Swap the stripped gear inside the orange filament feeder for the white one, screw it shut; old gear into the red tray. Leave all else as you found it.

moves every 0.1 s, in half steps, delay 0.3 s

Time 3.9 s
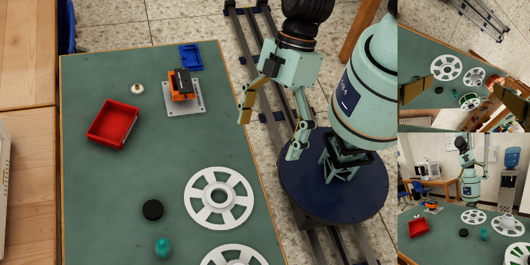C555 R555716398484585451550464421176e609534461

hold
B500502500
B500509500
B500519500
B500529500
B500537500
B500544500
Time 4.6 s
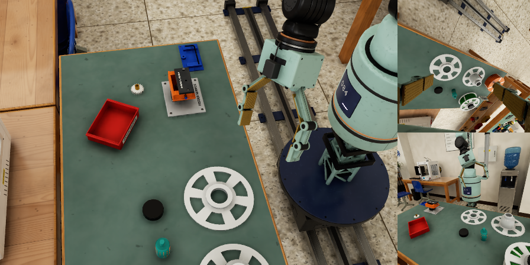C555 R556716393484585450551464422176e609535457

B499551500
B499558500
B500562500
B500565500
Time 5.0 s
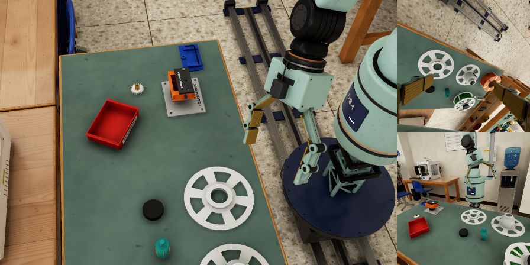C555 R559716378484585450550464422176e613535440

B499567500
B500568500
B500567500
B499565500
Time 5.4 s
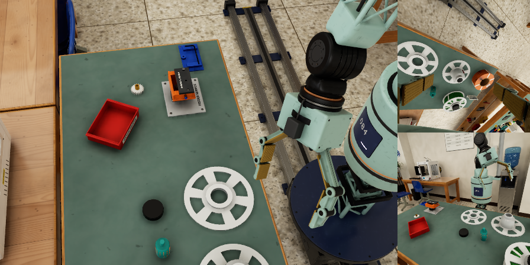C555 R565716351484585450550464422176e618534414

B499562500
B500557501
B500550500
B500543500
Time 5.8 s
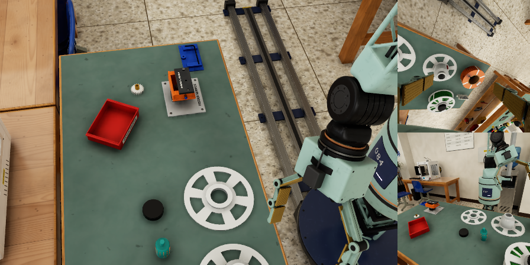C555 R571716321484585451550464421176e624534386

B500536500
B500528500
B500519500
B500509500
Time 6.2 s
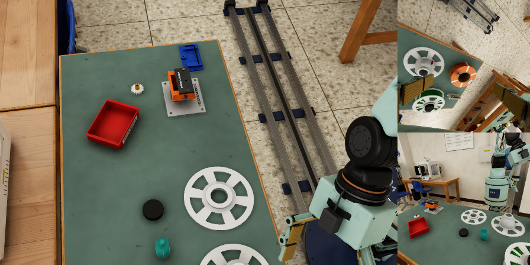C555 R574716305484586451550464421176e627534368

hold
hold
hold
hold
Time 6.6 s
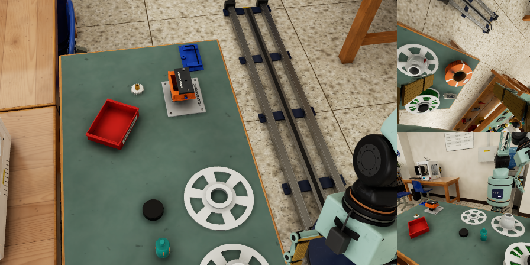C555 R575716300484586451550464421176e628534363

R491502528500506498500
R483504559502514496500
R472506593502524494500
R465510612502530492500
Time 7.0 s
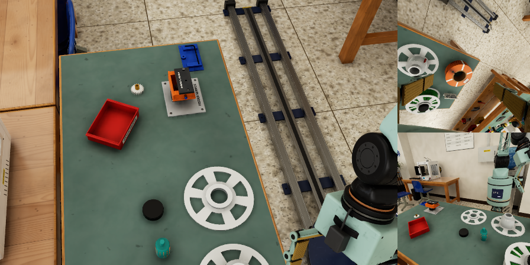C555 R574716302484586451549464421176e628534364

R462512626504534490500
R460512628504536490500
R462510628504538492500
R460510630504538492500
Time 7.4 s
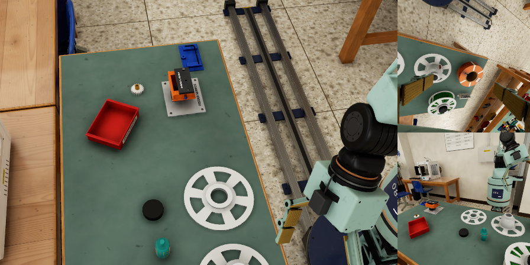C555 R567718324480586454531461413176e624534375

R462510628506538492500
R460512628506540492500
R460512628504540492500
R460510630504540492500
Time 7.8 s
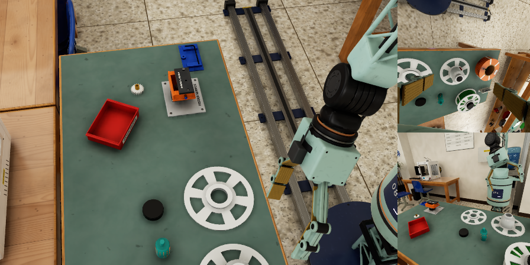C555 R560720351474588459505459409176e621534388

R458508628504538494500
R458508626504538494500
R460510628504538494500
R460510630504538496500
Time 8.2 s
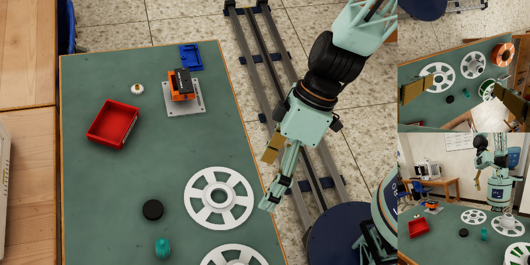C555 R552722378470589466478458412176e618536402

R458510630504536498500
R458510630504534498500
R458508628504534498500
R458506628504534498500
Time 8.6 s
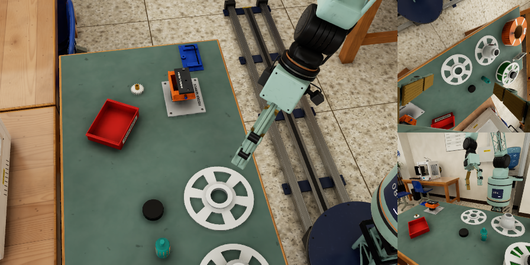C555 R544724405465590473455459421176e615539415

R458508628504532500500
R458508630504530500500
R458508630504530502500
R456508630506528502500
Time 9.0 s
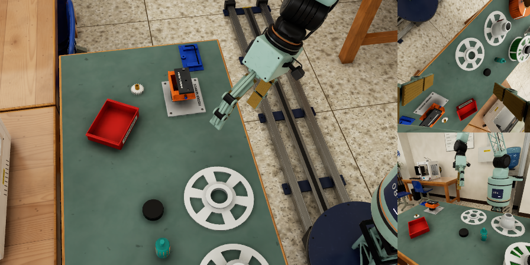C555 R536726431462590480437459434176e613542427

R458508630506528504500
R458506628506526504500
R456506630506524506500
R456506628506522506500
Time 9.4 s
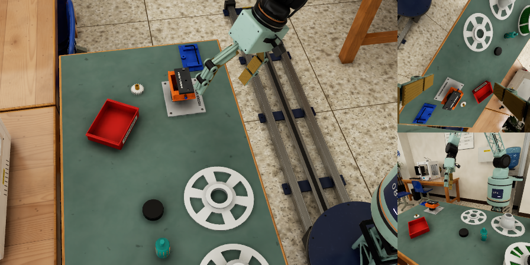C555 R528728458459590488426459447176e610547440

R458506626506522506500
R459504618506520506500
R466502594506516506500
R475502567506510506500
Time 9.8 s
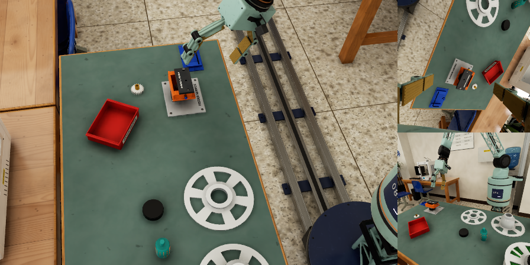C555 R520731488456590496419458459176e607554452

R486498535
R493498514
hold
hold
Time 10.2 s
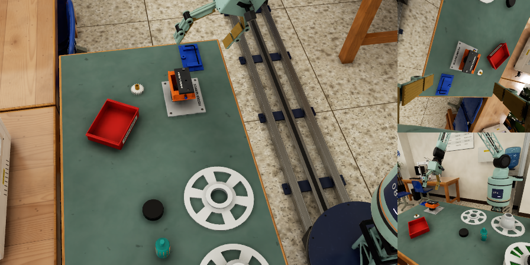C555 R516731500454589500418457463176e606558458

hold
hold
R501518520498502500460
R502536544496504500460
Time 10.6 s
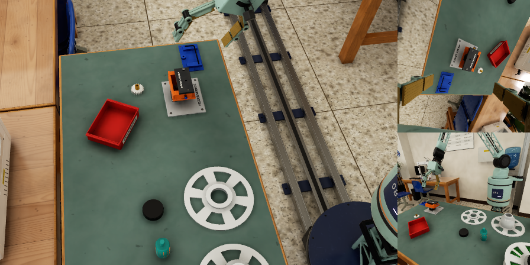C555 R516731500453588501418457463176e606558458

R503558570490508500460
R504568582486510503460
R504576594484510503460
R506578594484510503460
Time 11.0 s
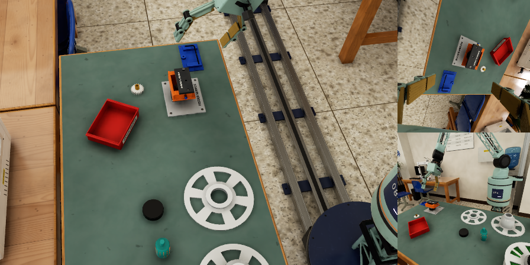C555 R516738507454589499416456467153e603564466

R506580580486512503460
R505580562488510505460
R502568536494506504460
R501548516498504502460
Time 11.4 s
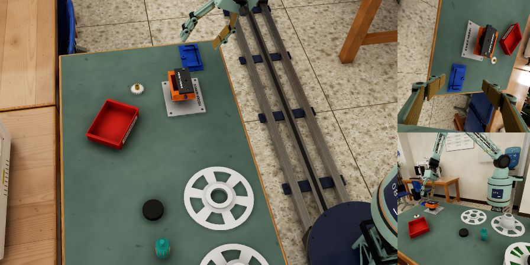C555 R518754526453588492415452479104e601580486

R498524502502504500460
R498508500502502500460
R500498498502500500463
R500500500
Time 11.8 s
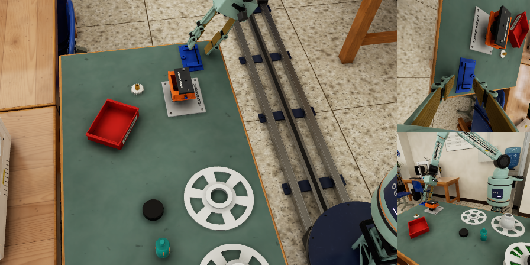C555 R518765531451587490415450483047e599590494

hold
R498502500
R494512498
R490522496
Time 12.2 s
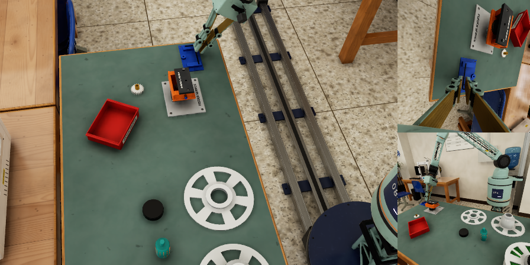C555 R518765531451587490415450483010e598590494

R488522497500502502500
R490514498
R496506500
hold
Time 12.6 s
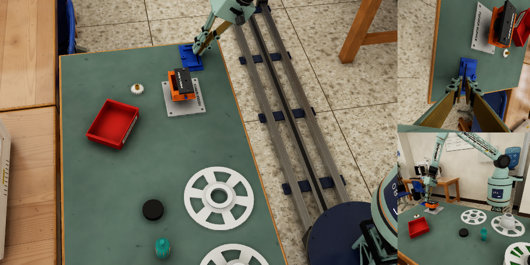C555 R516769530451587490415450483010e596593494

hold
R500502500500500500491
hold
hold
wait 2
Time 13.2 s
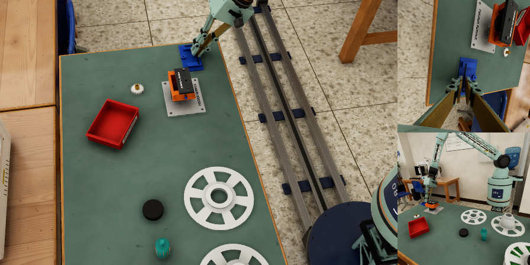C555 R516769530451586491415450484007e596594495

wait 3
R500480498502498500500
R498462496504492502500
R496448490514470507500
R491454484523446513500
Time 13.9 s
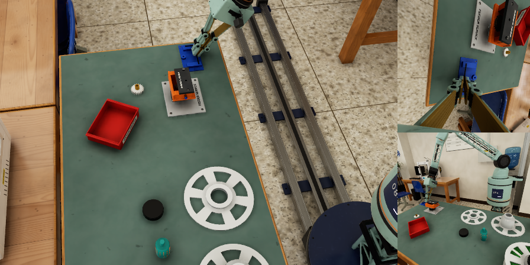C555 R515769530450586491415449483003e596593494

R489460480529434517500
R489466478529430521500
R487474477531430523500
R487478477531432523500
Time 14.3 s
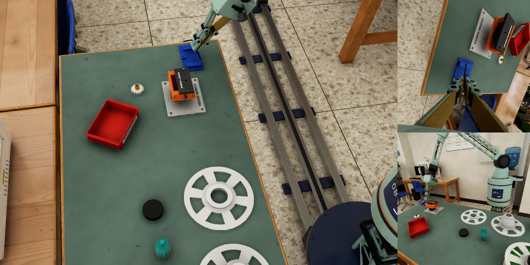C555 R514760528448585488427449455003e599587491

R487478477531432525500
R489480476533432525500
R489480478533432529500
R489480478533434529500
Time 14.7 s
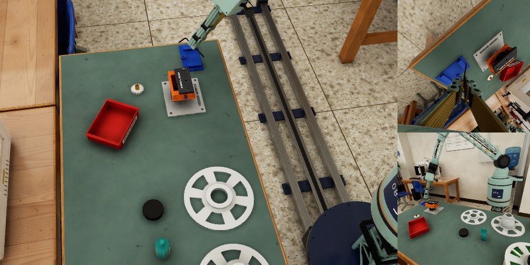C555 R511753522443580480473459413003e601586492

R489482480533436531500
R489482478536436532500
R491482480538438534500
R491482480538440536500
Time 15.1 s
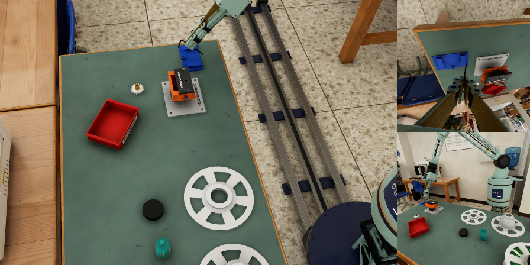C555 R509749518440575471525483405003e601587493

R489482478536440536500
R487482479538440538500
R489480478538440540500
R489480478538442542500
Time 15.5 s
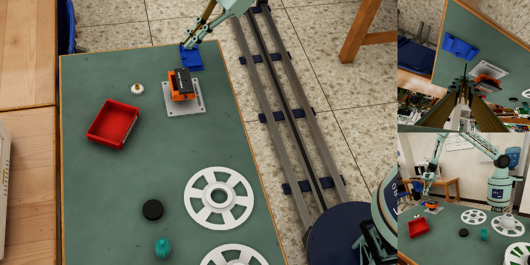C555 R507746514437569465560515421003e601588494

R487480477538444542500
R487480475540446544500
R487480475540448546500
R487482471538448548500
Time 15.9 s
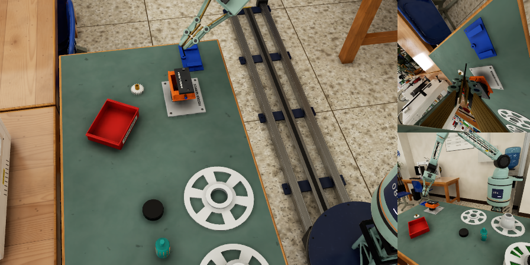C555 R505742509435563457576552462003e601590496

R485490469536450546500
R487508477532458541500
R493524486523468531500
R498528494513480521500
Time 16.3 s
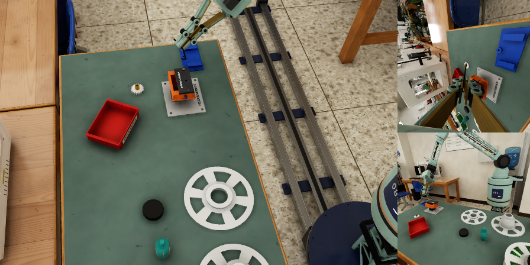C555 R502738503434555449560580509003e599593496

R500522498507490512500
R500512500
hold
R500500500
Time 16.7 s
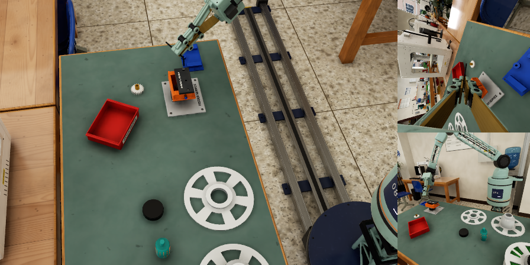C555 R500742501435550443538587532003e596600500

hold
hold
hold
R502504502498502502500
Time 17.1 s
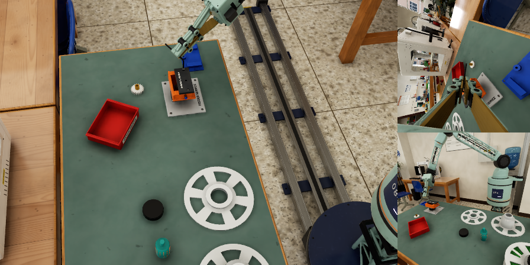C555 R500743501435550444538586533003e596600500

R502508504498504502500
hold
R500502500
hold
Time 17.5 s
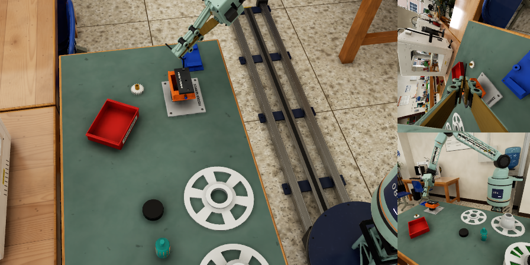C555 R500743501433549444538587532003e596601501

hold
R500500500
R500504500
R500506500
R500508500
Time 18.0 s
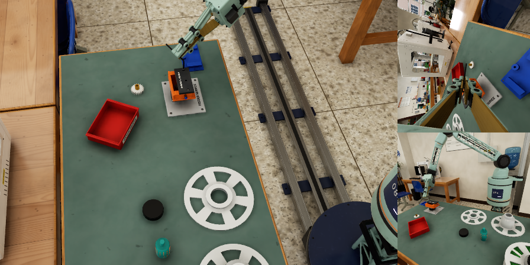C555 R500744501433549444538587532003e596601501

R500506500
R500506500
R500504500
hold
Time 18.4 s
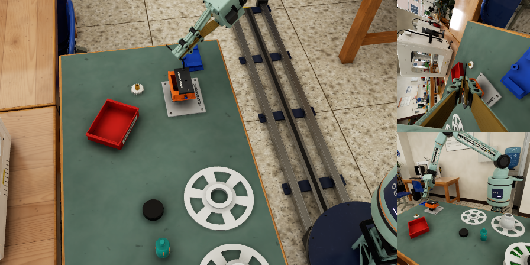C555 R500745501433549444538587532003e596602501

R500502500
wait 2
R498502500500496502500
R496502498500490502500
R494502498500484500500
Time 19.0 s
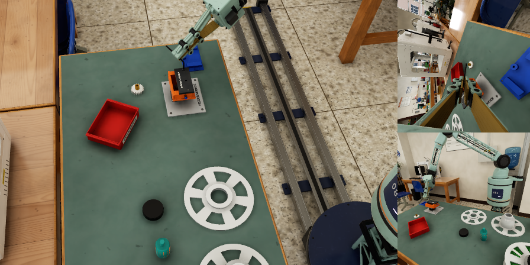C555 R500745501433549444538587531003e596602502

R492502496502478500500
R492502496502474502500
R492502494502474502500
R492502494500476504500
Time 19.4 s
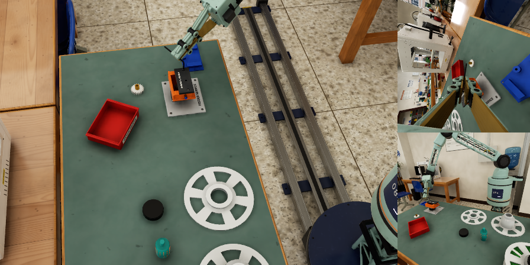C555 R499745501443549435533587536003e593607503

R492502492502478504500
R492502492502476504500
R492502492502476504500
R492502494500476504500
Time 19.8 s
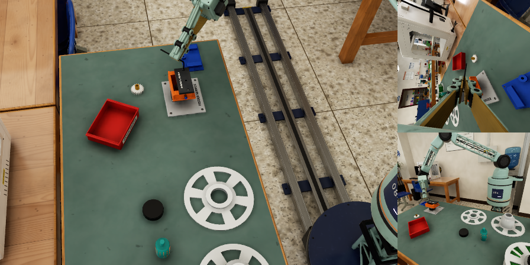C555 R498745500458550424526587542003e588616504

R494502492500476506500
R494502492500476504500
R494502492500476504500
R494502492500476504500
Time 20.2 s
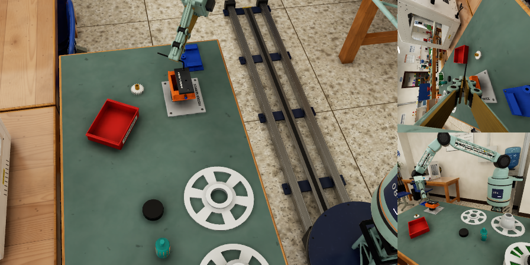C555 R496745498474549417516587547003e581626504

R494502490500476504500
R494502490500478504500
R496502492498482504500
R498502496498494504500
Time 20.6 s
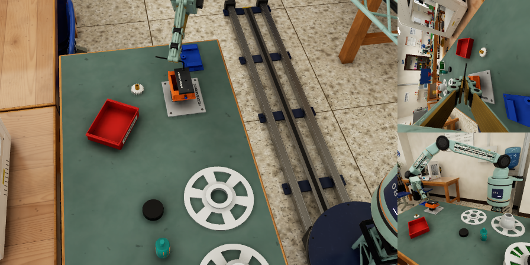C555 R495745497489550414508587549003e574637502

R500502500500508504500
R502502504500520504500
R502502506502522502500
R502500508502516500500
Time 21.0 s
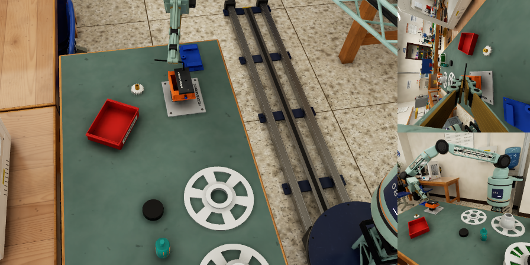C555 R495745496492549413505587549003e572641501

R500498504
R498496500
R498492498
R498486500
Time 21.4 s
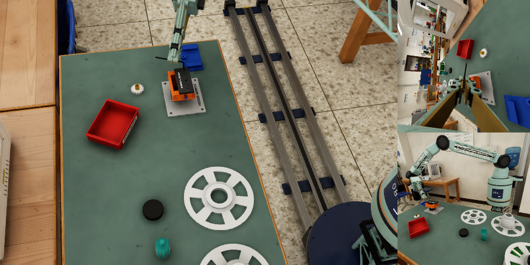C555 R496745497482549415509587548003e577633503

R500484502
R500490500500502500500
hold
hold
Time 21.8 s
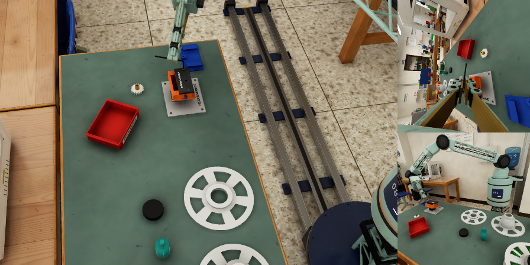C555 R495743497483549415509587549003e577632502

hold
R502482504500504496500
R504468508500510490500
R513472519497528474500
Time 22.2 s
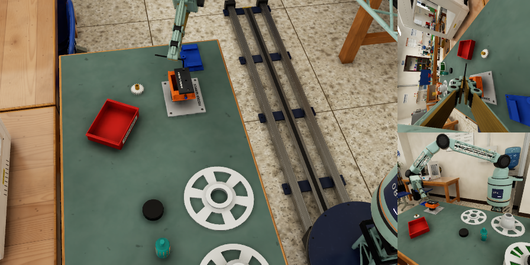C555 R495743497483549415509587548003e577631502

R517490529494544456500
R520508533490554446500
R517516531489558442500
R515520527489560442500
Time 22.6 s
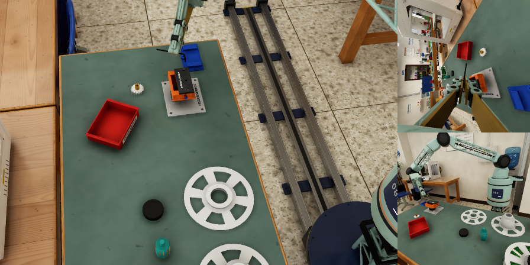C555 R497738501476551417534584542003e582623503

R517518527487560443500
R515516525485560443500
R513518523483560443500
R513516523483560445500
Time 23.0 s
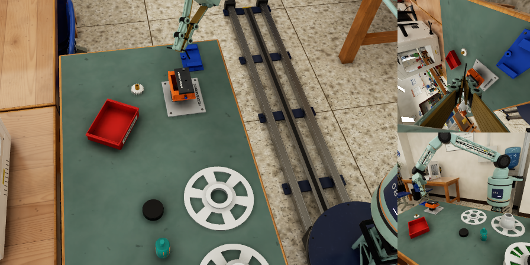C555 R501742507463555425577563509003e589616505

R515516523482562447500
R515516521480564449500
R513514521480564449500
R513516521480564451500
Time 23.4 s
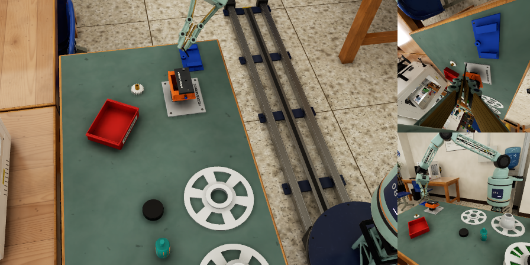C555 R504746512454561436588522458003e594609505

R513516521478564451500
R513516521476566455500
R511516522476568457500
R515514523476570457500
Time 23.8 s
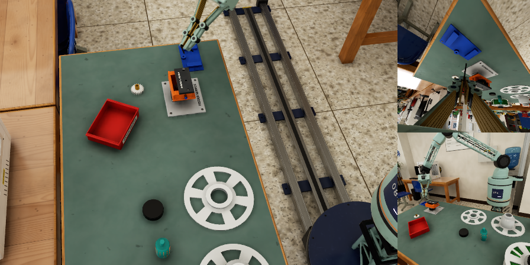C555 R507750517448568448559484421003e597602503

R515516523476570459500
R515516523476570461500
R513516523476572463500
R515518523476574465500
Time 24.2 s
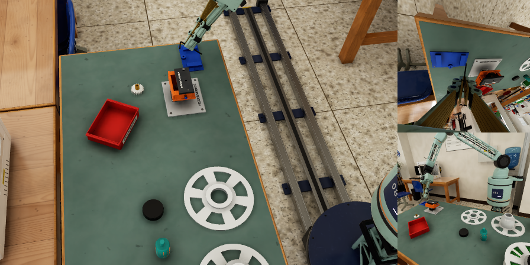C555 R510753521446574461506457410003e600596500

R513522523477574469500
R513526521477574471500
R513530521477574473500
R511536518477572475500
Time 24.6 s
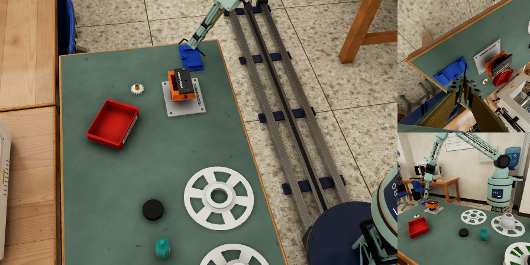C555 R513757526447580473456447428003e601592497

R509540512479566477500
R504538506485548483500
R502530502494530490500
R500522502498514496500
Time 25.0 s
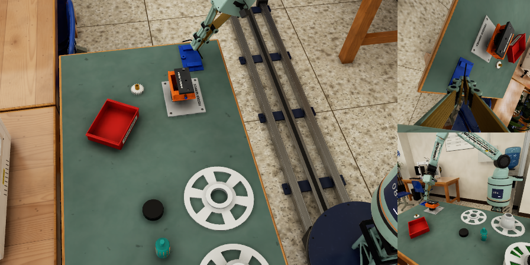C555 R515764530450585484420448470003e598592495

R500516500
R500508500
hold
hold
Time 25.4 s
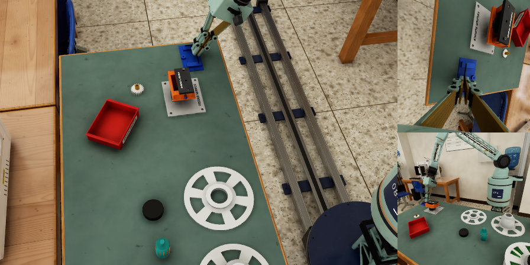C555 R515769530452587488414451484003e596594495

hold
R500500500500500500510
R500500500500500500504
hold
hold
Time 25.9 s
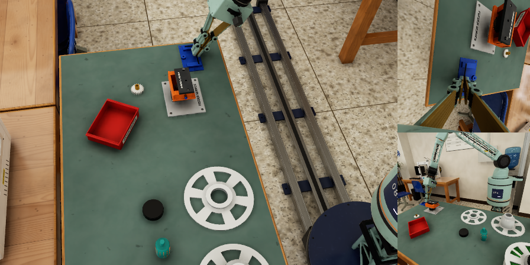C555 R515769530452587488414451484003e596594495

R502492500
R506476502500500500504
R504454492504492500500
R495436476510474498500
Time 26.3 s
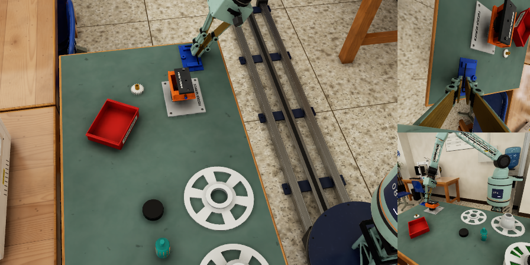C555 R515769530452587488414451483010e596594495

R484434453516454495500
R477444435520436491500
R475456425523426487500
R475462427525422485500
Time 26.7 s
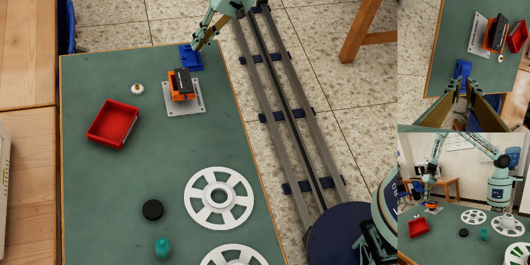C555 R515757525455588487418453466014e598585488

R477464431527422483500
R477464433527422481500
R477466431527426481500
R477466433529430481500
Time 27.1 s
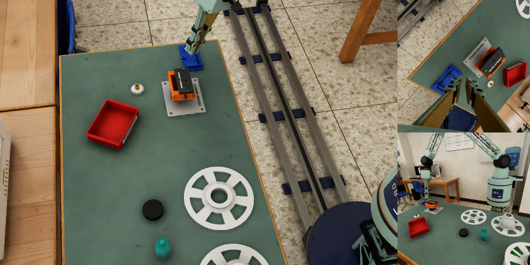C555 R509747509475596484452474416014e591579474

R479478439525438481500
R482496449519452483500
R488520464511466485500
R493532480508478490500
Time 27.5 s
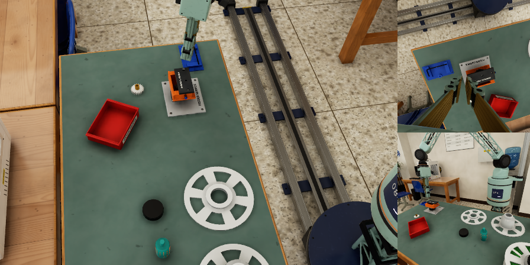C555 R505742497491599494491493401014e584575457

R498528494504488494500
R500516498
hold
R500500500500500500500
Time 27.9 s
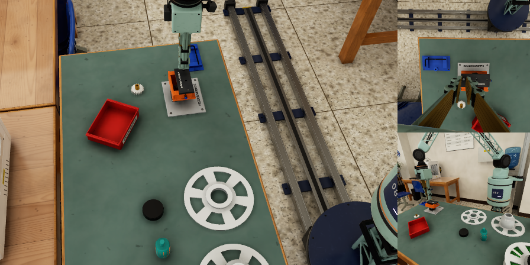C555 R503747492500600500509500400014e577578452

hold
hold
R500512500
R500522502
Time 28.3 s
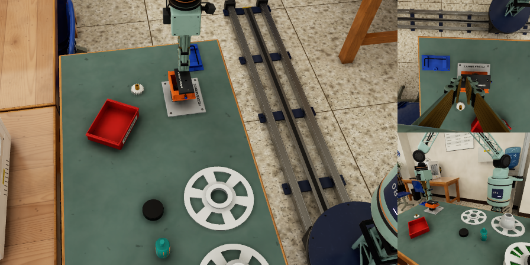C555 R503747492500600500509500400014e576579452

R500520502
hold
hold
R500500500500500500486
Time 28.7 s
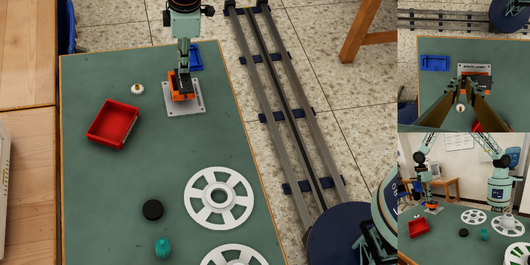C555 R503750492501600500509500400014e575581453

R500500500
hold
hold
hold
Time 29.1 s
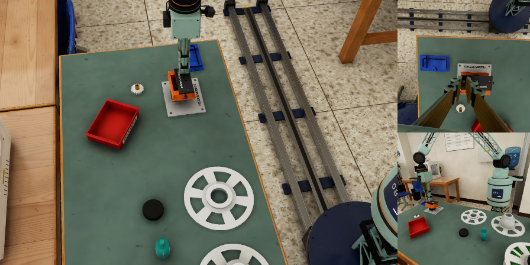C555 R503750492500600500509500400009e575581453

hold
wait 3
R500500500500466502500
R500500500500430502500
R498500500500416500500
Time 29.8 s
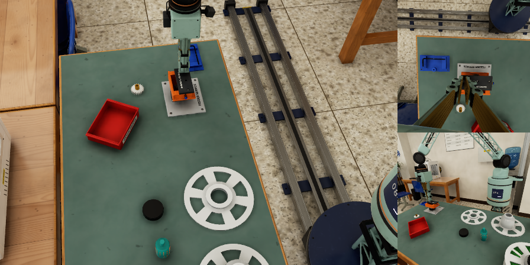C555 R503750492501600500509500400007e575581453

R498500500502416498500
R498500500502416500500
R500500500500416502500
R500500500500416500500
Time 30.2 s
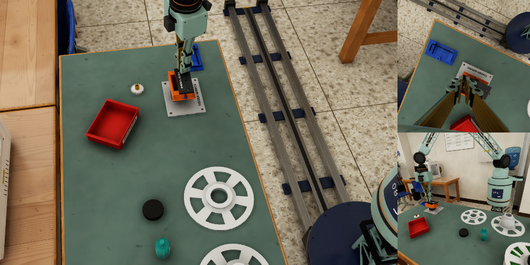C555 R503750492501600500560499420007e575581453

R500500500500416498500
R500500500502416500500
R500500500500416500500
R500500500500416500500
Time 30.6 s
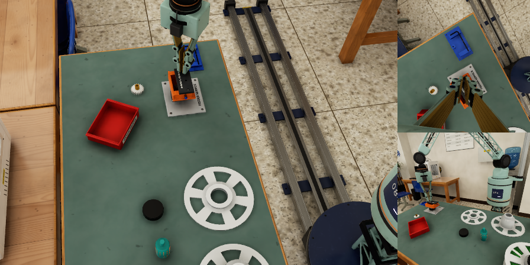C555 R503750492500600500595500470006e575581453

R500500502500416498500
R500500500502416500500
R498500500500416500500
R498500500500416500500
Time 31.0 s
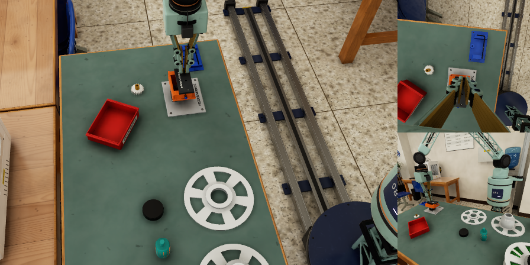C555 R503750492500600500593500538006e575580453

R498500502500416500500
R500500500502416502500
R498500500500414502500
R498500500500414500500
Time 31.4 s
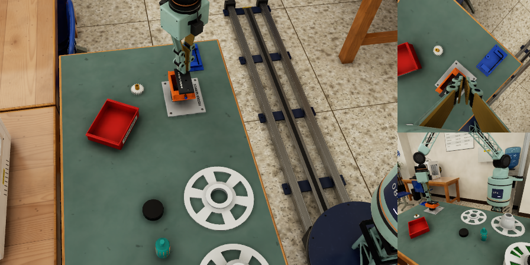C555 R503750492500600500560500580006e575581453

R498500500500416498500
R498500500502416500500
R498500500502416502500
R498500500500416502500
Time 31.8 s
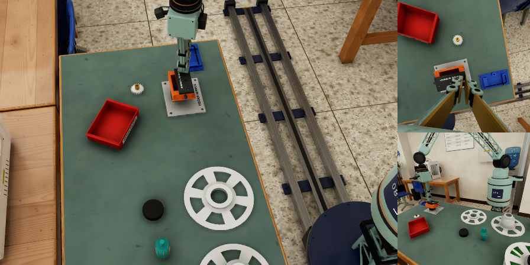C555 R503750492500600500501500600006e575581453

R498500500500416500500
R498500500500416500500
R498500500500416500500
R500500500500416500500
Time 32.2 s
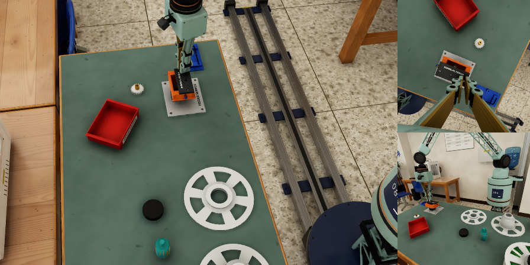C555 R503750492500600500443500582006e575580453

R498500500500416500500
R500500500500416502500
R500500500500416502500
R500500500500416500500
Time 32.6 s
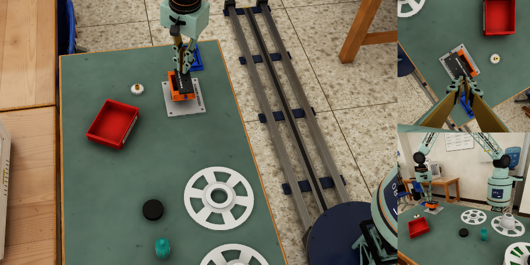C555 R503750492500600500406500534006e575581453

R498500500502416498500
R500500500502416500500
R500500500500416502500
R500500500498420502510
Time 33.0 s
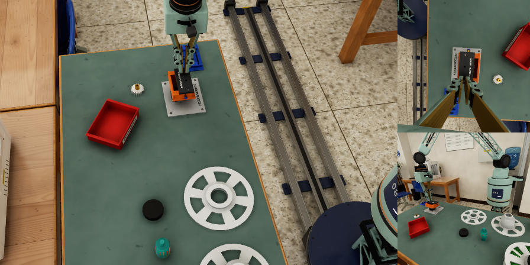C555 R503750492501600500404501473006e575581453

R500500500500444498508
R500500500502474498500
hold
R500500500500498500500
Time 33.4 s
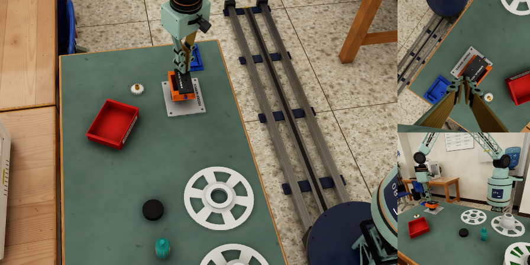C555 R503750492499600500431499427008e576580453

hold
hold
hold
hold
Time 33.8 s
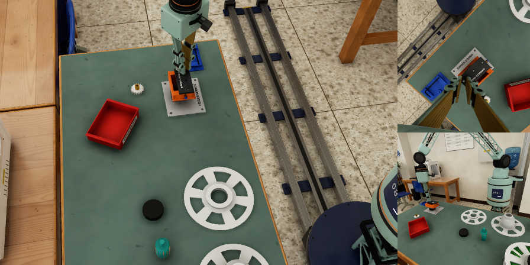C555 R503750492500600500434500425014e575580453

R500500500500536500500
R500500500500570500500
R500500500500584500500
R500500500500584500500
R500500500500584500500
R500500500500584500500
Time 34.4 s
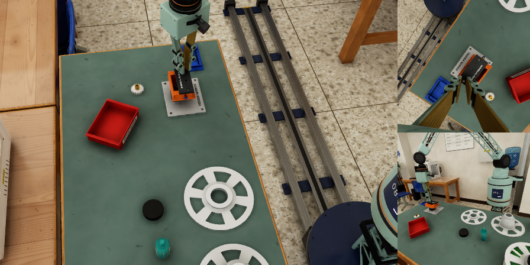C555 R503750492500600500414500449014e575580453

R500500500500584500500
R500500500500582500500
R500500500500582500500
R500500500500584500500
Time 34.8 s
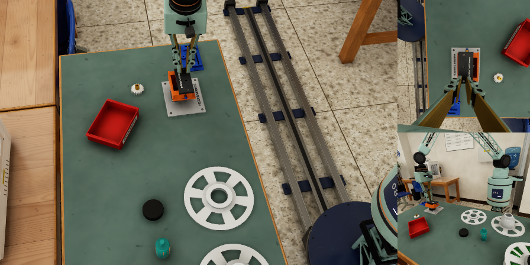C555 R503750492500600500401500516014e575580453

R500500500500584500500
R500500500500584500500
R500500500500584500500
R500500500500584500500
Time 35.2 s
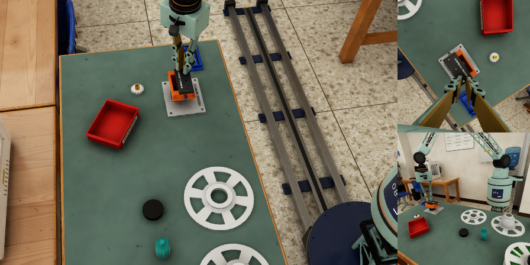C555 R503750492500600500424500564014e575580453

R500500500500582500500
R500500500500582500500
R498500500500584500500
R498500500500584500500
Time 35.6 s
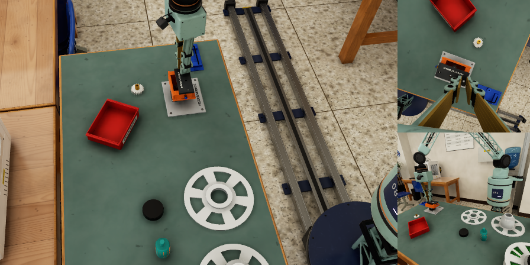C555 R503750492500600500475500597014e575580453

R500500500500584500500
R502500500500584500500
R500500500500584500500
R500500500500582500500
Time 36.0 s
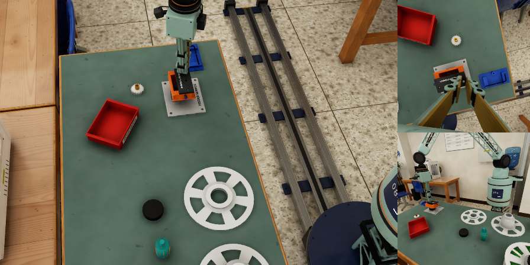C555 R503750492500600500542500591014e575581453

R500500500500582500500
R500500500500584500500
R500500500500584500500
R500500500500584500500
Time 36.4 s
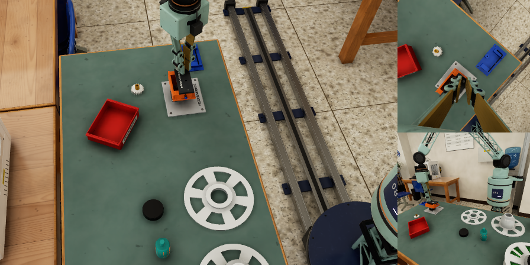C555 R503750492500600500582500557014e575581453

R500500500500584502500
R500500500500582502500
R500500500500582500500
R500500500500584500500
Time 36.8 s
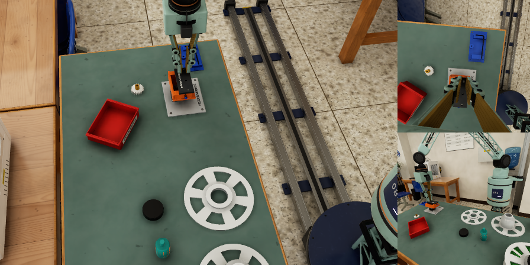C555 R503750492500600500600500498014e575580453

R500500500500584500500
R500500500500584500500
R498500500500584500500
R500502498500584500500
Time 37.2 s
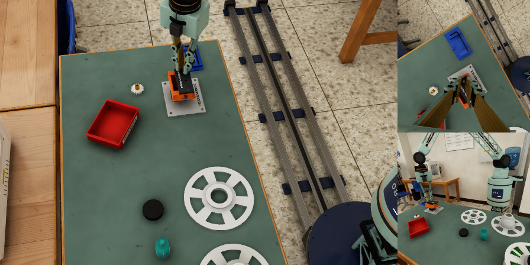C555 R503750492500600500581500441014e575580453

R500500498500582500500
R500500500500582500500
R500500502500584500500
R500500500500574500486
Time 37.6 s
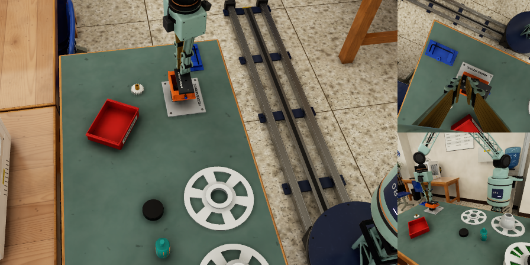C555 R503750492500600500532500405014e575580453

R500500500500546500500
R500500500500520500500
hold
hold
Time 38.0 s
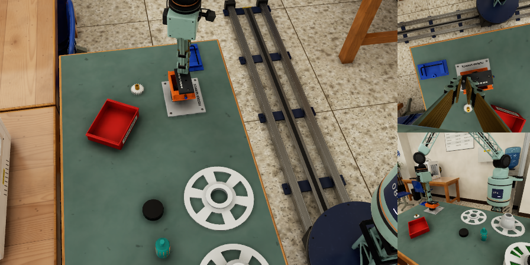C555 R503750492500600500475500403008e575581453

hold
hold
R500498500500466500500
R500498500500432500500
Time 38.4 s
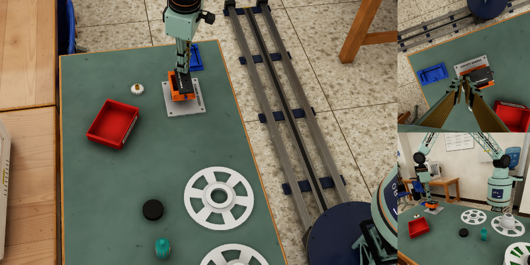C555 R503750492500600500472500404007e575581453

R500498500500416500500
R500498500500416500500
R500498500500416500500
R500498500500416500500
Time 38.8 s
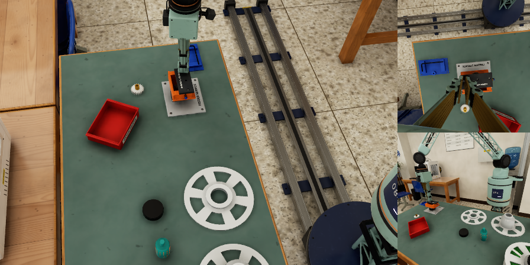C555 R503750492500600500512500401007e575581453

R500498500500416500500
R500498500500416500500
R500498500500416500500
R500498500500416500500
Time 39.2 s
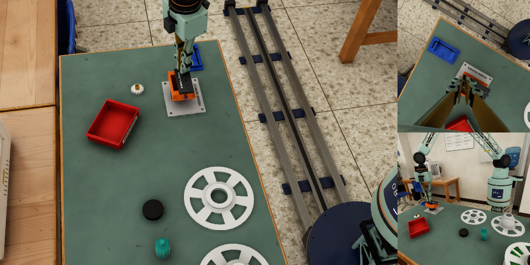C555 R503750492500600500573500431007e575580453

R500500500500418500500
R500498500500418500500
R500498500500416500500
R500498500500416500500
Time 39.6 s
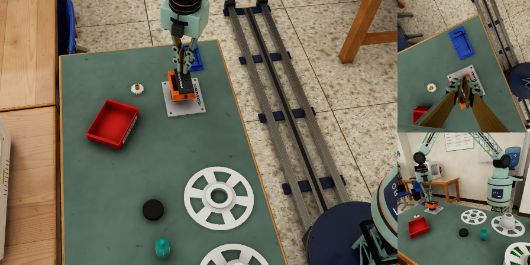C555 R503750492500600500598500478007e575580453

R500500500500416500500
R500500500500416500500
R498500500500416500500
R498500500502416500500
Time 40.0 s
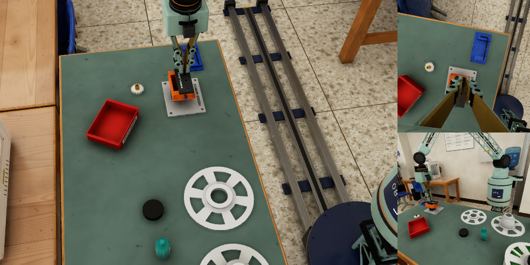C555 R503750492500600500592500538007e575580453

R498498500502416500500
R498500500500416502500
R498500500498418500500
R498500500500418500500
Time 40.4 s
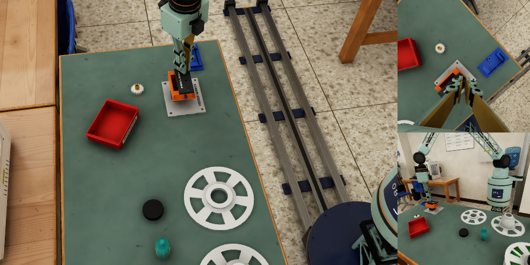C555 R503750492500600501546499589007e575580453

R498500500502416500500
R498500500502416502500
R498500500500416502500
R498500500500416500500
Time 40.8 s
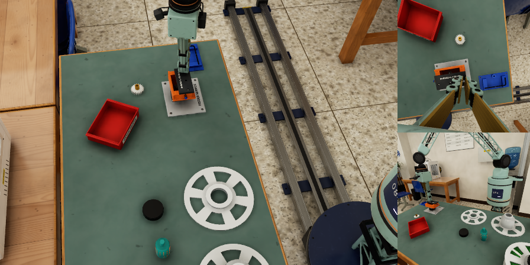C555 R503750492501600500495500600007e575581453

R498500500500416500500
R498500498500416500500
R498500498500416502500
R498500498500416500500
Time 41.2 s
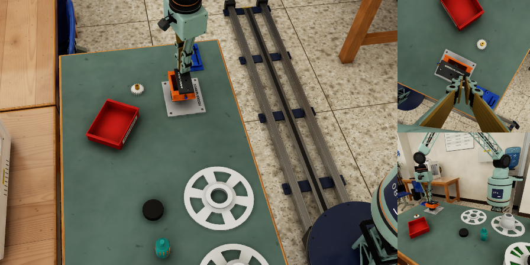C555 R503750492500600500438500578007e575581453

R500500500500416500500
R500500500500418500500
R500500498500418502500
R500500498500416500500
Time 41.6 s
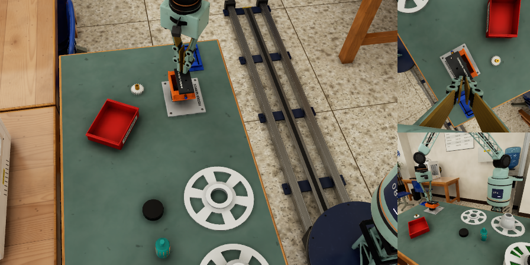C555 R503750492500600500402500520007e575580453

R500500498500416500500
R500500498500416500500
R500500498500416500500
R500500498500426498510
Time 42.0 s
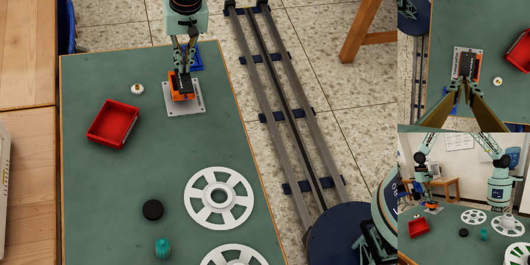C555 R503750492500600500405500468007e575580453

R500500500500454498507
R500500500500480500500
hold
hold
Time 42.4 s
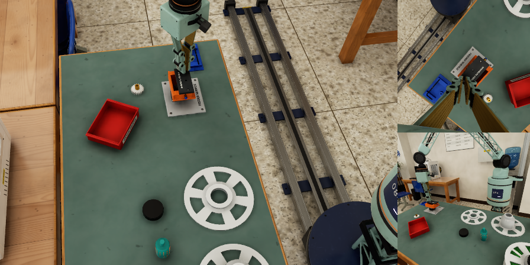C555 R503750492500600500433500426008e575580453

hold
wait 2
R500500500500534500500
R500500500500568500500
R500500500500584500500
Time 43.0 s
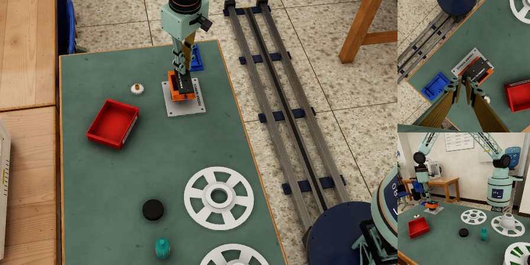C555 R503750492500600500435500424014e575580453

R500500500500584500500
R500500500500584500500
R500500500500584500500
R500500500500584500500
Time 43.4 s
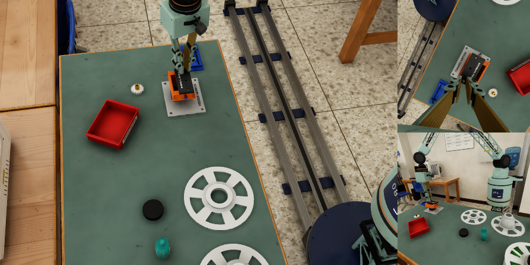C555 R503750492500600500405500470014e575580453

R500500500500584500500
R500500498500584500500
R500500498500584500500
R500500500500584500500
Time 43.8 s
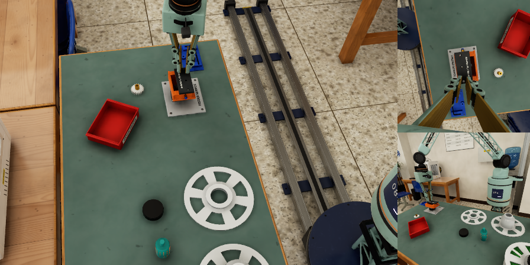C555 R503750492500600500403500523014e575580453

R500500502500582500500
R500500500500582500500
R500500500500584500500
R500500500500584500500
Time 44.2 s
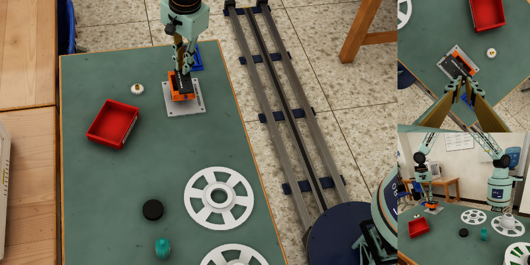C555 R503750492500600500434500575014e575580453

R500500500500584500500
R500500500500584500500
R500500500500584500500
R500500500500582500500
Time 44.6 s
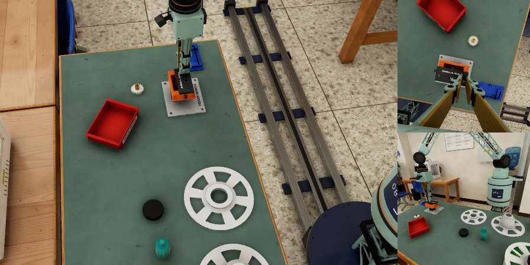C555 R503750492500600500489500599014e575580453

R500500500500582500500
R500500500500584500500
R500500500500584500500
R500500500500584500500
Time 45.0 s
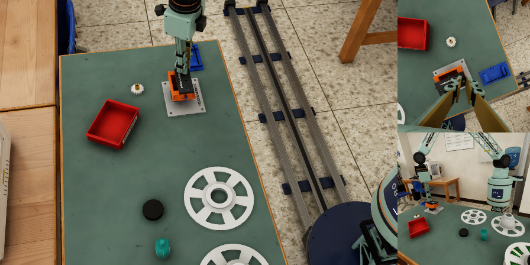C555 R503750492500600500548500588014e575580453

R500500500500584500500
R500500500500582500500
R500500500500582500500
R500500500500584500500
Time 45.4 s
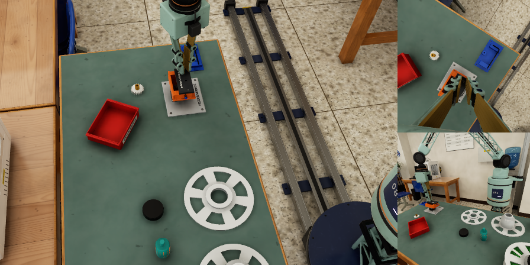C555 R503750492500600500593500536014e575580453

R500500500500584500500
R500500500500584500500
R500500500500584502500
R500500500500582502500
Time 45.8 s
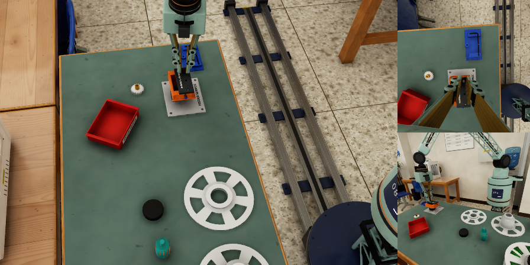C555 R503750492500600500599500484014e575580453

R500498500500582500500
R500500500500584500500
R500500500500584500500
R500500500500584500500
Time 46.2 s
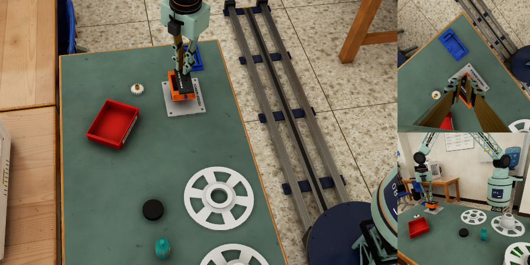C555 R503750492499600500571500430014e575580453

R498500500500584500500
R500500498500584500500
R500500500500574500486
R500500500500546500500
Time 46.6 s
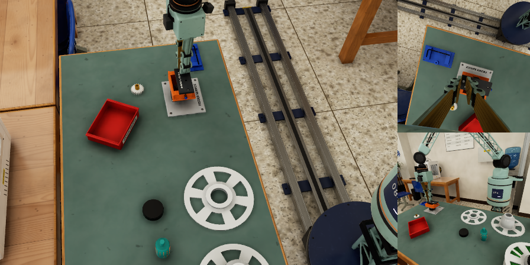C555 R503750492500600500518500402014e575580453

R500500500500518500500
hold
hold
R500500500500500500500
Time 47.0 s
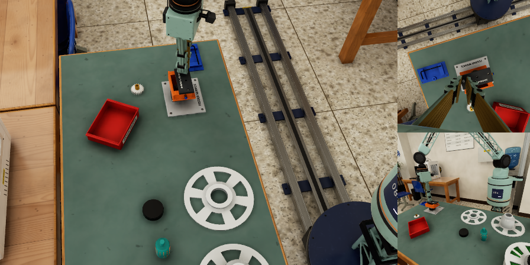C555 R503750492500600500474500403009e575580453

hold
hold
R500500500500466500500
R500500500500432500500
R500500500500416500500
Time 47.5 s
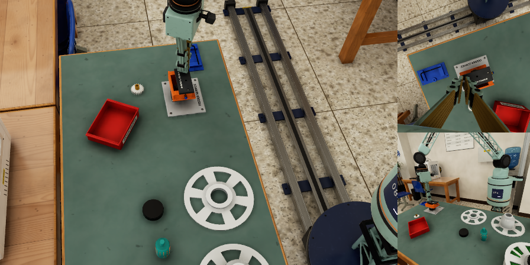C555 R503750492500600500473500404006e575580453

R500500500500416500500
R500500500500416500500
R500500500500416500500
R500500500500416500500
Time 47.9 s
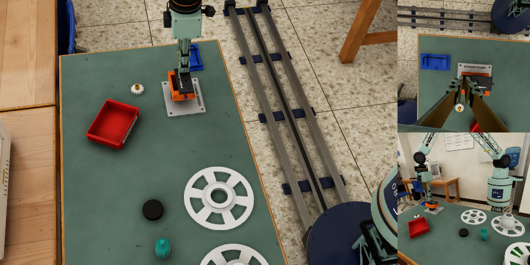C555 R503750492500600500528500404006e575580453

R500500500500418500500
R500500500500418500500
R500500500500416500500
R500500500500416500500
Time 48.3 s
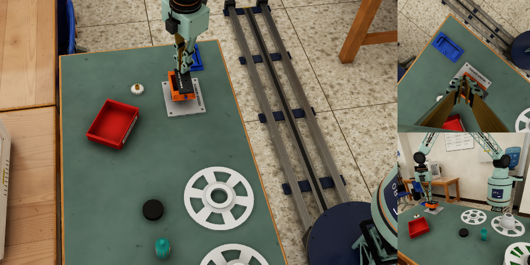C555 R503750492500600500578500437006e575580453

R500500500500416500500
R500500500500416500500
R500500500500416500500
R500500500500416500500
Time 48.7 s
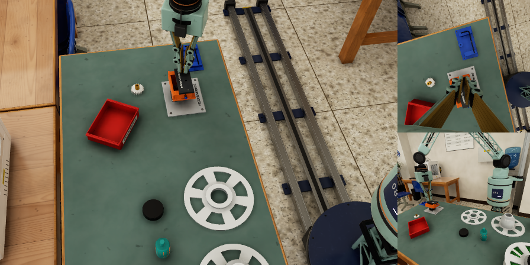C555 R503750492500600499600500501006e575580453

R500500500500416500500
R500500500500418500500
R500500500500418500500
R500500500500416502500
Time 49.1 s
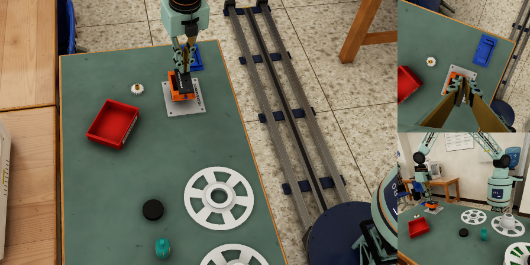C555 R503750492500600499581500559006e575581453

R500500500500416502500
R500500500500416500500
R498500500502416498500
R500500498502416500500
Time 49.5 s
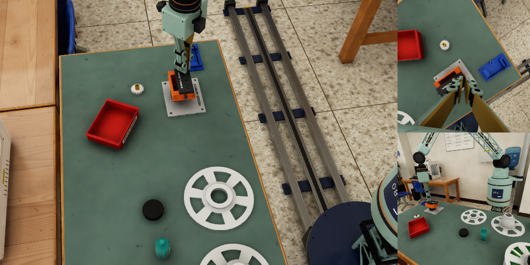C555 R503750492499600499532501595006e576580454

R500500498500418502500
R500500500498418502500
R500500500498416500500
R500500500500416500500
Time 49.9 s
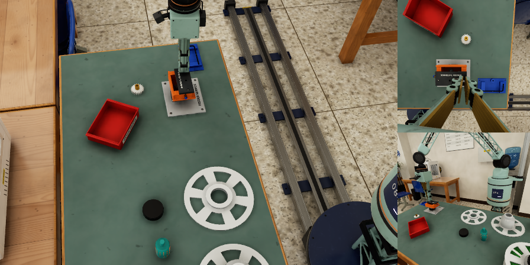C555 R503750492500600500479500598006e575580453

R500500498502416500500
R500500498502416500500
R500500498500418500500
R500500500498418502500
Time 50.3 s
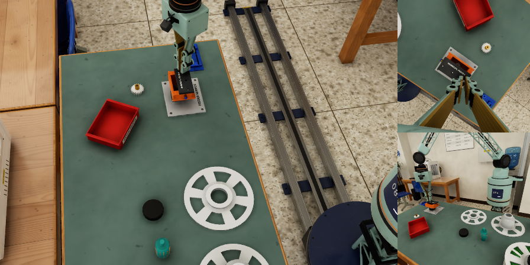C555 R503750492501600500421500562006e575580453

R500500500498416500500
R500500500500416500500
R500500498502416500500
R500500498500416500500
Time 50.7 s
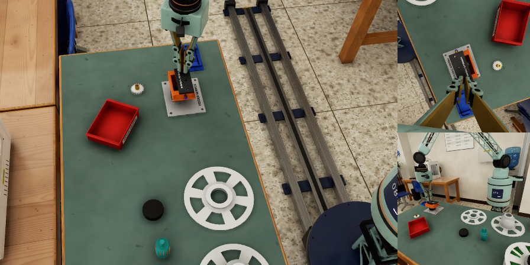C555 R503750492500600499401500513006e576580453

R500500498500416500500
R500500500498416500500
R500500500500426500510
R500500500500454500508
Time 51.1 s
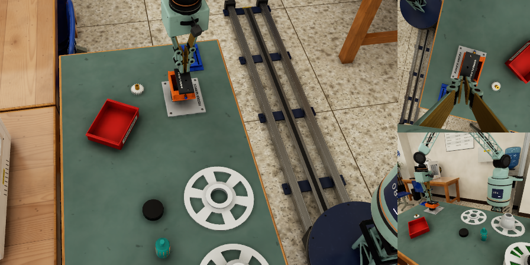C555 R503750492500600500411500453006e575580453

R500500498500482500500
hold
R500502500500500500500
R500500500
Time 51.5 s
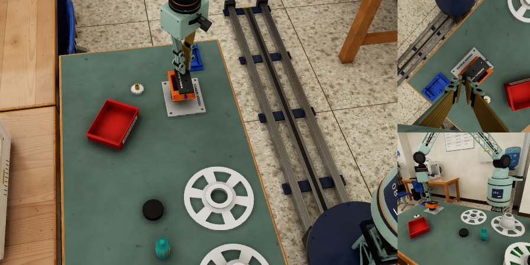C555 R503750492500600500434500425015e575580453

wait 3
R500500500500534500500
R500500500500568500500
R500500500500584500500
R500500500500584500500
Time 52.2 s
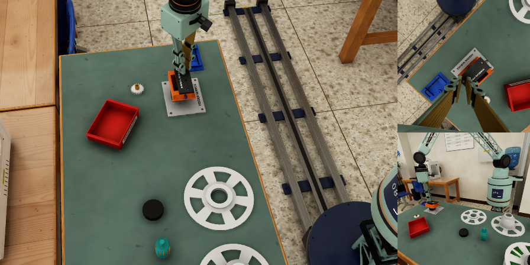C555 R503750492500600500433500426014e575580453

R500500500500584500500
R500500502500584500500
R500500502500584500500
R500500500500584500500
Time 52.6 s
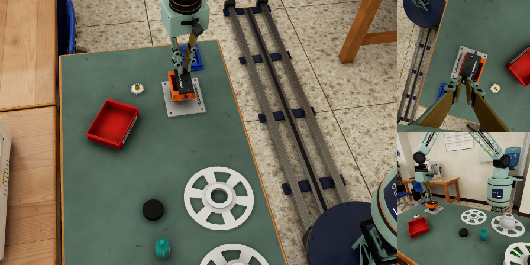C555 R503750492500600500403500477014e575580453

R500500498500584500500
R500500500500582500500
R500500500500584500500
R500500500500584500500
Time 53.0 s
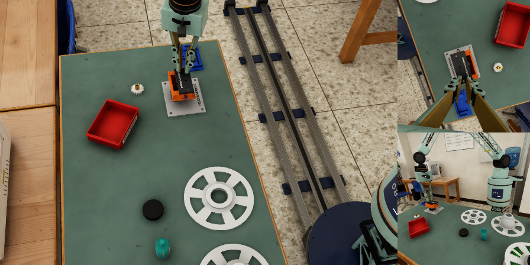C555 R503750492500600500407500538014e575580453

R500500500500584500500
R500500500500582500500
R500500500500582500500
R500500500500584500500
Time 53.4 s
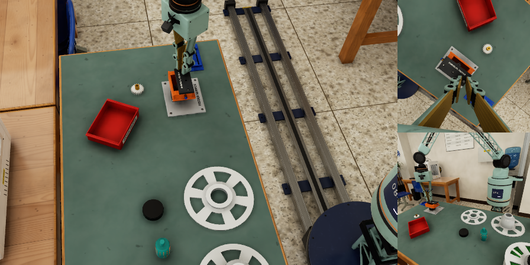C555 R503750492500600500446500584014e575580453

R500500500500584500500
R500500500500584500500
R500500500500584500500
R500500500498584500500
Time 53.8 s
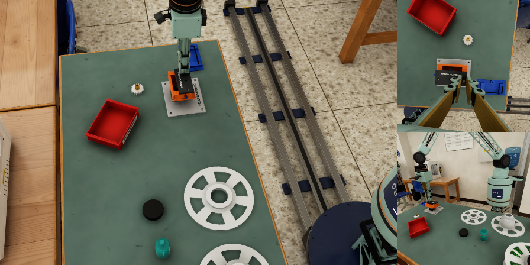C555 R503750492500600500505500600014e575580453

R498500500498582500500
R500500500500582500500
R500500500500582500500
R500500500500584500500
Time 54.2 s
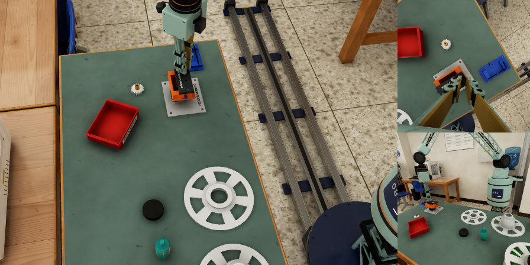C555 R503750492500600499562500579014e575580453

R500500500500584500500
R500500500500584500500
R500500500500584500500
R500500500500584500500
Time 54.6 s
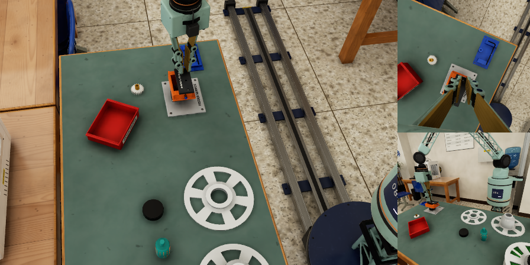C555 R503750492500600500596500529014e575580453

R500500500500582500500
R500500500500582500500
R500500500500584500500
R500500500500584500500
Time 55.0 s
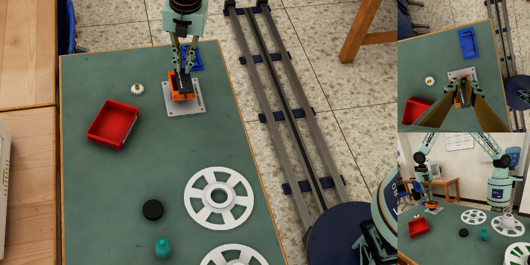C555 R503750492500600500592500462014e576580453

R500500500500584500500
R500500500500584500500
R500500500500582500500
R500500500500582500500
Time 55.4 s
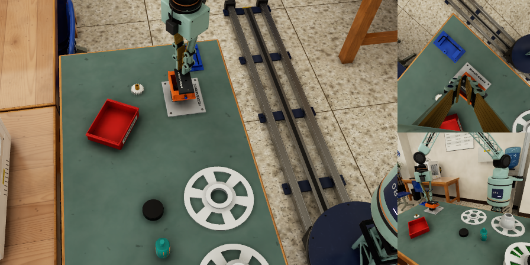C555 R503750492500600500560500420014e575580453

R500500500500584500500
R500500500500574500486
R500500500500546500500
R500500500500520500500
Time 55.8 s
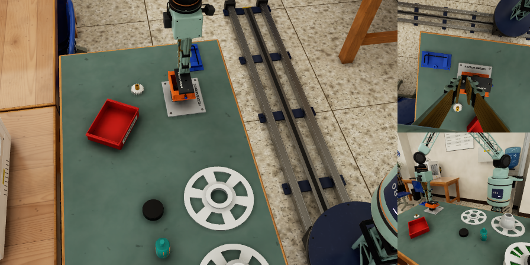C555 R503750492500600500503500400014e575580453

R500500500
hold
hold
hold
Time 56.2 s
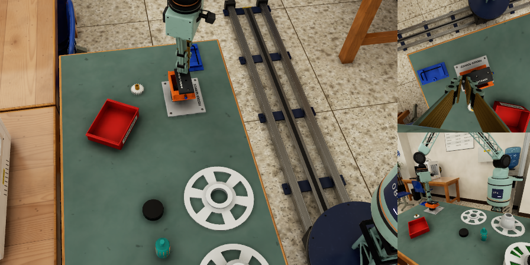C555 R503750492500600500473500404007e575580453

hold
hold
hold
hold
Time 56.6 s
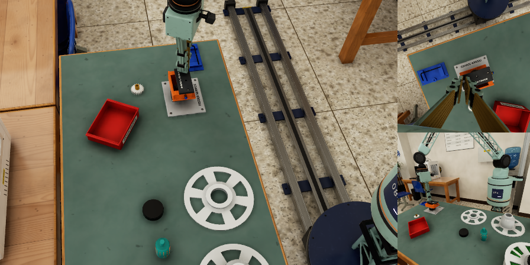C555 R503750492500600500473500404007e575580453

R500498502
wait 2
R500498500500466500500
R500498500500432500500
R500498500500416500500
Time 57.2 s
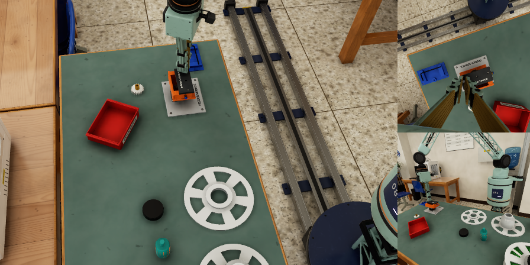C555 R503750492500600500476500403007e575580453

R500498500500416500500
R500498502500416500500
R500498502500418500500
R500498500500418500500
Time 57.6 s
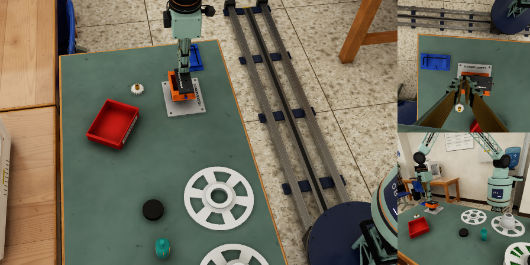C555 R503750492500600500528500404007e575580453

R500498500500416500500
R500498500500416500500
R500498502500416500500
R500498500500416500500
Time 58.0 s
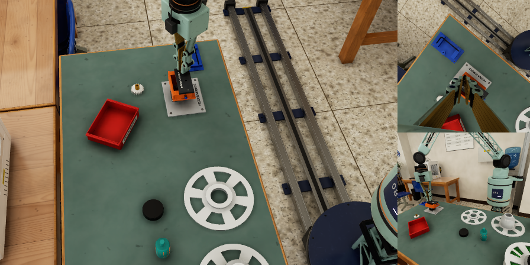C555 R503750492500600500578500437007e575580453

R500498500500416500500
R500498500500418502500
R500498500500418502500
R500498500500416500500
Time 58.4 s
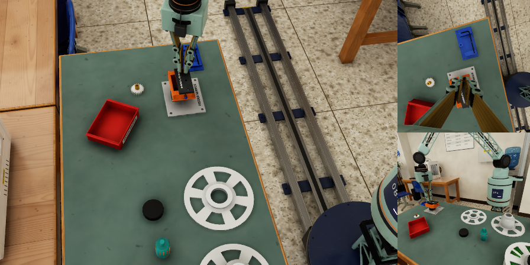C555 R503750492500600499600500502007e575580453

R500498500502416498500
R500498500502416500500
R500498500500418502500
R500498500500418502500
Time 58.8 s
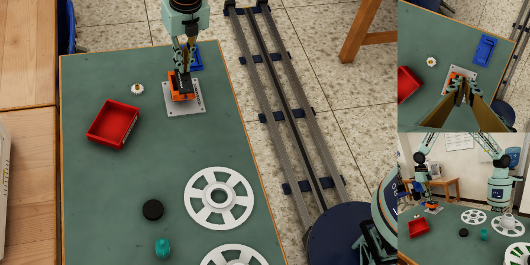C555 R503750492501600499585500553007e575581453

R500498500500416500500
R500498500502416500500
R500498502500416500500
R500498500500416500500
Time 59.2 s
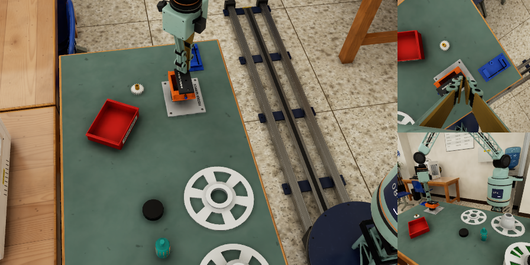C555 R503750492499600500540501592007e576580453

R500498500500416500500
R500498500502416500500
R500498500502416500500
R500498500500418500500
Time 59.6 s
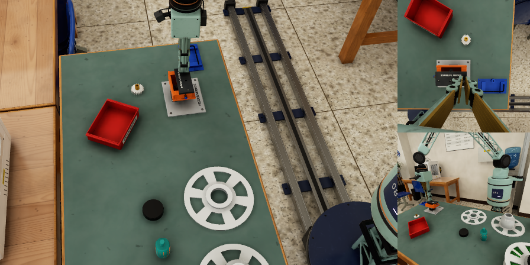C555 R503750492500600499472501596007e575580454

R500498500500418500500
R500498500500416500500
R500498500500416500500
R500498502500416500500
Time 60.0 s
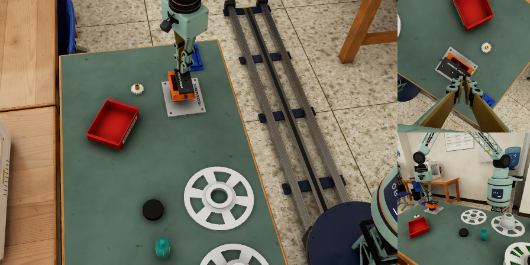C555 R503750492500600499427501568007e575580453

R500498500500418502500
R500498500500418502500
R500498500500416500500
R500498502500416500500
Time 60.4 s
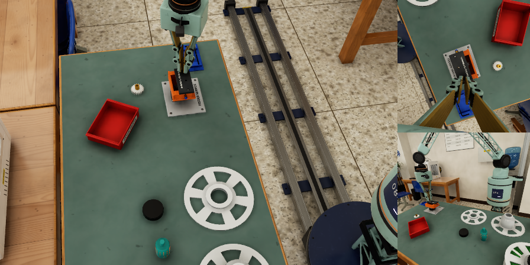C555 R503750492500600500401500513007e575580453

R500498500502416500500
R500498500502418502500
R500498500500426500510
R500498502498454500507
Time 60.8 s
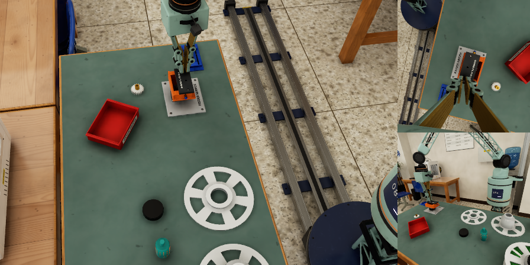C555 R503750492500600500411500454007e575580453

R500498502500480500500
hold
hold
hold
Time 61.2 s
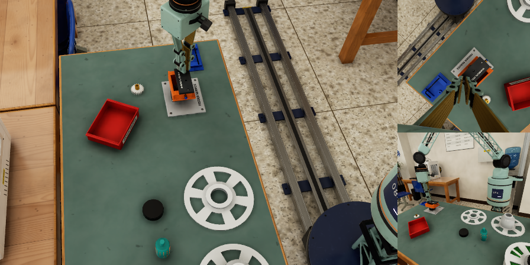C555 R503749492500600500434500425014e576580453

hold
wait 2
R500500498500534500500
R500500500500568500500
R500500500500584500500
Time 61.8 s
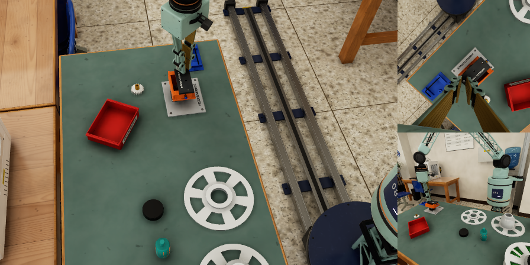C555 R503749492500600500434500425014e576580453

R500500500500584500500
R500500500500584500500
R500500500500584500500
R500500500498584500500
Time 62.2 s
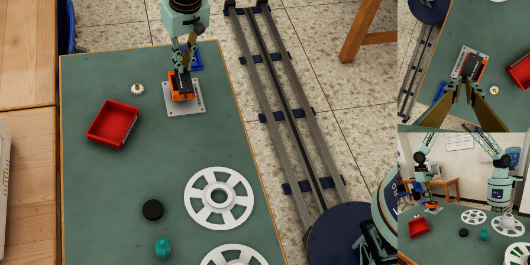C555 R503750492500600500405500470014e576580453

R500500500498584500500
R500500500500584500500
R500500500500584500500
R500500498500584500500
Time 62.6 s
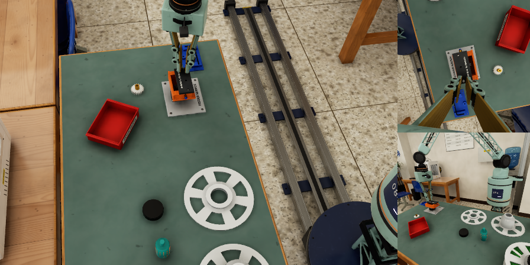C555 R503750492500600500405500531014e576580453

R500500500500584498500
R498500500500582498500
R498502500500582500500
R502500500500584500500
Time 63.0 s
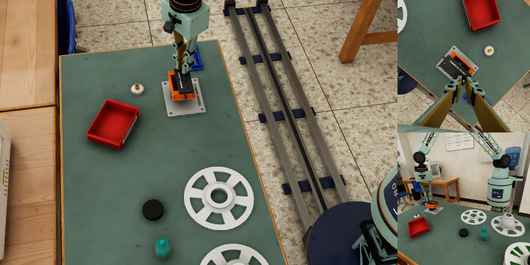C555 R503749492500600500440500580014e575580453

R502500500500584500500
R500500500500584500500
R500500500500584500500
R500500500500584500500
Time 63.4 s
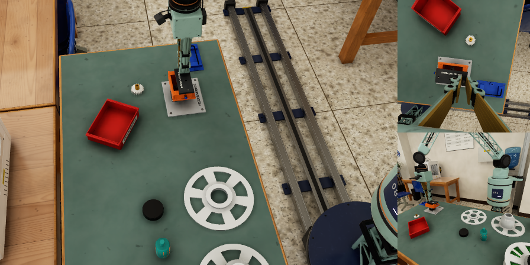C555 R503750492500600500497500600014e575580453

R500500500500582500500
R500500500500582500500
R500500500500584500500
R500500500500584500500
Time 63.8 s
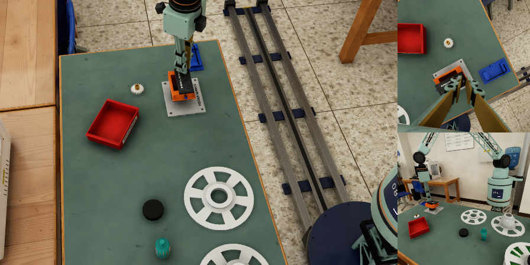C555 R503750492500600500555500583014e575580453

R498500500500584500500
R500500500500582500500
R500500500500584500500
R500500500500584500500
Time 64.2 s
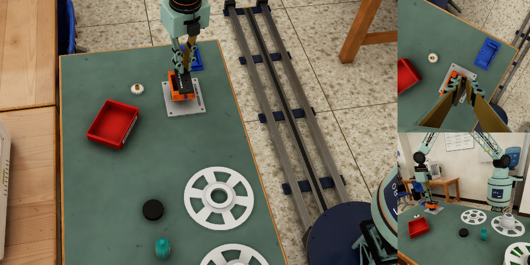C555 R503750492500600500593500536014e575580453

R500500500500584500500
R500500500500582500500
R500500500500582500500
R500500500500584500500
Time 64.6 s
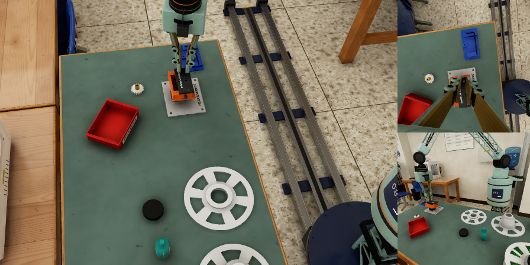C555 R503750492500600500597500476014e575580453

R500500498500584500500
R500500498500584500500
R500500500500584500500
R500500502500584500500
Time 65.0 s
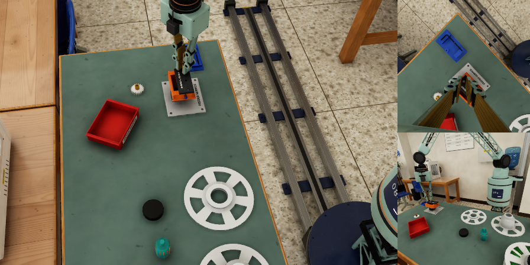C555 R503750492500600500565500424014e575580453

R500500500500584500500
R500500500500582500500
R500500500500574500486
R500500500500546500500
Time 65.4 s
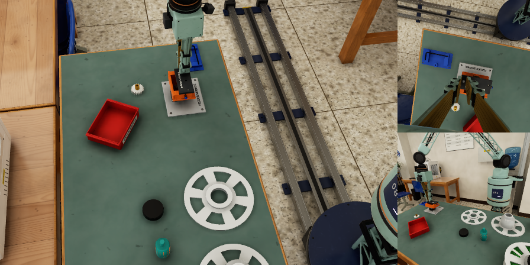C555 R503750492500600500502500400014e575580453

R500500500500518500500
R500500500500504500500
hold
hold
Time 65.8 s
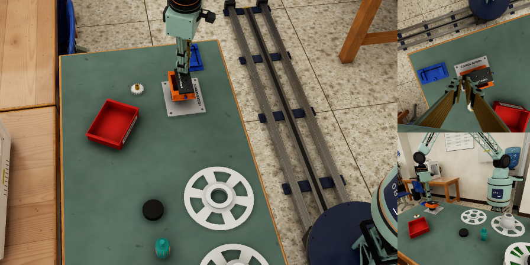C555 R503750492500600500473500404007e575580453

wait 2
R500500500500466500500
R500500500500432500500
R500500500500416500500
R500500500500416500500
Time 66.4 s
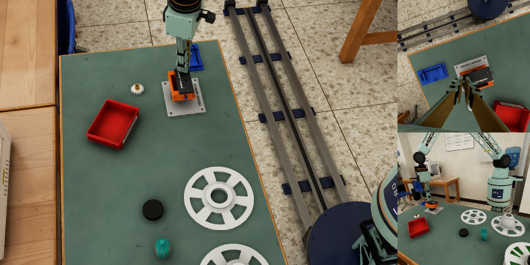C555 R503750492500600500475500403006e575580453

R500500500500416500500
R500500500500418500500
R500500500500418500500
R500500500500416500500
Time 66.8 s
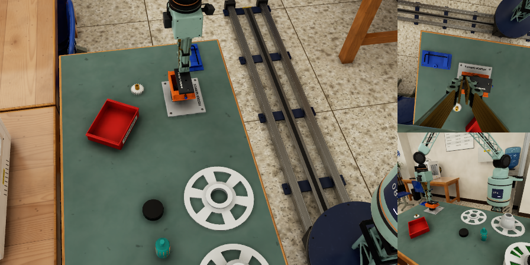C555 R503750492500600500535500406006e575580453

R500500500500416500500
R500500500500416500500
R500500500500416500500
R500500500500416500500
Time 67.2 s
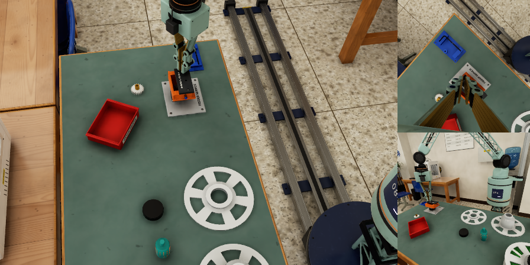C555 R503750492500600500586500450006e576580453

R500500498500418500500
R500500498500418500500
R500500500500416500500
R500500500500416500500
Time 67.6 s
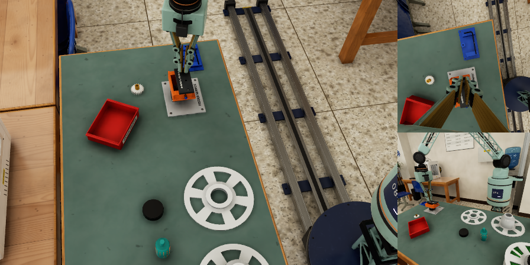C555 R503750492500600500600500508006e576580453

R500500500500416500500
R500500498500416500500
R500500498500418500500
R500500500500418500500
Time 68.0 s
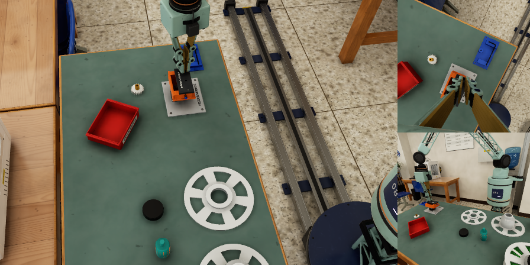C555 R503750492500600500581500558006e576580453

R500500500500416500500
R500500500500416500500
R500500498500416500500
R500500500500416500500
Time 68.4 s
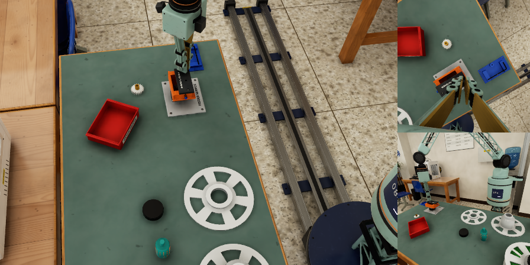C555 R503750492500600500526500597006e575580453

R500500500500416500500
R500500500500418500500
R500500500500418500500
R500500500500416502500
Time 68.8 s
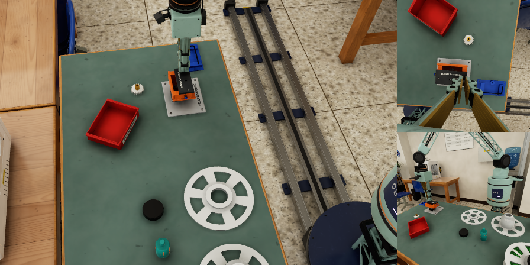C555 R503750492500600500472500596006e575580453

R500500500500416502500
R500500500500416500500
R500500500502416498500
R500500500500416500500
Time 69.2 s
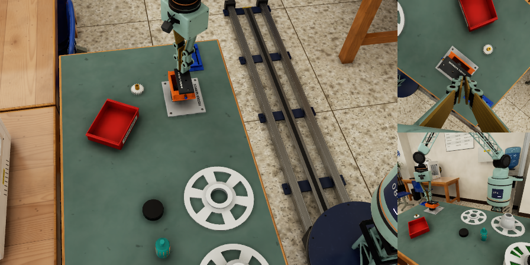C555 R503750492500600500422500562006e576580453

R500500500500418502500
R500500500500418500500
R500500500502416500500
R500502500500416500500
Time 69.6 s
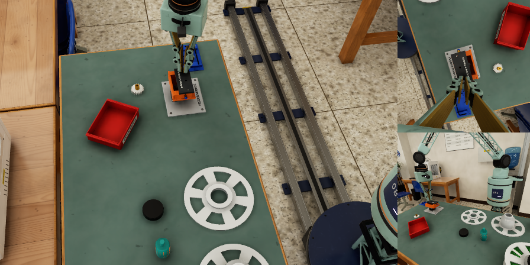C555 R503749492500600500400500499006e576580453

R500502500498416500500
R500502500500426500510
R500502500502454500508
R500502500502480500500
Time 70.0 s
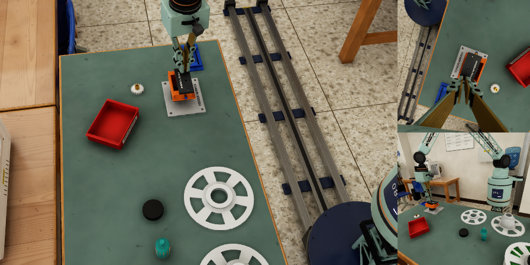C555 R503749492500600500415499448006e576580453

hold
hold
hold
hold
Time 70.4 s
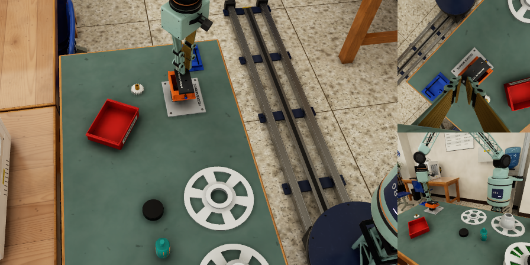C555 R503750492500600500434500425014e575580453

R500500500500536500500
R500500500500570500500
R500500500500584500500
R500498500500584500500
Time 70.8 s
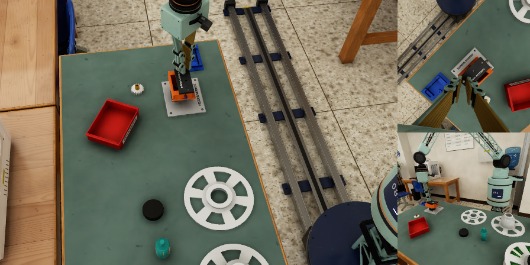C555 R503750492500600500427500431014e575580453

R500500500500584500500
R500500500500584500500
R500500500500584500500
R500500500500584500500
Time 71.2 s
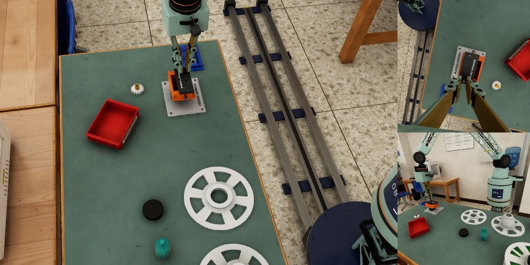C555 R503750492500600500400500494014e575580453

R500500500500584500500
R500500500500584500500
R500500500500584500500
R500500500500584500500
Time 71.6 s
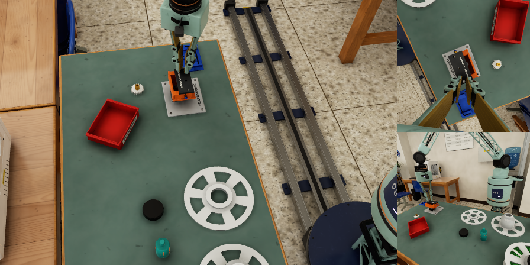C555 R503750492500600500415500553014e575580453

R500500500500584500500
R500500500500584500500
R500500500500584500500
R498500500500584500500
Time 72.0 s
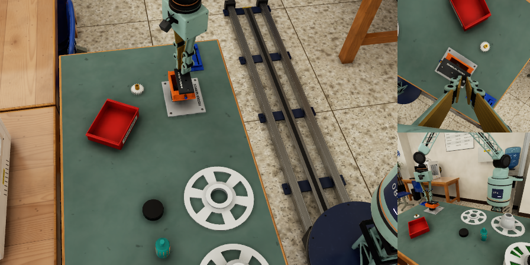C555 R503750492500600500454500589014e575580453

R500500500500584500500
R500500500500586500500
R500500500500586500500
R500500500500584500500
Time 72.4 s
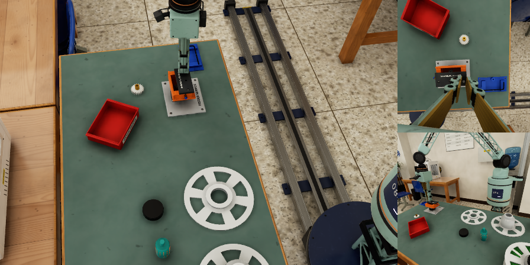C555 R503750492500600500514500599014e575580453

R500500500500584500500
R500500500500584500500
R500500500500584500500
R500500500500584500500
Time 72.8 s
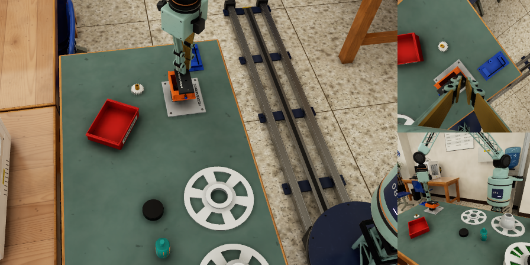C555 R503750492500600500570500572014e575580453

R500500500500584500500
R500500500500578500486
R500500500500552500500
R500500500500524500500
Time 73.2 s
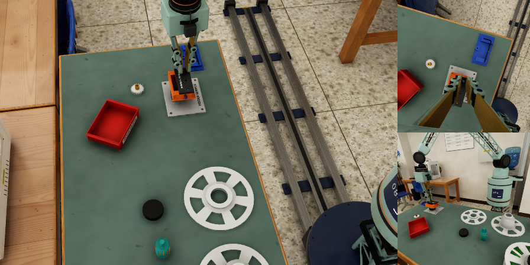C555 R503750492500600500598500518014e575580453

hold
hold
hold
hold
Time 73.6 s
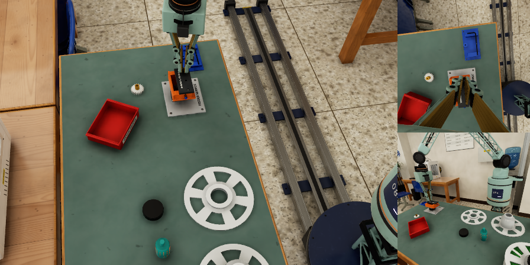C555 R503750492500600500600500493006e575580453

R500500500500466500500
R500500500500432500500
R500500500500418500500
R500500500500418500500
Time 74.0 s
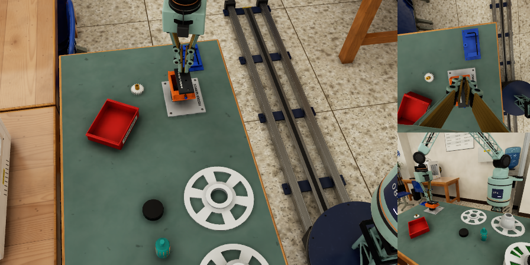C555 R503750492500600500600500502006e575580453

R500500500500418500500
R500500500500416500500
R500500500500416500500
R500500500500418500500
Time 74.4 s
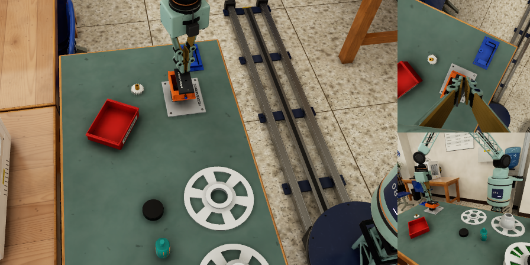C555 R503750492500600500581500559006e575580453

R500500500500418500500
R500500500500418500500
R500500500500418500500
R500500500500416500500
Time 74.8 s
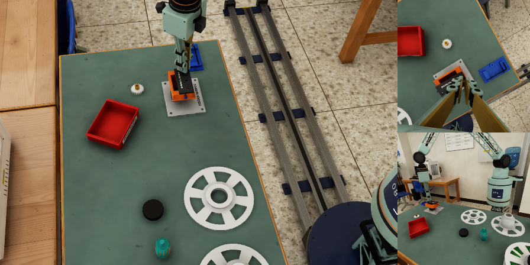C555 R503750492500600500533500595006e575580453

R500500500500416500500
R500500500500418500500
R500500500500418500500
R500500500500418500500
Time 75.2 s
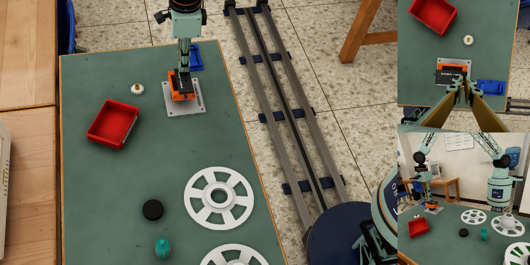C555 R503750492500600500472500596006e575580453

R500500500500426500500
R500500500500454500500
R500500500500480500510
R500500500500496500508
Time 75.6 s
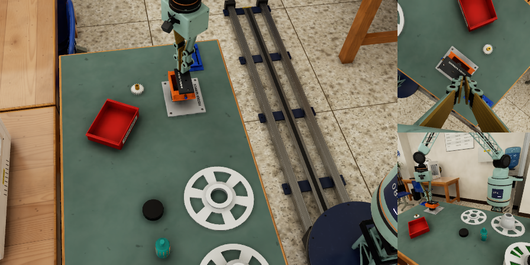C555 R503750492500600500424500565006e575580453

hold
hold
hold
hold
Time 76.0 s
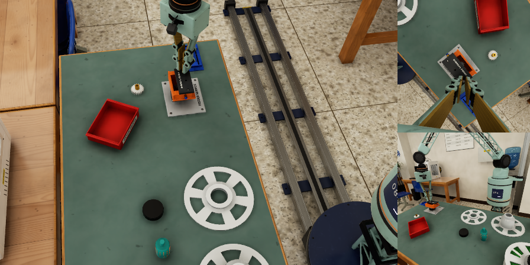C555 R503749492500600500419500558015e575580453

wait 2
R500486500500502502540
R500474496498508504540
R501468486492526510540
R501478476487548517540
R503486468483564523540
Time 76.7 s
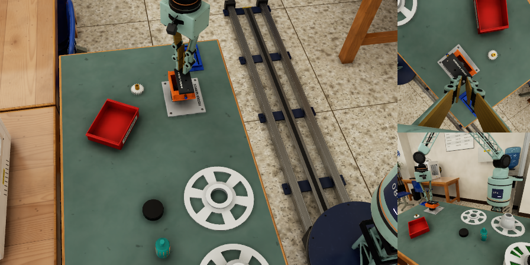C555 R503748492499600500420500559016e577578453

R502490462481570527540
R502500464483564527540
R503506470485556523540
R503514482489538515527
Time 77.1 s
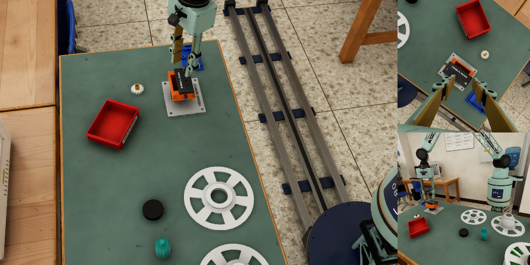C555 R503744487485599494446497584072e585571452

R502516494492520506500
R500514500496508502500
hold
hold
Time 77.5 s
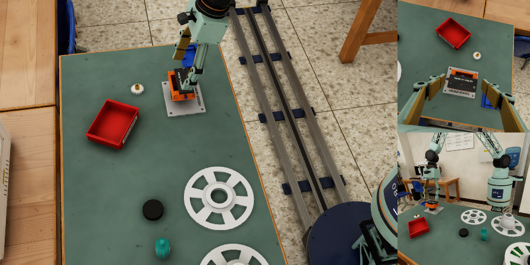C555 R504745481469595494480499598120e587568452

hold
hold
hold
R500514500
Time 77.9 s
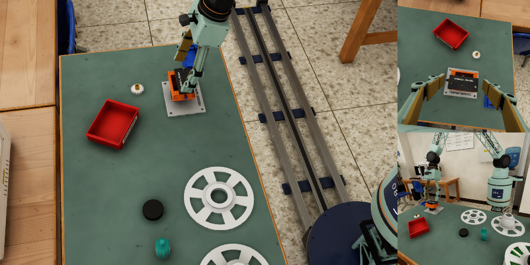C555 R504746481469595494481500598120e587569452

R500528500500498500500
R500530500
R500520500
R502508500
R500504500
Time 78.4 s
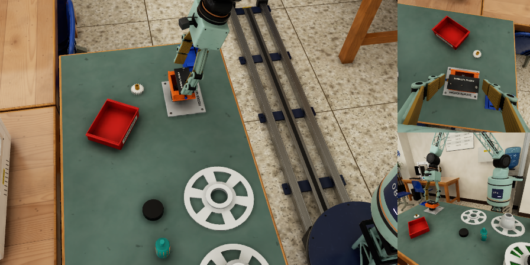C555 R504751481469595493480500598120e585571454

hold
R500500500500500500460
R500500500500500500460
R500500500500500500460
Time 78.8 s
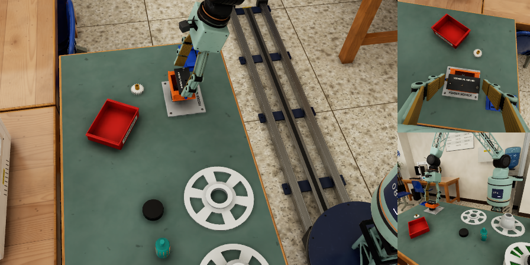C555 R504752481469595494480500598120e584572454

R500500500
R500500500500500500460
R500500500500500500490
R500500500500500500490
R500500500500500500490
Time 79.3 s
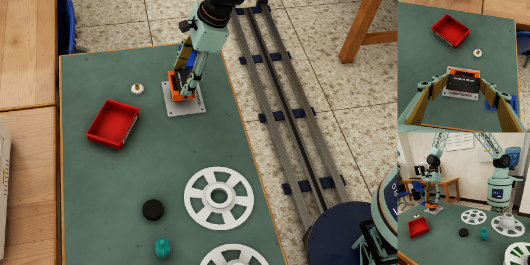C555 R504752481469595494480500598103e584572454

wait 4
R500498500
R500492500
R500488500
R500488500
R500492500
hold
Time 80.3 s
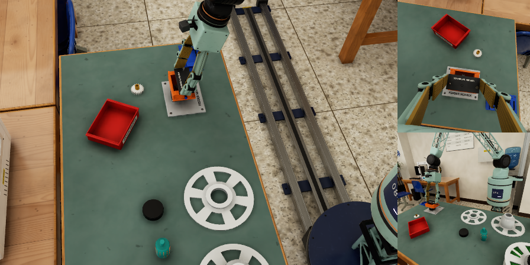C555 R504751481469595494480500598103e585571454

R500498500
hold
hold
R504482500
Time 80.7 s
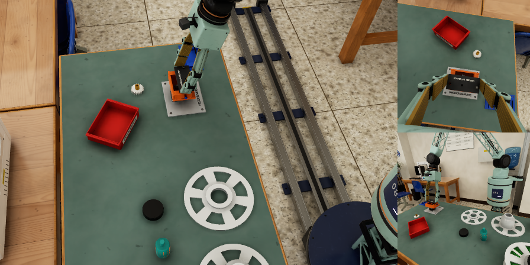C555 R504749481469595494480500598103e586570453

R510466500
R528464501
R548482502
R576510503
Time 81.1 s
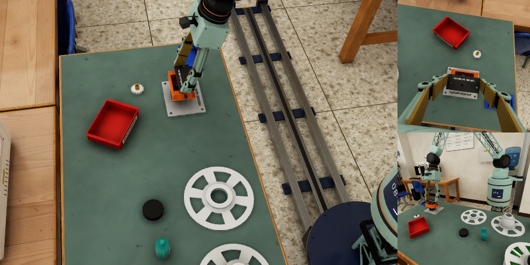C555 R505746481469595494480500598103e588568452

R594534502
R584558500
R564572499
R542582498
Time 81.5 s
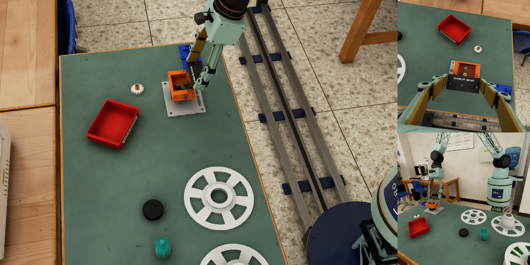C555 R519747482468594494480499598103e594564454

R526584499
R514570499
R506548500
R502528500
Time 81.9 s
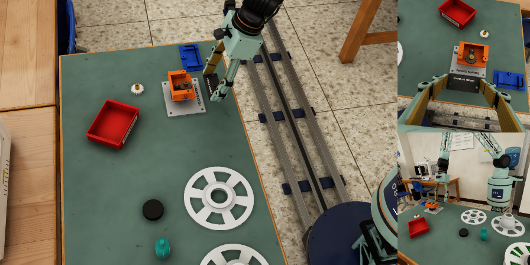C555 R529763482469595493480500598103e590572462

R500518500
R500508498
R500502500
hold
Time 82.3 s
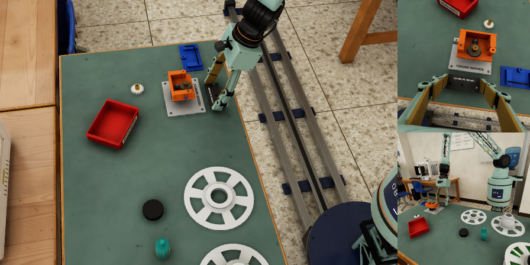C555 R529771481469595493480500598103e586578466

hold
hold
hold
R500502500
hold
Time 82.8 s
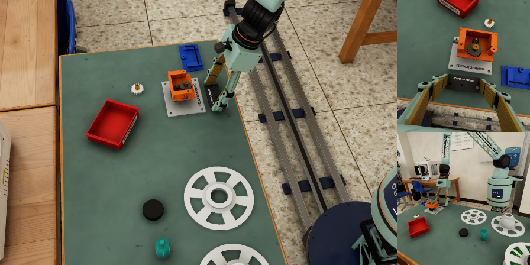C555 R529771482469595494480500598103e585578466

hold
R500500500
hold
hold
hold
R500500500500500500514
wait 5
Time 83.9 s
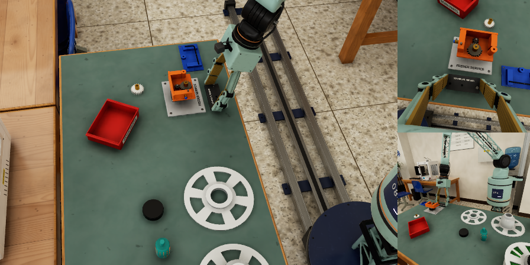C555 R529771481469595494480500598106e585578466

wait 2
R500498500500500500460
R500486500500500500460
R498468500500500500460
R494446500500502500460
R484430501500500500460
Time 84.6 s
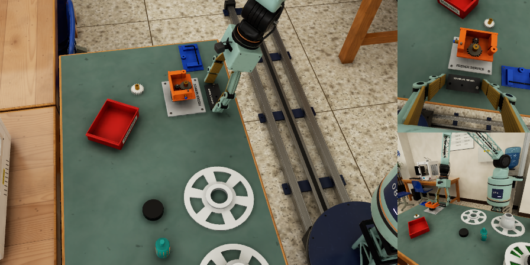C555 R529770482469595494480500598112e586577465

R470428497500500500460
R454430498500500500460
R432438497500500500470
R416442498
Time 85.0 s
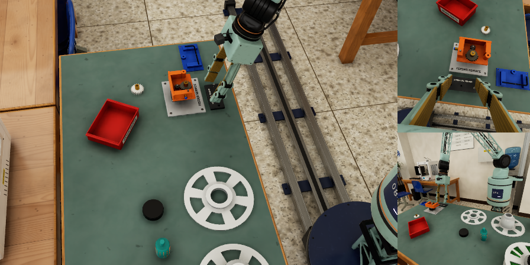C555 R527758482468595494480500598062e592568459

R420462496
R438484497
R462510498
R482528501498502502500
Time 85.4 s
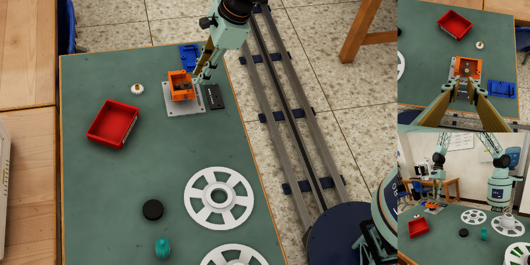C555 R512746481469595494480500598025e591565452

R496524500
R498510500500500502500
hold
hold
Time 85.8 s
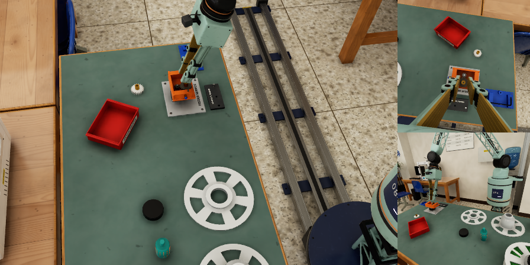C555 R506748481470595494481501598025e587569453

R500516502
R500530500
R498534500
R500524500
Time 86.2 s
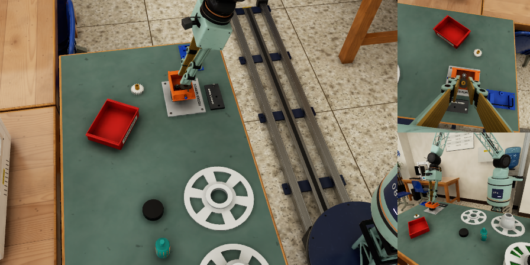C555 R506749481469595494481500598025e586570453

R500512500
R500504500
hold
hold
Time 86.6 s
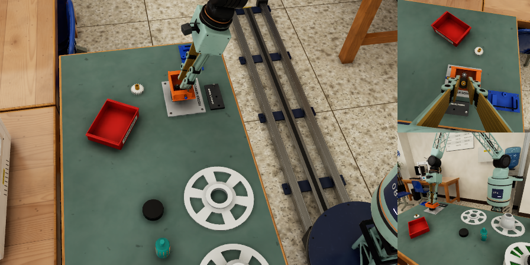C555 R506755481469595494480500598025e583573455

R500500500500500500475
hold
hold
hold
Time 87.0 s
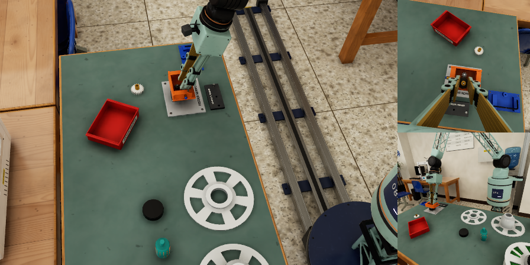C555 R506755481469595494481500598025e584573455

hold
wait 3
R500484500
R500464500
R496440498500502502500
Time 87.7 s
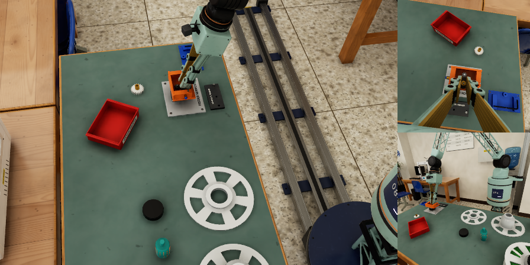C555 R506755481469595494480500598014e584573455

R488434493500504500500
R469448481500506500500
R449474468500510498500
R424500453500514500500
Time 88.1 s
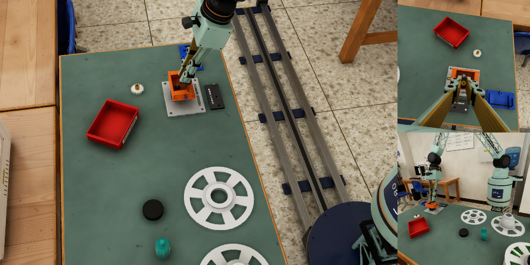C555 R505744480468595494482500598014e589567451

R409510444500518502500
R401514438500520502500
R399516437500522502500
R399514437500524504500
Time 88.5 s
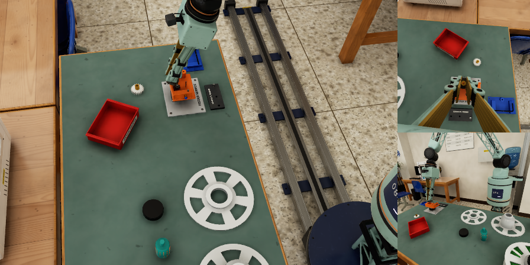C555 R488742470469595498494500600014e582568443

R399516437500524504500
R399516437500522504500
R401518438500520504500
R418528450500516504500
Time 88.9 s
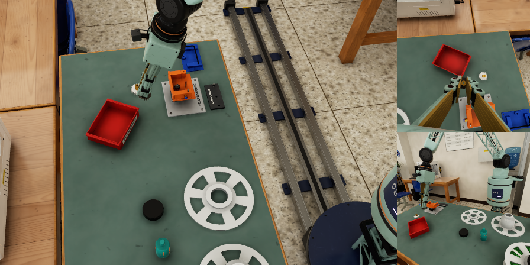C555 R469745459470595502509500600014e570577432

R438538461500510506500
R465544478500506506500
R486540491500504504500
R498524498
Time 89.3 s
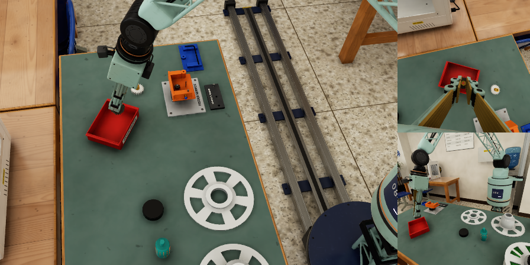C555 R452751449471595507520500598014e559587424

R502510500
hold
hold
R504518500
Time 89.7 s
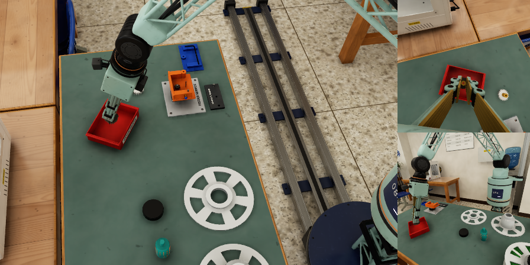C555 R450756448469595507522500597014e556590423

R506534500
R504548500
R502544500
R500532500
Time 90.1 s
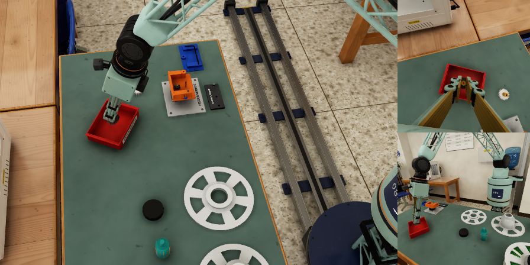C555 R451760447469595507522500598014e555592423

R500522500
R500510500
hold
hold
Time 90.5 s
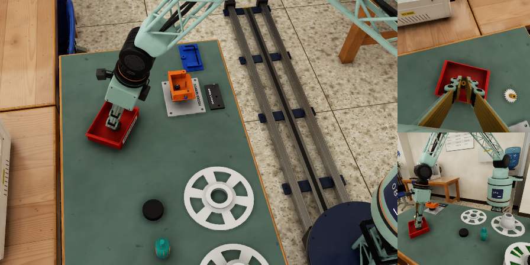C555 R451767447469595507522500598014e552597424

R500502500498500500511
hold
hold
R500500500
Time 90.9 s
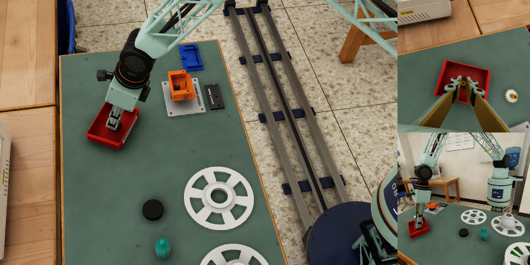C555 R451767447469595507522501597014e552597424

hold
hold
hold
hold
R500488500
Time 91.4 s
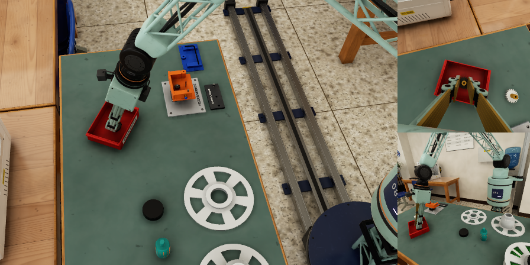C555 R451767447469595506522501598025e552597425

R500472500
R500450504
R502434510500502498500
R509436528500504498500
R518456551500506500500
R528484579500510500500
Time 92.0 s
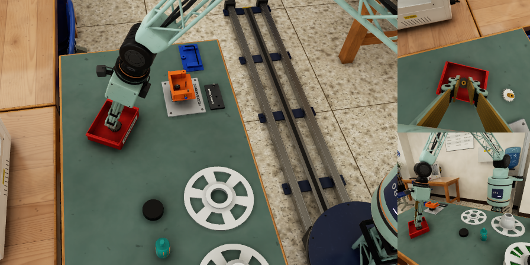C555 R451758448469595507523501597025e556591424

R535498601500512500500
R539502610500514498500
R541506612500514498500
R536514598502512500500
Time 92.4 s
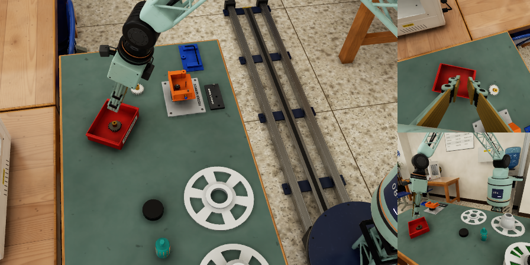C555 R456752460469595508528501596025e561587432

R530526579502510500500
R518538551502508500500
R509544526
R502534508
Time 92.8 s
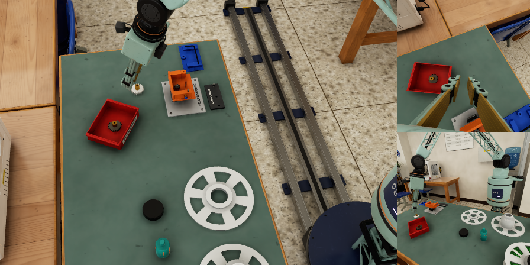C555 R464754482470595510536501593025e564588444

R500518500
hold
hold
hold
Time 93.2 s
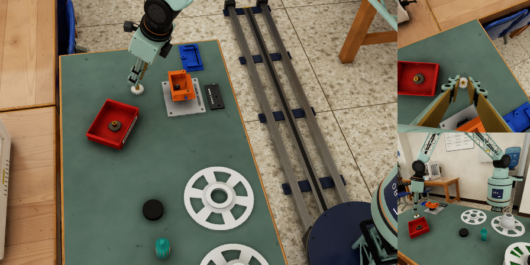C555 R465762487471595511539501592025e562593447

R498514498502506498500
R498526498502508498500
R496534498502506500500
R500528502
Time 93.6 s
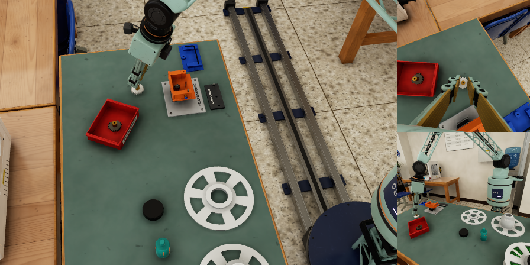C555 R465762487471595512540500592025e561593446

hold
R502506500
hold
hold
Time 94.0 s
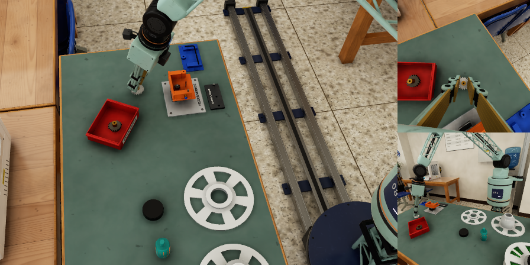C555 R465768487472595514542499591025e559597446

hold
R500500500500500500475
hold
hold
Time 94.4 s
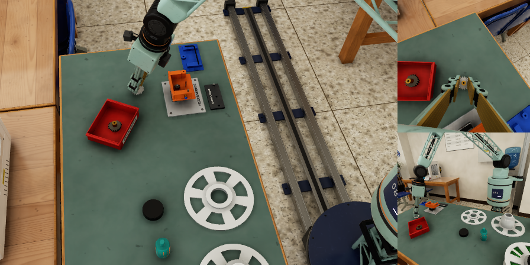C555 R465768487471595514542499591025e559597446

hold
hold
hold
hold
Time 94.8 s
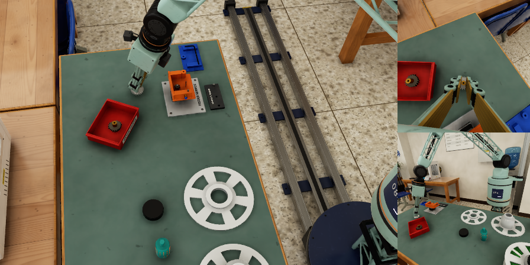C555 R465768487471595514542499591014e559597446

hold
R500482500
R502460500500496500500
R514428499500486498500
R530412497498474498500
R552414494498468498500
R570432489498466498500
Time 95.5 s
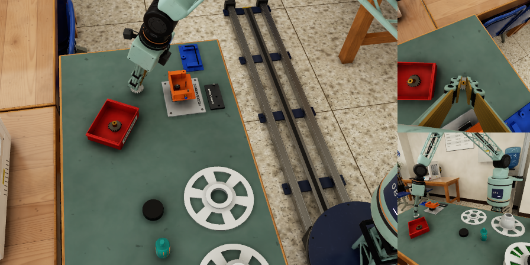C555 R466762487471595514540499591014e563591445

R580456488498464498500
R586466488498464498500
R590472488496464498500
R594474488496464496500
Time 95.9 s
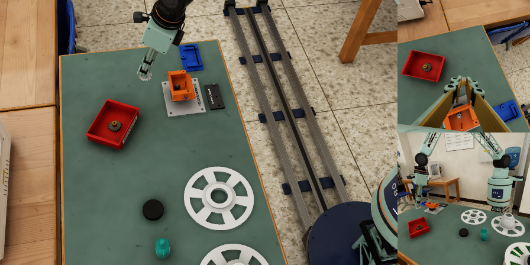C555 R477747485468595508519498598014e576576446

R590484488498468496500
R578502488498474496500
R554524492498482496500
R528536497498488496500
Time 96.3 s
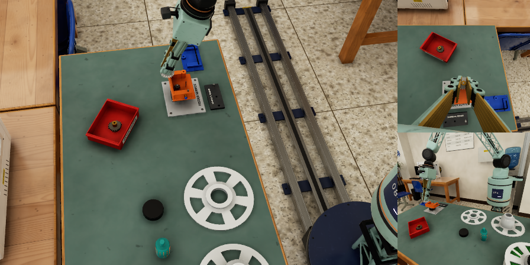C555 R496740483467594499493499600014e588566449

R508534498
R502516498500496498500
R502502500
hold
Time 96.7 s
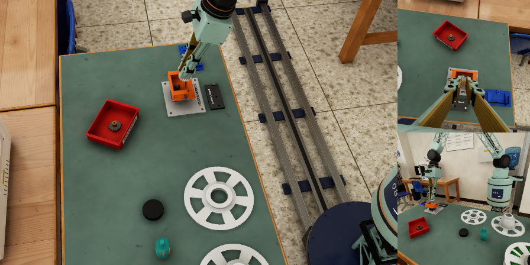C555 R505745481469595494482500598014e588568452

hold
R500504500500502502500
R500508500
R500512500
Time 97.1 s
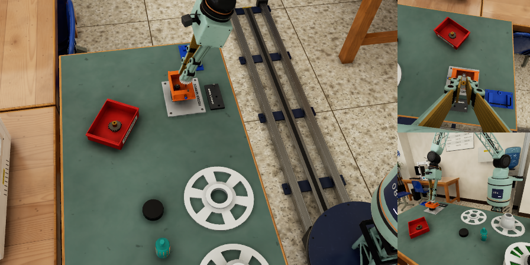C555 R506746481469595494481500598014e588568452

R502510500
R502510500
R500510500
R500512500
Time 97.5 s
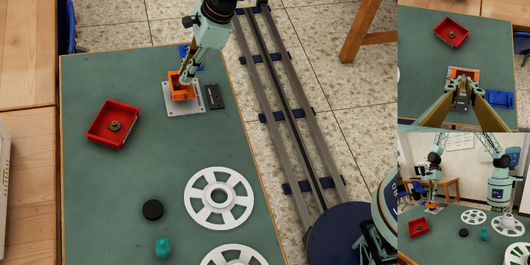C555 R506748481468595495481500598014e587569453

R500512500
R500512500
R500512500
R500512500
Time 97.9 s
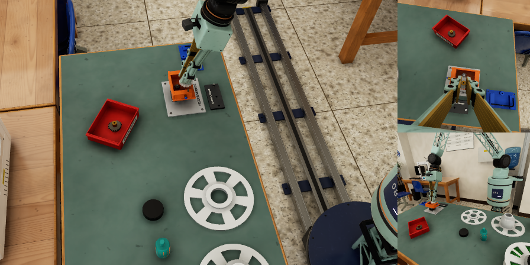C555 R506750481468595494481500598014e586570453

R500512500
R500512500
R500512500
R500508500
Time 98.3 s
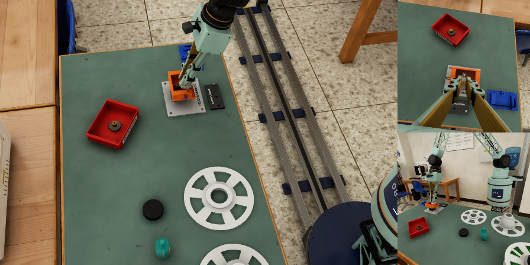C555 R506753481468595495481499598014e585572454

R500506500
R500500500
hold
hold
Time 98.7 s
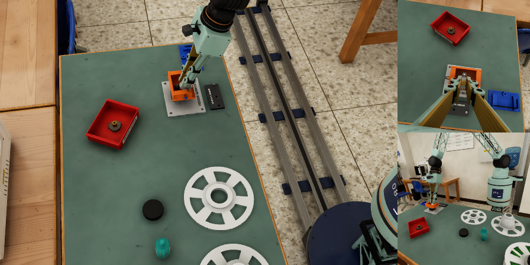C555 R506755481468595495481499598014e584573455

hold
hold
hold
R500500500500500500511
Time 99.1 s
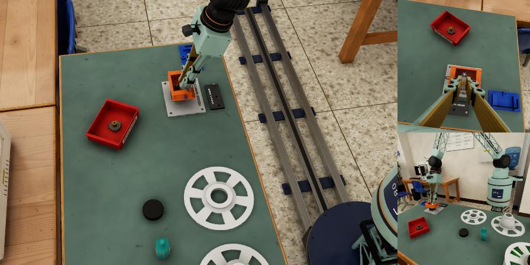C555 R506755481468595495481499598014e584573455

hold
hold
hold
hold
hold
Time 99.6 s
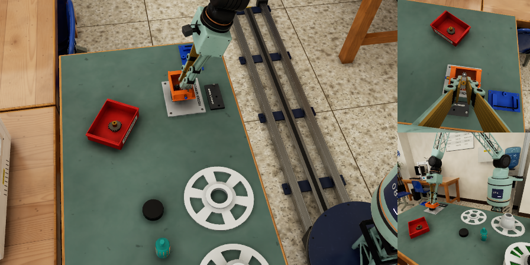C555 R506755481468595495481499598025e584573455

R500498500
R500484500
R500468500500500500540
R508454500500500500540
R518454501500500500540
R540472502500500500540
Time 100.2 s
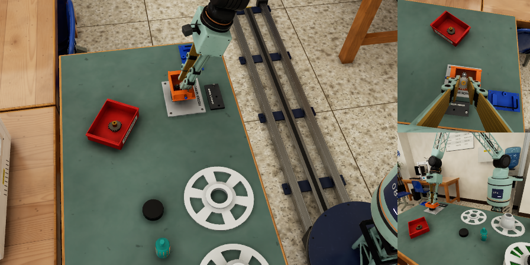C555 R506753481468595495481499598025e585571454

R562500501500500498540
R578530502500500498540
R584546502498500498539
R574562503
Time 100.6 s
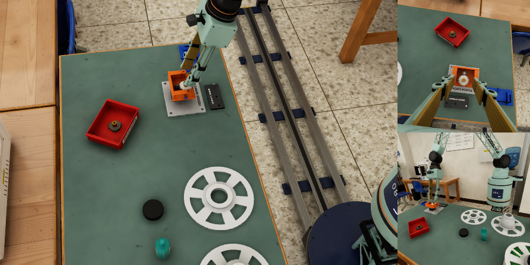C555 R513746481468595495482499598081e592565453

R550572502
R528568499500498498500
R514554497
R506530500
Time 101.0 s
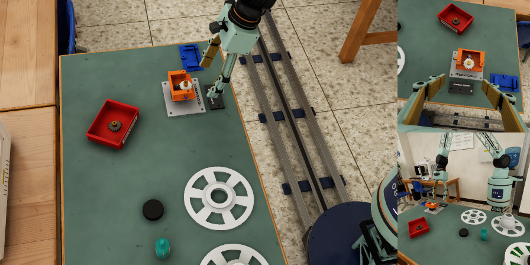C555 R528757482468595494482500598120e592569460

R500514500
hold
R500500498
hold
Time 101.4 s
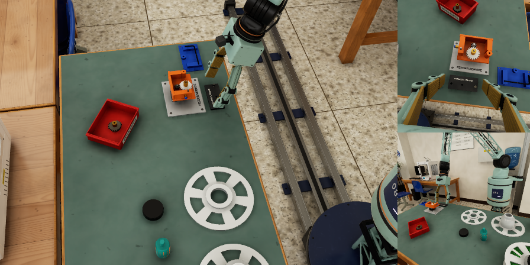C555 R529765482469595494481500598120e588574463

hold
R500508502
R500522502
R500528502500498500500
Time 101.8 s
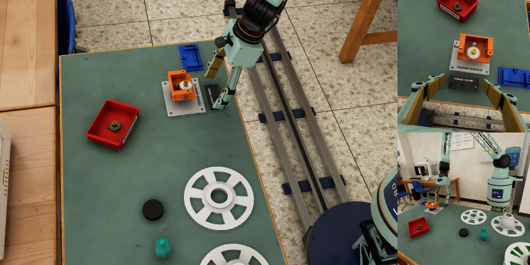C555 R529765481469595494481500598120e588574463

R500524500
R500512500
hold
hold
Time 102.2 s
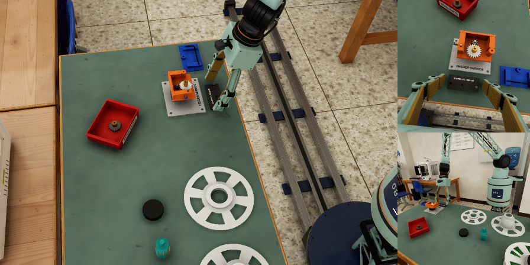C555 R530769482469595494480500598120e586577465

R502500500500500500460
R500500500500500500460
R500500500500500500460
R500500500500500500460
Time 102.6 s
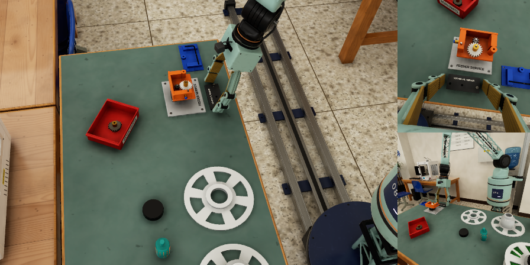C555 R530770481469595494480500598119e585578465

R500500500500500500490
R500500500500500500490
R500500500500500500490
hold
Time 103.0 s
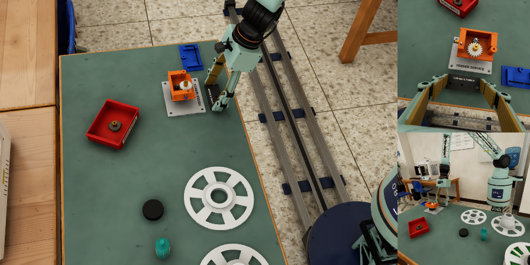C555 R530770481469595494480500598103e585578465

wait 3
R500486500
R498468500
R494442498
R488424499
R476418499
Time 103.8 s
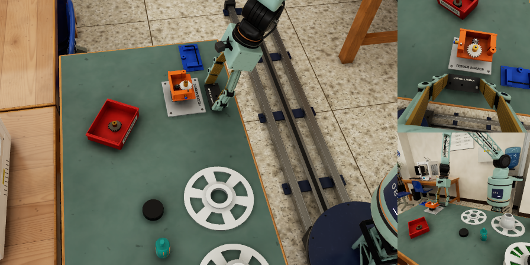C555 R530767482469595494480500598103e587576464

R464422500
R442434499
R414438500
R406462498
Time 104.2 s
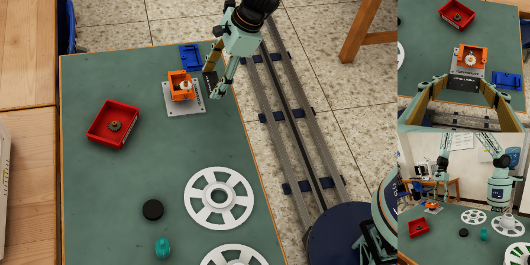C555 R525751481469595494480500598103e594565457

R418490500
R444516499
R470532499
R490532498
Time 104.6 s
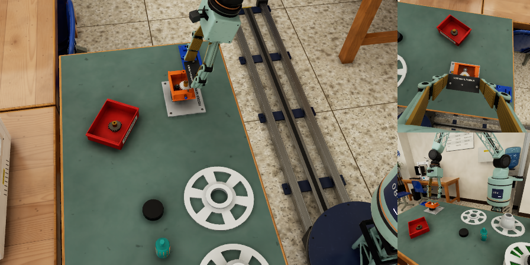C555 R506744482471595494480500598103e590566452

hold
R502502500
hold
hold
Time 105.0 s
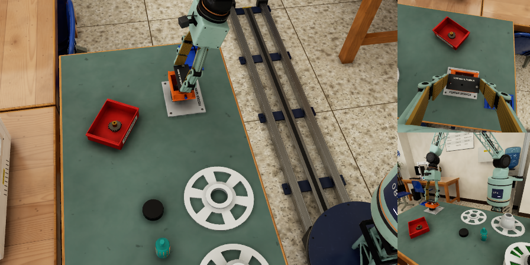C555 R504748481469595494480500598103e586570453

hold
hold
R502506500
R502508500
R500510500
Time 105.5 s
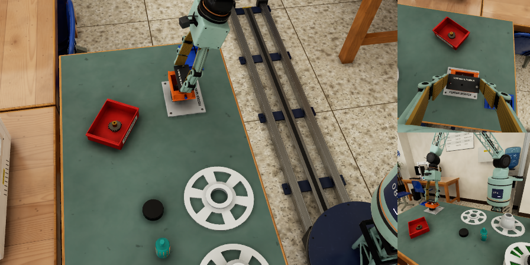C555 R504748481469595494480500598103e586570453

R500510500
R500512500
R502510500
R502506500
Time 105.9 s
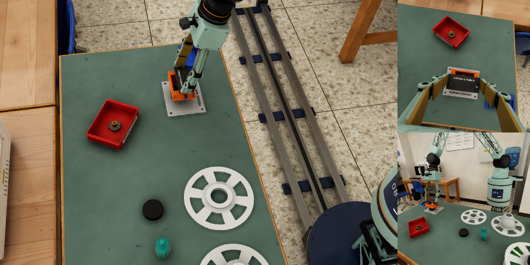C555 R504750481469595494480500598103e585571454

R500504500
hold
R500500500
hold
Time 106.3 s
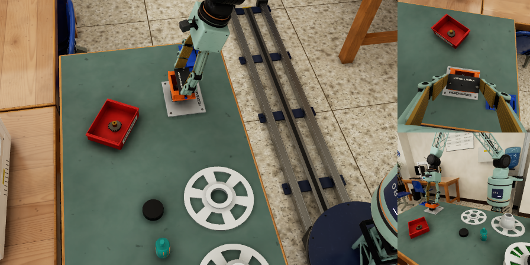C555 R504752481469595494480500598103e585572454

hold
hold
hold
hold
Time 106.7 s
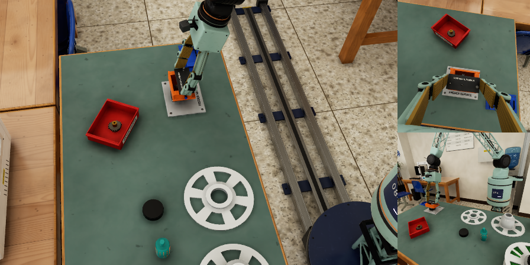C555 R504752481469595494480500598103e585572454

R500500500500500500514
hold
hold
hold
hold
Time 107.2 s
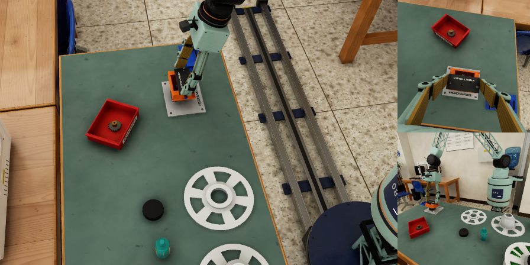C555 R504752481469595494480500598112e585572454

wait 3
R500496500
R500484500
R500470500500498498460
R498464506504484494460
R499468514507466488460
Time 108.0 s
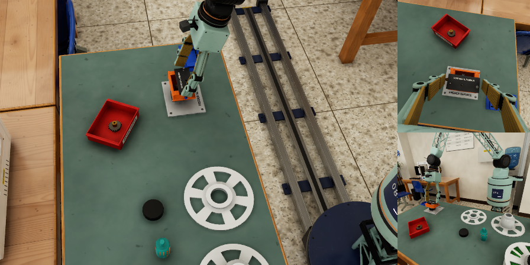C555 R504751481469595494480500598117e585571454

R497480524513450481460
R497490532515438477460
R496498536517434475460
R498500538517434473460
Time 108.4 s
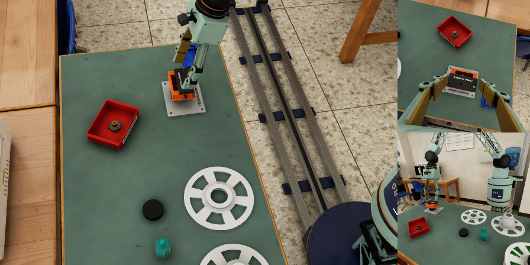C555 R504744484478597493459497591078e586569452

R497510528515446479465
R497520518511464485500
R500520506508482494500
R498510500
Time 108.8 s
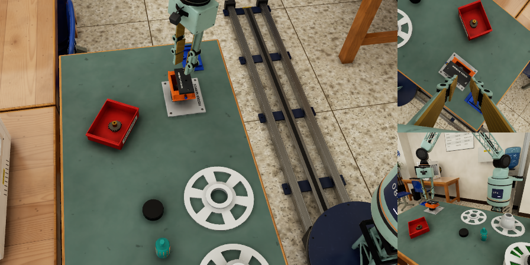C555 R503743491495600496425499567028e579576453

R502502500502498500500
hold
hold
hold
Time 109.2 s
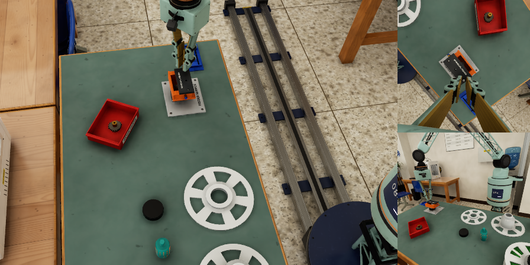C555 R503746492500600500418500557015e577578452

hold
R498512498
R498524498
R500522500
hold
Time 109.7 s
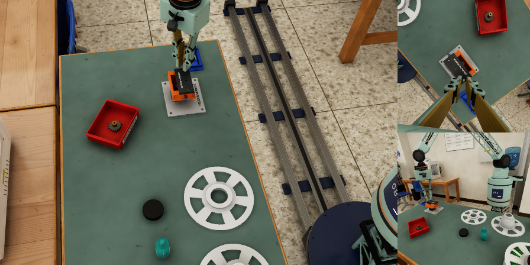C555 R503747492500600500418500557015e576579453

hold
R498498500500500502485
hold
R500500500
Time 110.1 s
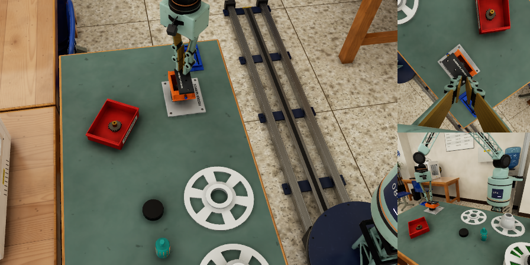C555 R503750492500600500418500557015e575580453

hold
hold
hold
R500500500500534500500
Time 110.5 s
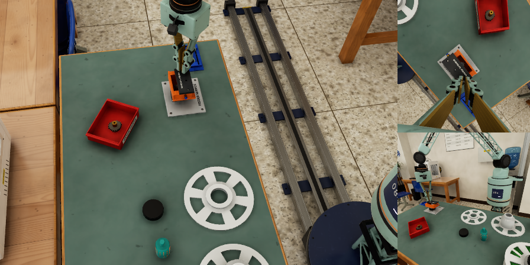C555 R503750492500600500418500557006e576580453

R500502500500568500500
R500502500500584500500
R500502500500584500500
R500502500500582500500
R500502500500582500500
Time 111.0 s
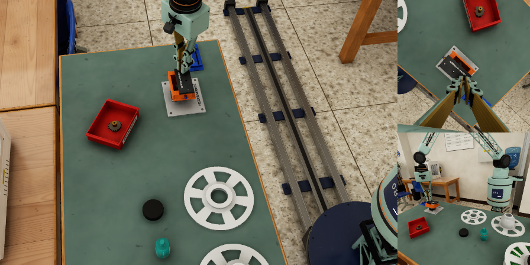C555 R503750492499600500439500580006e576580453

R500502500500582500500
R500502500500582500500
R500502498500584500500
R500502498500584500500
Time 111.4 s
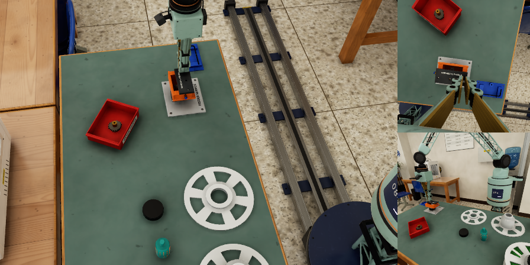C555 R503750492500600501504499600006e575580453

R500502498498582500500
R502502500498582500500
R502502500500582500500
R500502498500582500500
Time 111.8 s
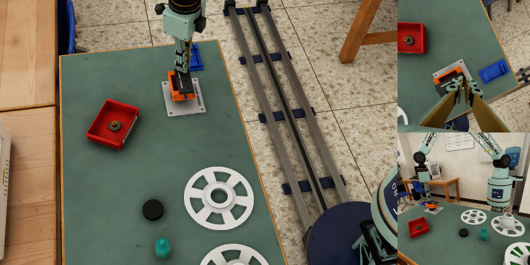C555 R503750492500600501554499584006e575580453

R500502498500584500500
R500502498498584502500
R500502498500582502500
R500502498500582500500
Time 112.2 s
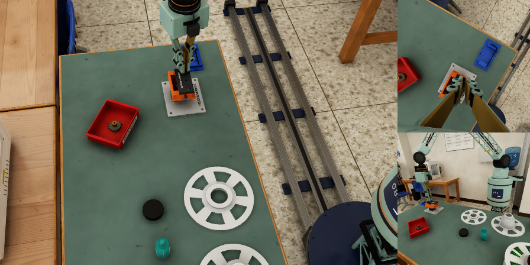C555 R503750492501600501592499538006e575580453

R500502498498584500500
R500502498498584500500
R500502498500582502500
R500502498500582500500
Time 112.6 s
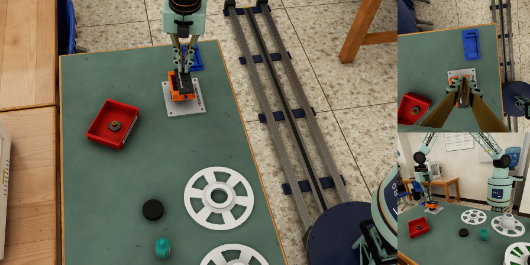C555 R503750492501600501598499478006e575580453

R500502498500582500500
R498502498498582500500
R498502498500582502500
R498502498500584502500
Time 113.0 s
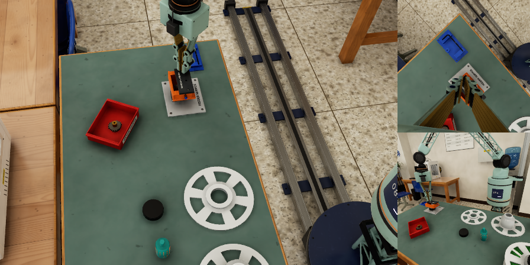C555 R503750492501600501568500426006e575580453

R498502498500584502500
R498502498498582500500
R498502498500568500510
R498502498500540500508
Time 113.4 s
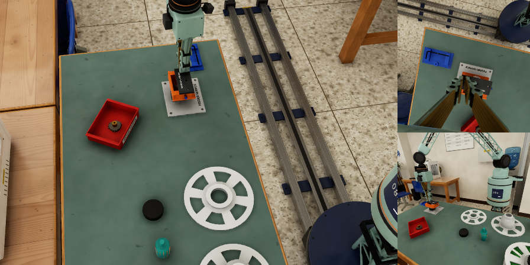C555 R503750492500600500506500400006e575580453

R498502498500516502500
R500504500
hold
hold
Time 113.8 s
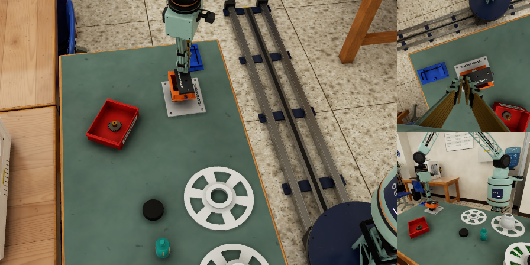C555 R503750492501600500473501404014e575580453

hold
hold
hold
R500500500500466500500
R500500500500432500500
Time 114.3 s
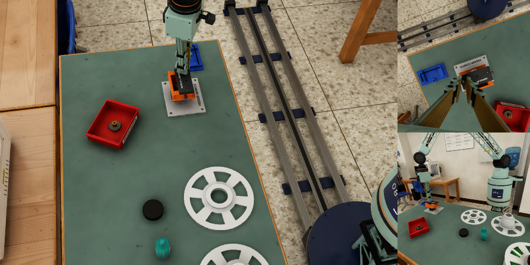C555 R503750492500600500472500404014e575580453

R500500500500416498500
R500500500500414498500
R498500500500416500500
R500498502498416500500
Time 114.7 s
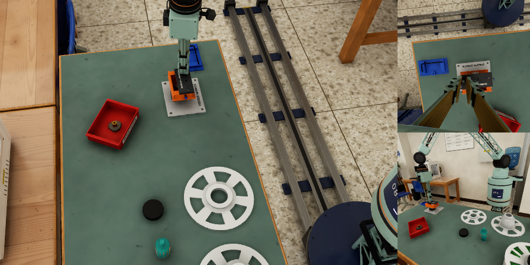C555 R503750492500600500511500401014e575580453

R500498502500416500500
R500500500500416500500
R500500498500416500500
R500500500500416500500
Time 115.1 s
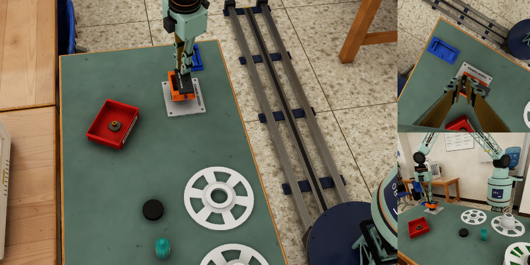C555 R503750492500600500567500426014e575580453

R500500500500416500500
R500500500500416500500
R500500500500418500500
R500500500500418500500
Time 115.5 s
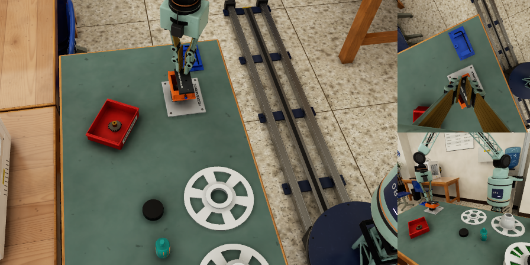C555 R503750492500600500598500478014e575580453

R500500500500416500500
R500500500500416500500
R500500500500416500500
R500500500500416500500
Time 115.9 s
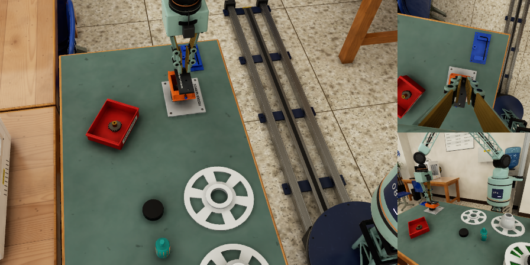C555 R503750492500600500592500538014e575580453

R500500500500416498500
R500500500500416498500
R500500500500416500500
R500500502500418500500
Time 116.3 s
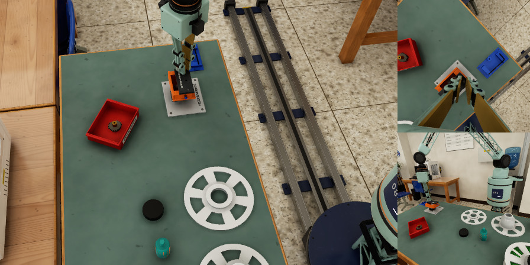C555 R503750492500600500553500585014e575580453

R500500502500418500500
R500500500500416500500
R500500500500416500500
R500498500500416500500
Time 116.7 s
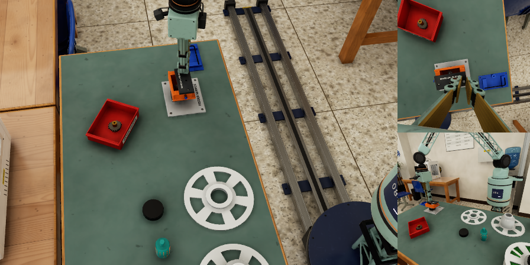C555 R503750492500600500495500600014e575580453

R500500500500416500500
R500500500500416500500
R500500500500418500500
R500500500500418500500
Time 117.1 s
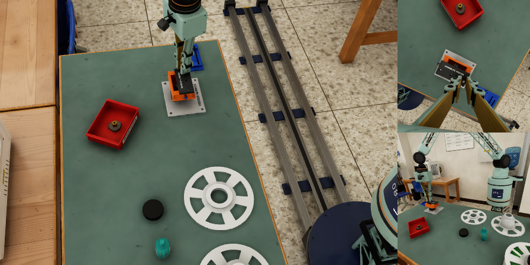C555 R503750492500600500432500573014e575580453

R500498500500416500500
R500500500500416500500
R500500500500416500500
R500500500500416500500
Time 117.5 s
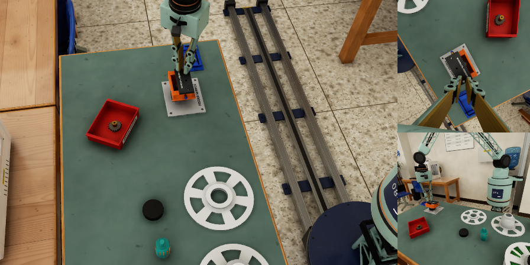C555 R503750492500600500404500528014e575580453

R500500500500416500500
R500500500500416500500
R500500500500416500500
R500500500500426500486
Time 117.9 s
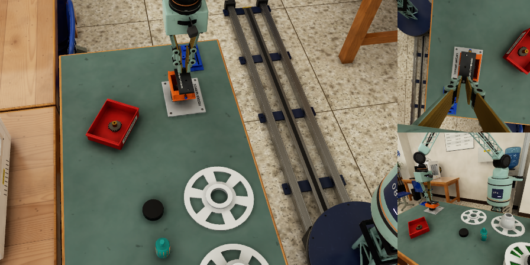C555 R503750492500600500405500467014e575580453

R500500500500454500500
R500500500500482500500
hold
hold
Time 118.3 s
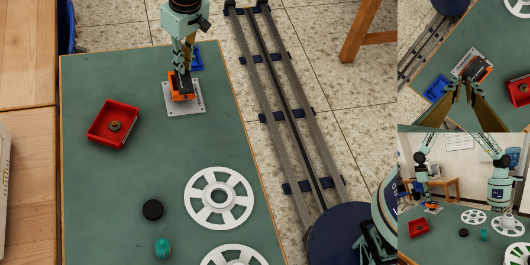C555 R503750492500600500433500426014e575580453

hold
hold
R500500500500534500500
R500500500500568500500
R500500500500582500500
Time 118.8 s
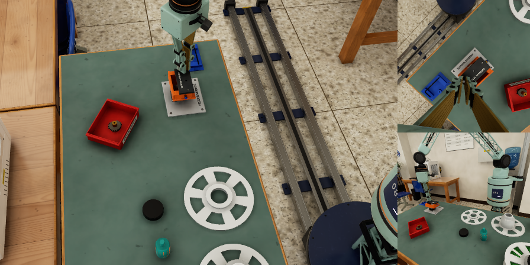C555 R503750492500600500434500425007e575580453

R500500500500582500500
R500500500500584500500
R500500500500584500500
R500500500500584500500
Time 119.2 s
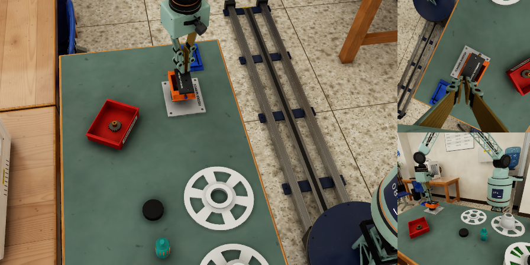C555 R503750492500600500405500469007e575580453

R500500500500584500500
R500500500500582500500
R500500500500582500500
R500500500500584500500
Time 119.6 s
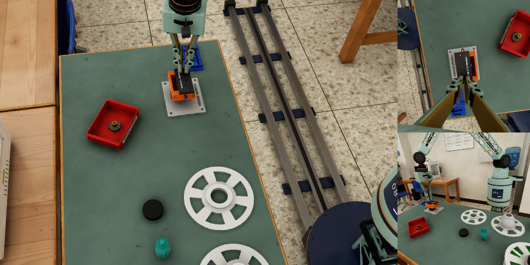C555 R503750492500600500403500523007e575580453

R500500500500584500500
R500500500500584500500
R500500500500584500500
R500500500500582500500
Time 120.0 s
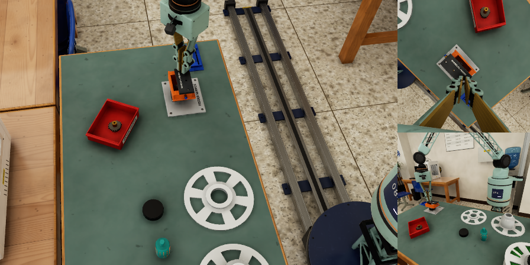C555 R503750492500600500434500575007e575580453

R500500500500582500500
R500500500500584500500
R500500500500584500500
R500500500500584500500
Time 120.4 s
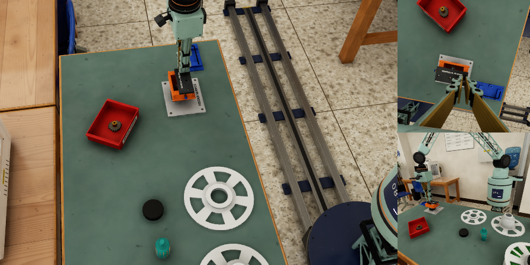C555 R503750492501600500488500599007e575580453

R500500500500584500500
R500500500500584500500
R500500500500584500500
R500500500500582500500
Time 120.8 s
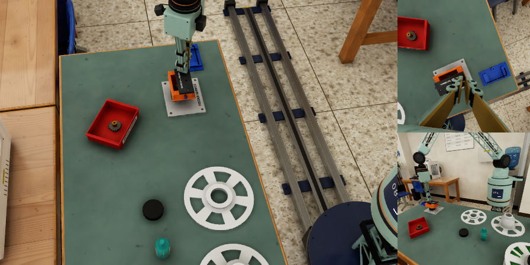C555 R503750492501600500548500588007e575581453

R500500500500582500500
R500500500500584500500
R500500500500584500500
R500500500500584500500
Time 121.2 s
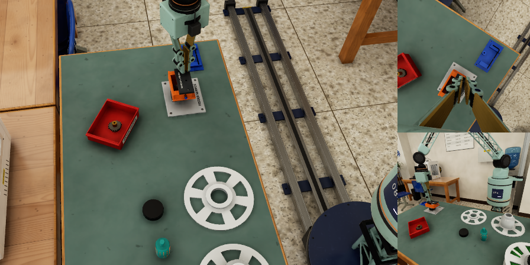C555 R503750492500600500590500544007e575580453

R500500500500584500500
R500500500500584500500
R500500500500582500500
R500500500500582500500
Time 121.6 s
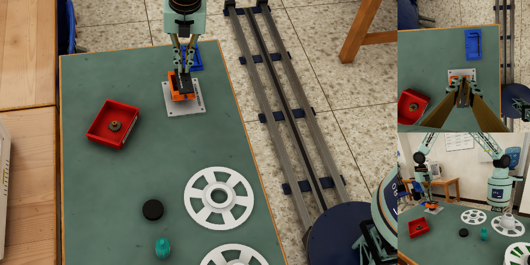C555 R503750492500600500597500476007e575580453

R500500500500584500500
R500500500500584500500
R500500500500584500500
R500500500500584500500
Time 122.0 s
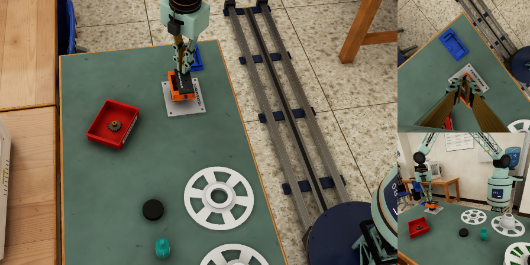C555 R503750492500600500572500430007e575580453

R500500500500582500500
R500500500500582500500
R500500500500574500510
R500500500500546500507
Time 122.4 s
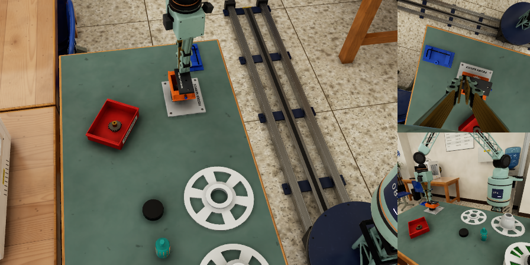C555 R503750492500600500518500402007e575580453

R500500500500520500500
hold
hold
hold
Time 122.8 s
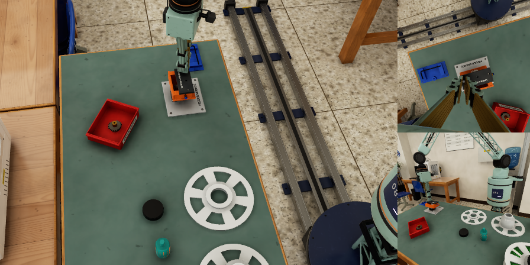C555 R503750492500600500475500403016e575580453

hold
hold
R500500500500466500500
R500500500500432500500
R500500500500416500500
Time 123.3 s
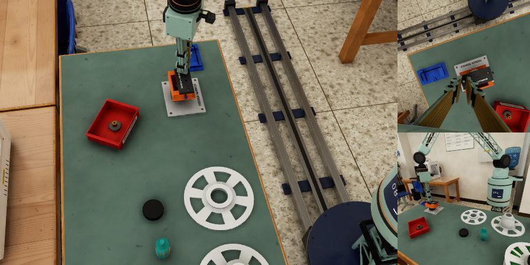C555 R503750492500600500476500403014e575580453

R500500500500416500500
R500500500500416500500
R500500500500416500500
R500500500500416500500
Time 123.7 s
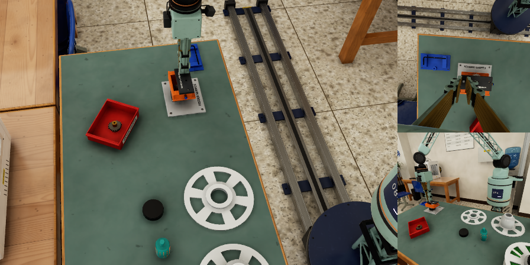C555 R503750492500600500528500404014e575580453

R500500500500416500500
R500500500500418500500
R500500500500418500500
R500500500500416500500
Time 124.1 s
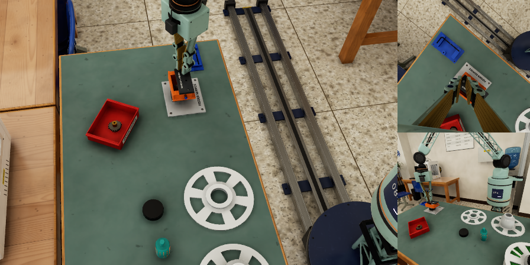C555 R503750492500600500578500438014e575580453

R500500500500416500500
R500500500500416500500
R500500500500416500500
R500500500500418500500
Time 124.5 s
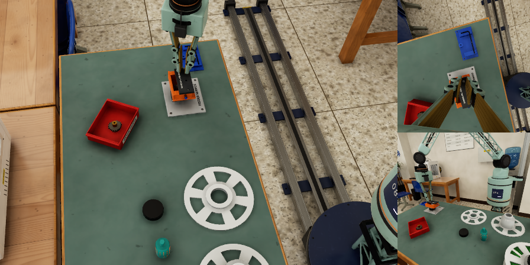C555 R503750492500600500600500494014e575580453

R500500500500418500500
R500500500500416500500
R500500500500416500500
R500498500500418500500
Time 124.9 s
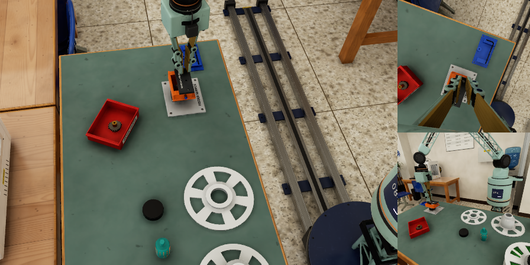C555 R503750492500600500585500552014e575580453

R500500500500416500500
R500500500500416500500
R500500500500416500500
R500498500500418500500
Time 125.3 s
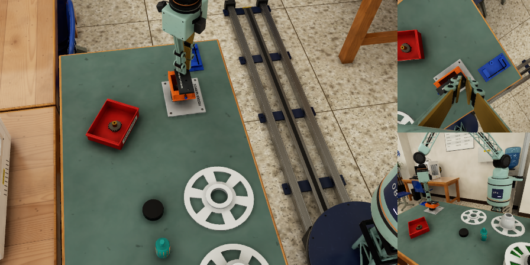C555 R503750492500600500539500592014e575580453

R500500500500418500500
R498500500500416500500
R500500500500416500500
R500500500500416500500
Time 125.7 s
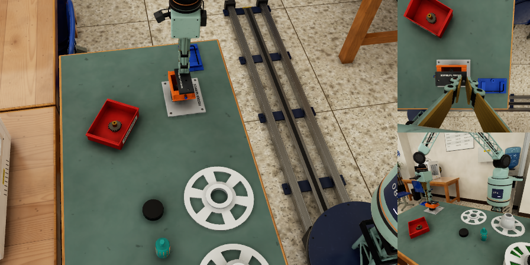C555 R503750492500600500480501598014e575580453

R500500500500416500500
R500500500500416500500
R500500500500418500500
R500500500500418500500
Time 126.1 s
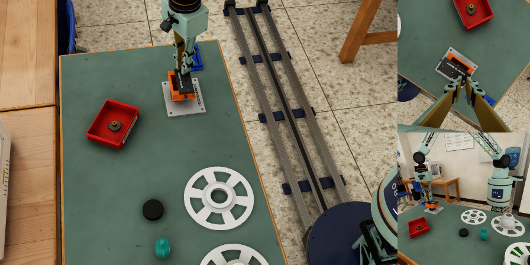C555 R503750492500600500426501568014e575581453

R500500500500416500500
R500500500500416500500
R500500500500416500500
R500500500500418500500
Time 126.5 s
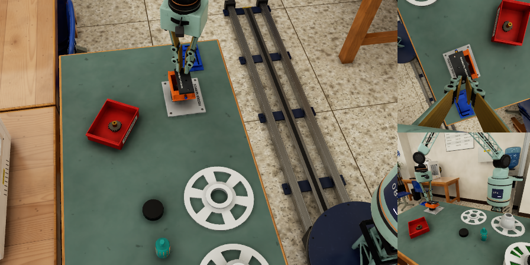C555 R503750492501600500401501513014e575581453

R500500500500418502500
R500500500500416500500
R500500500500426500486
R500500500500454500500
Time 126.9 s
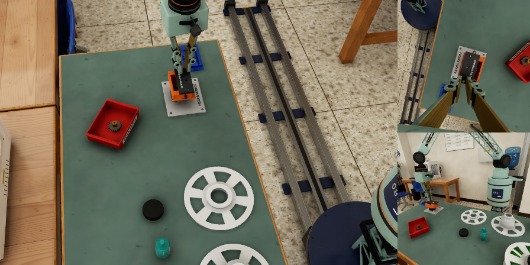C555 R503750492500600500411500454014e575580453

R500500500500480500500
R500500500
hold
hold
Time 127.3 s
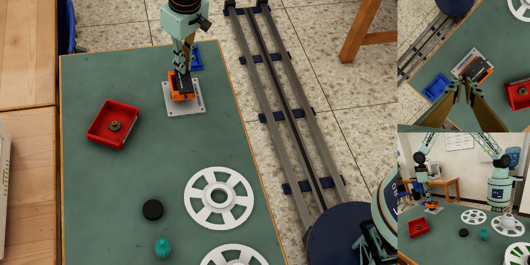C555 R503750492500600500434500425007e575580453

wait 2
R500500500500534500500
R500500500500568500500
R500500500500584500500
R500500500500584500500
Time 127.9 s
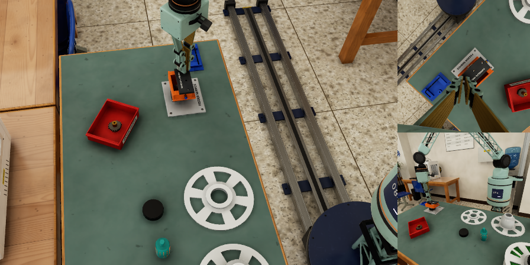C555 R503750492501600500433501426006e575580453

R500500500500584500500
R500500500500584500500
R500500500500582500500
R500500500500582500500
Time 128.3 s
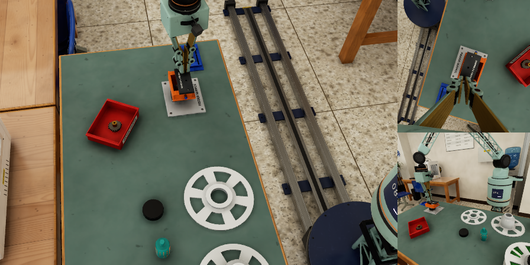C555 R503750492501600500403501478006e575581453

R500500500500584500500
R500500500500584500500
R500500500500584500500
R500500500500582500500
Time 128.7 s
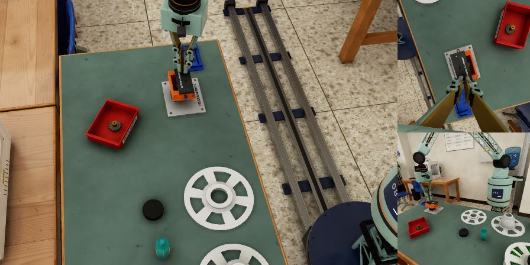C555 R503750492501600500407501538006e575581453

R500500500500582500500
R500500500500584500500
R500500500500584500500
R500500500500584500500
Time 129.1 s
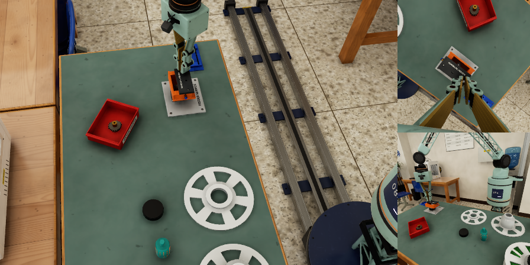C555 R503750492500600499446500584006e575580453

R500500500500584500500
R500500500500584500500
R500500500500582500500
R500500500498582500500
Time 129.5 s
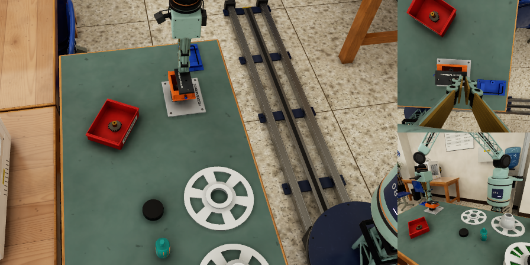C555 R503750492500600500505500600006e575580453

R500500500498584500500
R500500500500584500500
R500500500500582500500
R500500500500582500500
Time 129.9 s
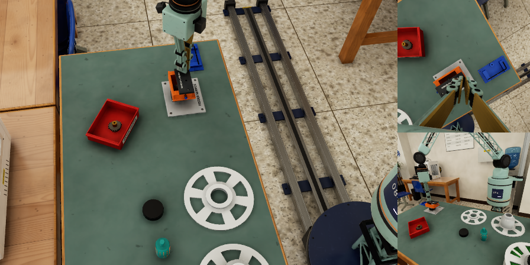C555 R503750492500600500561500579006e576580453

R500500500498584500500
R500500498500584500500
R500500500500584500500
R500500498500584500500
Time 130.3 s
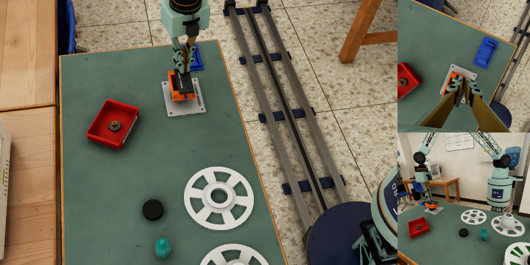C555 R503750492500600500595500530006e576580453

R500500500498584500500
R500500500500582500500
R500500500500582500500
R500500498500584500500
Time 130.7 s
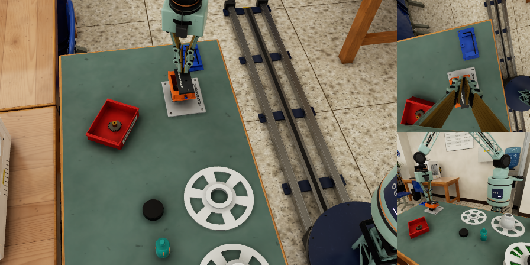C555 R503750492500600500595500469006e575580453

R500500500498584500500
R500500500500584500500
R500500500500584500500
R500500498500582500500
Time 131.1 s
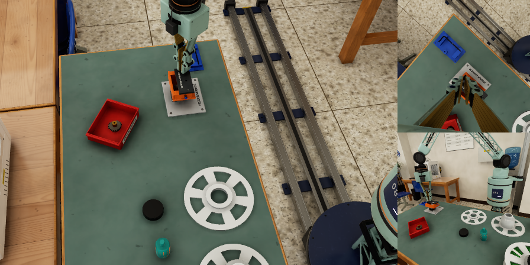C555 R503750492500600500560500420006e575580453

R500500500500582502500
R500500500500574500510
R500500500500548500508
R498500500500520500500
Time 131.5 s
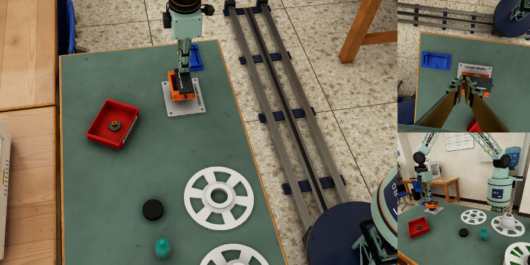C555 R503750492500600500496500400006e575580453

R500502500
hold
hold
hold
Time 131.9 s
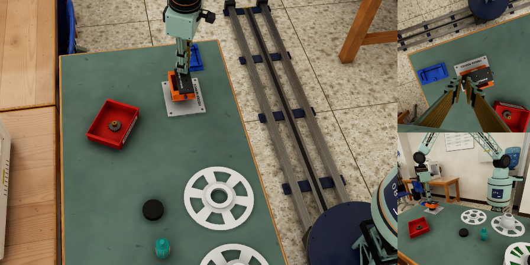C555 R503750492500600500473500404014e575580453

hold
hold
R500500500500466500500
R500500500500432500500
R500500500500416500500
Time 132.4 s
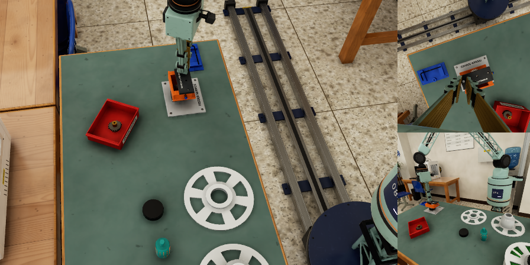C555 R503750492500600500474500404014e575580453

R500500500500416500500
R500500500500416500500
R500500500500416500500
R500500500500416500500
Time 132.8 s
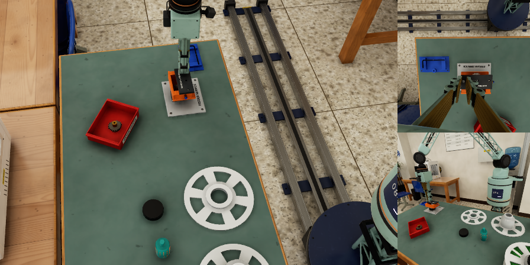C555 R503750492500600500520500402014e575580453

R500500500500416500500
R500500500500416500500
R500500500500416500500
R500500500500418500500
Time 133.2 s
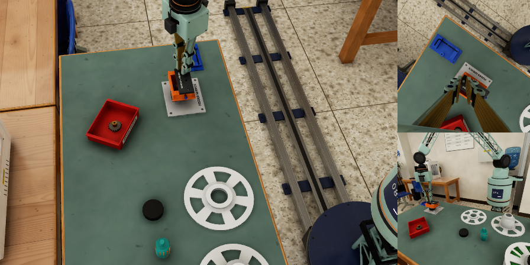C555 R503750492500600500573500432014e575580453

R500500500500418500500
R500500500500416500500
R500500500500416500500
R500500500500416500500
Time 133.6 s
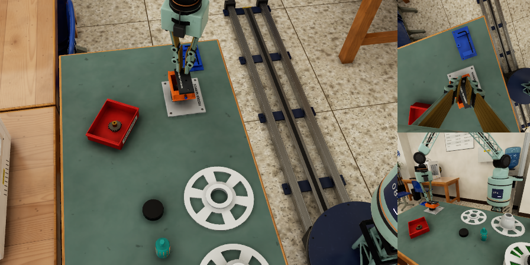C555 R503750492500600500599500486014e575580453

R500500500500416500500
R500500500500418500500
R500500500500418500500
R500500500500416500500
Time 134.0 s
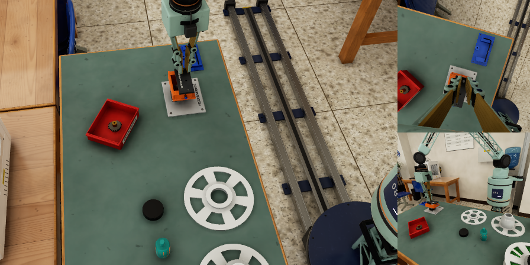C555 R503750492500600500589500546014e575580453

R500500500500416500500
R500500500500416500500
R500500500500416500500
R500500500500416500500
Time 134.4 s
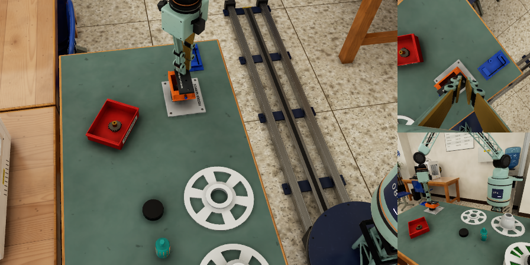C555 R503750492500600499546501589014e575580453

R500500500500418500500
R500500500500418500500
R500498500500416500500
R500500500500416500500
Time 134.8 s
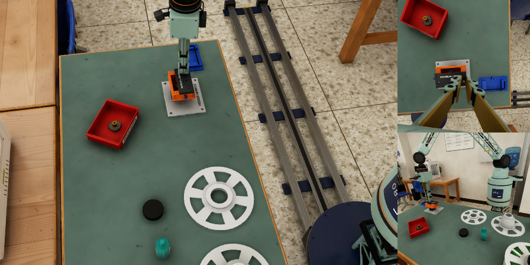C555 R503750492500600499479501598014e575581453

R500500500500416500500
R500500500500416500500
R500500500500416500500
R500500500500418502500
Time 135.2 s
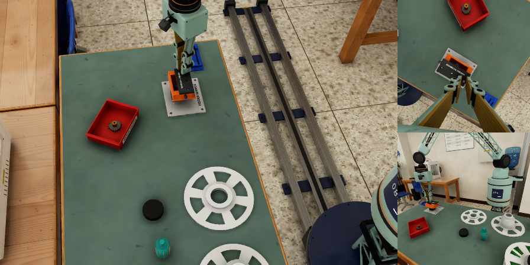C555 R503750492501600500432501573014e575581453

R500500500500418502500
R500498500500418500500
R498500500500416500500
R500502500500416500500
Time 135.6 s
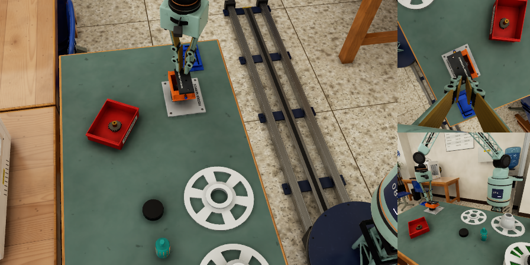C555 R503750492500600500402500521014e575580453

R500500500500416500500
R500498500500416500500
R500500500500426500486
R500500500500454500500
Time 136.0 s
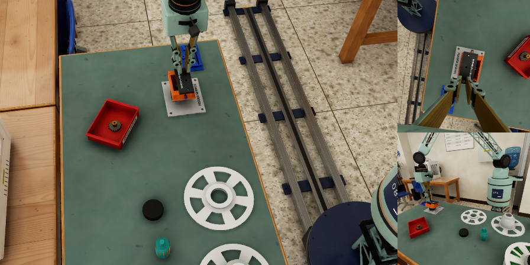C555 R503750492500600500408500460014e575580453

R500500500500482500500
R500500500500496500500
hold
hold
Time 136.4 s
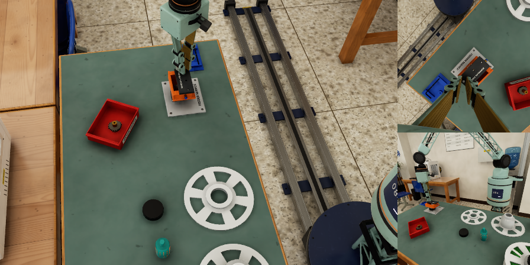C555 R503750492500600500434500425009e575580453

hold
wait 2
R500500500500534500500
R500500500500568500500
R500500500500584500500
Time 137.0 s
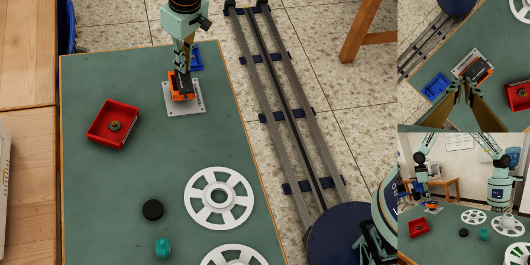C555 R503750492500600500433500426007e575580453

R500500500500584500500
R500500500500584500500
R500500500500582500500
R500500500500582500500
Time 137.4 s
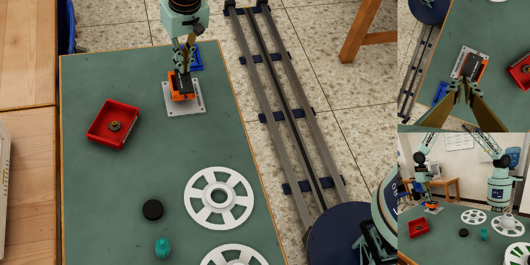C555 R503750492500600500405500470007e575580453

R500500500500584500500
R500500500500584500500
R500500500500584500500
R500500500500584500500
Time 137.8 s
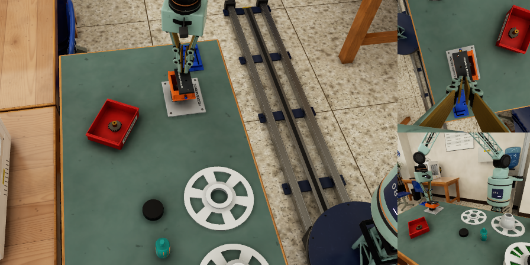C555 R503750492500600500405500530007e575581453

R500500500500584500500
R500500500500582500500
R500500500500582500500
R500500500500584500500
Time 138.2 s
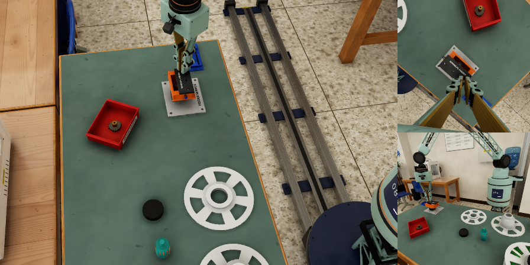C555 R503750492500600500440500580007e575580453

R500500500500584500500
R500500500500584500500
R500500500500584500500
R500500500500584500500
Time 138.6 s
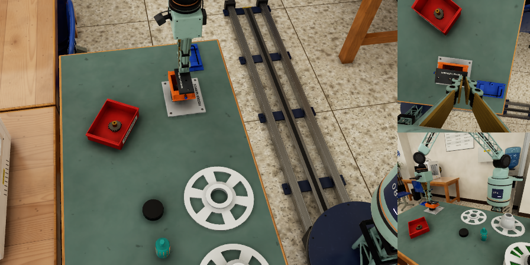C555 R503750492500600500497500600007e575580453

R500500500500582500500
R500500500500582500500
R500500500500584500500
R500500500500584500500
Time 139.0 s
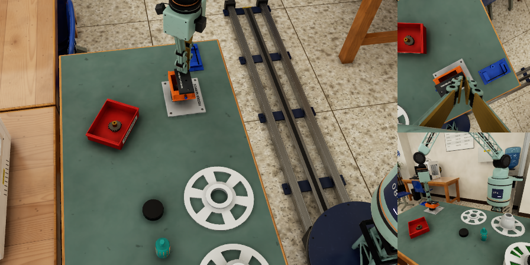C555 R503750492500600500555500584007e575580453

R500500500500584500500
R500500500500584500500
R500500500500584500500
R500500500500582500500
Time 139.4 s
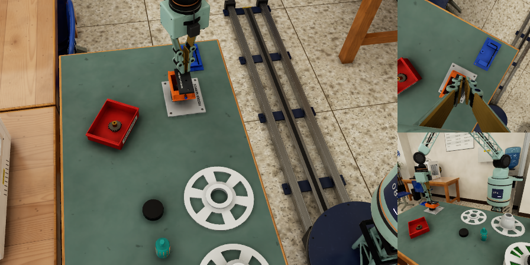C555 R503750492500600500596500529007e575580453

R500500500500584500500
R500500500500584500500
R500500500500584500500
R500500500500582502500
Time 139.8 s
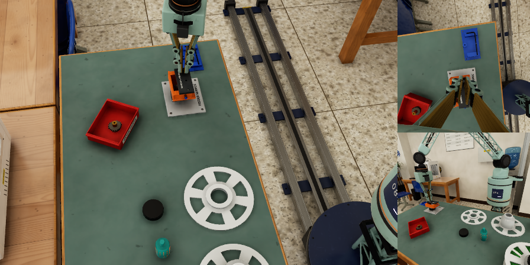C555 R503750492500600500597500476007e575580453

R500500500500582500500
R500500500500584500500
R500500500500584500500
R500500500500584502500
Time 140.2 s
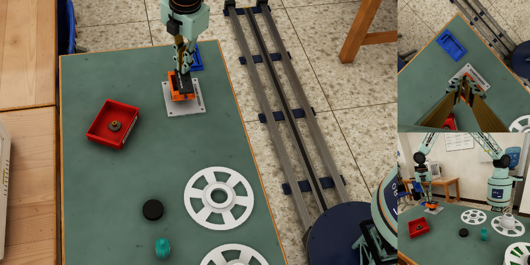C555 R503750492500600500566500425007e575580453

R500500500500584500500
R500500500498584498500
R500500500500574500510
R500500500500546502507
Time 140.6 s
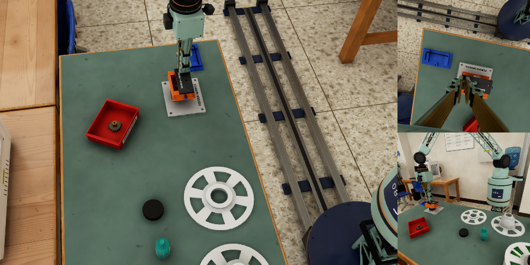C555 R503750492500600500510500401007e575580453

R500500500500518502500
R500500500500504500500
hold
hold
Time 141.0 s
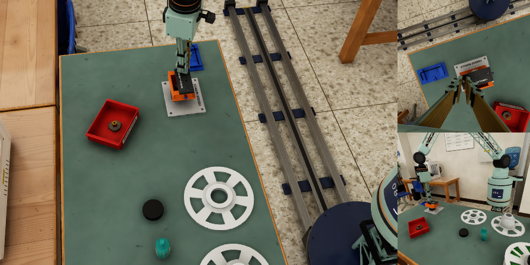C555 R503750492500600500474500404014e575580453

hold
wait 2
R500500500500466500500
R500500500500432500500
R500500500500416500500
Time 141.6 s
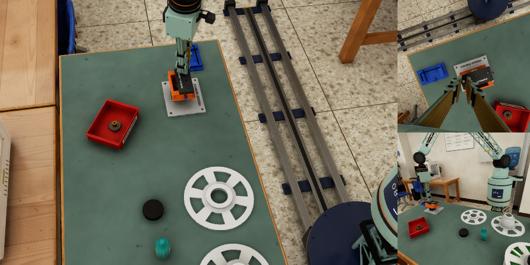C555 R503750492500600500473500404014e575580453

R500500500500416500500
R500500500500416500500
R500500500500416500500
R500500500500416500500
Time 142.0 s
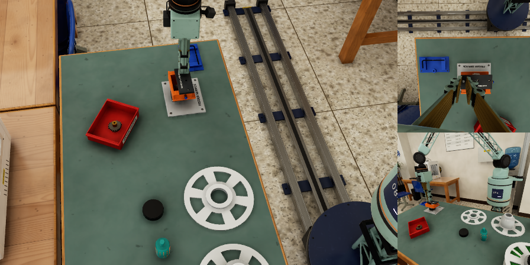C555 R503750492500600500520500402014e575580453

R498500500500416500500
R498500500500416500500
R500500500500416500500
R500500500500418500500
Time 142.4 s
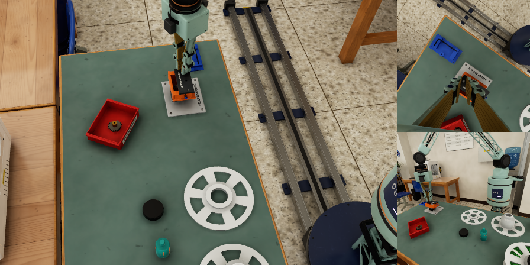C555 R503750492500600500573500432014e575580453

R500500500500418500500
R500500500500416500500
R500500500500416500500
R500500500500416500500
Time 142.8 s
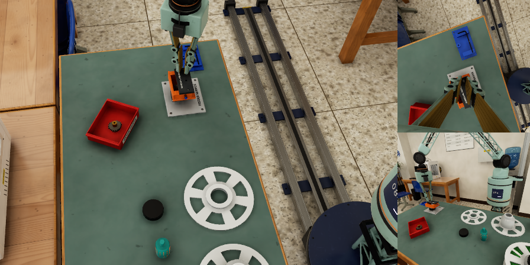C555 R503750492500600500599500486014e575580453

R500500500500416500500
R500500500500418500500
R500500502500418500500
R500500500500416500500
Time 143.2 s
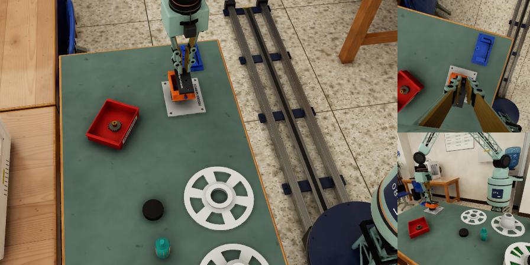C555 R503750492500600500589500546014e575580453

R500500500500416500500
R500500500500416500500
R500500500500418500500
R500500500500418500500
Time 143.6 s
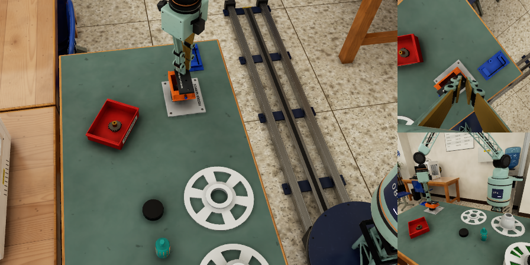C555 R503750492500600500546500589014e575580453

R500500500500416500500
R500500500500416500500
R500500500500416500500
R500500500500416500500
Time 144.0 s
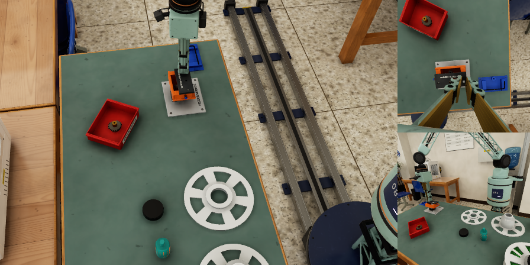C555 R503750492500600500487500599014e575581453

R500500500500418500500
R500500500500418500500
R500500500500416500500
R500500500500416500500
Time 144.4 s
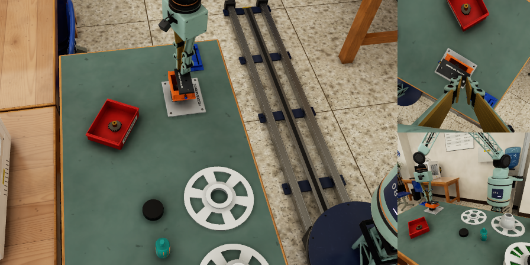C555 R503750492500600500432501573014e575581453

R500500500500416500500
R500500500500418500500
R500500500500418500500
R500500500500416500500
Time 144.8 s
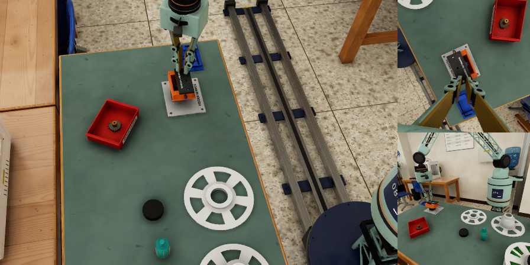C555 R503750492501600500401501513014e575581453

R500500500500416502500
R500500500500416500500
R500500500500426500486
R500500500500454500500
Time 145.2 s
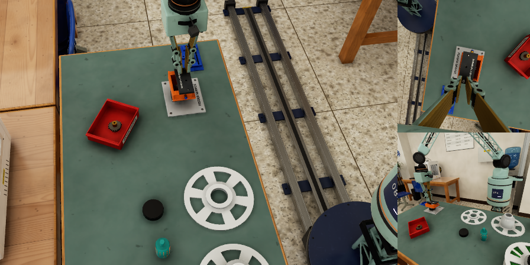C555 R503750492501600500408500460014e575581453

R502500500500482500500
R500500500500496500500
hold
hold
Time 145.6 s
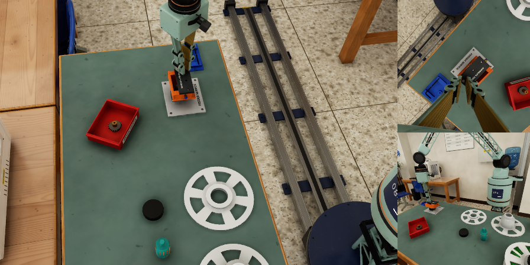C555 R503750492500600500434500425007e575580453

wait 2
R500500500500534500500
R500500500500568500500
R500500500500584500500
R500500500500584502500
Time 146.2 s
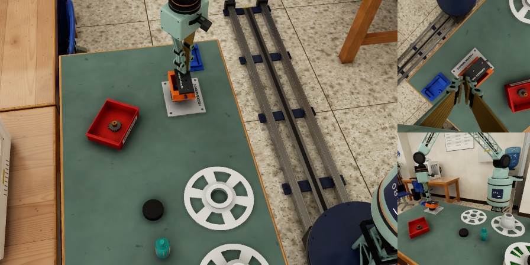C555 R503750492501600500433501426006e575581453

R500500500500582502500
R498500500500582500500
R498500500498584498500
R498500500498584500500
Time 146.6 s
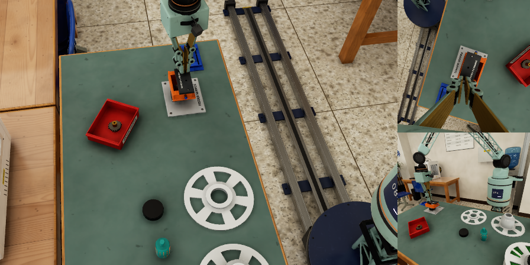C555 R503750492499600500401499485006e575580453

R500500500500584502500
R500500500502584500500
R498500500500582498500
R498500500498582500500
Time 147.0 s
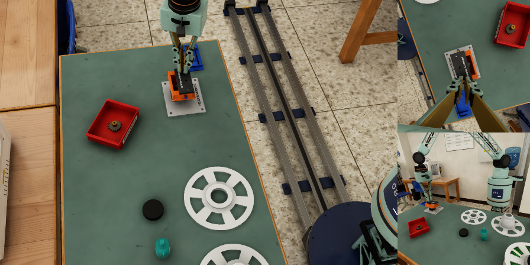C555 R503750492500600499407500538006e575580454

R500500500498584502500
R500500500500584502500
R500500500502584498500
R498500500500584498500
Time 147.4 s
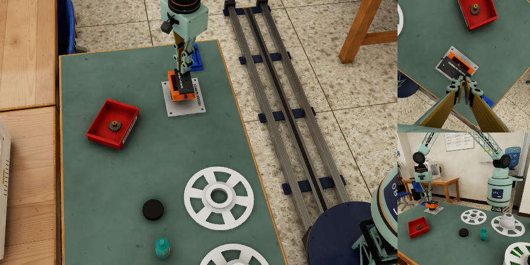C555 R503750492500600499446501584006e575581454

R498500500498584500500
R500500500498584502500
R500500500500584502500
R500500500500584500500
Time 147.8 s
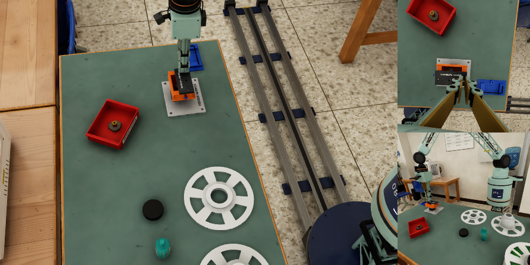C555 R503750492501600500504500600006e575581453

R498500500500582500500
R498500500498584500500
R498500500498584500500
R500500500500584500500
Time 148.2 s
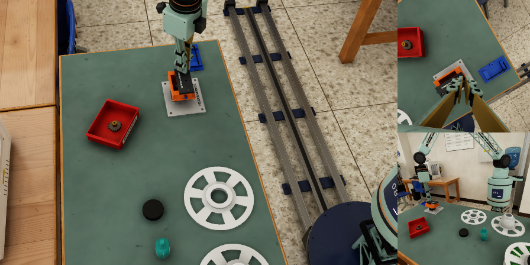C555 R503750492500600500561500579006e575580453

R500500500500584502500
R500500500500584500500
R498500500498584500500
R498500500500584500500
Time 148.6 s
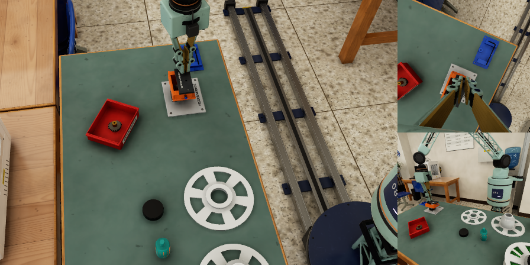C555 R503750492500600500598500522006e575580453

R500500500500582502500
R498500500500582502500
R498500500498584500500
R498500500500584498500
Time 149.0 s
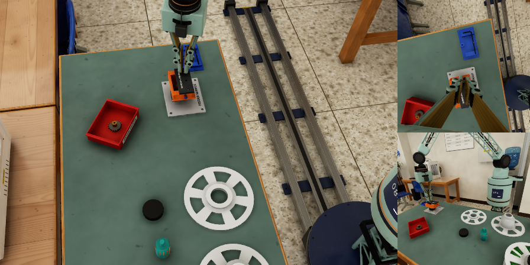C555 R503750492500600500595500469006e575580453

R498500500500584500500
R498502500500584502500
R500502500500584502500
R498502500500582500500
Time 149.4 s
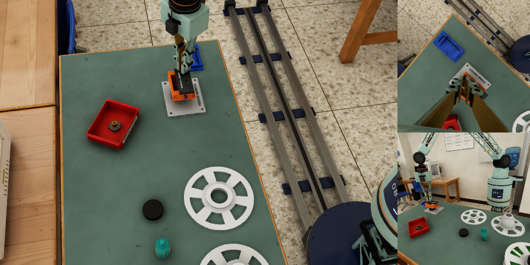C555 R503750492501600500554500416006e575581453

R498500500500582500500
R498500500500574500510
R500500500500548502508
R498500500500520502500
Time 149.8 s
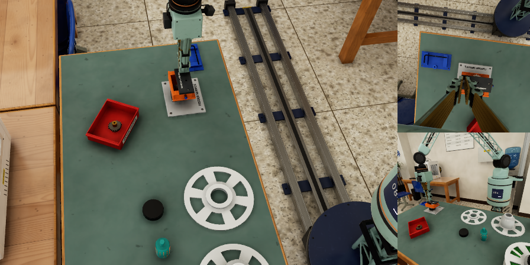C555 R503750492501600500503500400006e575581453

R500502500
hold
hold
hold
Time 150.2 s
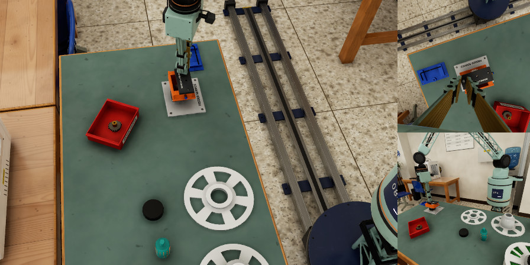C555 R503750492500600500474500404014e575581453

hold
R500500500500466500500
R500500500500432500500
R500500500500418500500
R500500500500418500500
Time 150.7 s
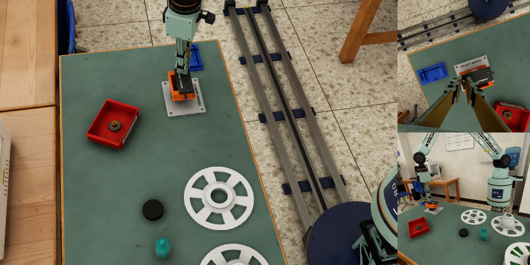C555 R503750492500600500476500403014e575581453

R500500500500418500500
R500500500500418500500
R500500500500416500500
R500500500500416500500
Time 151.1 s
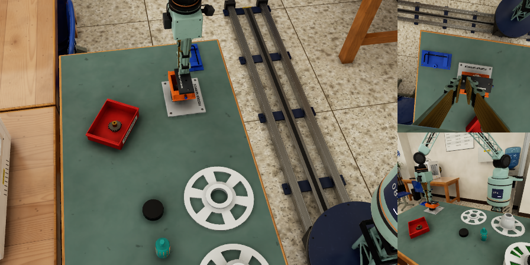C555 R503750492500600500541500409014e575581453

R500500500500418500500
R500500500500418500500
R500500500500418500500
R500498500500418500500
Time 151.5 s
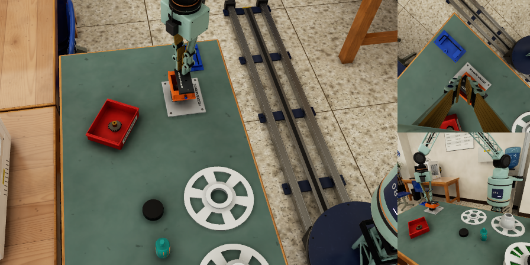C555 R503750492500600500586500449014e575580453

R500498500500418500500
R500500500500418500500
R500502500500418500500
R500500500500418500500
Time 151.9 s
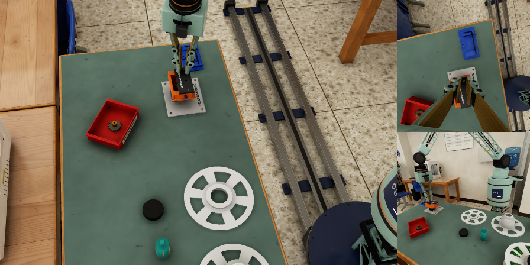C555 R503750492500600500600500507014e575580453

R500500500500418500500
R500500500500418500500
R500500500500418500500
R500498500500418500500
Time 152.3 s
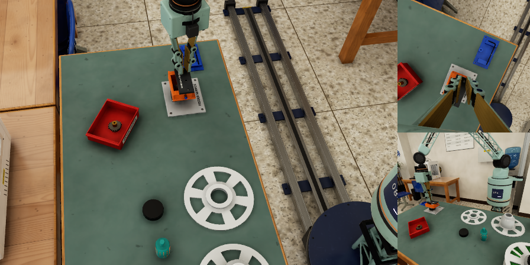C555 R503750492500600500583500556014e575580453

R500500500500418500500
R500500500500416500500
R500500500500416500500
R500500500500418500500
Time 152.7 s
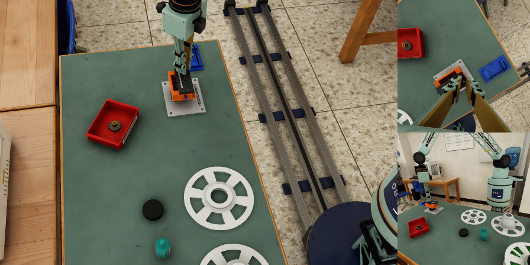C555 R503750492500600499536501593014e575581453

R500500500500418500500
R500500500500418500500
R500500500500418502500
R500500500500418500500
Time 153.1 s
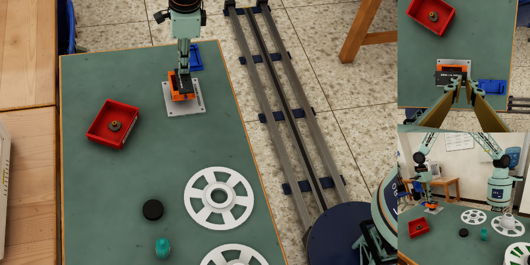C555 R503750492500600499468501595014e575581453

R502500500500418500500
R500500500500418500500
R500500500500418500500
R500500500500418500500
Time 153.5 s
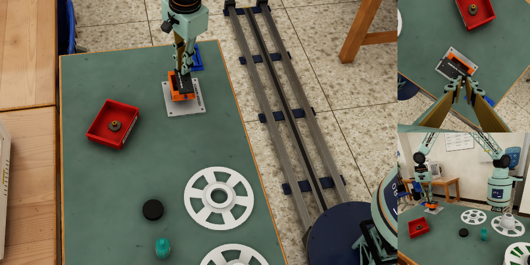C555 R503750492500600500425501566014e575581453

R500500500500418500500
R500500500500426500486
R500500500500454500500
R500500500500482500500
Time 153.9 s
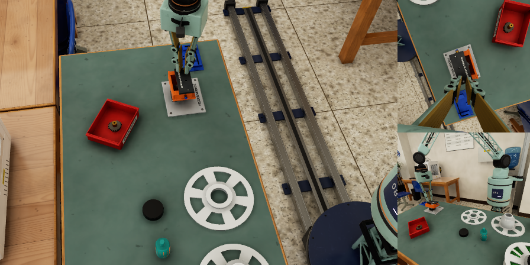C555 R503750492501600500401501512014e575581453

hold
R500500500500500500500
hold
hold
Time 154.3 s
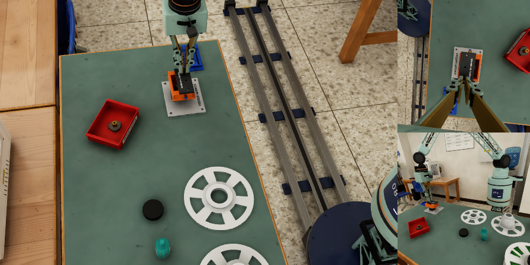C555 R503750492501600500402501483006e575581453

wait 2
R500500500500534500500
R500500500500570500500
R500500500500584500500
R500500500500584500500
R500500500500584500500
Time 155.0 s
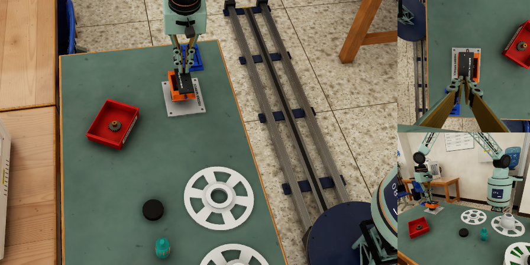C555 R503750492501600500400501507006e575581453

R500500500500586500500
R500500500500586500500
R500500500500584500500
R500500500500584500500
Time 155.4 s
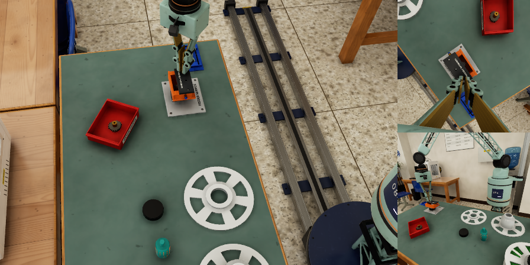C555 R503750492500600500423500564006e575581453

R500500500500586500500
R500500500500586500500
R500500500500584500500
R500500500500584500500
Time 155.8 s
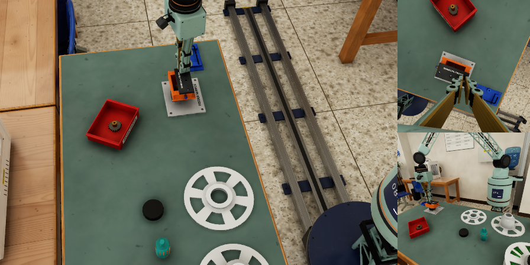C555 R503750492500600500475500597006e575581453

R500500500500584500500
R500500500498586500500
R500500500498584500500
R500500500500582500500
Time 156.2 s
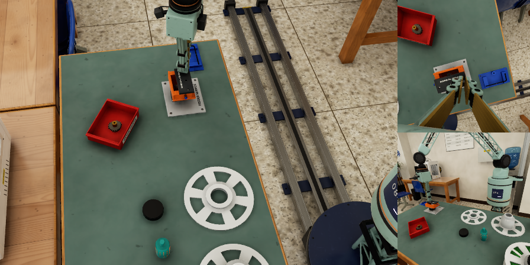C555 R503750492500600500543500590006e575580453

R500500500502582500500
R500500500500582500500
R500500500498582502500
R500500500498582500500
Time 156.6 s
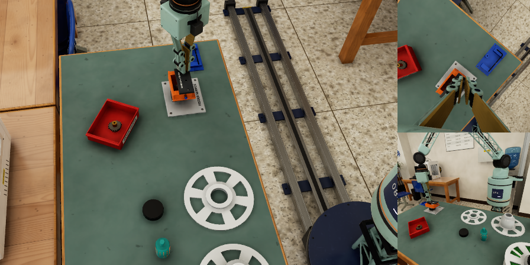C555 R503750492500600501583500556006e575580453

R500500500500580500500
R500500500500580500500
R500500498500582502500
R500500500500582500500
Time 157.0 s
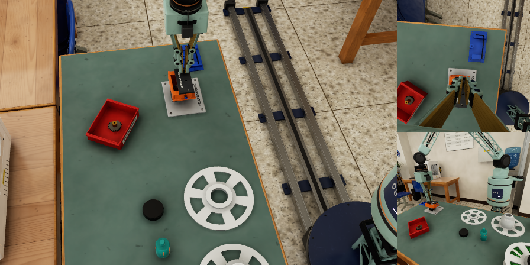C555 R503750492500600500600500499006e575580453

R500500500498582498500
R500500500498582500500
R500500500500582502500
R500500500502582502500
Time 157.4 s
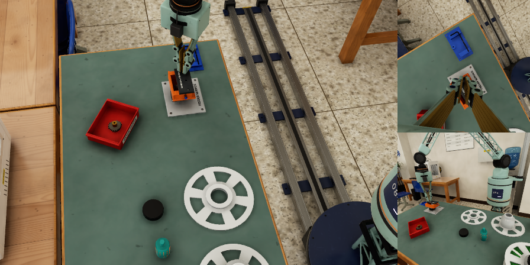C555 R503750492501600500577499437006e575581453

R498500500500582500500
R498500500498568498500
R500500500500540500500
R500500500500516500510
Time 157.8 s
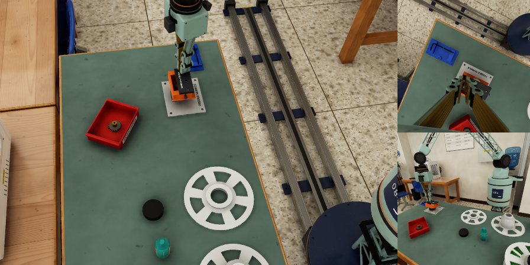C555 R503750492500600500529500404007e575580453

R500500500502504502507
hold
R500500498500498500500
R500502500
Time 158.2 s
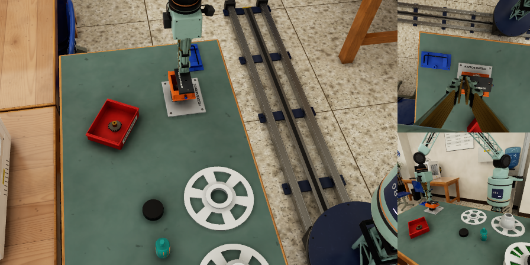C555 R503750492500600500517500401016e575581453

hold
hold
hold
hold
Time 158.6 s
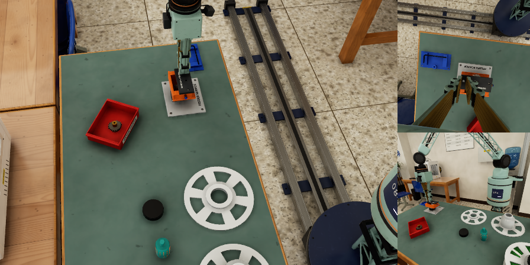C555 R503750492500600500517500402014e575581453

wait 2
R500484500500500500496
R500470504500502502500
R507460514496512506500
R511468530492524508500
R518490549485540513500
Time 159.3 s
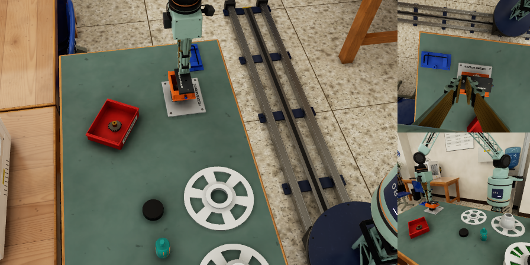C555 R503748492500600500517500402014e577579453

R523512561477554517500
R527526567471568519500
R527528567469574521500
R525528567471578521500
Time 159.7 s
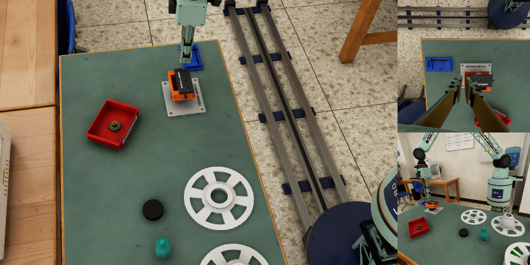C555 R506744499492600494496494400009e584577461

R525528567471580519500
R527530569471580517500
R527532571473580517500
R525544567477576513500
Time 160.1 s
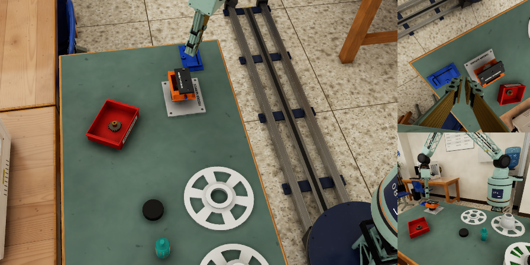C555 R512750515469594483443468424009e593580478

R523556557480568509500
R514558537484548505500
R509548518490528502500
R502528504
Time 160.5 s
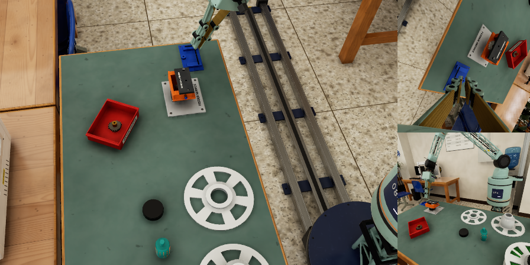C555 R516757527454588487419453465009e599586490

hold
hold
hold
hold
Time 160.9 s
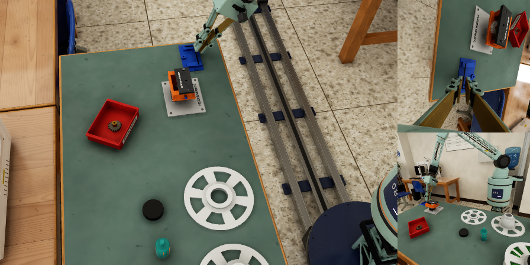C555 R518765530450586489416449483009e599590494

hold
R494512496500502498500
R488522495
R486524495
R490516498
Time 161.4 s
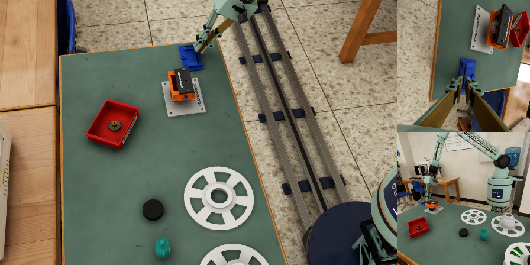C555 R518765530451586490415450483009e598591494

R494506500502500500500
R498502500
hold
hold
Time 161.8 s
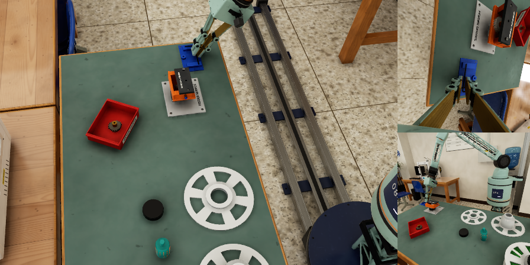C555 R516769530451587490415450484009e596593494

hold
R500502500500500500491
hold
hold
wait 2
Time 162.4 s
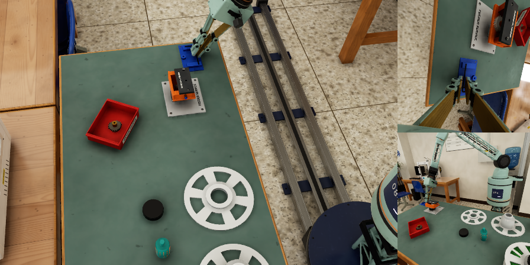C555 R515769530451587491415451483009e595593494

hold
R500480500
R498460496504492502500
R496448490514470507500
R493454486523448513500
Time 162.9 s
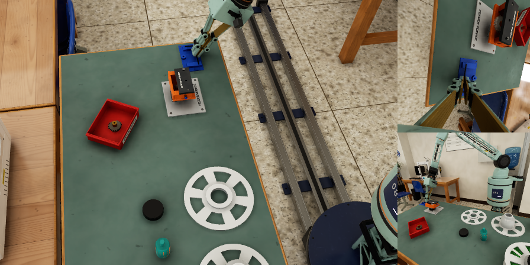C555 R515769530451587491415451483003e596592494

R491462482527438517500
R491468480529436519500
R489476478529438521500
R491478476529438523500
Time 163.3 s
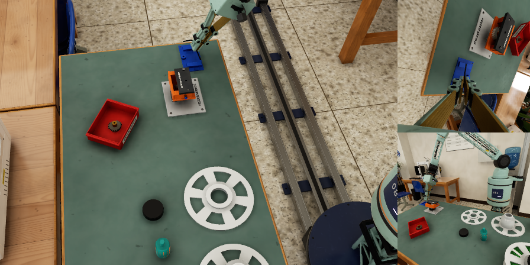C555 R514758527448585488429450451003e599586491

R491478478531438523500
R489480478533438525500
R489480478535438524500
R491480480537438526500
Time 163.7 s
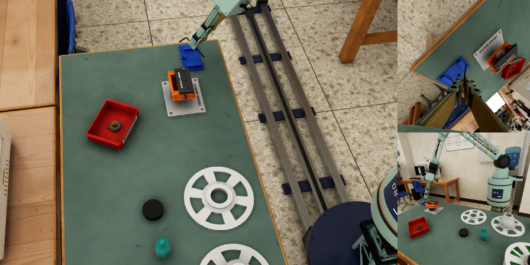C555 R512754522443580483467458415003e601585491

R491480480537440526500
R491482480537442528500
R491482480537442530500
R491482480540442532500
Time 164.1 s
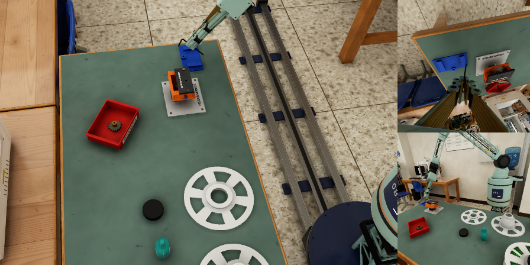C555 R510750519439576478509479403003e602584491

R491482480541444532500
R491482478541446532500
R491482478542448534500
R491480478544448534500
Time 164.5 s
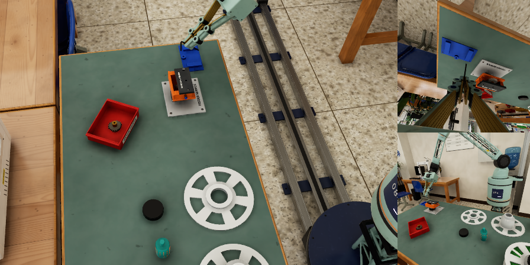C555 R508746514434569472549512414003e603585492

R489480478544450536500
R489478478546450538500
R489480476546452538500
R487482473546454538500
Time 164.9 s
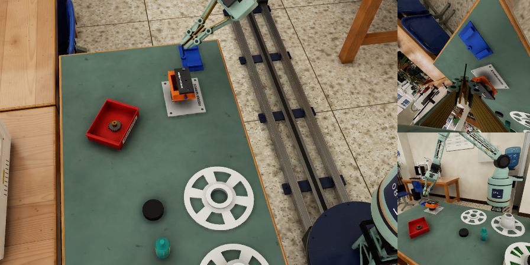C555 R506742510429563468569550447003e603585493

R487488469546454538500
R489504474542460534500
R493520484533470529500
R496528492521480519500
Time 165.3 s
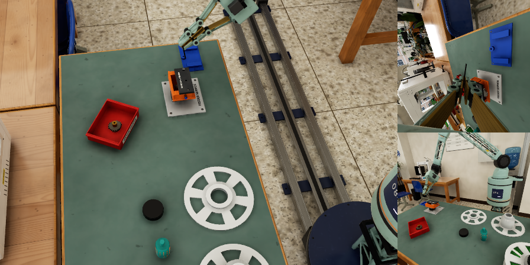C555 R503738505425556463562578493003e602587493

R500524498511490512500
R502514500
R500504500
hold
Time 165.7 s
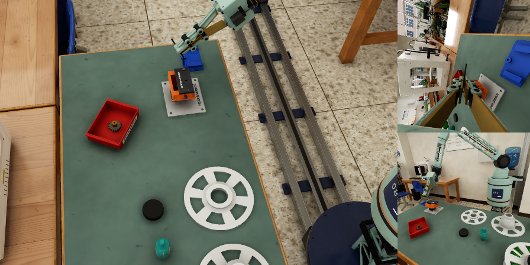C555 R502742502424550460545586523003e599593497

hold
hold
R500504500
R500508500500498500500
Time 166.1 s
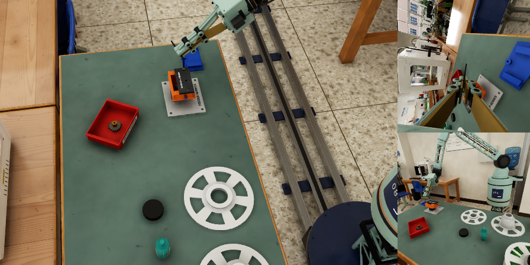C555 R502743501423550460545587523003e599593497

R500510500
R500510500
R500508500
R500506500
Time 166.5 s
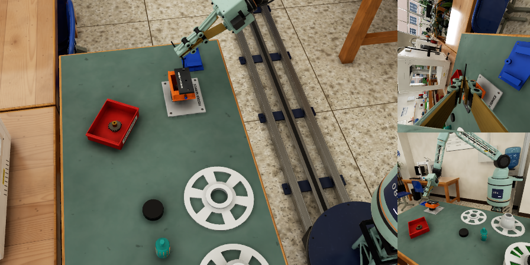C555 R502744501424550459544587523003e599594498

R500506500
hold
R500504500
hold
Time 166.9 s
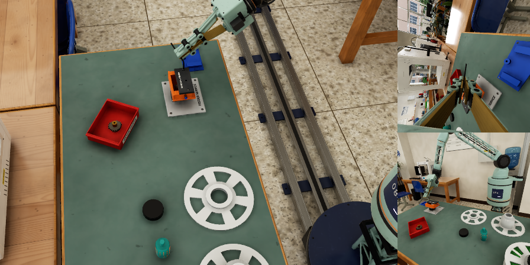C555 R502745502424550459544587523003e598596498

hold
R502502500502504500500
R504502500502510500500
R506502500502516500500
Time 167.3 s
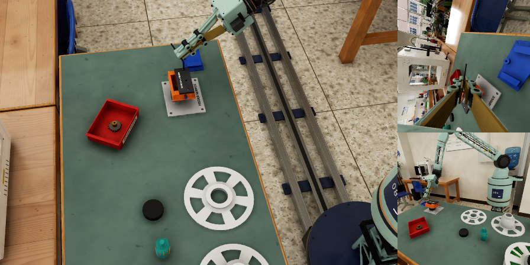C555 R502745502424550459544587523003e598596498

R506502500500520498500
R508502500500524498500
R508502500500524498500
R508502500498522496500
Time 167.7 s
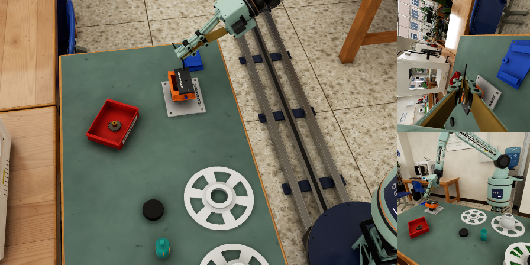C555 R503745502419549467545587519003e598593496

R508502498496520494500
R510502498496522496500
R510502498498524496500
R510502496496522496500
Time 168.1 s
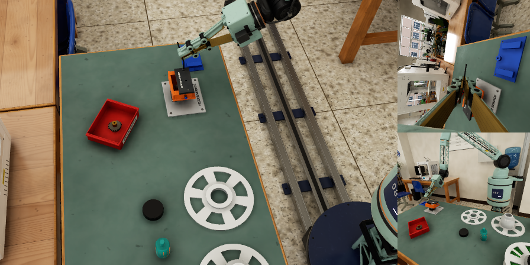C555 R505745502414549485548587510003e597589491

R508502496496522496500
R510502496496524498500
R510502494496524498500
R508502494494520496500
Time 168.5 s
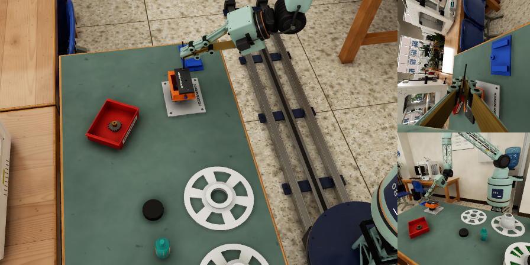C555 R507745501413549503549587500003e592587485

R506502494494516496500
hold
R502502498496494500500
R498502502496482500500
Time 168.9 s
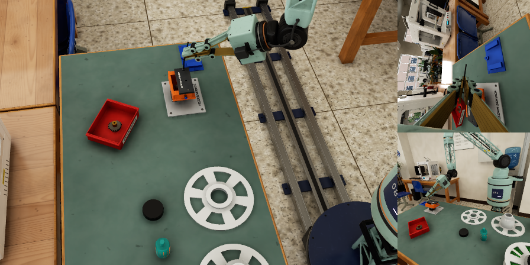C555 R508745501415549519548587491003e587586477

R496502502498478500500
R498500502502484500500
R498498498
R500494498504500502500
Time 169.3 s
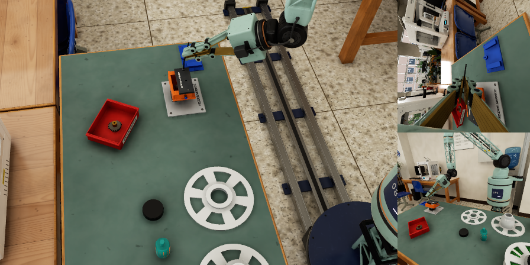C555 R508746501414551509551586493003e592585482

R500492498
R500488498
R500488498
R500490500
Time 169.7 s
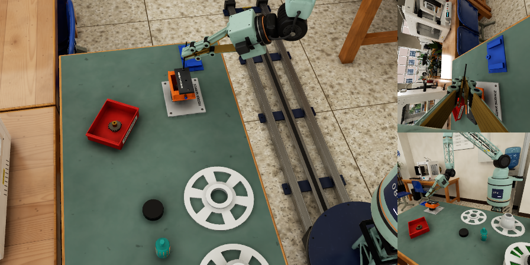C555 R507745501414550509550587496003e592586483

hold
hold
hold
R500482504496502500500
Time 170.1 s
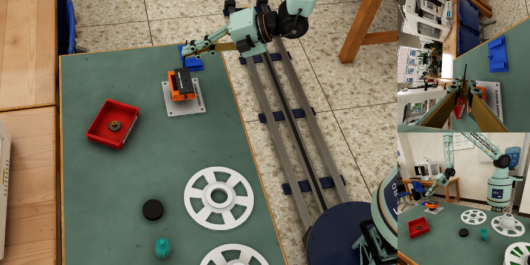C555 R507743501414550508550587496003e593584482

R502468508488506501500
R507474518472512501500
R507494530454520500500
R508510534442524499500
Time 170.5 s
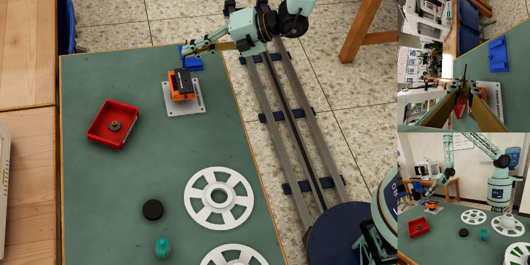C555 R508740501414550508549587491003e595581481

R507516530438526497500
R507520526440526495500
R505520524440528493500
R507520522442528491500
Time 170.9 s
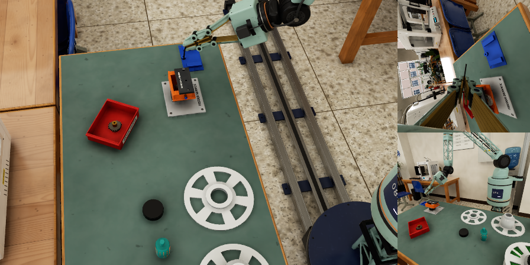C555 R509740507415552502545575452003e600581486

R507518522443528489500
R505516520443530487500
R505516520445532484500
R505516520447532484500
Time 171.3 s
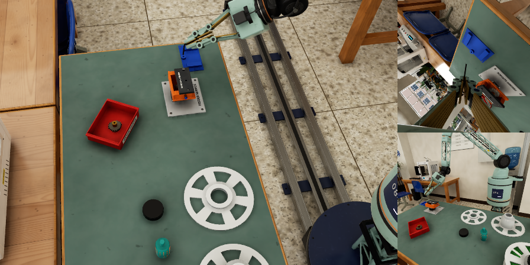C555 R510744512417556496537549421003e602584490

R507516520449532484500
R505516520451534482500
R505516520451534482500
R505516520453536480500
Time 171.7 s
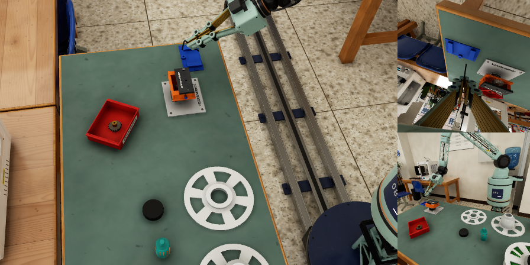C555 R512748516422561490520509402003e604585493

R505516520455536480500
R505516520459538478500
R505518520461540478500
R505516520463540478500
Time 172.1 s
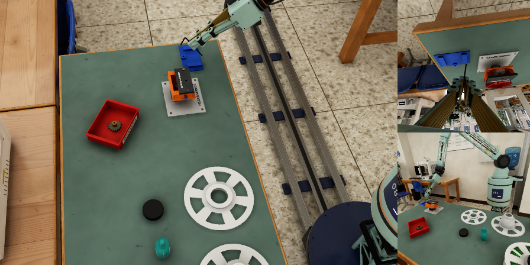C555 R513751520427567486494473404003e604586495

R505518520463540478500
R505518520465542478500
R505522518467542477500
R505524518471544477500
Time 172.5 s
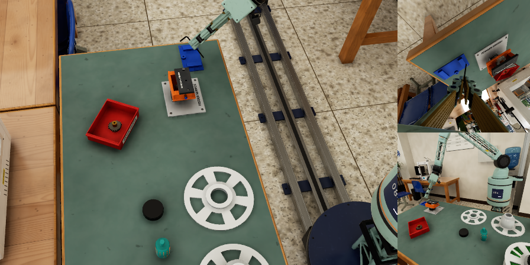C555 R514755524434574485463451421003e603587495

R505526516471544477500
R503530512473544479500
R502534510475542479500
R500534506481534483500
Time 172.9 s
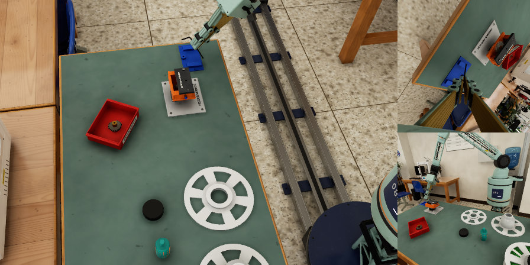C555 R515760528441580485435443451003e601590496

R500528504489522488500
R502522502496512494500
R502516500
R500510500
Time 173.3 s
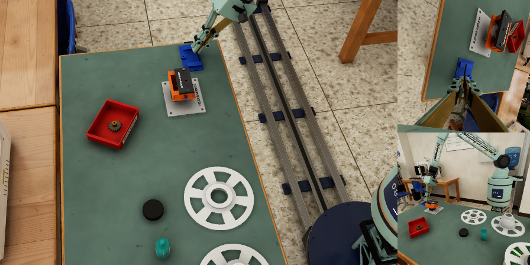C555 R515767530449585486417447481003e598594496

hold
R500502500
hold
hold
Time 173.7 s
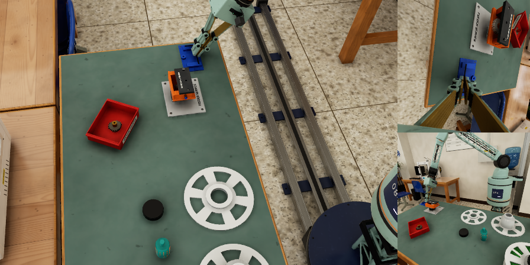C555 R515769530449585487416448483003e597595496

hold
R500500500500500500510
R500500500500500500504
hold
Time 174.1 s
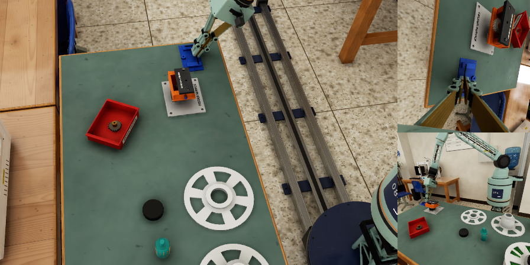C555 R515770530449585487416448483003e597595496

R502500500
R502496500
R506484502
R508466502500500500540
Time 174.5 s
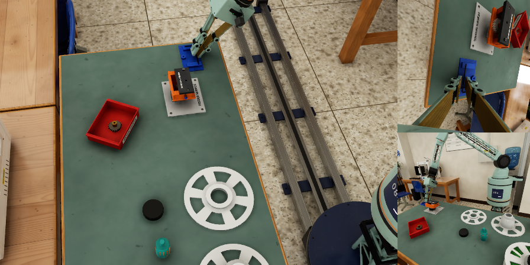C555 R516769530449585487417448483010e597595496

R508436500500500500540
R508412494500500500540
R517398483498500498540
R527396475498500498537
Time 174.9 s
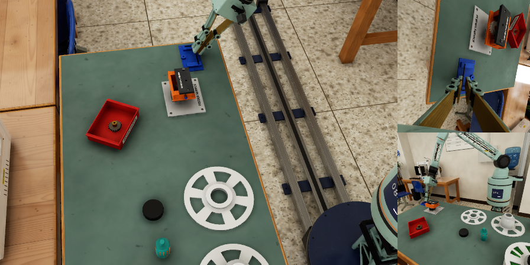C555 R517762530449585487417447483011e600589494

R533402470
R531416471
R523440477
R513464485
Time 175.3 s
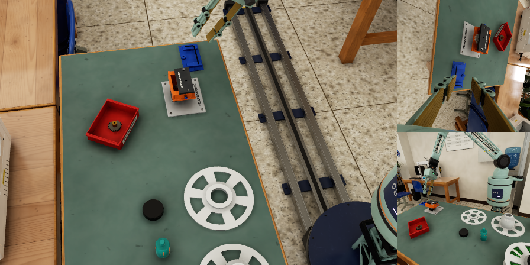C555 R522741525449585488416447484060e609572484

R506486494
R502496498498498500500
hold
hold
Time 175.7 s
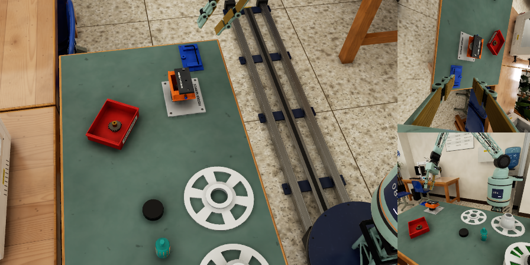C555 R525732522449585487416448484060e614565478

hold
hold
hold
hold
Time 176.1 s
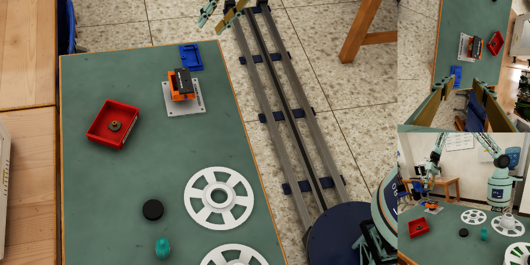C555 R525732522449585487416448484060e614565479

hold
hold
hold
hold
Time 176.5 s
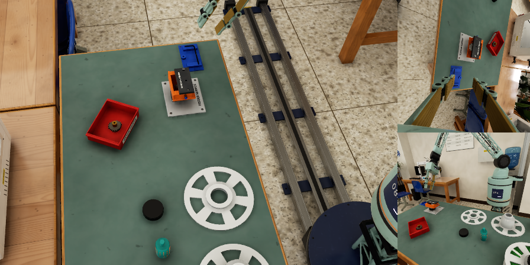C555 R525732522449585486416448484060e614566479

hold
hold
hold
hold
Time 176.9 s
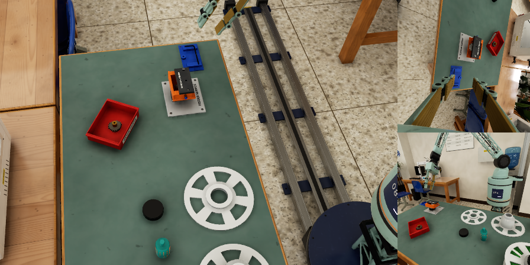C555 R525732522449585486416448484060e614566479

done
